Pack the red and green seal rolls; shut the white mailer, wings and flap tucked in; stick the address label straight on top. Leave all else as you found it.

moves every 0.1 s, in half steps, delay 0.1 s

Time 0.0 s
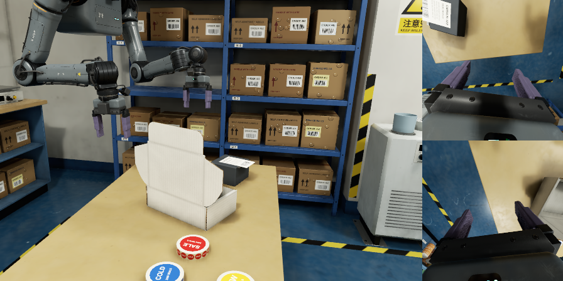C515 R421572512506600504597495475094e338522544 L489557582500599486411506545094e419525640

hold
L502498500500502498500
L512488496502510492500
L528474490504524482500
L544456484508542470500
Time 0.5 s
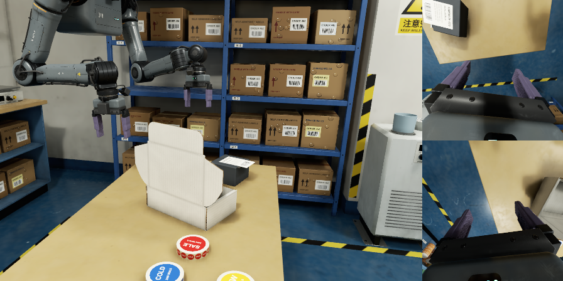C515 R421572512506600504597495475094e338522544 L491555582504599487414510550094e420525640

L556438476514558458500
L564420466520572448500
L562406454526586440500
L554396444536598434500
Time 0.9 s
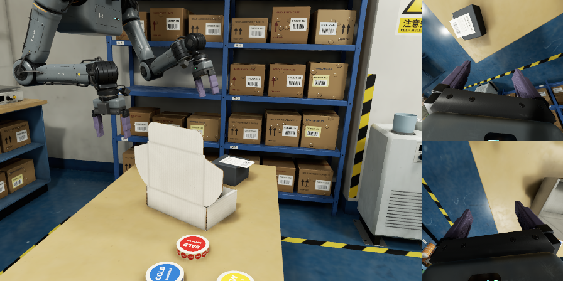C515 R421572512506600504597495475094e338522544 L503540575533594491455524586094e430521644

L538394438546606430500
L520400434556612428500
L498414434568616428500
L476438440578616430500
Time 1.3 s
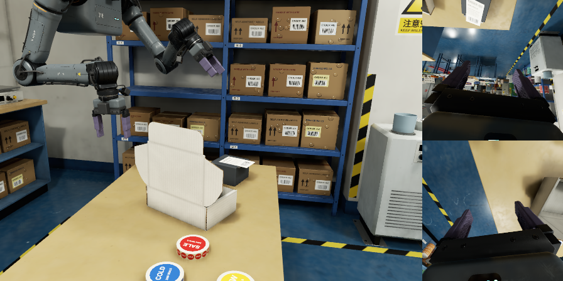C515 R421572512506600504597495475094e338522544 L510517561568571480541486590094e447512652

L462466456586612432500
L454498480592608437500
L454526506598600443500e558422550
L460546534598592449500e548418548
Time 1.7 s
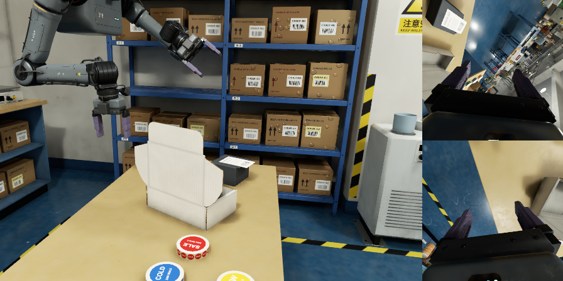C515 R421572512506600504597495475094e338522544 L502512554574554460561420504094e462497663

L470558560596584457500e536424550
L478564582592574467500e526432548
L485560594584564474500e516438542
L493552596574552480500e514444538
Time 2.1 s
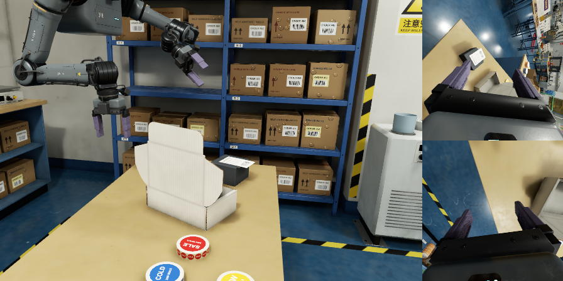C515 R421572512506600504597495475094e338521544 L495525569566563458511437423094e471479674

L497542592564542486500e510454530
L502530580552532490500e506462522
L502520562538522494500e504472516
L502512540522512498500e500482508
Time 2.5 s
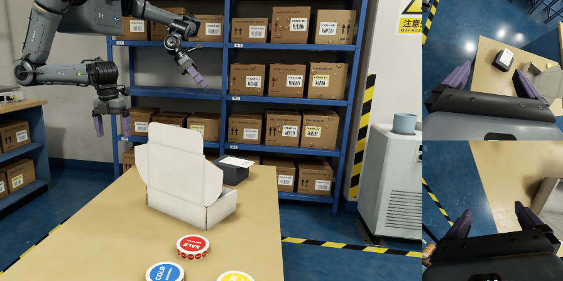C515 R421572512506600504597495475094e338522544 L495533588562572469479478405094e474468681

L500506516510504500500
L500502504
hold
hold
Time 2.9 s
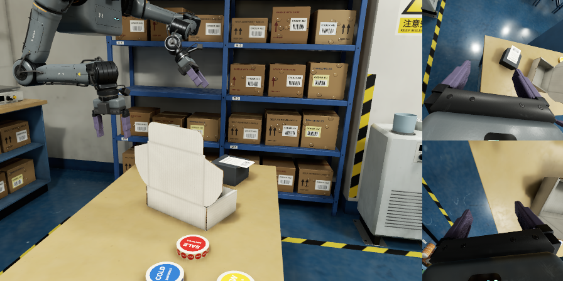C515 R421572512506600504597495475094e338522544 L495534592561574473476485404094e474465683

hold
R504498498500498500500
R514494496496490498500
R534488490490476494500
R554480486484460488500
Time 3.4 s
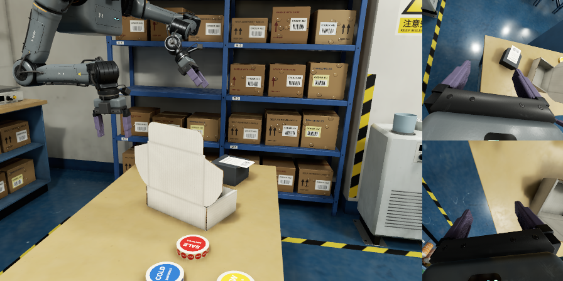C515 R422572512507600503597494479094e338522543 L495534592561574473476485404094e474465682

R574468484480446486500
R592456487472434484500
R606446487464422482500
R614436495458410480500
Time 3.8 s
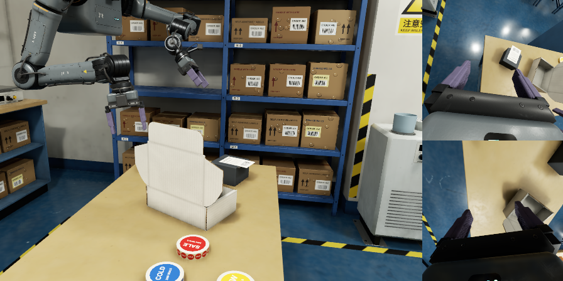C515 R438565509518598491597484520094e343524533 L495534592561574473476485404094e474465682

R622424507450400480500
R624416523442392482500
R618412535434386484500
R604414549428384486500
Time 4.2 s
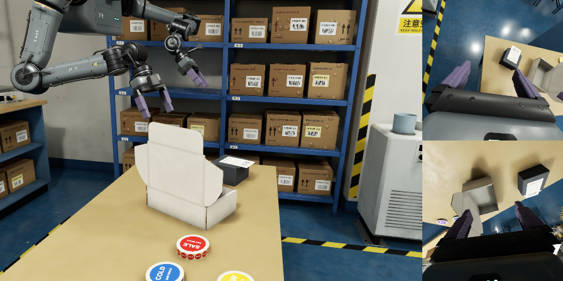C515 R464549510543588479552495585094e354525514 L495534592561574473476485404094e474465682

R586422560422382488500 L500500500
R566434564416382492500
R544452564412386496500
R522472558412390500500
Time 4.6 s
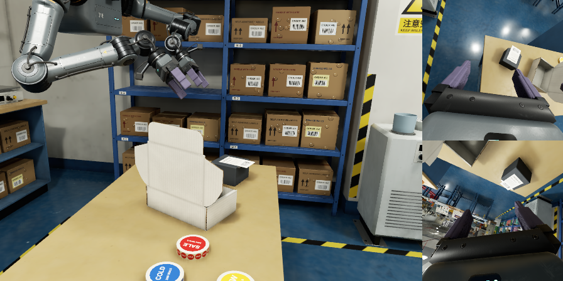C515 R484532522569570482470550581094e368518493 L495534592561574473476485404094e474465682

R500492544412396506500e540434422
R482512528414402510500e534426424
R470524502418410514500e526422430
R460532484422418518500e518424440
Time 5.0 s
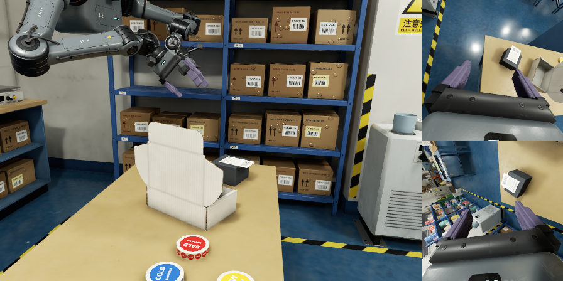C515 R485529531576565495435575492094e378503474 L495534592561574473476485404094e474465682

R454534468430428520500e510426450
R450534456438436522500e504430458
R452530448446446522500e502438466
R456524446456458520500e500444474
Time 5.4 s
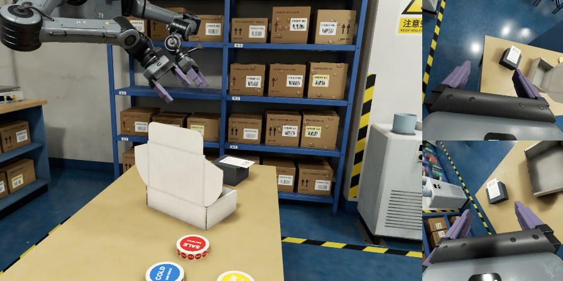C515 R475536525567574498452542423094e380486462 L495534591561574473476485404094e474465682

R460520452466468518500e496456480
R468514460474476516500e498468486
R478508472482484512500
R490504484490492506500
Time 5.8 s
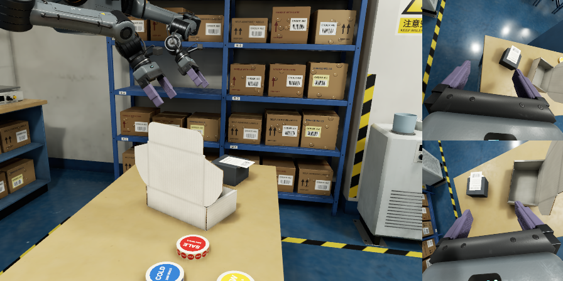C515 R466540514557582493472512405094e379476457 L495534591561574472476485404094e474465682

hold
hold
hold
R516488506498494506500 L504474518506508504460
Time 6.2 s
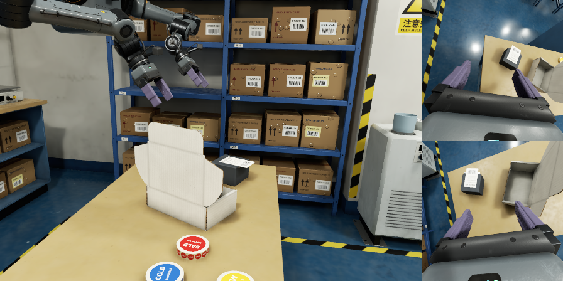C515 R465541512556583491475507403094e379475457 L495534592561574473476485404094e474465682

R530474510496490512500 L510450536512516510460
R538470512494490512500e578520520 L518436546514520512460
R532474508494490512500e574502516 L514434546514522512500
R518484504496494508500e546498508 L512432548516522512500
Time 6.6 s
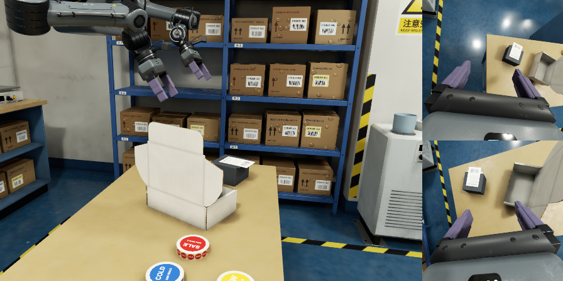C515 R470537514551586492481503402094e390479460 L497525598554579472467490406094e473457690

L514432548516522514500e486430542
L512432548516524514500e482420536
L514432548516522512461e478420534
L512438546514520512500e476428528
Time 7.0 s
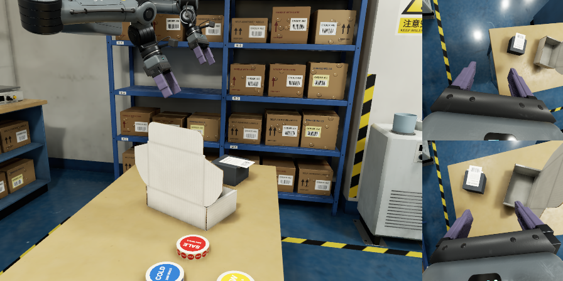C515 R472535514548587492484500401094e396478461 L500510609541587473451497413065e469442700

L510446538512518512500e478436518
L506470522e488464506
L502490506502502502500e496486502
L500500500
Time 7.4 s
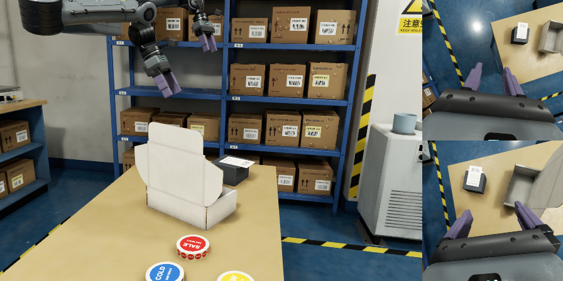C515 R472535515548587492483500401094e396478461 L502499617532592476441499419040e465429704

hold
hold
hold
B500498500
B500492500
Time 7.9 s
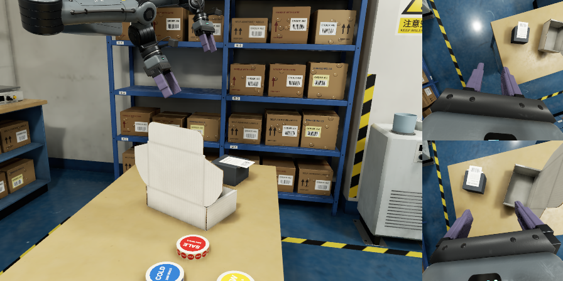C515 R472535514548587492483500401094e396478461 L502499617531592476441499419040e465429704

B500484500
B500475500
B501467500
B501459500
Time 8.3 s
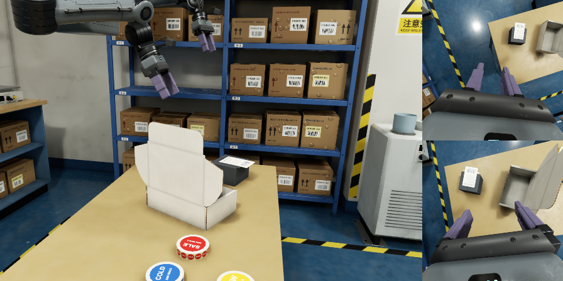C515 R471535506548587492483500401094e395478455 L500499609531592477441499419040e463429697

B501452500
B501447499
B500442499
B500438500
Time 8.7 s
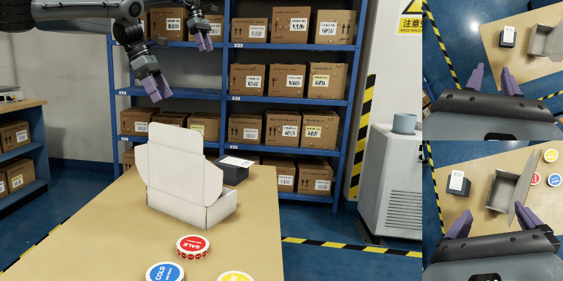C515 R468535484548587492483500401094e392478434 L497499586531592476441499419040e461429677

B501435500
B501433500
B501432500
B501432500
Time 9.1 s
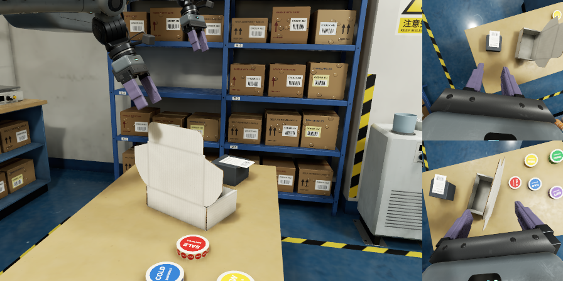C515 R463535455548587492483500401094e387478406 L493499557531592476441499419040e456429648

B501434499
B501436499
B501439500
B501444500
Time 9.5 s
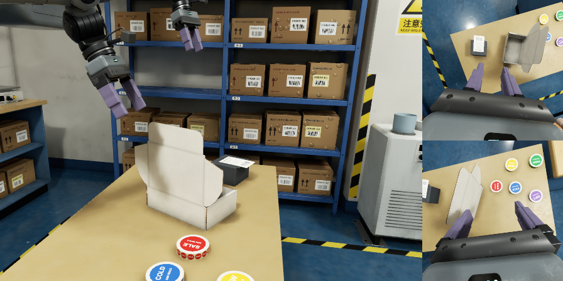C515 R458535425548587492483500401094e383478376 L488499527531592476441499419040e452429618

B501449500
B501455500
B500462500
B500470500
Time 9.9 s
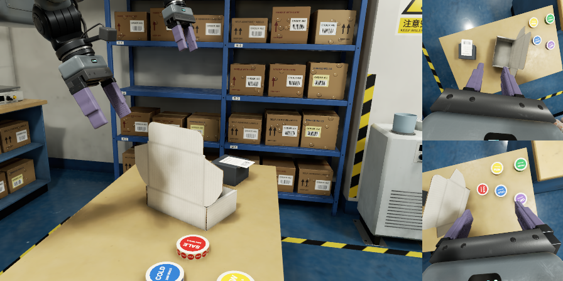C515 R455535403548587492483500401094e379478353 L485499505531592476441499419040e448429595

B500478500
B500486500
B500494500
hold
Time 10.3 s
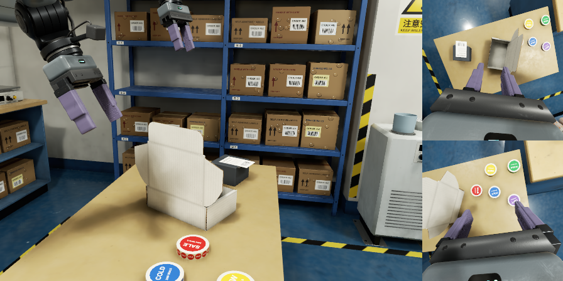C515 R454535395548587492483500401094e377478342 L483499497531592476441499419040e447429585

hold
hold
hold
hold
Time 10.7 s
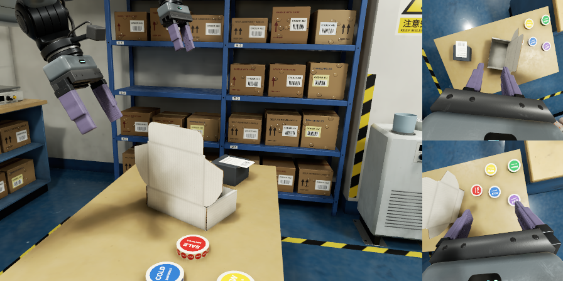C515 R454535395548587492483500401094e377478342 L484499497531592476441499419040e447429585

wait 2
L500504500
Re504504500 L500506500e500508500
L500510500
R500498500e506504498 L500512500e500512500
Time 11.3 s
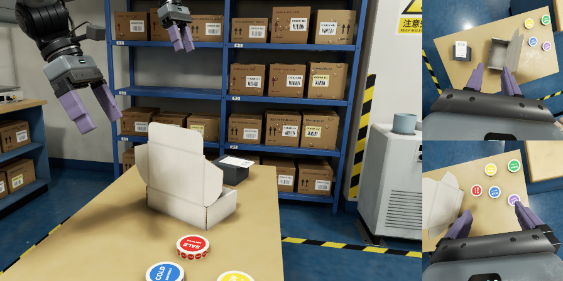C515 R454535395548587492483500401094e378479342 L483500497531592476441499419040e447429585

Re510498496 L500514500e500514500
Re512492492 L500516500e500516500
Re512488492 L500518500e500518500
Re514488492 L500520500e500522500
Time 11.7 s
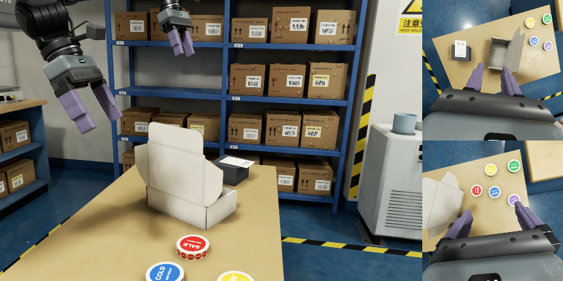C515 R454535395548587492483500401094e379478341 L483503497531592476441499419040e447433585

Re514488492 L500524500e500524500
Re514488492 L500526500e500526500
Re512486494 L500528500e500528500
Re512486494 L500530500e500530500
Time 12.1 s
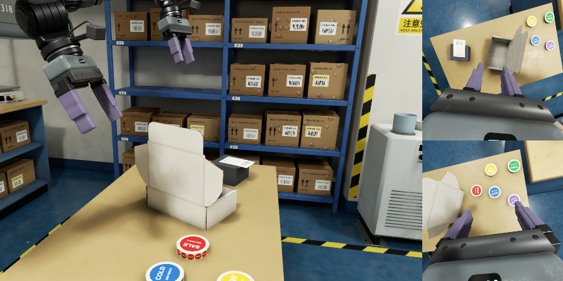C515 R454535395548587492483500401094e382476339 L483509497531592476441499419040e447438585

Re510488494 L500532500e500532500
Re510490496 L500534500e500536500
Re508490496 L500534500e500536500
Re506490498 L500536500e500536500
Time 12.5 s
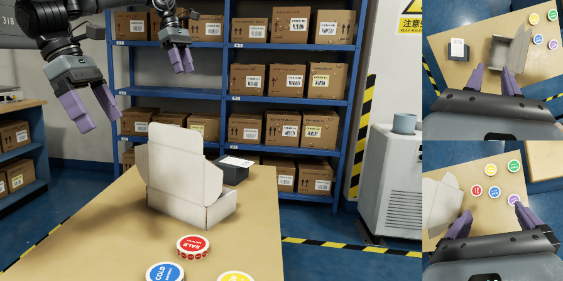C515 R454535395548587492483500401094e385473338 L484516497531592476441499419040e447445585

Re506490498 L500540500e500538500
Re504494500 L500542500e500540500
Re502496500 L500540500e500540500
Re500496500 L500542500e500540500
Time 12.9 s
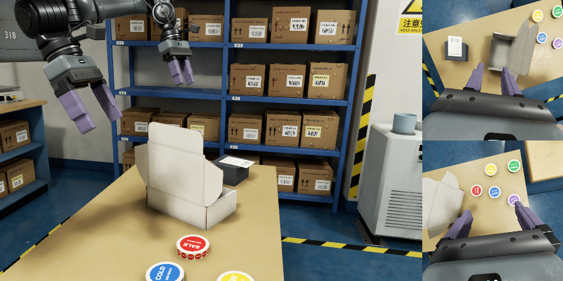C515 R454534395548587492483500401094e386471338 L483525497531592476441499419040e447454585

Re498496502 L500544500e500542500
Re498498502 L500544500e500544500
Re496500504 L500544500e500544500
Re494502504 L500544500e500542500
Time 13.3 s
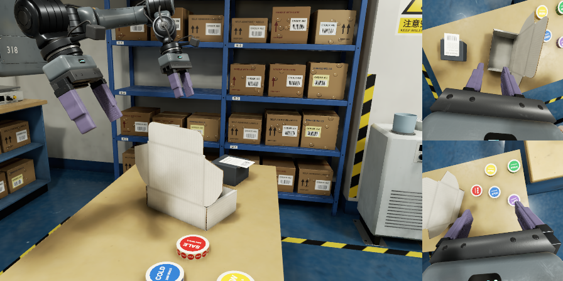C515 R454534395548587492483500401094e385470338 L483535497531592476441499419040e447463585

Re494506504 L500544500e500542500
Re494506504 L500542500e500542500
Re492506504 L500538500e500540500
Re492508504 L500538500e500540500
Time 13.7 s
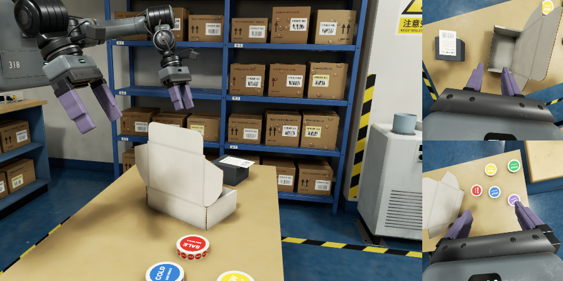C515 R454534395548587492483500401094e384471339 L483545497531592476441499419040e447473585

Re492510506 L500538500e500538500
Re490510506 L500540500e500540500
Re490510506 L500540500e500542500
Re490510506 L500540500e500540500
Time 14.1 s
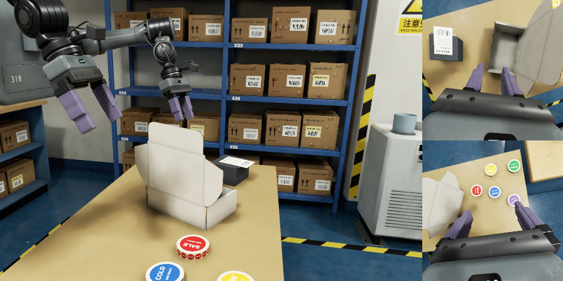C515 R454534395548587492483500401094e382474340 L483554497531592476441499419040e447482585

R500500500e490510506 L500540500e500538500
Re490512506 L500536500e500536500
Re490512508 L500536500e500536500
Re488512508 L500538500e500538500
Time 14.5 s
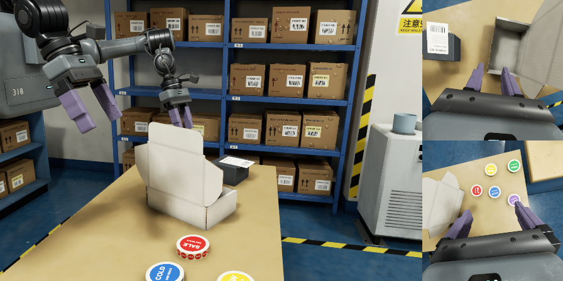C515 R454534395548587492483500401094e379476342 L483562497531592476441499419040e447491585

Re488514508 L500540500e500540500
Re488514510 L500538500e500538500
Re488516510 L500534500e500538500
Re490518510 L500532500e500538500
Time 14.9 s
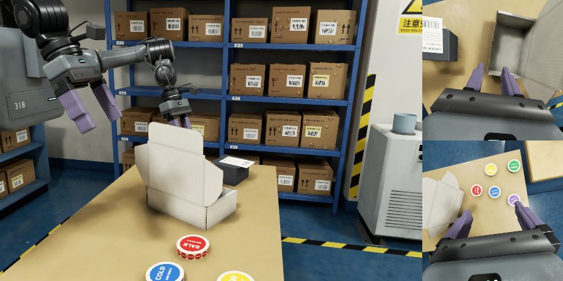C515 R454534395548587492483500401094e377479343 L483571497531592476441499419040e447499585

R500502500e490516510 L500530500e500534500
Re490512508 L500528500e500530500
Re492510508 L500528500e500528500
Re492508506 L500526500e500524500
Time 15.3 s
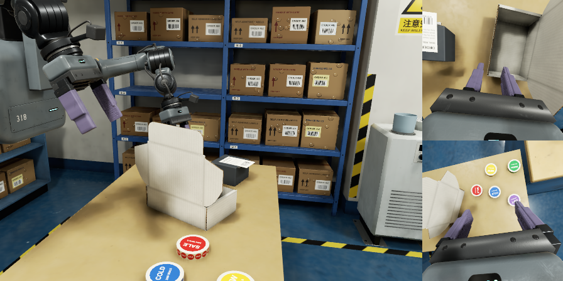C515 R454534395548587492483500401094e374482345 L483577497531592476441499419040e446507585

Re494508506 L500524500e500522500
Re494508506 L500522500e500520500
Re494508506 L500520500e500518500
L500514500e500516500
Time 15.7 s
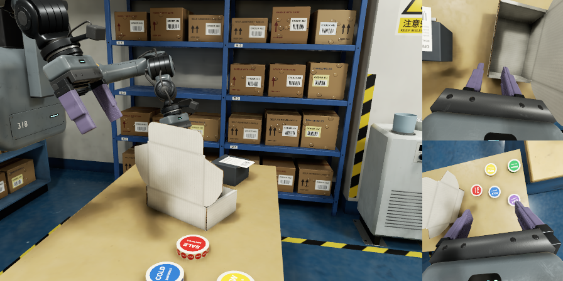C515 R454535395548587492483500401094e373484347 L484583497531592476441499419040e447512585

L500512500e500514500
R500502500 L500510500
L500508500
L500506500
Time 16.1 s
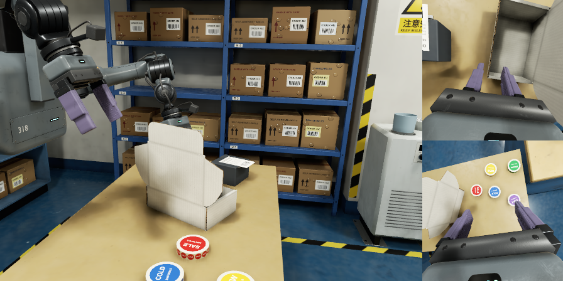C515 R454535395548587492483500401094e372486348 L484585497531592476441499419040e447515585

hold
hold
hold
L510532498
L518564494500498500500
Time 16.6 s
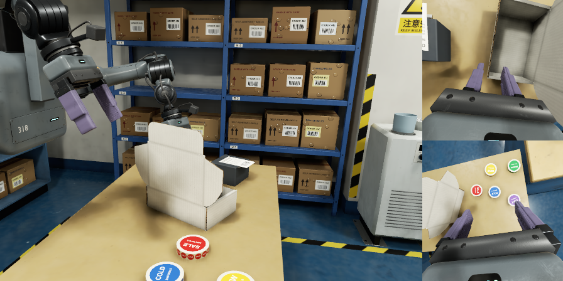C515 R454535395548587492483500401094e372486348 L484586497531592476441499419040e447515585

L520570490
L520562488
L518556488500500498500
L516548488
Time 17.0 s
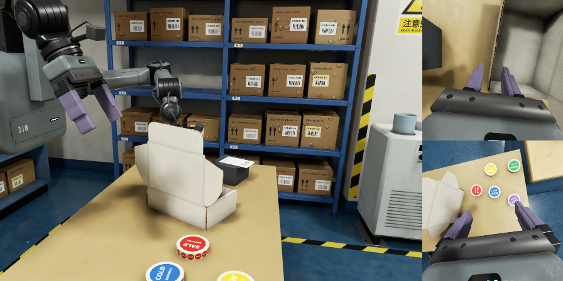C515 R454535395548587492483500401094e372486348 L488601495531592477442500419040e450523582

L510528492
hold
hold
L500500502500500500460
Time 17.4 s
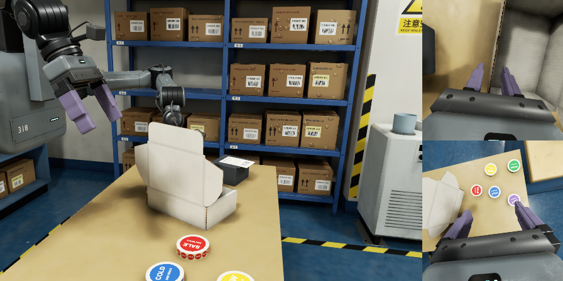C515 R454535395548587492483500401094e372486348 L490606494532592477442500419040e451526579

hold
hold
hold
hold
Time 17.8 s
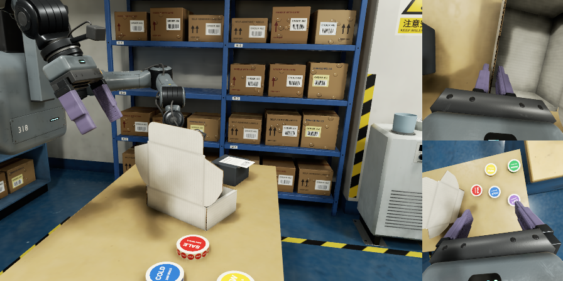C515 R454535395548587492483500401094e372486348 L490606494532592477442500419012e451526580

hold
hold
hold
L488500500500488500500
L478500502500476500500
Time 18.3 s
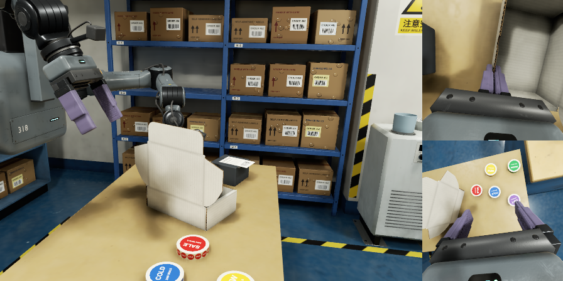C515 R454535395548587492483500401094e372486348 L490606494532592477443500418006e451526580

L472500502500470500500
L470500502500466500500e512488472
L470500502502466500500e514474464
L470500500502466500500e514464460
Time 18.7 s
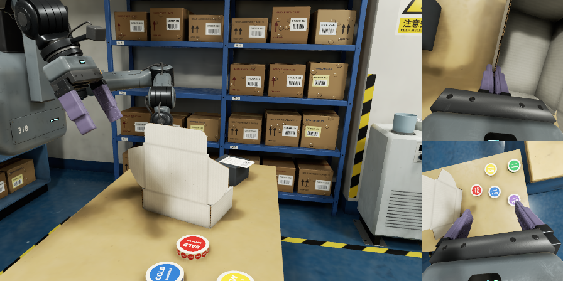C515 R454535395548587492483500401094e372486348 L483606494537592485464500407006e453525576

L472500496500464500500e514460452
L472502494500464502500e514462444
L472502494500466502500e512462440
L472502492500466500500e510462436
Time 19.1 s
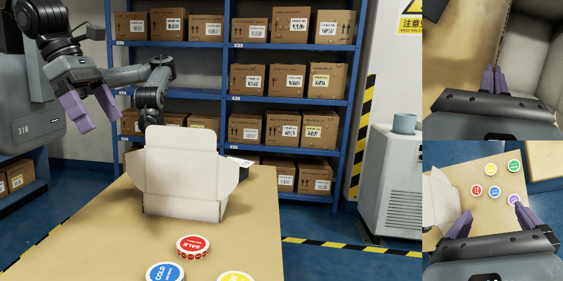C515 R454535395548587492483500401094e372486348 L477606493539592495490499401006e456517565

L472502490502464500500e508462430
L474502490500464502500e502464430
L476502488500466502500e498464432
L476502488500466500500e496468432
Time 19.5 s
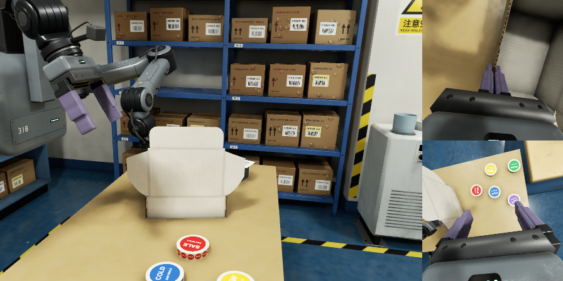C515 R454535395548587492483500401094e372486348 L471606491539592506517500401006e457508551

L476502486500464500500e492470430
L480502482500464500500e490472434
L482502480500466500500e488476438
L482502482500466500500e486478440
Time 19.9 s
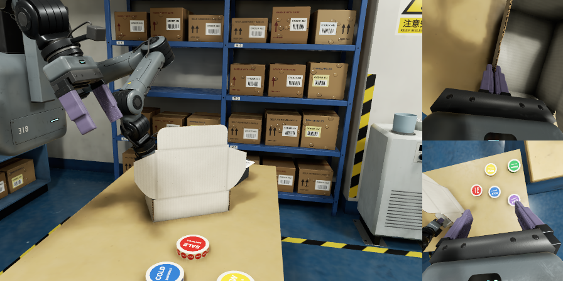C515 R454535395548587492483500401094e372486348 L467606488536592517542500409006e456501536

L484502482500466500500e484480444
L486502480500466502500e482482446
L488502478500466502500e482484450
L490502478500466500500e484490454
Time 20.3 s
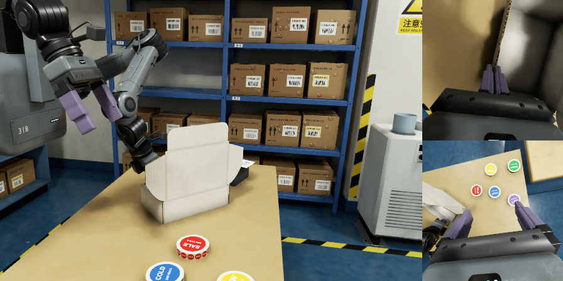C515 R454535395548587492483500401094e372486348 L464606484530592526565500424006e452496524

L492502480500466500500e488498462
L494502480500466500500e488500464
L496502480500470500500e486496466
L498502484500476500534e492500476
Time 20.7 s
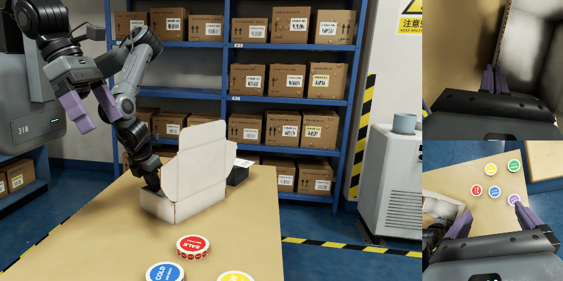C515 R454535395548587492483500401094e372486348 L462606480522592533582500443006e449495514

L500502490500486500500e498504488
hold
hold
hold
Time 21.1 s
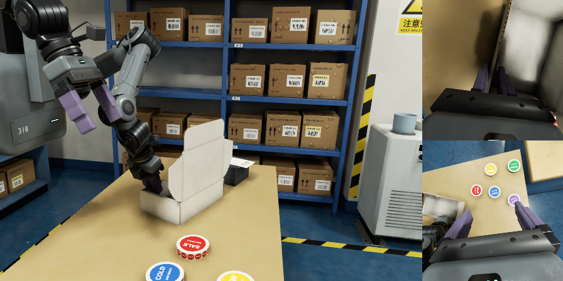C515 R454535395548587492483500401094e372486348 L462606478519592534587500451030e448495511

hold
L500500500
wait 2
R516526510500496500500e504490508 L494468488
R534554518500492502500e518488512 L488436478498500500485
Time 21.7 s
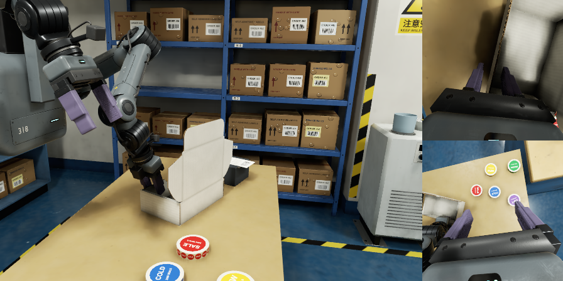C515 R454535395548587492483500401094e372486348 L462606478519592534587500451040e448495511

R544570522500490502500e538500510 L498420484494498500500e464436512
R550578526500488502500e550512508 L512420498492494502500e468434534
R552580526500484502500e556518508 L536434524484490506500e492456574
R554580524500480502500e556520508 L556454546476486508500e513480610
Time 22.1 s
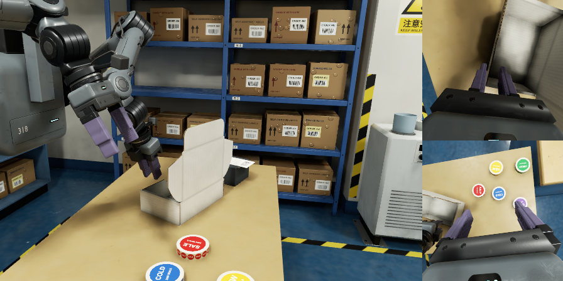C515 R463549400547588495490500400094e380486350 L462590475518593531588498453025e442483514

R556580526500478504500 L568460556474484508500e519498624
R554580526500476504500 L568462556474486508500
R552580526500474504500 L566462556476486508500
R550580528500474504500 L566460556476484508500
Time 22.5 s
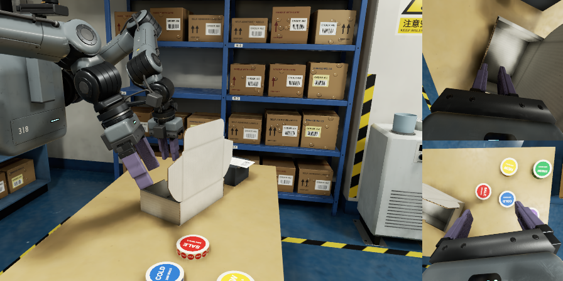C515 R475567405544590502507499400094e392490353 L475580486510598514593496463025e445481540

R550580532500474504500 L568460554474484508500
R548578534500474504500e558528526 L568460556474486508500
R542570530500476504500e550526526 L568458556474486506500
R534558524500480502500e540524522 L566458554476484506500
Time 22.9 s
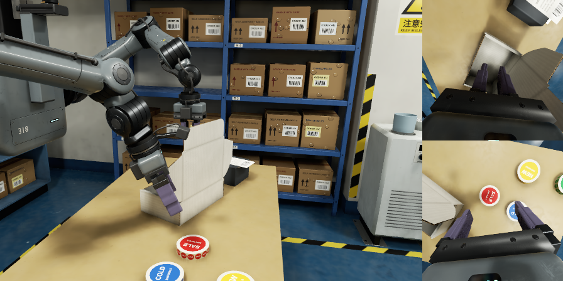C515 R486584412540591510526500404094e406497358 L490571499503600495597496475025e443484560

R518534514 L566460554476484508500
L568458554474486508500
R500500498 L564462552476486508500
L558464546478488506500
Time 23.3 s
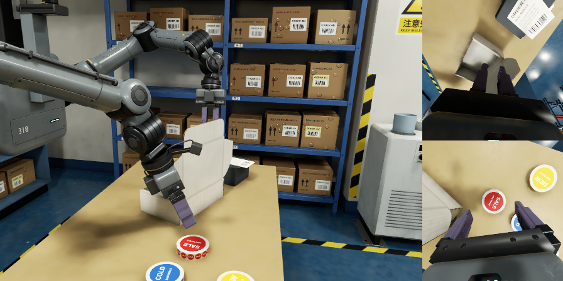C515 R490592416538592514535500406094e411501361 L505562511499597476599498487025e442487569

L534478528488492502500
L510494508
L500502498500500500500
R500500500
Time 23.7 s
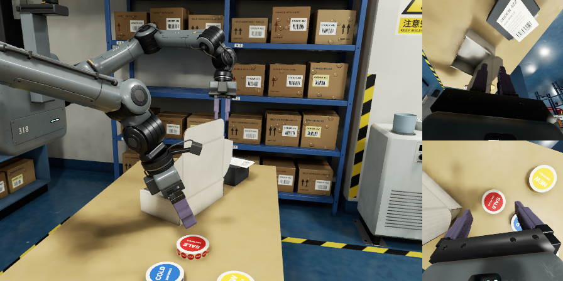C515 R491592415538592514535500406094e411501361 L513557518498594466600500493025e442489570

L500500500
hold
hold
R500500500
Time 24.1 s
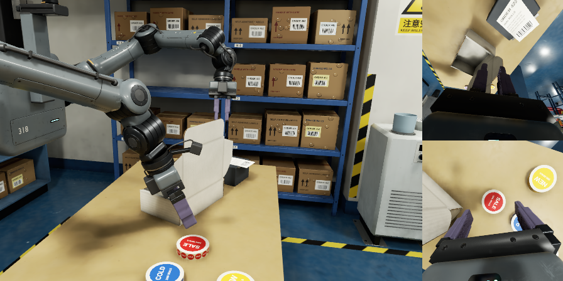C515 R491592415538592514535500406094e411501361 L513557517498594466600500493025e443489570

hold
hold
R506526502
R512550504
R514556506
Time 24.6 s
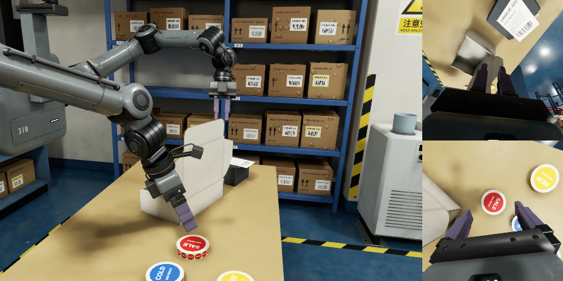C515 R491596416537592514535500406094e412502362 L513557517498594466600500493025e443489570

R514554506500498500500
R512552504e518548498
R510546504e516542500
R510544502e514532504
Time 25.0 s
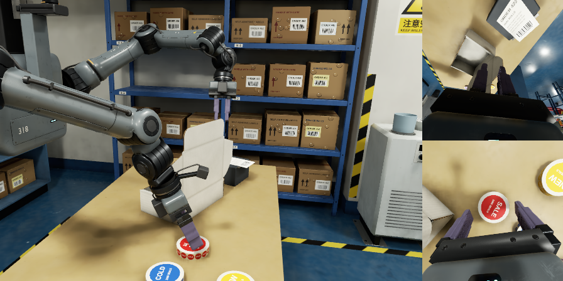C515 R494608417537592514535500406094e418510363 L513557517498594466600500493025e443489570

R510538502e514524508
R506522502
R502506502
hold
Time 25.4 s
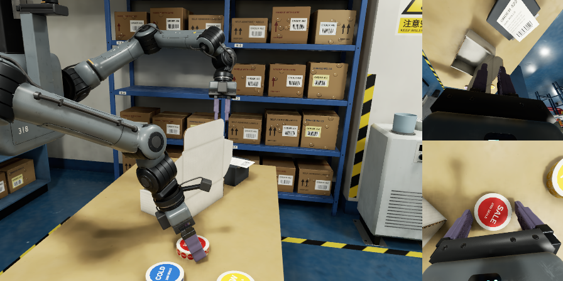C515 R496614417537592514535500406094e420515364 L513557517498594466600500493025e443489570

R500500500500500500460
R500500500500500500460
R500500500500500500460
hold
R500500500500500500460
R500500500500500500490
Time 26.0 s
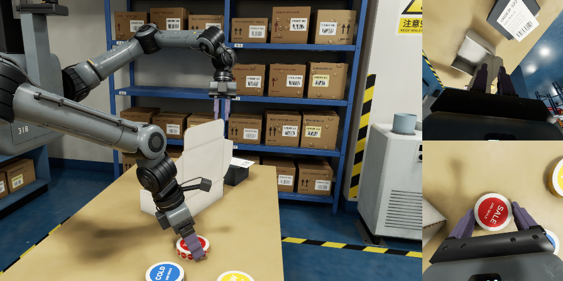C515 R496614418537592514535500406079e420515364 L513557517498594466600500493025e443489570

R500500500500500500490
R500500500500500500490
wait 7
R492468496
R480438492
R456434484
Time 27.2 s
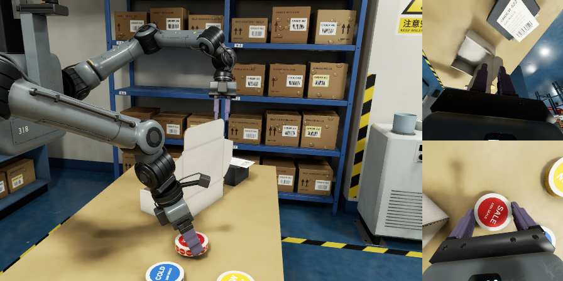C515 R495610417538592514535500406079e419514364 L513557518498594466600500493025e443489570

R432448482
R416462488500502500500e442474458
R410474499e448478466
R418476528
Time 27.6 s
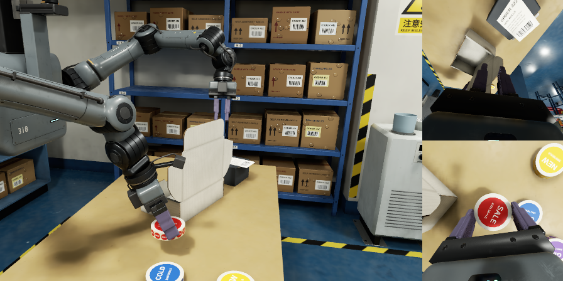C515 R479599414538591514534500406079e408507355 L513557517498594466600500493025e443489570

R432476558
R446476576
R456476584500502502500
R463476590e544462560
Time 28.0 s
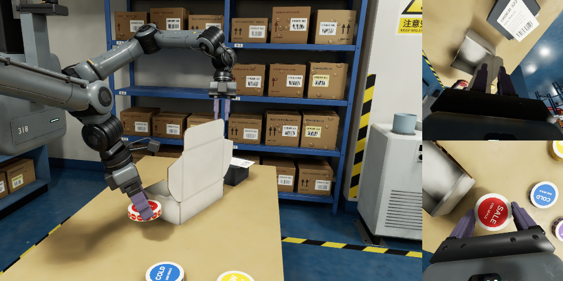C515 R465594427538592513534500406079e406503356 L513557517498594466600500493025e443489570

R469478592e548462572
R479482594e550468578
R493484596e550474586
R509486596502502500500e545482590
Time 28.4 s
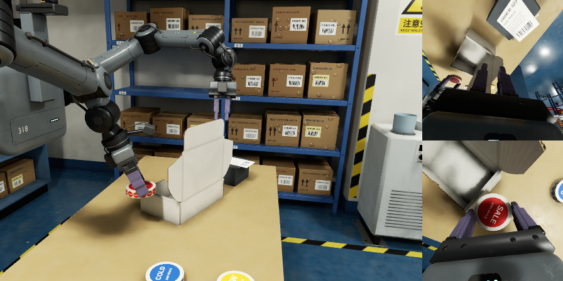C515 R459589448537592513533500406079e417495371 L513557517498594466600500493025e443488570

R525490592e541490590
R544494586
R560498578
R572504566
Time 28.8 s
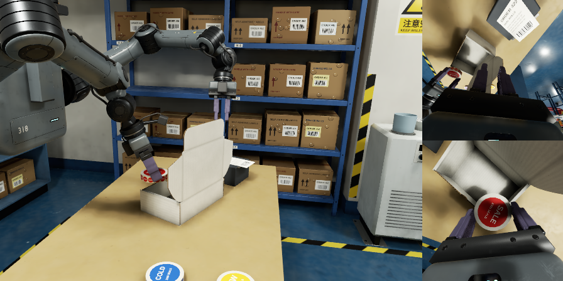C515 R466587468537592513533500405079e426492391 L513557517498594466600500493025e443488570

R578506560500500498500
R580508556
R580508554
R574506548
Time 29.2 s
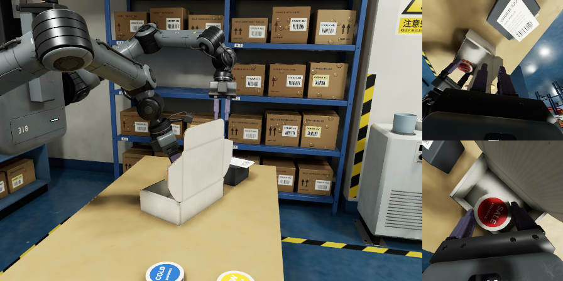C515 R483589482537592513532500405079e433497407 L513557517498594466600500493025e443488570

R562504540500502498500e508514560
R536502522
hold
hold
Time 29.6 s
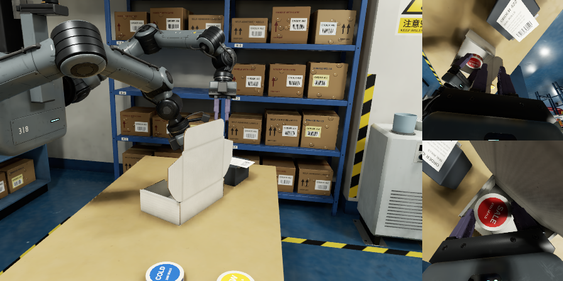C515 R494590489538592513531500405079e435500419 L513557518498594466600500493025e443489570

hold
hold
hold
R500522502
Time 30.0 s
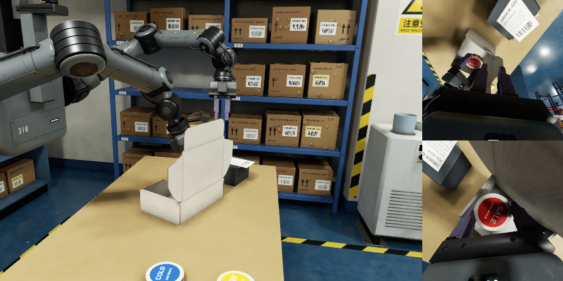C515 R494590489538592513532500405079e435500418 L513557517498594466600500493025e443489570

R500546502
R500556502
R500554500
R500554500
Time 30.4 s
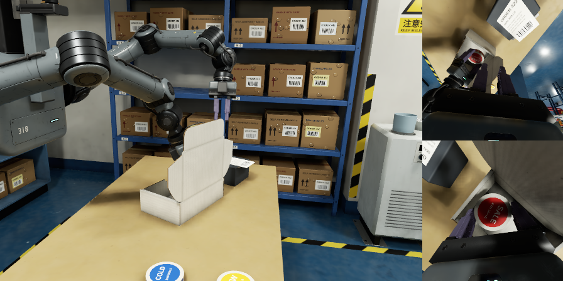C515 R494600489538592512531500405079e437505419 L513557517498594466600500493025e443489570

R500554500
R500550500
R500546500500500500511
R498528500
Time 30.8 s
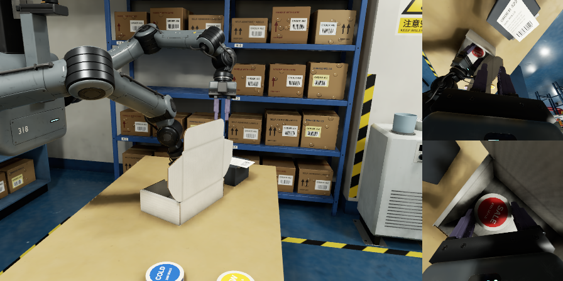C515 R494611489538592513531500405079e439513421 L513557517498594466600500493025e443489570

R498508500
hold
hold
hold
hold
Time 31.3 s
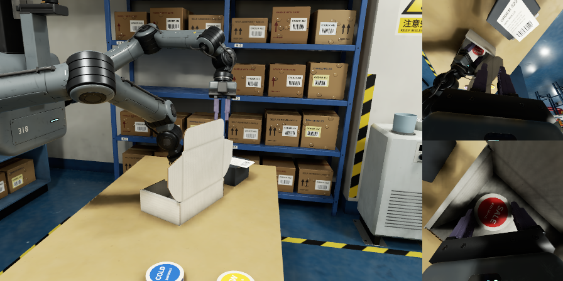C515 R494614489538592512532500405079e439515421 L513557517498594466600500493025e443489570

hold
hold
hold
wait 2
R502462500
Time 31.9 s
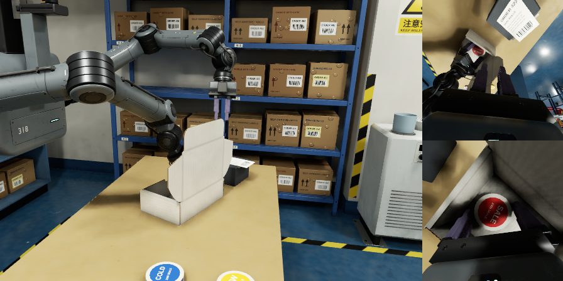C515 R494614489538592513532500405090e439515421 L513557517498594466600500493025e443489570

R500424500
R500404498e482436490
R494402492500502500504
R466422472500508502500
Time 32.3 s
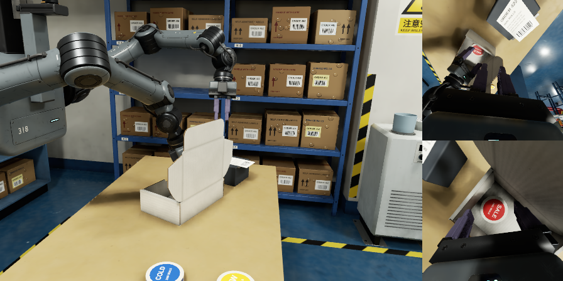C515 R494597489538591513531500405090e437506419 L513557517498594466600500493025e443489570

R438450450500516502500
R424468436500520500500
R422474430500520500500
R426476426498520500500e472468440
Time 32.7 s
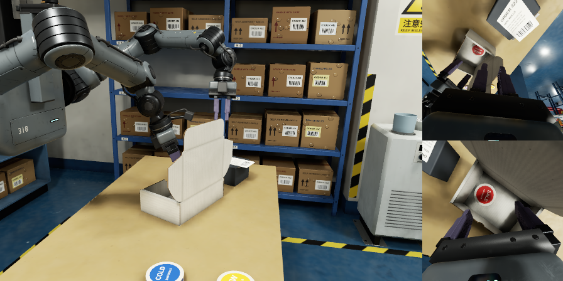C515 R480586477540591508520500402094e432496408 L513557517498594466600500493025e443489570

R432480420498520502500e468468440
R444484412500520502500
R459486402500518502500
R473490396498516502500
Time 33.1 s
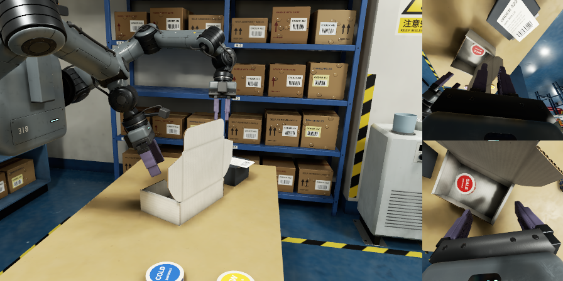C515 R466581459540591502505501400094e426490393 L513557517498594466600500493025e443489570

R485494394498514502500
R499496392500514500500e450506414
R507498392500512500500e446510418
R515502392500510502500e448518424
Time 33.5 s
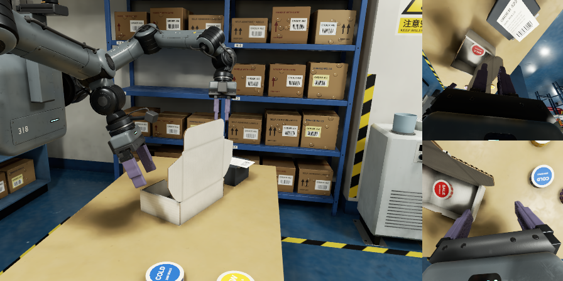C515 R464579435540592498494500400094e416490374 L513557517498594466600500493025e443489570

R521504396500510500500
R527504398498510500500
R531506398498510500500
R537510400500512500500
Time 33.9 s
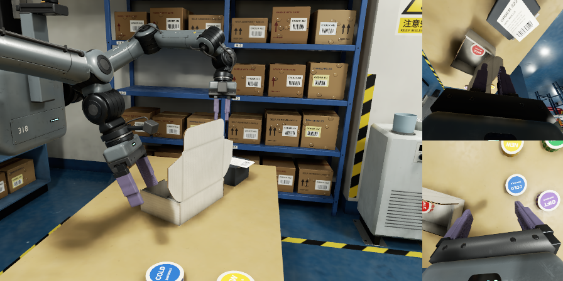C515 R469580412539592495487500401094e404495358 L513557517498594466600500493025e443489570

R543512402500512500500e472522470
R547514404500512500500e480518480
R551514406500512498500e488520484
R553516410498512500500
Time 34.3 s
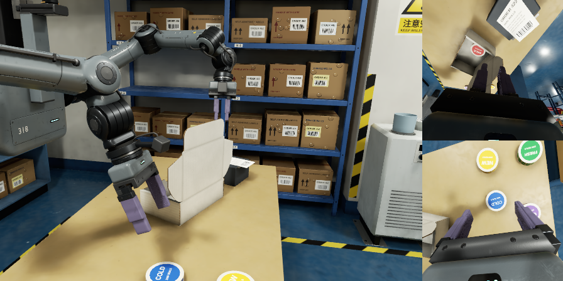C515 R479583390538592492478501403094e398501350 L513557517498594466600500493025e443489570

R556518412498512500500
R560520414500512498500
R560520416500514498500e522530502
R560520416500514500500e530532508
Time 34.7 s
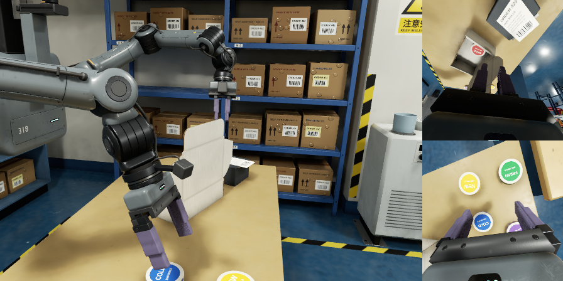C515 R492587370538592488469500405094e399505349 L513557517498594466600500493025e443489570

R562522418500512500500e534524516
R558520426498510498500e536516522
R548516436498510498500
R528508464
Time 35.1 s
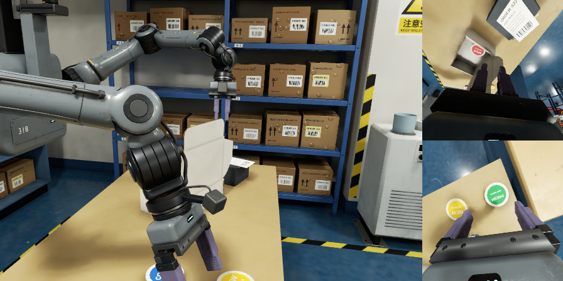C515 R504592352536592484460500408094e407511353 L513557517498594466600500493025e443489570

hold
R502500502
hold
R502504502
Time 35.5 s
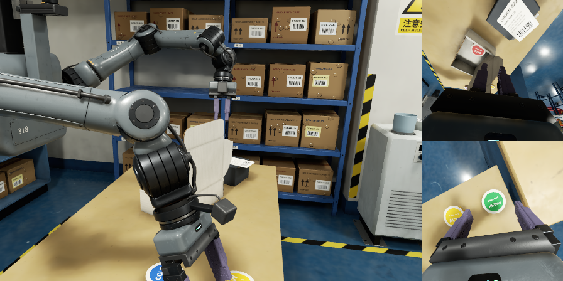C515 R507592349536592484459500409094e410512355 L513557517498594466600500493025e443489570

R506526500
R510548496
R512556494
R512554494
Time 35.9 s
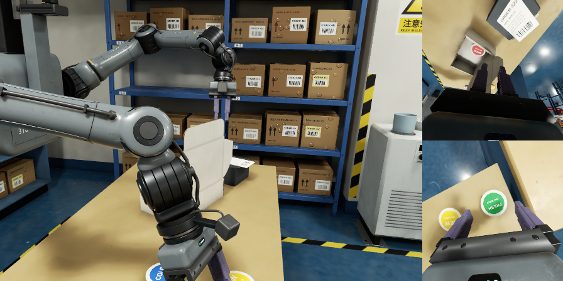C515 R508599349536592484459500409094e411515355 L513557517498594466600500493025e443489570

R510550494
R510548496
R510544496
R508538496
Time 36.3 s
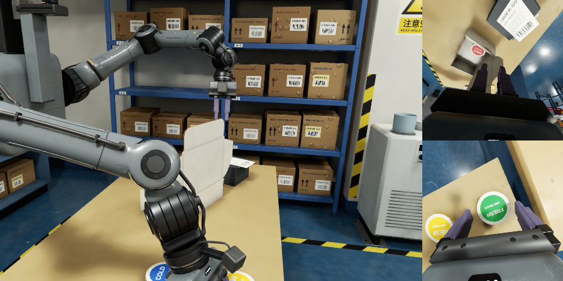C515 R511611347536592484459500409094e415522357 L513557517498594466600500493025e443489570

R506522498
hold
hold
R500500500500500500460
R500500500500500500460
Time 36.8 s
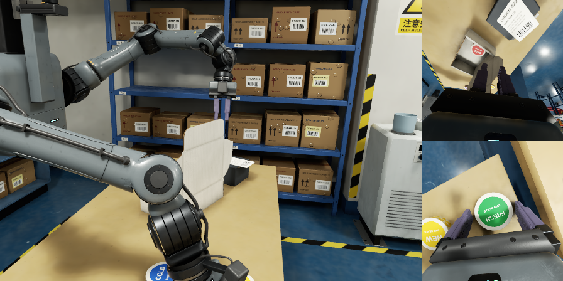C515 R512615347536592484459500409094e417525358 L513557517498594466600500493025e443489570

R500500500500500500460
R500500500500500500460
R500500500500500500460
R500500500500500500490
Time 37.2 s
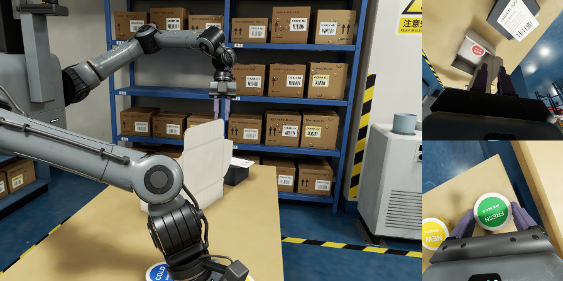C515 R512615347536592484459500409078e417525358 L513557517498594466600500493025e443489570

R500500500500500500490
R500500500500500500490
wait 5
R492466504
R482436512
R468434534500496500500
R454450558500490500500e460458474
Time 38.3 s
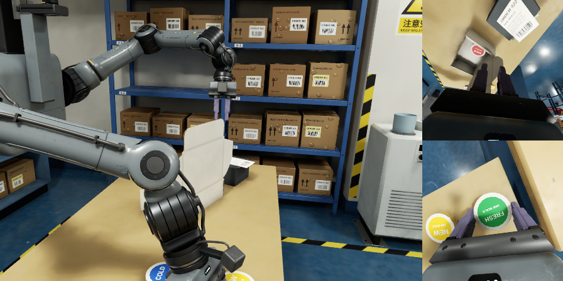C515 R510608348537592484459500409078e414521356 L513557517498594466600500493025e443489570

R444468576500488502500
R442482582502486502500
R444486586502484500500
R444486586500486500500
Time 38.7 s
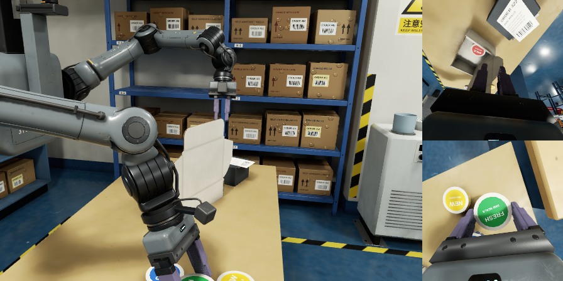C515 R498600364538592487467500406078e405514350 L513557517498594466600500493025e443489570

R442486586500486502500
R444486586500484502500
R446486586500484502500e496484502
R448484588500486500500e502478508
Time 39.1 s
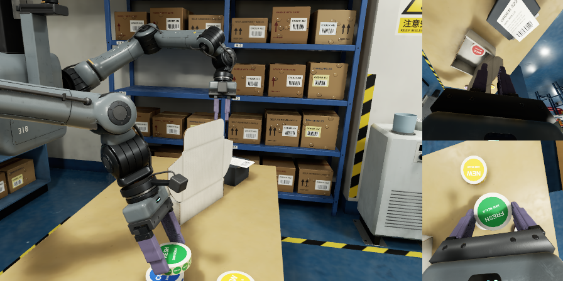C515 R486596383539592491478500402078e401512348 L513557517498594466600500493025e443489570

R449482590502486500500e508478514
R449482590502486502500
R453480590500486502500
R455478590500486500500
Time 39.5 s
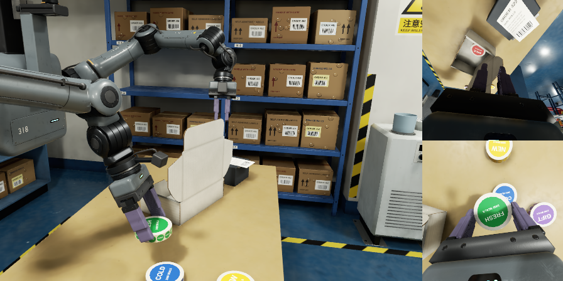C515 R474592402540592496489500401078e402507351 L513557517498594466600500493025e443489570

R457478592500486500500
R461476592500484502500e536466546
R467478596500484502500e540464554
R477482600502484500500e542470562
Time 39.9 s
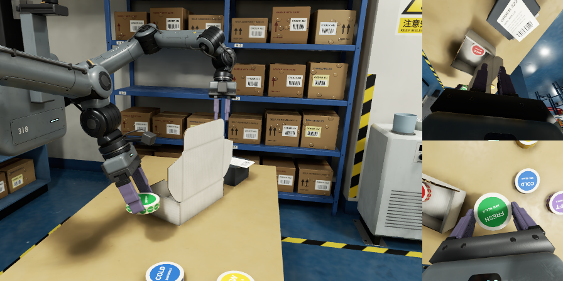C515 R464587423540592500500500400078e409501359 L513557517498594466600500493025e443489570

R491488600500484500500
R505492600500482500500
R525502596502482500500
R545510590502482500500
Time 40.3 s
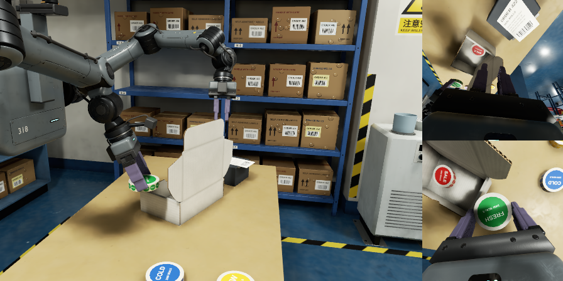C515 R462584445540592505513500401078e420495375 L513557517498594466600500493025e443489570

R558518582500482500500e542512570
R564520574500484500500e536514568
R562520564502486498500e530520556
R552516552502488498500
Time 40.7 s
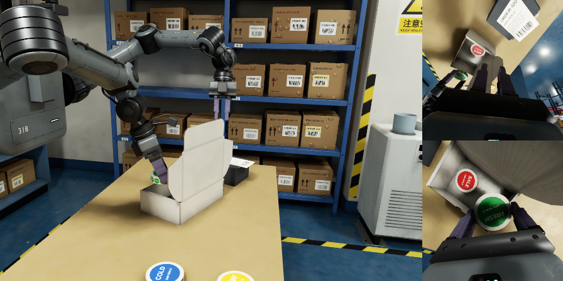C515 R474588464538592510526500403078e429498391 L513557517498594466600500493025e443489570

R530510528
R510504508500498500500
hold
hold
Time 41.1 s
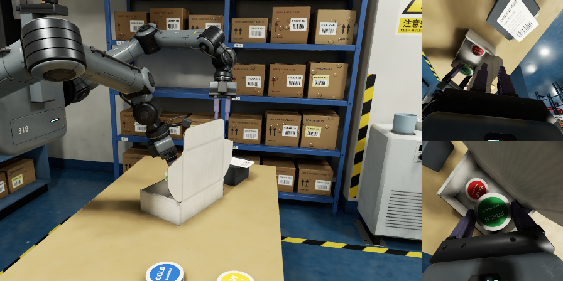C515 R481590472537592513532500405078e433501397 L513557517498594466600500493025e443489570

R500498498
hold
R500498498
hold
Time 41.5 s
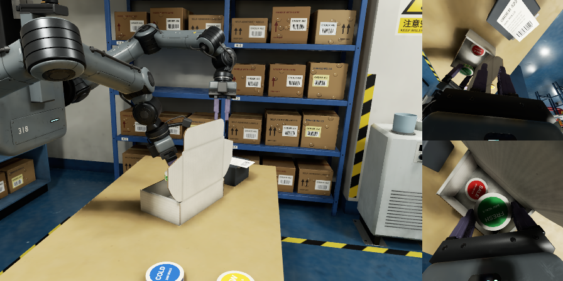C515 R481590471537592513532500405078e433501397 L513557517498594466600500493025e443489570

hold
hold
R500522498
R498546498
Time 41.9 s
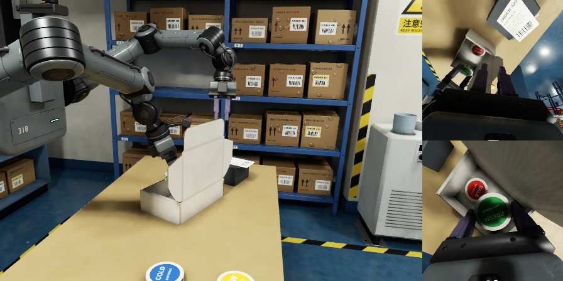C515 R481590471538592513532500405078e432501397 L513557517498594466600500493025e443489570

R498554500
R500554500
R500554500
R500552500
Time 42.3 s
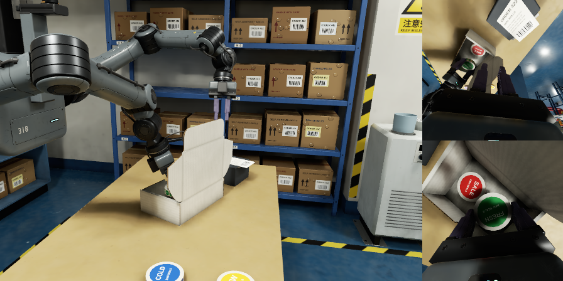C515 R481603471537592513532500405078e435508397 L513557517498594466600500493025e443489570

R500552500
R500546500500500498511
R500528500
R500508500500500500500
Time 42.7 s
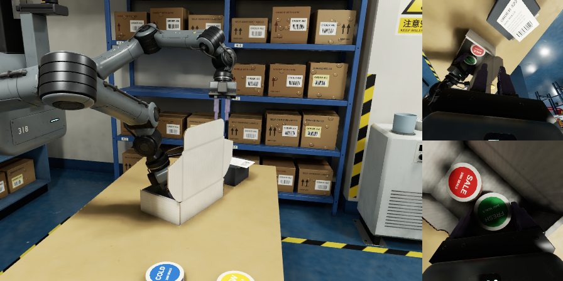C515 R481613471538592513532500405078e437515399 L513557517498594466600500493025e443489570

hold
hold
hold
R500464500e494472502
R500426500e486448494
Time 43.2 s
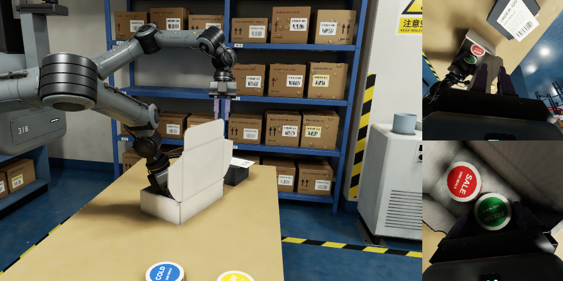C515 R481614471538592513532500405089e437516399 L513557517498594466600500493025e443489570

R500406500e482444492 L500500500
R498402500502502502460e478444490
R484404506506508510460
R472412510512516516460
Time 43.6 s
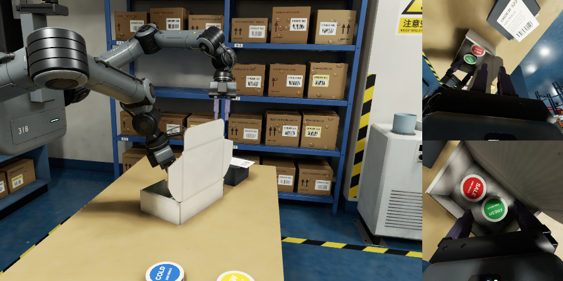C515 R481594471538592513531501405089e433503397 L513557517498594466600500493025e443489571

R468422510514522520500
R470432508516524522500
R480444502516522522460
R490452496516522522465
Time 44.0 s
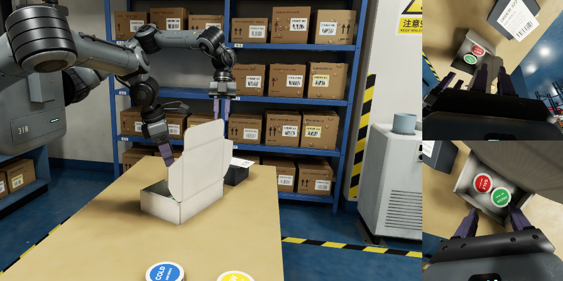C515 R474576473527595518515514402060e429497393 L513557517498594466600500493025e443489570

R498458492516524522500
R502462488516524522500
R506464488518522522500
R508464486518522522500
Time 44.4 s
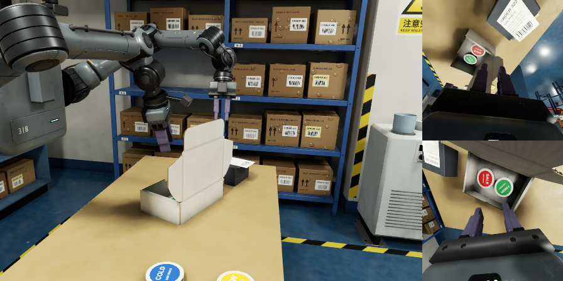C515 R473567471515595526494527404037e427497388 L513557517498594466600500493025e443489570

R510468484516522522500
R512468484516524522500
R512468484516524522500
R512468484516522522500
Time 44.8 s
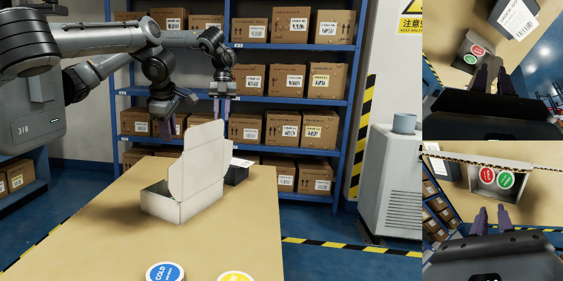C515 R475559468505593537472537411025e426499383 L513557517498594466600500493025e443489570

R514470482518522522500
R516470482518524520500
R518470482516524520500e494502486
R518470482516522522500e492494490
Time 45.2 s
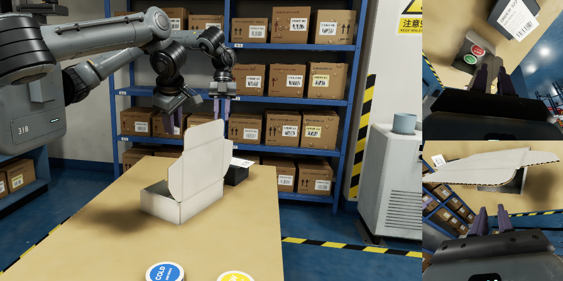C515 R478552464497587549450541424025e425502379 L513557517498594466600500493025e443489570

R518470482516522522500e490494488
R518470482516522522500
R520472482516524522500
R522474482518524520500
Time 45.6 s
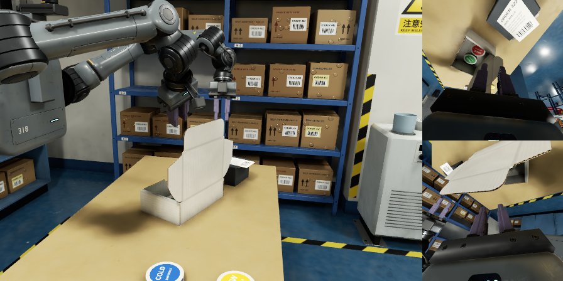C515 R482545460493579560431540439025e424501377 L513557517498594466600500493025e443489571

R524474480518522520500
R524476480516522522500
R524476482516524522500
R528480480516524522500 L500500500
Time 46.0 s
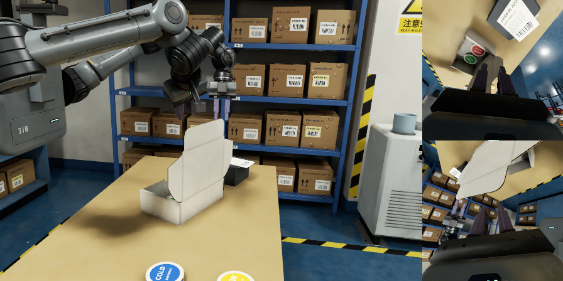C515 R487539456492570571416534458025e424505374 L513557517498594466600500493025e443489570

R530482480518522520500
R532484480518522520500
R536488478516524522500
R540492478516524522500
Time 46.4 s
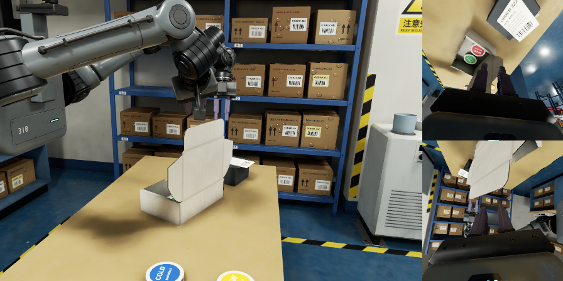C515 R494535451495558581405523478025e425510372 L513557517498594466600500493025e443489570

R544496480518524520500
R544498478516522520500
R540500480514520520500
R536498484512518516500
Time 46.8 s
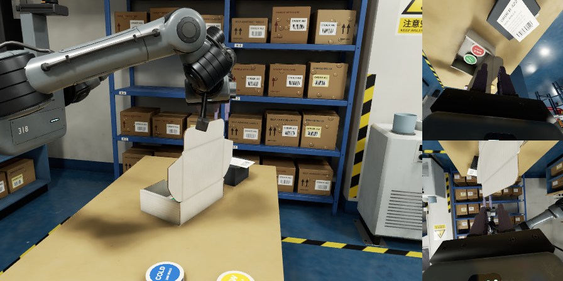C515 R503534446502547588400508498025e426515373 L513557517498594466600500493025e443489570

R520500490508510508500
hold
R502500500
R502500500500500500500
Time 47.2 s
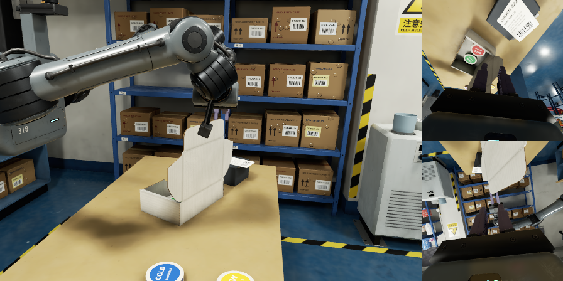C515 R508533444506542590400500506025e427517374 L513557517498594466600500493025e443489570

hold
B500501499
B498507494
B496517483
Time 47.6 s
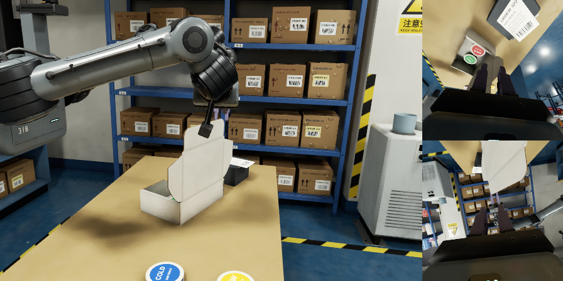C515 R508533444506542590400500506025e428517374 L513557517498594466600500493025e443489571

R498500504 B494528470
B492539459
B490548451
B489555444
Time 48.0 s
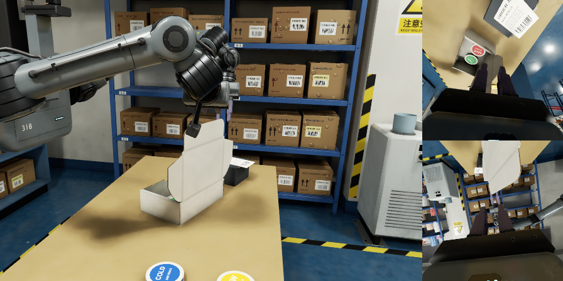C515 R504533443513542590401500515025e418517380 L515557515495594466599500485025e450489575

B488559439
B488561436
B489561436
B489558439
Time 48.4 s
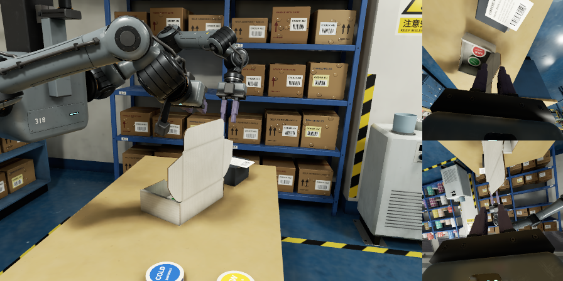C515 R495533443530542586406500533025e398517397 L519557512489594468594500466025e466489582

B489553444
B491546452
B492538461
B494527471
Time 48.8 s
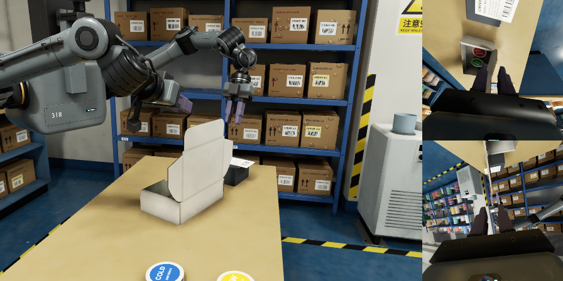C515 R486534444544542579413500549025e384517416 L523557508483594471587500451025e482489586

B496516483
hold
hold
hold
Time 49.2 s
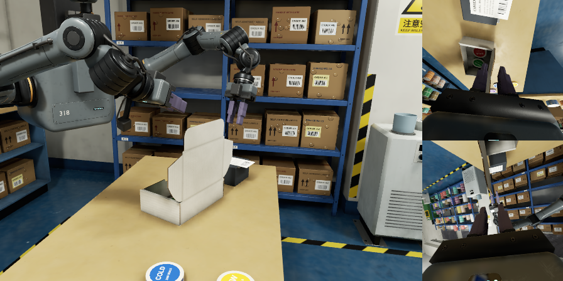C515 R484533445549542576416500554025e379517423 L524557507482594472584500445025e488489587

hold
hold
hold
hold
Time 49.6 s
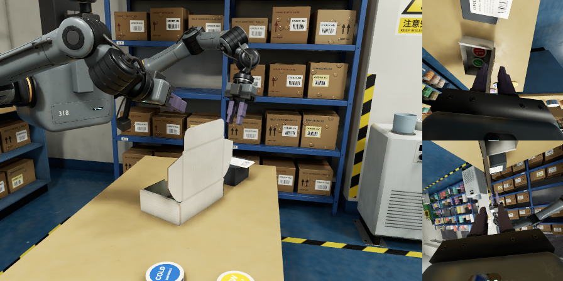C515 R484533444549542577416500554025e379517422 L524557506482594471584500446025e488489587

R500528500 L496518492
R500558502500502500500 L494538484500502500500e516530492
R500572504 L492546482
R502570506500502500500 L492544484
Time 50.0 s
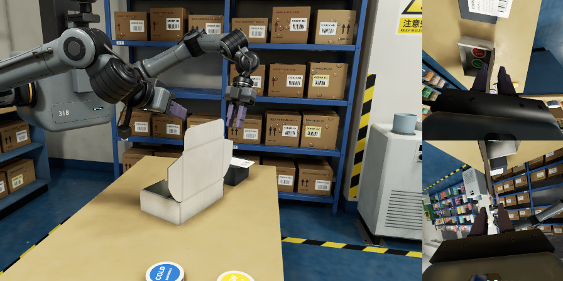C515 R484540445549542576416500554025e378521421 L523561505482594471584500445025e489492586

R512554518 L494540486
R520536530500502500500 L492540488
R522524536 L492536488
R520520532 L494532490
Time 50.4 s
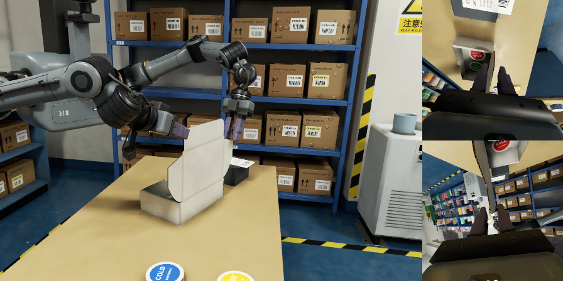C515 R486552449550542576417500555025e378530420 L521571501481594472583500445025e492497585

R512510518 L496518494
hold
hold
R500500500500500500475 L500500500500500500475
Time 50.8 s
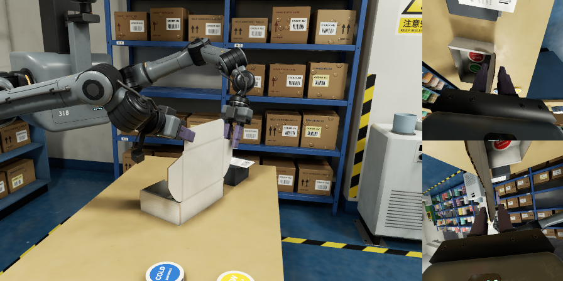C515 R489554453550542575417500555025e380533421 L520575500481594472583500445025e493499584

hold
hold
hold
hold
hold
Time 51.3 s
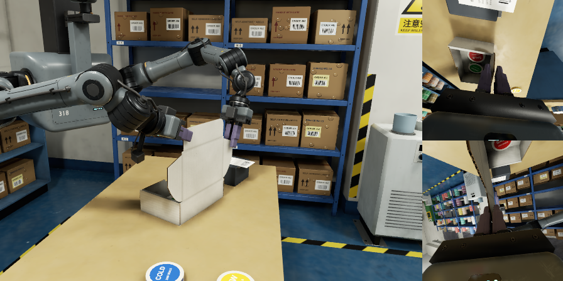C515 R489554453550542575417500555003e380533421 L520575500481594472583500445006e493499584

hold
hold
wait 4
R496502502492500490500
R494502504486500478500
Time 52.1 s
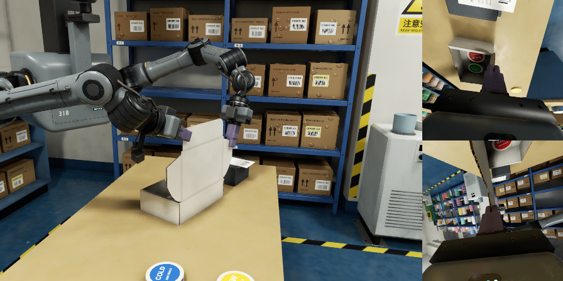C515 R489554453550542575417500555002e380533421 L520575500482594471583500445002e493499585

R490504506482500472500
R488504506480500470500
R490504506480498470500 L500500500
R490506506480498468500 L500500500500500502500
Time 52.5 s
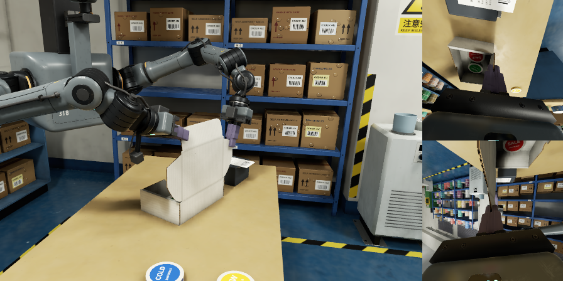C515 R487555454559541570419523554002e371538417 L520575500482594471583499445002e493499585

R490506506478500468500
R490508506478500468500
R492508506478498468500
R492508504480498468500
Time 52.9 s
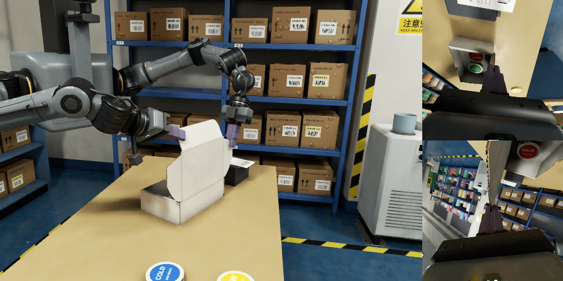C515 R485556456568537563428550548002e363544414 L521575500482594471583499445002e493499585

R492510504480498468500e464516494
R492510504480498468500
R492510504480500470500
R494512504480500470500
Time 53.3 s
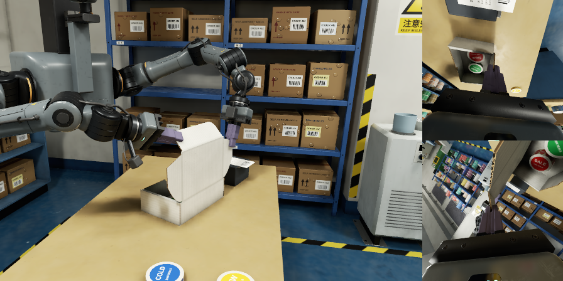C515 R484557457576529558443572538002e355548413 L520575500482594472583499445002e493499584

R494512504478498468500
R494512504478498468500
R496512502480500470500
R496512502480500470500
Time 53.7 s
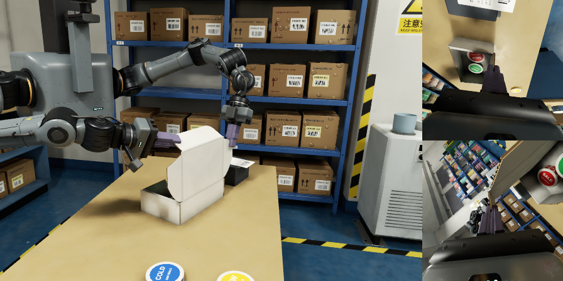C515 R482559458582519554462589525002e349553413 L520575500482594471583499445002e493499585

R498512502478500468500
R498512502478500468500
R498512500480500470500
R500512500480500470500
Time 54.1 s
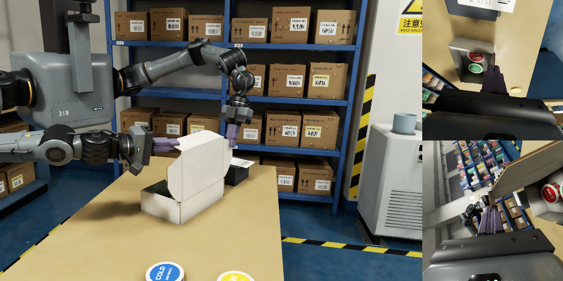C515 R482562458585507552485598510002e346558414 L521575500482594471583499445002e493499585

R500512500478500470500
R500512500478500470500
R502512500478500470500
R502512500480500468500e508514506
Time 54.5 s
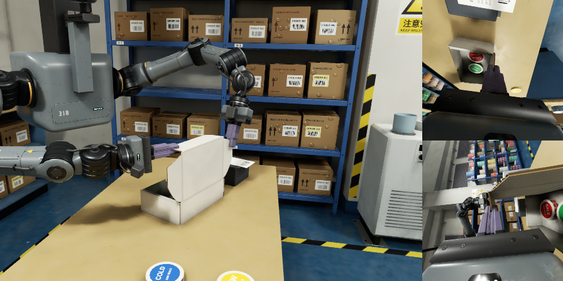C515 R482565458585496552508600495002e345562416 L520575500482594471583499445002e493499584

R502512498480500468500
R504512498478500470500
R504510498478500470500
R504510498480500470500
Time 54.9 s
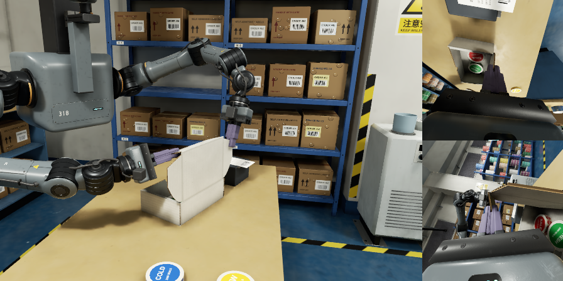C515 R482567458583484554532593479002e347566417 L520575500482594472583499445002e493499584

R504508498482500472500
R504506498484500478523
R500500500498500498500
R496496502510500516500
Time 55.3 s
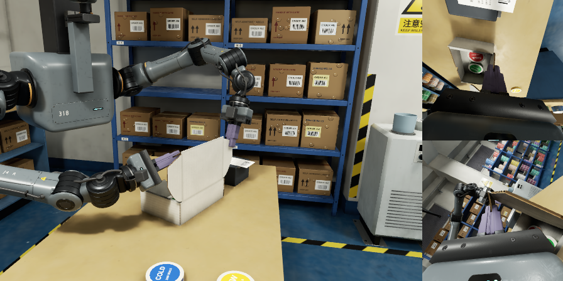C515 R483569457578475557549581468002e351569419 L520575500482594471583499445002e493499585

R494492502516500526500
R494490502520500530500
R496490502520500530500
R498490502520500530500
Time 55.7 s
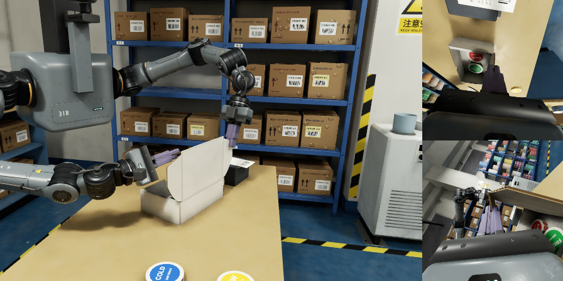C515 R482568458582483554534591478002e347567418 L520575500482594471583499445002e493499585

R498490502520500530500
R498488502520498530500
R498488502520498530500
R498488500520500530500
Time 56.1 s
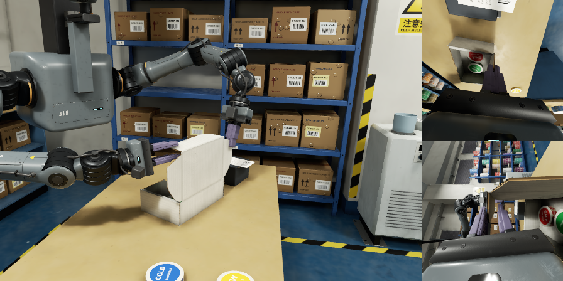C515 R482565458585494552511599493025e345563416 L520575500482594472583500445002e493499584

R498488498520500530500
R498488496520500530500
R494486494518500530500e500468490
R484486488518500532500
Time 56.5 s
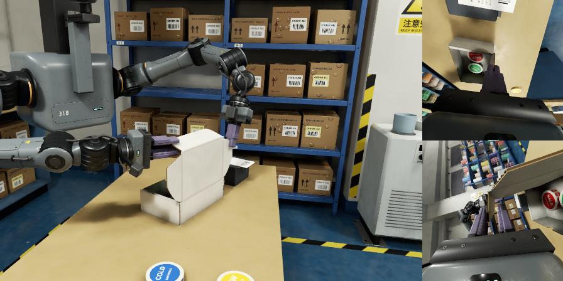C515 R481562458585506552488599509025e345559415 L520575500482594472583500445002e493499584

R468484474518502532500
R456484462514504530500
R468492464508506532500
R488498474504510534500
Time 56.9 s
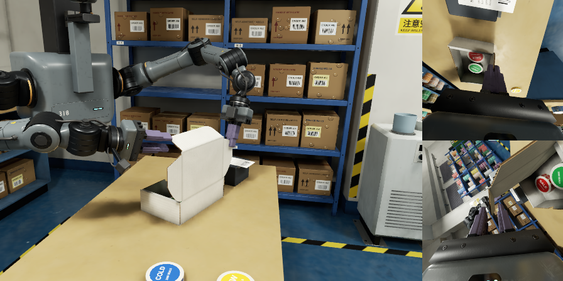C515 R475559452583519552465591522025e340551412 L521575500481594472583500445002e493499584

R502502480502512534500
R506504482500510536500
R506506484500510536500
R506504484500512534500
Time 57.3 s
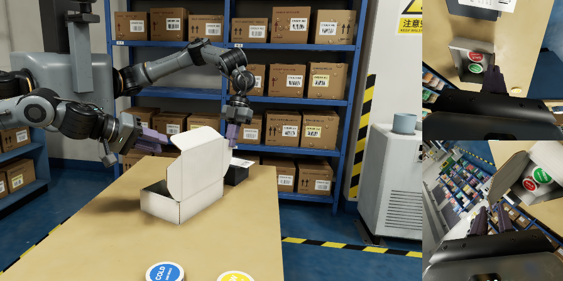C515 R474559447579540546444578527025e344544411 L520575500481594472583500445002e493499584

R504506484500512536500
R504506484500512536500
R506504484500512534500
R506504486500512534500
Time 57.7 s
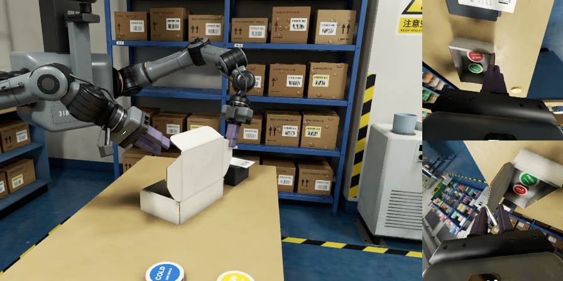C515 R475561443570560540428561534025e354535411 L520575500481594472583500445002e493499584

R504504486500512536500
R504504484500512536500e558448520
R502504486500512536500e556436526
R502504486500512536500e554428532
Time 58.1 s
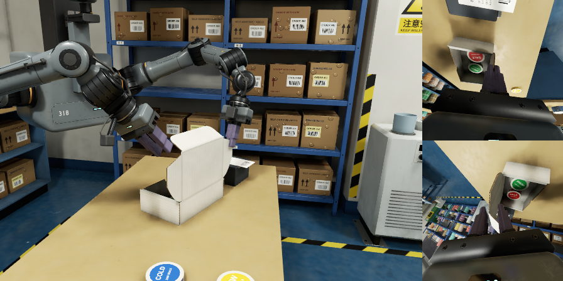C515 R476561440554577534418540541025e366525415 L520575500481594472583500445002e493499584

R504504486500512534500e556426540
R504504486500512534500e562430550
R502508486500512536500e570438562
R504512490500512534500e572450568
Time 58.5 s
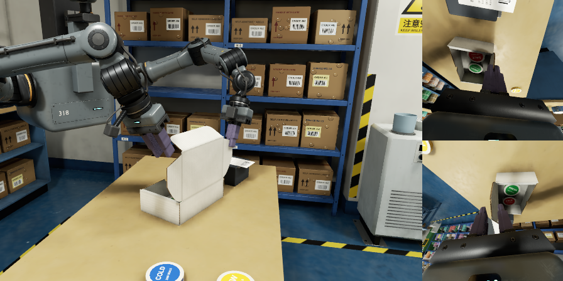C515 R476563437535589531415517549025e379510424 L520575500481594472583500445002e493499584

R508526498500510524500e554474552
R510542506500506514500e534498530
R508552512e516508510
R510550516e504508498
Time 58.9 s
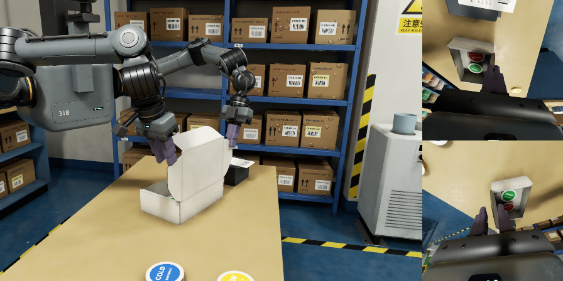C515 R478568436520594529417500555025e391503435 L521575500481594472583500445002e493499584

R506532510
hold
hold
R500498500500500500475
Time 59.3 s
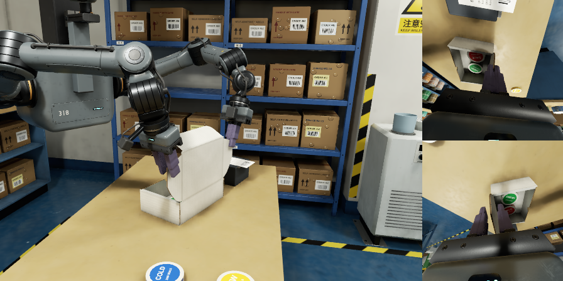C515 R479575438519594529417500556025e391505435 L520575500481594472583500445002e493499584

hold
hold
hold
hold
hold
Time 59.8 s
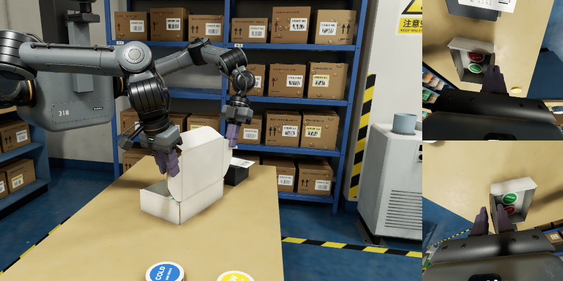C515 R479575438519594529417500556015e391505435 L520575500481594472583500445002e493499584

hold
hold
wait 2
R496502504500512500500 L496500502500488500500
R492502506500524500500 L492500504500474500500
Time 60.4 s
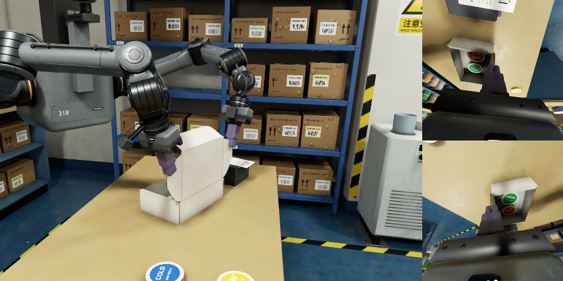C515 R479575438519594529417500556002e391505435 L520575500481594472583500445002e493499584

R490502508500532500500 L488500506500468500500
R490502510500534502500 L486500506498466502500
R490500510500534502500 L486500504500466502500
R490500512500536500500 L486500502500466502500
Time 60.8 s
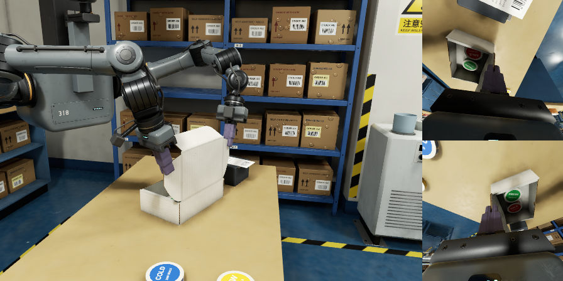C515 R477575440525594523431501573002e385507429 L518575501489594468594499465002e494501591

R492500512500536500500 L486500502498464500500
R494500512502536500500 L486500502498464500500e498500520
R494500514502536502500e490500494 L486500500500464502500
R496500514500534502500e494496498 L486500500500464502500
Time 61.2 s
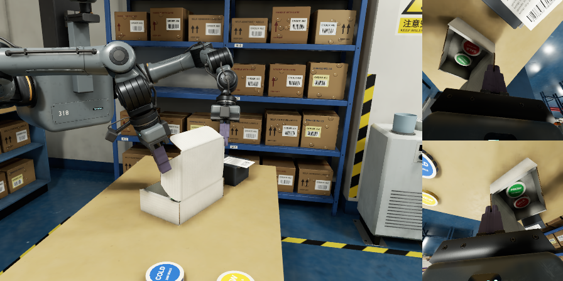C515 R476575442531594515454501589002e380509425 L515575502498594466600499492002e494502596

R496500514500534500500e500498500 L486500498500466502500
R496502514502536500500 L486500498500466500500
R498500514502536500500 L486500496500464500500
R500500514500534502500e508486510 L488500496500466500500
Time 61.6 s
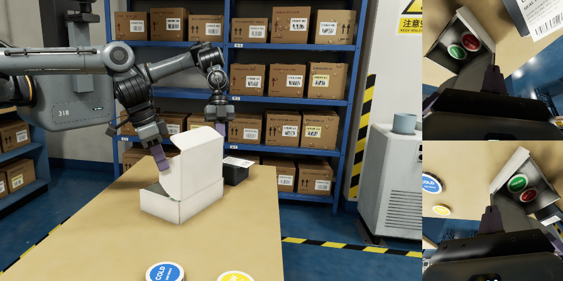C515 R474575445534594507480500598002e379509424 L512575502507594467598499520002e494502597

R500500512500530502500e510478514 L490500496500470502500
R500500510500524500500e508486510 L490500496500476502500
R500500502500504500500e500494502 L498500498500496500500
R500500494500482500500 L506500502500518500500
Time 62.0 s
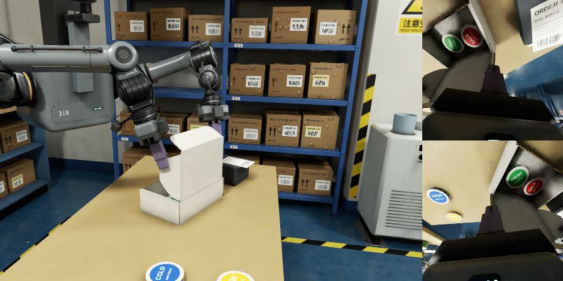C515 R474575448535594499504500600002e381506426 L510575501514594469591500542002e494502595

R502500490500470500500 L510500504498530500500
R502500488500468500500 L512500504498532500500
R502500488500466500500 L512500502500532500500
R502500488500466500523 L512500500500534500523
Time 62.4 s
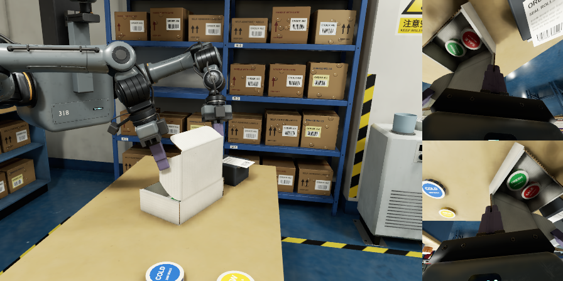C515 R475575446534594505485500599002e379506425 L512575502508594467597500524002e494503597

R504500488500468500500 L512500500498534500500
R506500488500468500500 L512500500498532500500
R504500490500470500500 L512500500500528500500
R504500490500476500500 L510500500500524500500e498492492
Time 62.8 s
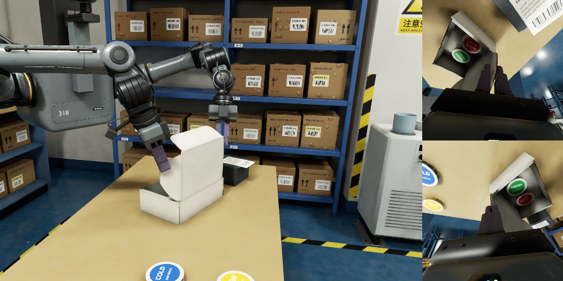C515 R475575443531594514459500591004e380506426 L514575502499594466600500498022e495503597

L506500500
R498498498 L502496504
R486480494500500500500 L502478516500500500500
R476460484500498500475 L504460526
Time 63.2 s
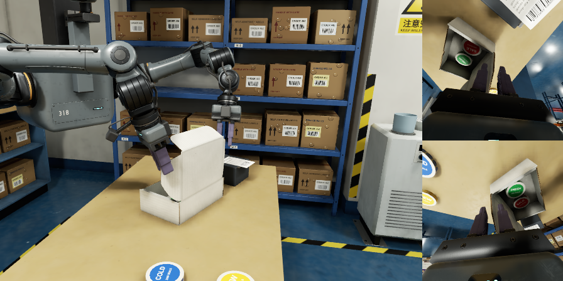C515 R476575442529594518450500586025e381506426 L516575502495594466599500487025e494502596

R474462476498488500500 L504462522500490510500
R476478472498476502500e486480502 L504474512502482522540
R482494468498470502500e496480508 L504484506502480526540
R486504470498466502500e506488510 L502488502502478526540
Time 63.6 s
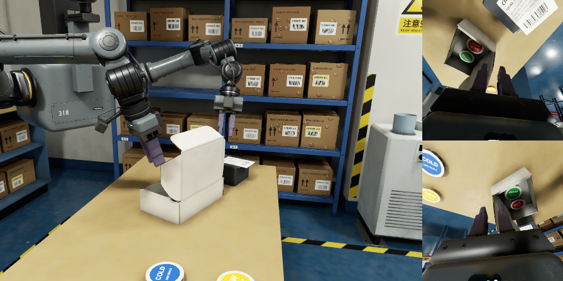C515 R470568437527594519441500581025e376502426 L517567506490593466599508494025e493501599

R490514478498466502500 L502492502502478526540
R494522486498468502500 L502492500502478526540
R502532500498472502500 L502494500502478526540
R508536512500480502500 L502494498502478526540
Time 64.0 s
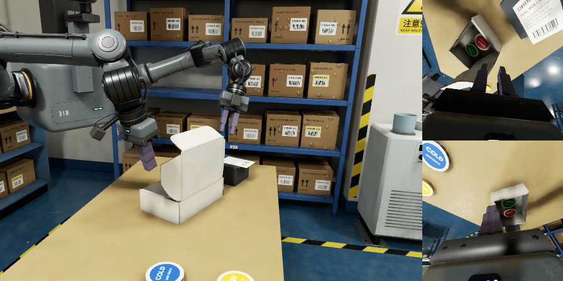C515 R468571432520595524423500563000e379500428 L517565507477591464595528511029e494502597

R506524510500490500500 L504494498502478528540
R502508504 L504494498500478526537
L502496496502478526500e500500498
L502496496502478526500
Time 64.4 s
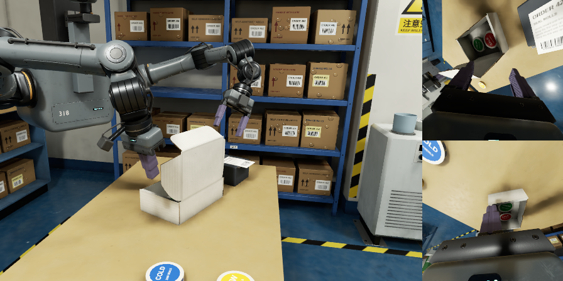C515 R469576433518595526417500555000e382502429 L518563506466585460584547527086e495505595

L502494496500478526500
L502498498502478526500
L502496496502478526500
L502498494502478526500
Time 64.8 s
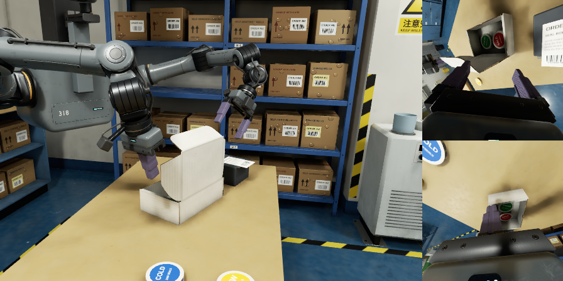C515 R469576433518595526417500556000e382502429 L518563506456578454567562541094e496507594

L500502494500478526500
L498502492500478526500
L496508492502478526500
L496514488502478526500
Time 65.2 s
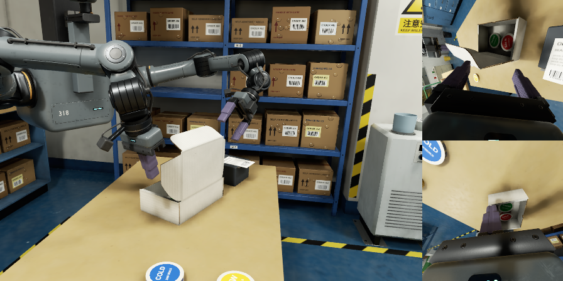C515 R469576433518595526417500556000e382502429 L518563504450568447545573552094e498513596

L494516488500480524500
L494514490500484518500
L496510494500492510500
hold
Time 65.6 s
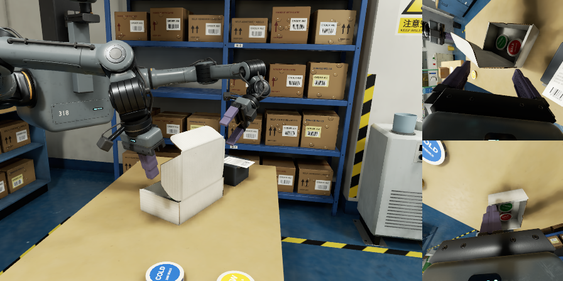C515 R469576433518595526417500556000e382502429 L517566502447560440523578558094e499521599

hold
hold
R510500512500498500500 L494500492500498500500
R516502522 L486502484e500502506
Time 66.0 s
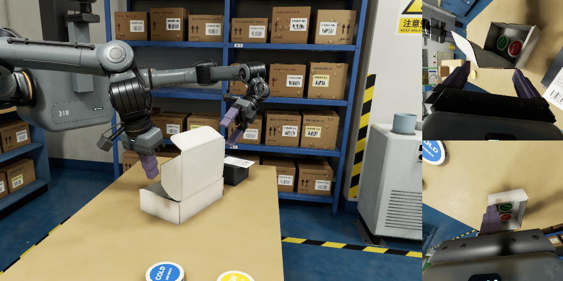C515 R469576433518595526417500556000e382502429 L517566501447559439522579558094e499522599

R506502530 L478502488506500508500
R492500534 L472502492512500518500
R490500534 L470504490514496522500
R494498536 L472504486512490522500
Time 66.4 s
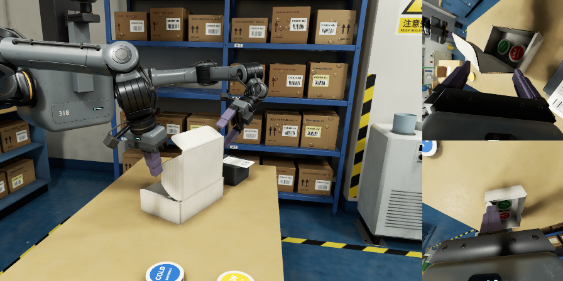C515 R470576440517595526417500555000e383502429 L512567499444558442516577562094e499522597

R500500538 L476504482512488522500
R506500538 L478504478512488522500
R512500536 L480504472512488522500
R514500534 L484506470510486524500
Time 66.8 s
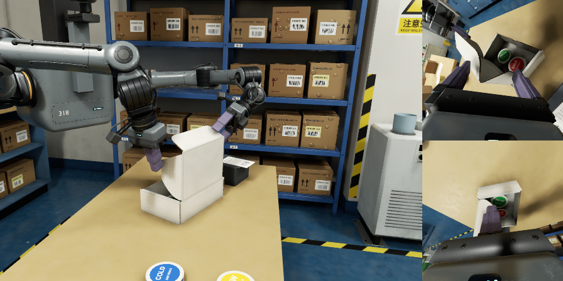C515 R470576448517595526417500555000e382503429 L507568495439554443498572570094e500526595

R516502530 L492514468510486524500
R514506524 L494524472506488518500
R502512518 L486522488496494498500
R488518514 L476518510484498480500e494544562
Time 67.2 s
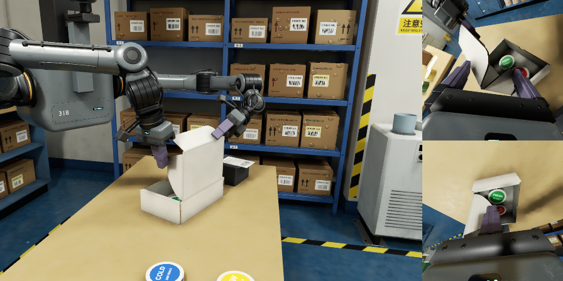C515 R473576454517595526416500555000e386503431 L504571488436548440480564574094e500532591

R480522512 L470524520480498472500
R478524512e488504490 L468526522480498468500
R480526512 L470528522482500466500
R482528510500500500500 L472530522482500468500
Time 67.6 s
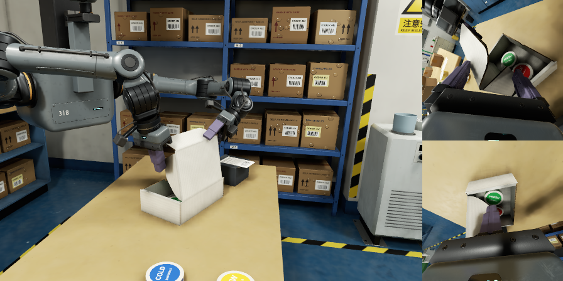C515 R470581457517595526416500555000e383505429 L499573491446550432493577563094e498540606

R482530510 L472534520482498468500
R484530510 L474536520482498468500
R486530510 L476540518482500468500
R490528508 L482538516484498470500
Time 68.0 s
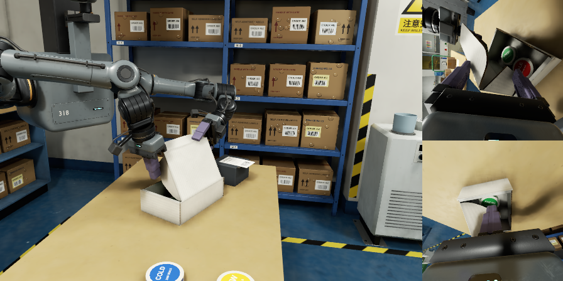C515 R466587459517595526416500555000e381508426 L493578495459550424513586550094e494544620

R494518504 L490524510492498482500
hold
R502498500 L502504500500500498500
hold
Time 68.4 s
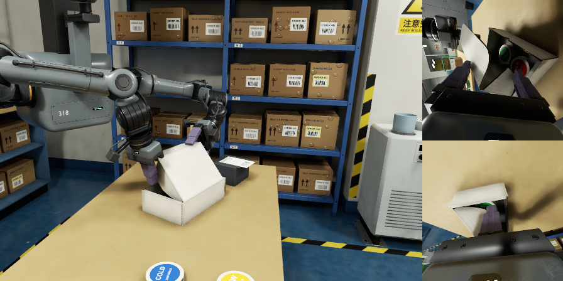C515 R464592460517595526416500555000e381510425 L490583497466549420524587543094e491545626

hold
R494488482 L494512510514506494500
R488472466498500500539 L490518516526512490500
R486448472494500500500 L492516516530512490500
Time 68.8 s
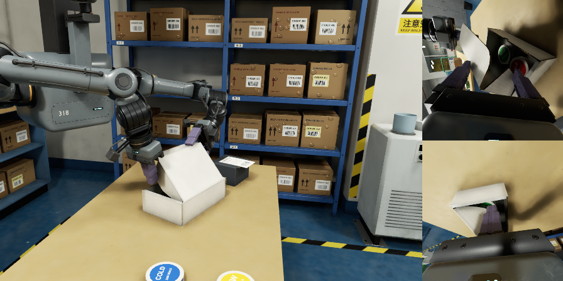C515 R464590459517595526416500555000e380510424 L490584498466552422527585545094e492545625

R490430494490500500500 L492516516530512490500
R504438526488500500500 L494514516528512490500
R522456556490500500500e532462536 L498510512524510492500e516474458
R536476574490500500500e550472546 L500504506516506496500
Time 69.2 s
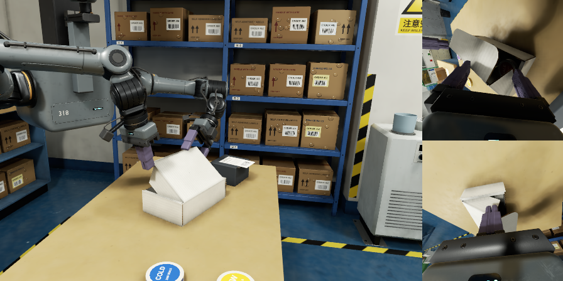C515 R462577458518596519416504555008e378502426 L488586501464569438537572558094e495541617

R542492580490500500500e560484552
R542500584492500500500e562490556
R540500582494500500500e558492558
R536508568494500498500
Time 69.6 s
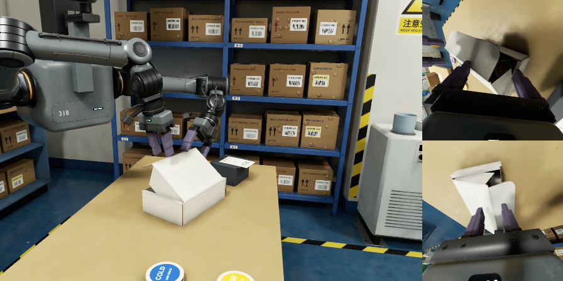C515 R471574475518598513416508554039e390498438 L488586502463574444540567562094e497538614

R526520550494500498500 L500502502
R514532528
R504536510 L504500502502500498500
R500524500 L522488502508500494500
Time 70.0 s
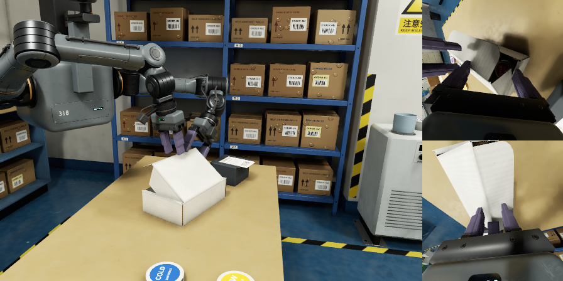C515 R477578487518598509417511554039e399499446 L488587502463574444540567562094e497538614

L542476498516500490500
L558488472516500490500
L566510446514500490500
L566522434514500490500e509476394
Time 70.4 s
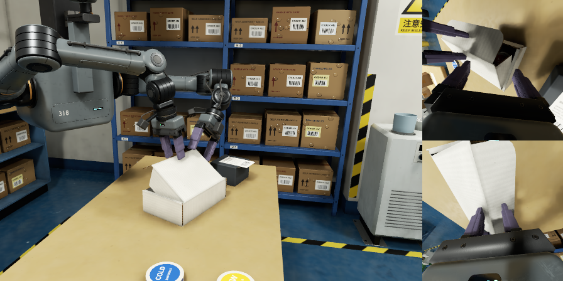C515 R477581487518598509417511554039e400501446 L496584500468581450544559568094e499534605

L568524432514500490500e499456388
L568526432514500490500e493460384
L562532434514500490500e481464378
L536552440516500488500e475480388
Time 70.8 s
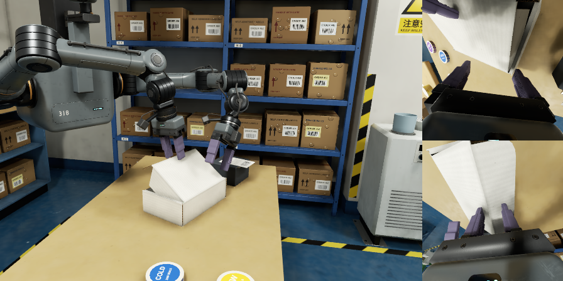C515 R477581487518598509417511554039e400501446 L512589485473587460548549573094e499527581

L512568448518500486500e473500402
L490572464516500488500e476518428
L480560478512500490500
R500502502 L474540498
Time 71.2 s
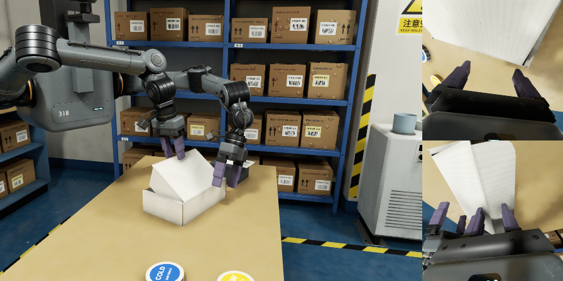C515 R477581487518598509417511554039e400501446 L515602474480594471551535578094e493526559

L472520512502500496500
L484506512
L494502504
hold
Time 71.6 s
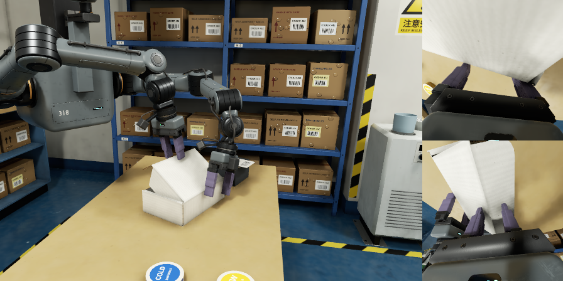C515 R477581487518598509417511554039e400500446 L511608475484595474552531579094e494529560

hold
L498500502
R500502500500502498500
R504506496492504488500
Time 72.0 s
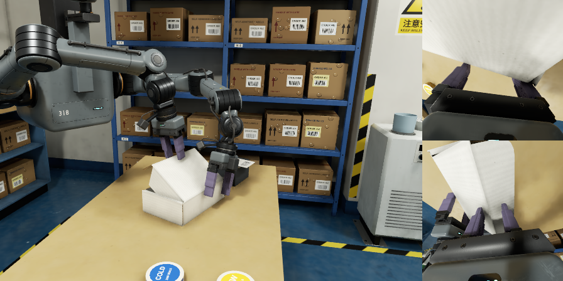C515 R477581487518598509417511554039e400501446 L511608475484595474552531580094e494529561

R506510494482508476500
R508510492480510470500
R508510492480510470500
R510510492478510472500e502490510
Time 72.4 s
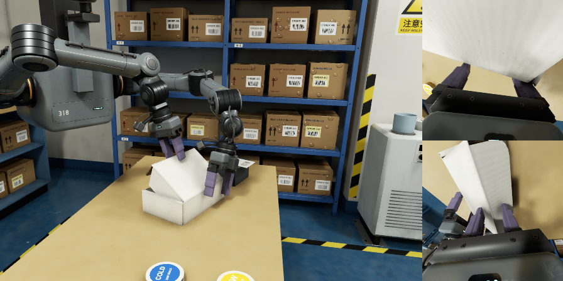C515 R478583486533594498422529556039e398500444 L511608475484595474552531580094e494529561

R512512490478508474500
R510516492486506482500
R508520494
R506524496
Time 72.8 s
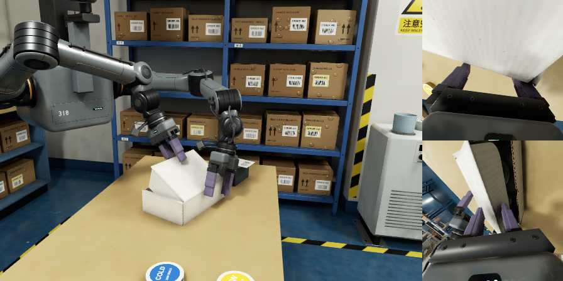C515 R480585484549586483433549555039e399499446 L511608475484595474552531580094e494529561

R502526498
R496526502
R490528504
R486530508
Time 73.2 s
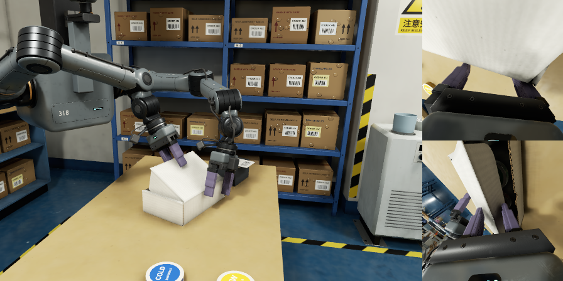C515 R480589485550585482434550555041e401502446 L511608475484595474552531580094e494529561

R484528510500500502524
R488518506
hold
R496504500
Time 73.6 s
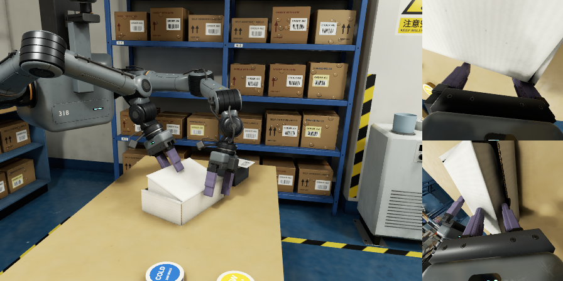C515 R477594486550585481433551554043e402504446 L510608475483595474552531579094e494529561

R500502500
hold
R500500502 L502496500
R496500504506494506500 L516480496498500502500
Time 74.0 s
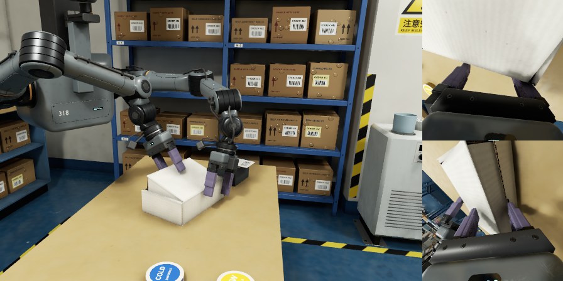C515 R477595486549585482433550555065e402504446 L510608475483595474552531579094e494529561

R494500506510488512500 L530460496496500504500
R494500506512486516500e488498486 L534438506492500504500
R492504508514486520500 L530424518490500506500
R492508510516492522500 L526428524492500506500e506462528
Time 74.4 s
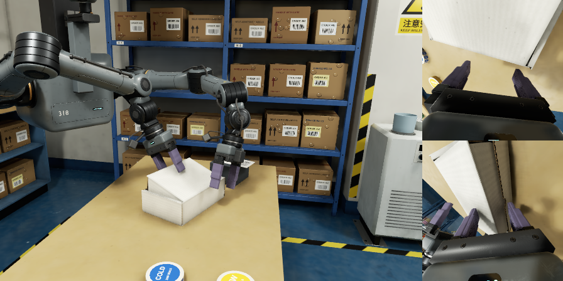C515 R475595487543590491426541553065e400504443 L515599475481594471552535578094e494525561

R492516510516496522500 L520442520494500506500e502460524
R492522506514498520500 L510468512496500504500e500474514
R492528506510500516500 L502490504
R494532506506500510500
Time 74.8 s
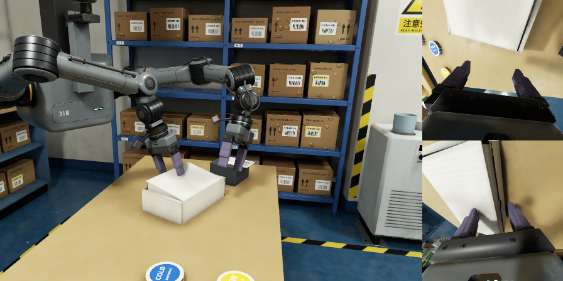C515 R474597489529596503418523553065e400507442 L520587480478591466550541576094e495518566

R494532504
R496520502502500502500
R496510502
hold
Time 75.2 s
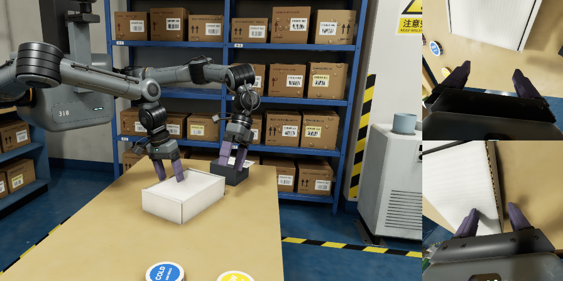C515 R474601489525597505418519553065e401510442 L520586480478591466550541576094e495518566

hold
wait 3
L496502502
hold
hold
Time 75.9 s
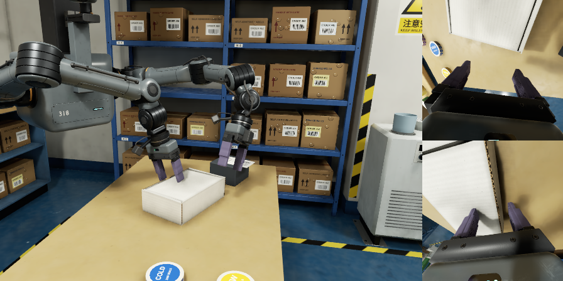C515 R474601489525597505418519553065e401510442 L520587480478591466550541576094e495518566

hold
R488476500 L516492526488496506460
R480444494502500504473 L534484552478492512460
R486434468504500502500e462460476 L544482566474492514460
R492444436508500502500 L544482564472492514500
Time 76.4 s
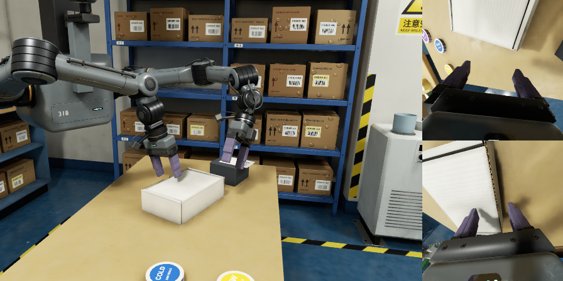C515 R471595488524597505417518553065e399507441 L523585485475587458546549574094e498520576

R496456412508500502500 L544482562470492514460
R499466404508500500500 L542482564470492514460
R501470406510498500500 L544480566472492514463
R503472406510498500500 L546478566472492514500
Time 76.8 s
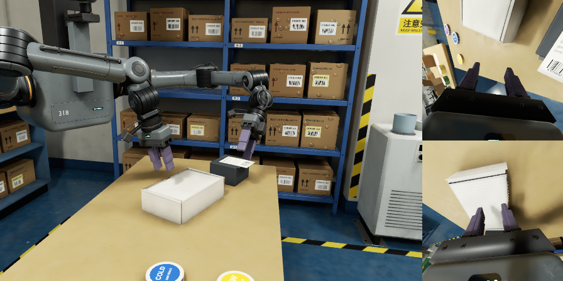C515 R470585471524596511417514554038e388503432 L533581500470572438535569563049e499526596

R503472402510500500500e468492482 L546478564472492516500
R501470404510500500500 L544480564472492516500
R501470404510498500500 L544480566470492514500
R501472404508498500500 L544480566472492514500e494512530
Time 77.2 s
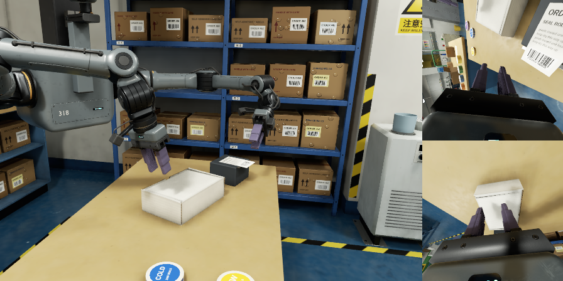C515 R470578450524595519417510554038e380502427 L543576514467554422523584548026e498531608

R503472406508500500500 L544480564474492514500e496508520
R503472406510500500500 L540480556476494512500e498508510
R501474410508500502500 L522490532486496506500e500508502
R500476420506500502500 L506498508e500504500
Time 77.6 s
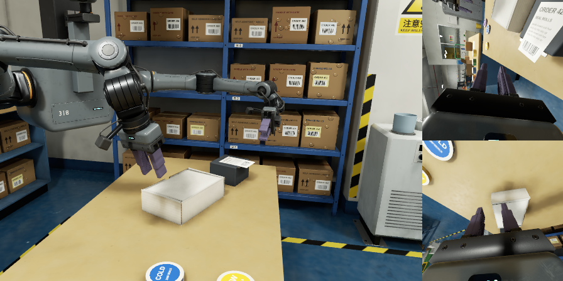C515 R471572428523593527416506554038e380501428 L552571529467533411512594531026e497533612

R502484452504500500500 L502500498498500500500
L500502500
R500502500
hold
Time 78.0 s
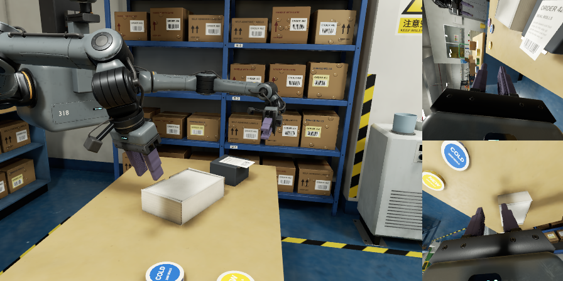C515 R471568417523593530416503554038e385501432 L553571529468531410511595529026e497534612

hold
hold
L502498498
L502498498
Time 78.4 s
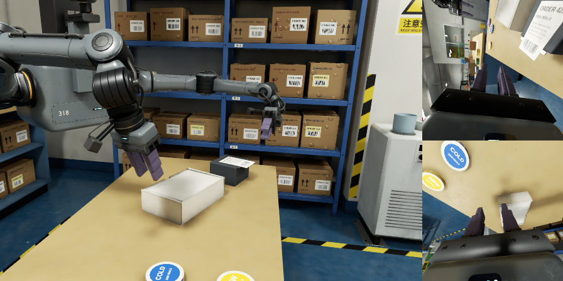C515 R471569417523593530416503554038e385501432 L553571530468531410511595529026e497534612

hold
hold
hold
B496506496
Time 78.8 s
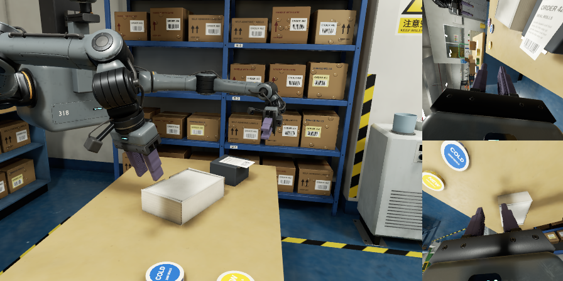C515 R471569417523593530416503554038e385501432 L554571529468531410511595529026e497534612

B488516489
R500502506 B480528482
B474538477
B470545473
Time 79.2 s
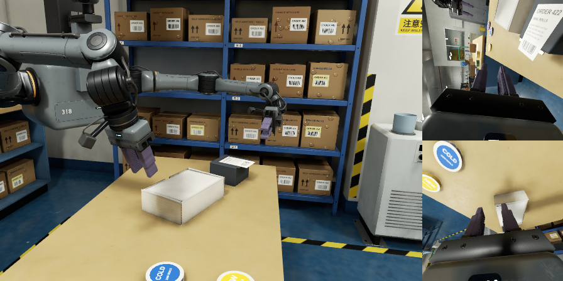C515 R466568423524593529418503558038e382501439 L553571532464531412512595528026e500534616

B468548470
B468549469
L500500498 B469546471
B473540475
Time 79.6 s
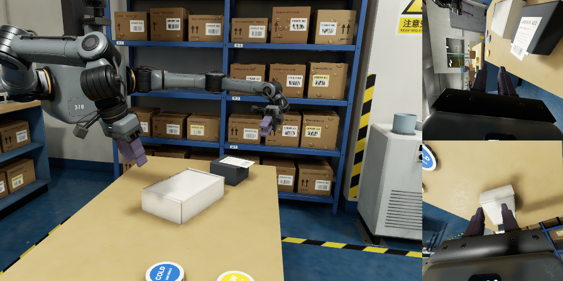C515 R457569441527593526424503565038e374501464 L554571541456531416514595527026e508534629

B479531481
B486520487
B494509494
hold
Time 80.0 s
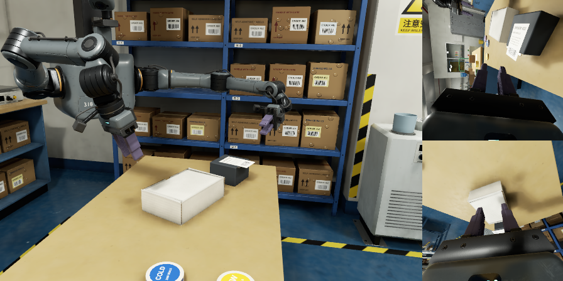C515 R452569452528593525428503569038e371501481 L554571547452531418516595526026e514534637

hold
hold
hold
hold
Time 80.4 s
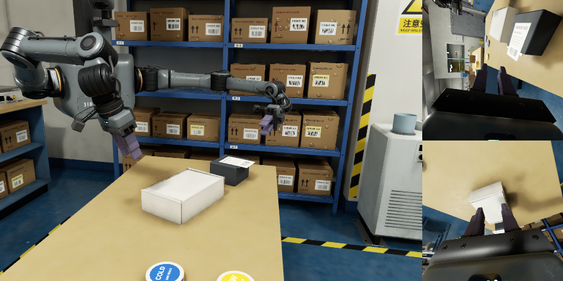C515 R452569451528593525428503569038e371501481 L554571546452531418516595526026e514534637

hold
hold
L494532490496500502500
L490566482492500506500
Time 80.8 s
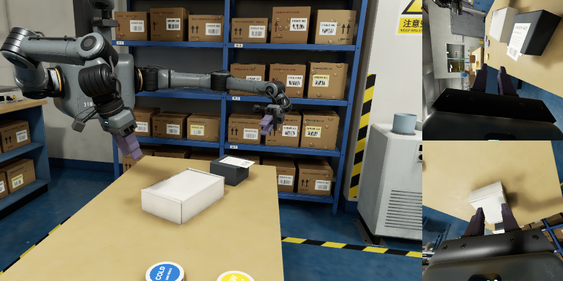C515 R452569451528593525428503569038e371501481 L554571546452530418516595526026e514534638

L486584476488500508500
L486586474488500508500
L482578470490500506500
L480564464492500504500
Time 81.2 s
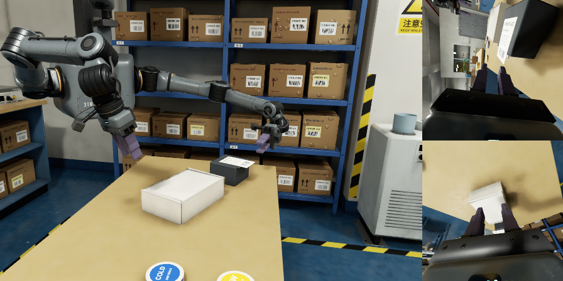C515 R452569451528593525428503569038e371501481 L551590540450521416510598518026e513546632

L476542458
L474520454498498502500
L474510454
L476508460
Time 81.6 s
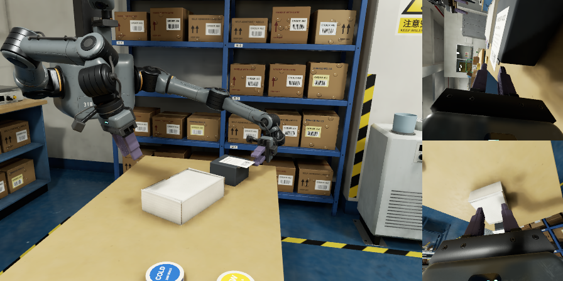C515 R452569451528593525428503569038e371501481 L545598531450517415508599515026e511554626

L484502474
hold
L502500502
L502500502500500500474
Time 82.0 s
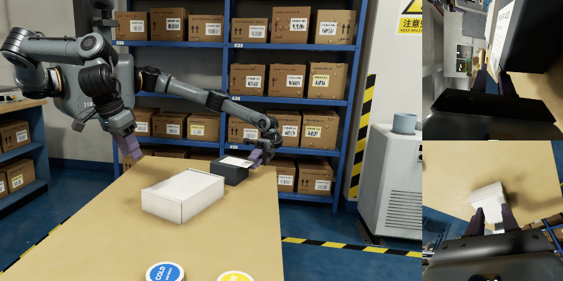C515 R452569451528593525428503569038e371501481 L543598526450517415508599515026e511556624

hold
hold
hold
hold
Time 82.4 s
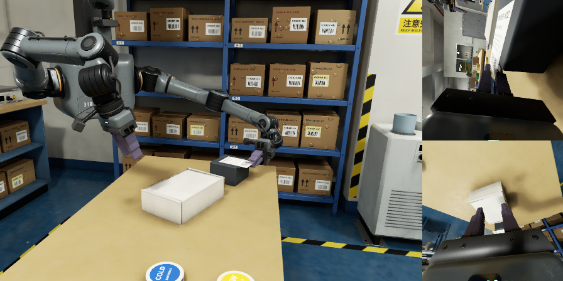C515 R452569451528593525428503569038e371501481 L543599526450517415508599515005e511556624

hold
hold
hold
hold
R498498502500498500500 L500474500
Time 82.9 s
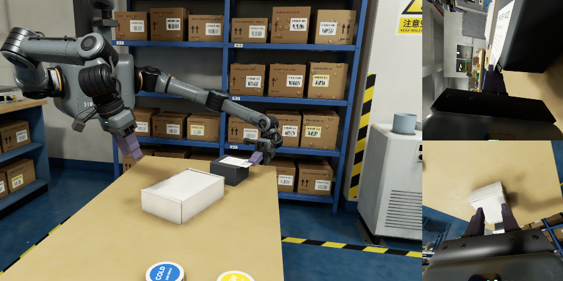C515 R452569451528593525428503569038e371501481 L543598526450517415508599515000e511556624

R496498502 L500448500
R498498502 L502438500
L496440498500498500500
L480446486500492500500
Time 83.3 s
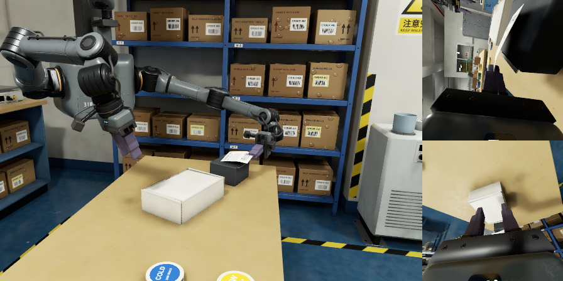C515 R452568452528593525427503568038e370500481 L543589526450517415508599515000e512553628

L466458474500484500500e488538568
L452474464500474500500
L442488458500468500500
L436494454498466500500
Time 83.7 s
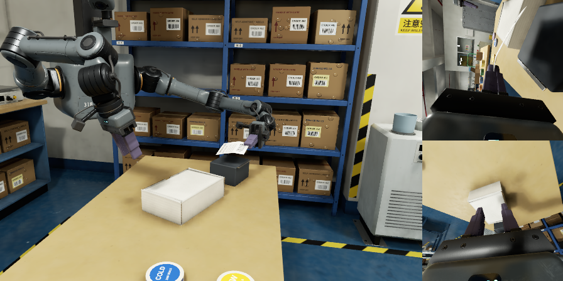C515 R452568452528593525427503568038e370500481 L536580521460518410507598516000e509560641

L434494450498464500500
L432496448498462500500
L430498450498462500500
L428498450498462502500e476544486
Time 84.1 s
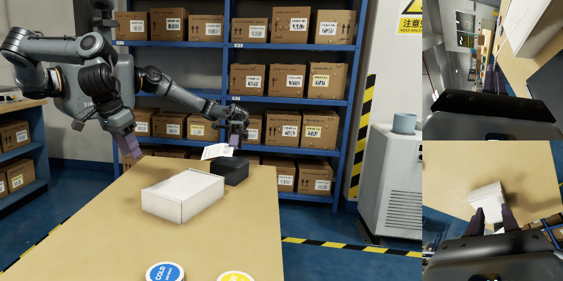C515 R452568452528593525427503568038e370500481 L521579510486518403503598518000e503572648

L430498450500462502500
L432498452500462500500
L432498452498462500500
L430500454500462500500
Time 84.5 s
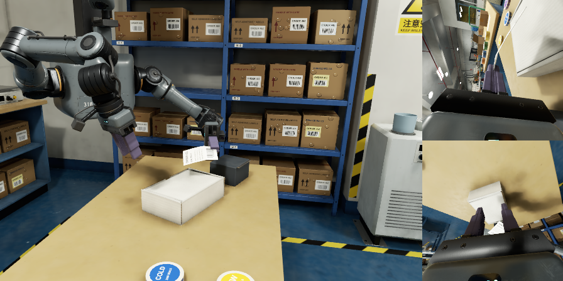C515 R452568452528593525427503568038e370500481 L506578499515517403497599517000e497583641

L430498454500462500500e445558410
L432498456500466500500e431554400
L438500460500468498500e411552389
L438502460500468498500e395542377
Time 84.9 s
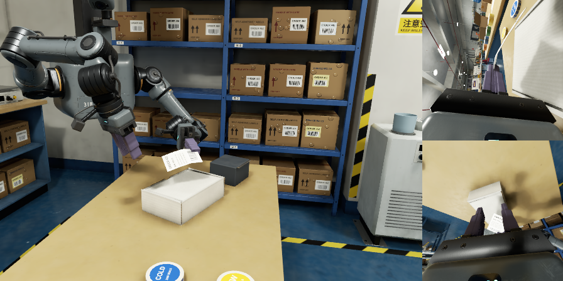C515 R452568452528593525427503568038e370500481 L491577489541517410492599515000e484597622

L438502460502466500500e387522367
L436500460502464500500e389498365
L434498458500464498500e371486375
R498498494 L500500496500500498500
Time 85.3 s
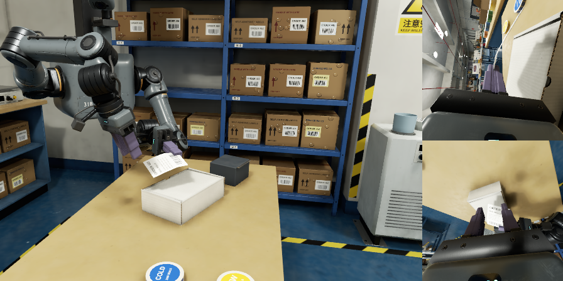C515 R452569453528593525427503568038e370500481 L479578482559518421488598514000e463602599

hold
R498500498
hold
hold
L498500498e506496500
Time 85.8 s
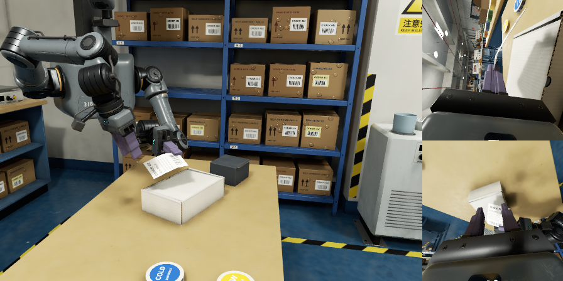C515 R452568452528593525427503568038e370500481 L480578482559518421489598514000e463602599

L496500498e520488498
Le530482496
L504498500e532480496
hold
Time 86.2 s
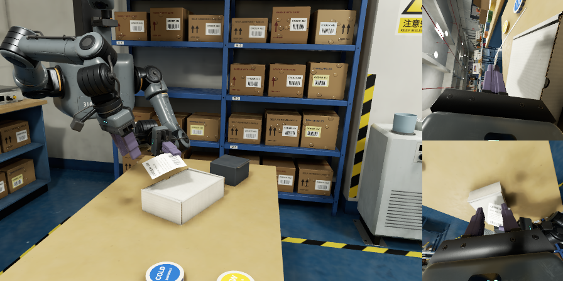C515 R451568451528593525427503568038e370500481 L479578482559518421489598514000e467600599

hold
hold
hold
hold
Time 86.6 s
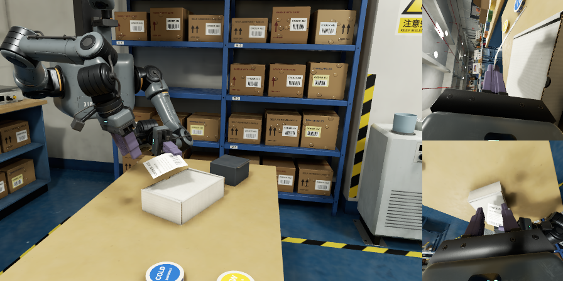C515 R451568452528593525427503568038e370500481 L479578482559518421489598514000e469599598

Le532478496
L498500500e560454490
Le564442486
Le560438486
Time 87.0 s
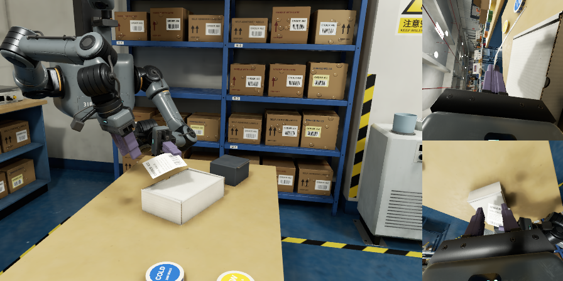C515 R451568452528593525427503568038e370500481 L479578482559518421489598514000e476594597

Le554438486
L500500500e548436486
Le544434486
Le538434486
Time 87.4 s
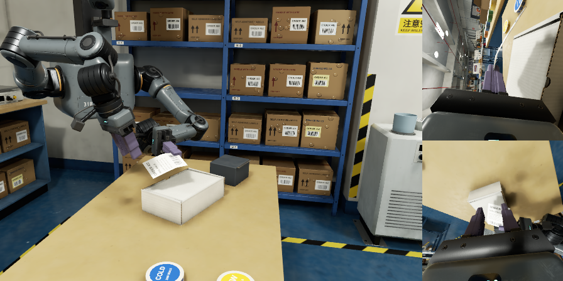C515 R451568452528593525427503568038e370500481 L479578482559517421489598514000e488580594

Le534434488
Le530436490
Le524440492
Le516456496
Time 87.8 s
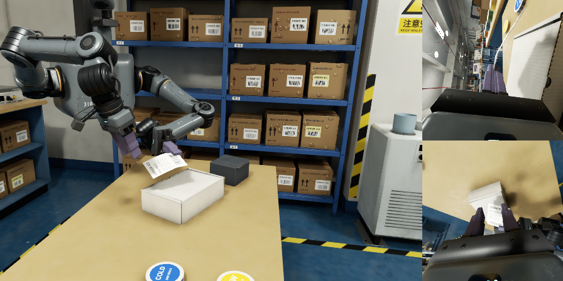C515 R452568452528593525427503568038e370500481 L479578482559517421489598514000e496565591

hold
hold
hold
hold
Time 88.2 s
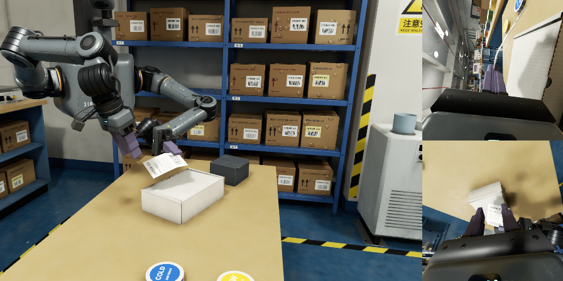C515 R452568452528593525427503568038e370500481 L480578482559518421489598514000e498559590

hold
B500495506
B501485519
B502472536
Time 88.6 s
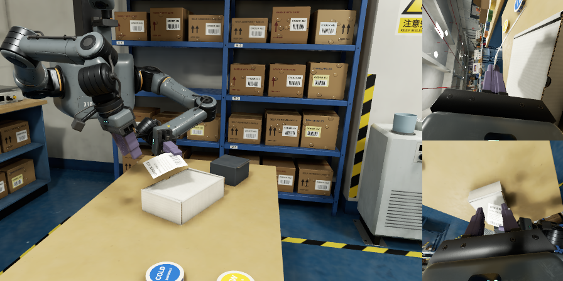C515 R452568452528593525427503568038e370500481 L480578482559518422489598514000e497559591

B503460550
B503452560
B504449564
B504449563
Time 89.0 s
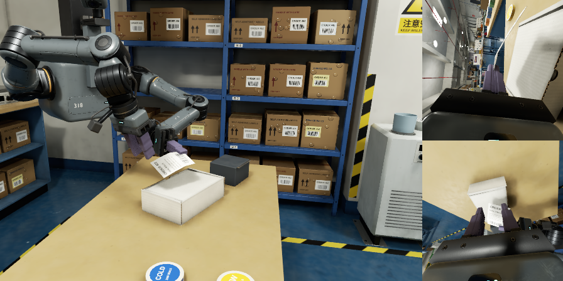C515 R461568452524593529418503557038e376500469 L484578486570518431487598513000e486559596

B504455557
B503464547
B501475532
B500488516
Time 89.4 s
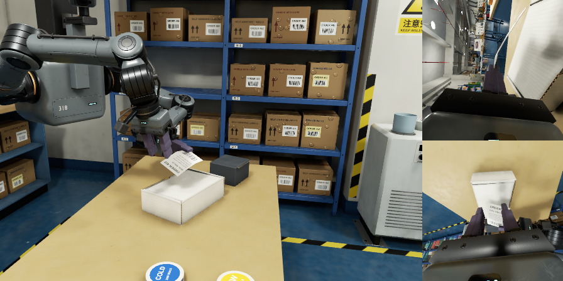C515 R472568454518593533409503541038e386500456 L489578492581518444485598510000e471559601

hold
hold
hold
hold
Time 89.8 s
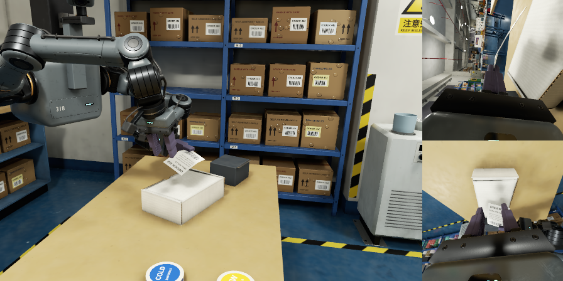C515 R474568456517593533408503538038e387500455 L490578494583518447485598510000e469559601

hold
hold
hold
R506520516500504500500 L500522498
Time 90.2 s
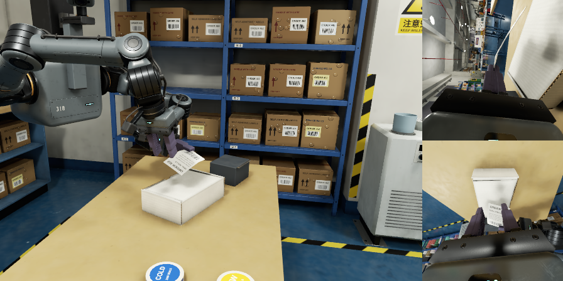C515 R474568455517593533408503538038e387500455 L490578493583518447485598510000e469559601

R512538530500508500500 L500542494
R514546536500510500500 L500546496
R516546538500510500500 L500538498e496506490
R516546538500510500500 L502534500e496506492
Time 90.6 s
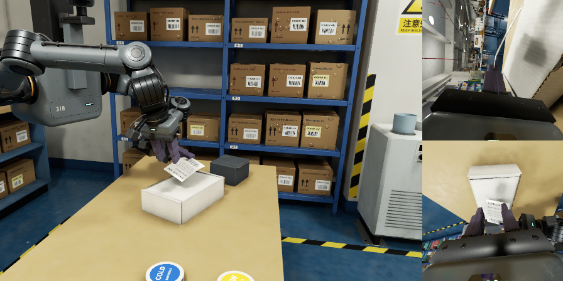C515 R476575461519593532410503543038e387504453 L490585493583518447485598510000e468563600

R516546536500512500500 L502532500500500498500
R514546536500512500500 L498534500
R512546536500510500500 L498530500
R510542526500506498500 L500518502
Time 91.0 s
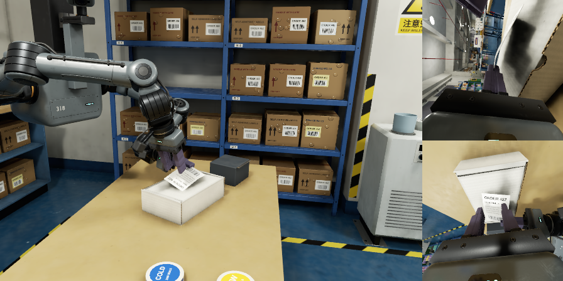C515 R480586469521593531414503551038e389511452 L490592492583517447486599509000e466565598

R508538518500504498500
R504534508 L502500500
R502532504
R500530500
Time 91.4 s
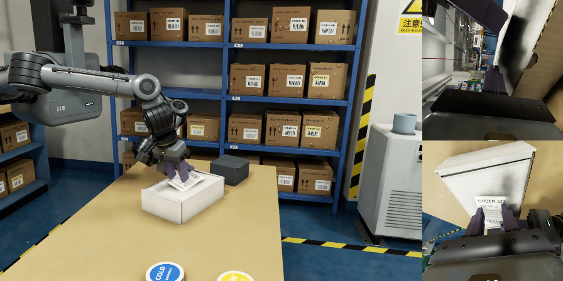C515 R481594474523593530416503554038e391516451 L490595493583517447486599509000e466566598

R500528500 L500500500500500500515
R500516500
hold
hold
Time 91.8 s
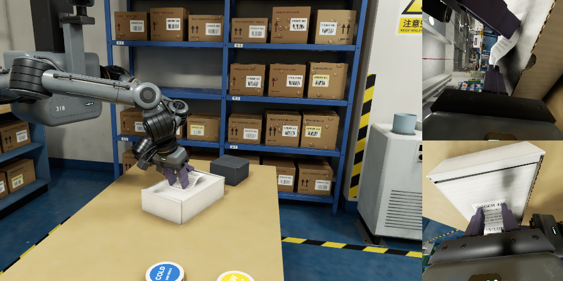C515 R482599474523593530416504554038e391519451 L489595492583517446486599510000e466566599

hold
hold
hold
hold
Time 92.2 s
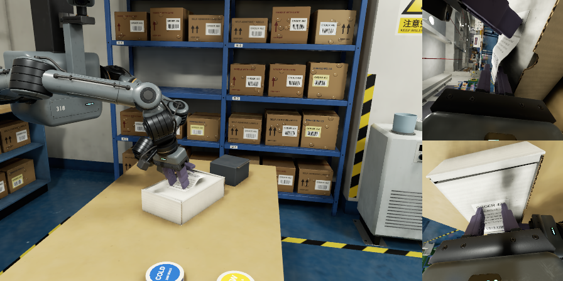C515 R482599474523593530416503554038e391519451 L490595493583517447486599509015e466566599

hold
hold
L496500502
hold
hold
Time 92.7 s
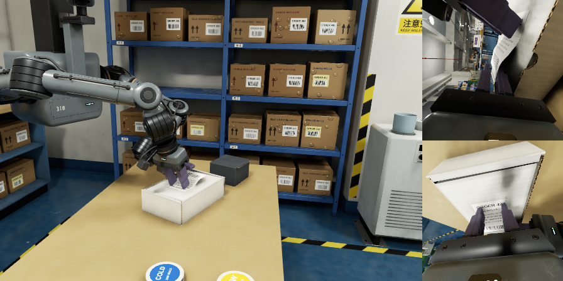C515 R482599474523593530416503554038e391519451 L490595493583517447486599509015e466566598

hold
hold
L510500518
L520500536e512494538
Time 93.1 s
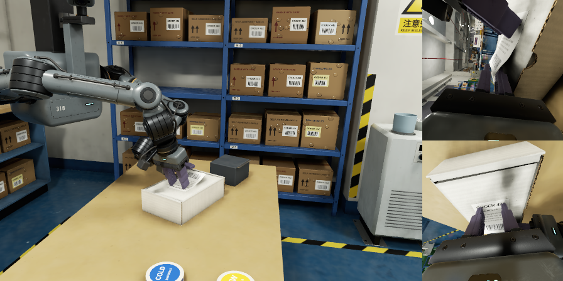C515 R482599474523593530416503554038e391519451 L490595493583517446486599509015e466566598

L526500544e514490548
R498506500 L524492544500500502500e512490552
R500496504 L520474550502500504500e514482564
R506484510 L516456558504500506500e514476578
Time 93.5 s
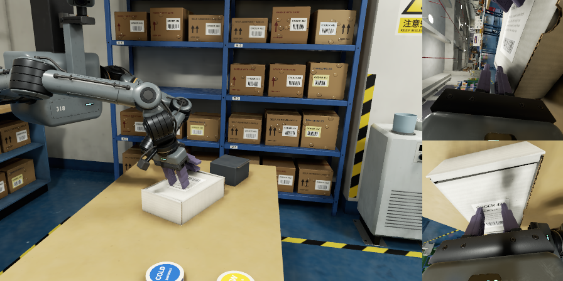C515 R481599474523593530416503554038e391519451 L495593503583518447485598510015e468564608

R516482524 L516440564506500508500e507480594
R522494534 L516436566506500508500e493494604
R516512526 L512440560504500508500e481512596
R506524510 L508450550504500506540e474524580
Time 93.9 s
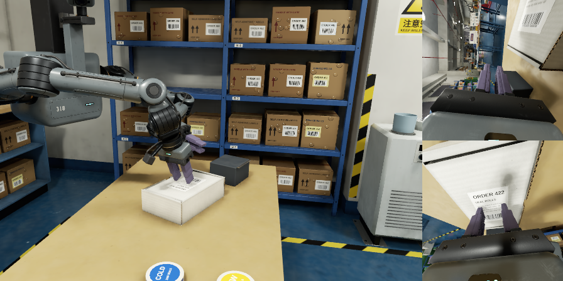C515 R485597479523593530416504554038e394518454 L499580517582525448479597514015e469560628

R500518498 L504472528502500504540e480522546
L502492508500500502540
R498508498 L500500500500500500540
L500500498500500500540
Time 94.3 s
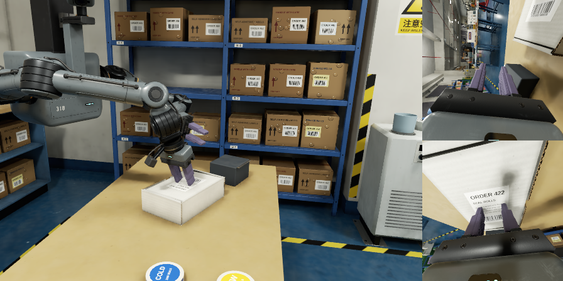C515 R485599480523593530416503554038e395519455 L499575522581528448476596515039e466564639

L500500498500500500540
L498500500500500500539
hold
hold
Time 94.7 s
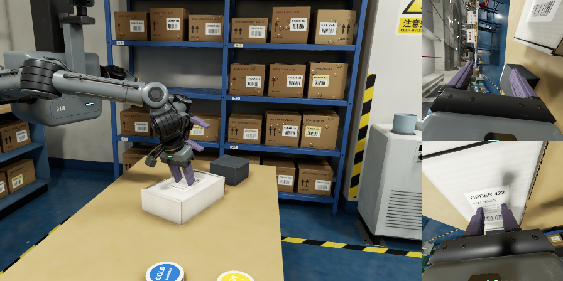C515 R485599480523593530416503554038e395519455 L499575522581528448477596515089e466564639

hold
R498506500
R502494502
R506484510
R514484524500500500500 L500500500
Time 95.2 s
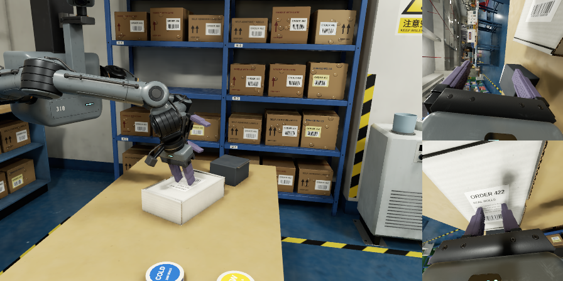C515 R486598480523593530416503554038e395519456 L499575522581528448477596515094e466564639

R520496532
R516512524
R506522510
R500518500
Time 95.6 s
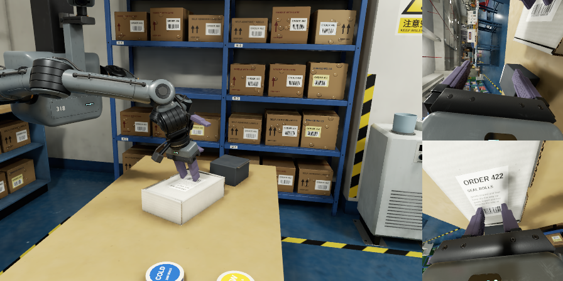C515 R489598486523593530416503554038e399519460 L499575522581528448477596515094e466564639

R500504498
R502494502
R506482510
R516482524e512484522
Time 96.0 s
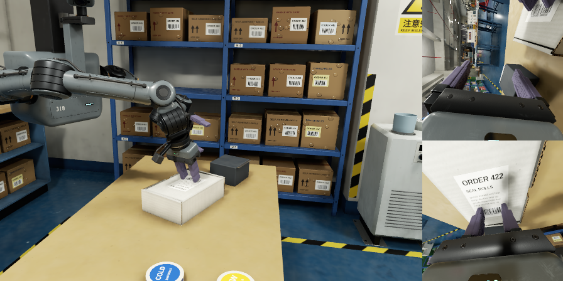C515 R489598486523593530416503554038e399520460 L499575522581528448477596515094e466564639

R522496532
R516514526
R506524510
R500518500
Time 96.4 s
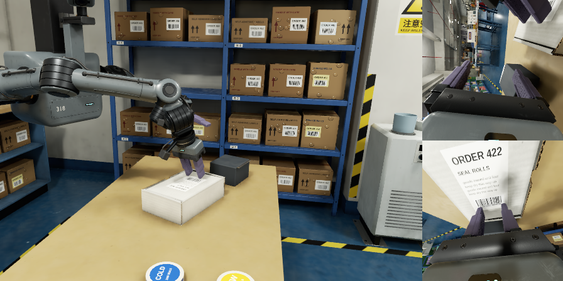C515 R493598492523593530416503554038e402519465 L499575522581528448477596515094e466564639

hold
hold
hold
R498486496
R496462494500500500540
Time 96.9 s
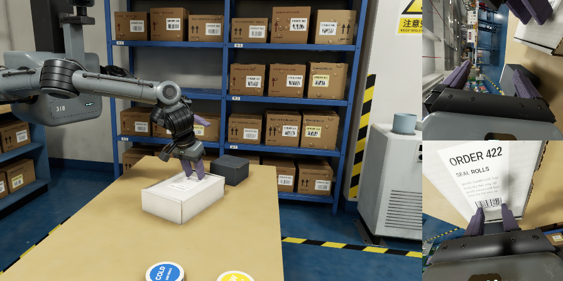C515 R493599492523593530416503554038e402520466 L499575522581528448477596515094e466564639

R488440482500500500540
R478434466500500500540
R474428456500500500540
R470428452500500500540
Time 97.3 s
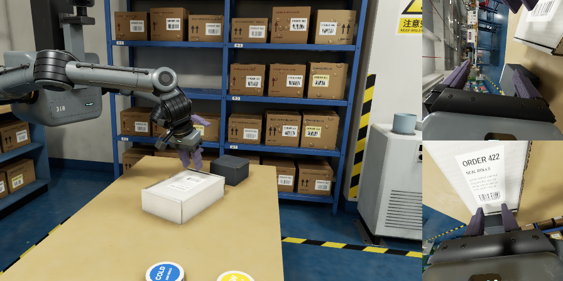C515 R490587488523593530416503554042e399513462 L499575522581528448477596515094e466565639

R470426452500500500537
R470428454
R472434458
R476446464
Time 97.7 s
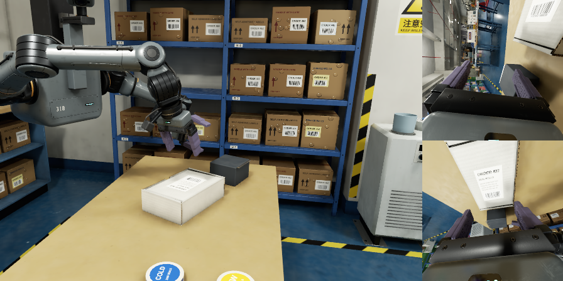C515 R484571477523593530416504554093e391504457 L499575522581528448477596515094e466565639

R486468478
hold
hold
hold
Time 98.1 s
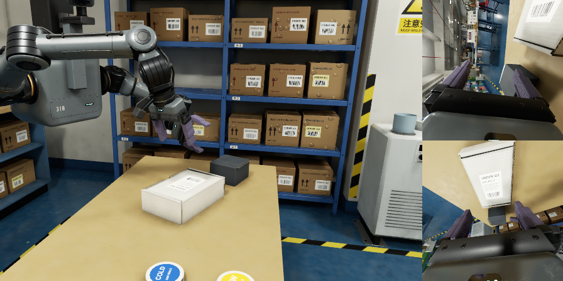C515 R480563472523593530416504554093e388500456 L499575522581528448476596515094e466564639

hold
hold
hold
hold
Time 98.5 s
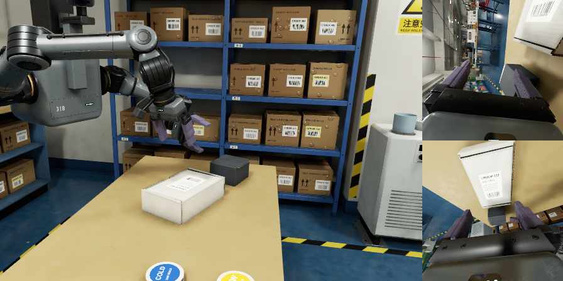C515 R480563472523593530416503554093e389500456 L499575522581528448477596515094e466564639

hold
hold
hold
hold
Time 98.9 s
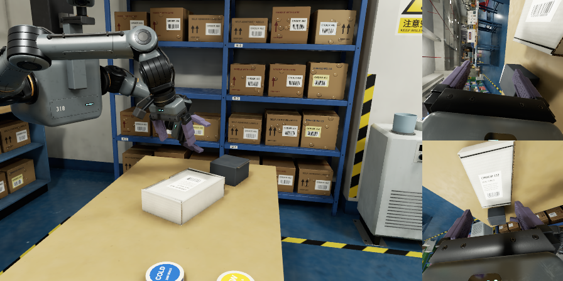C515 R480563472523593530416503554093e389500456 L499575522581528448477596515094e466564639

done
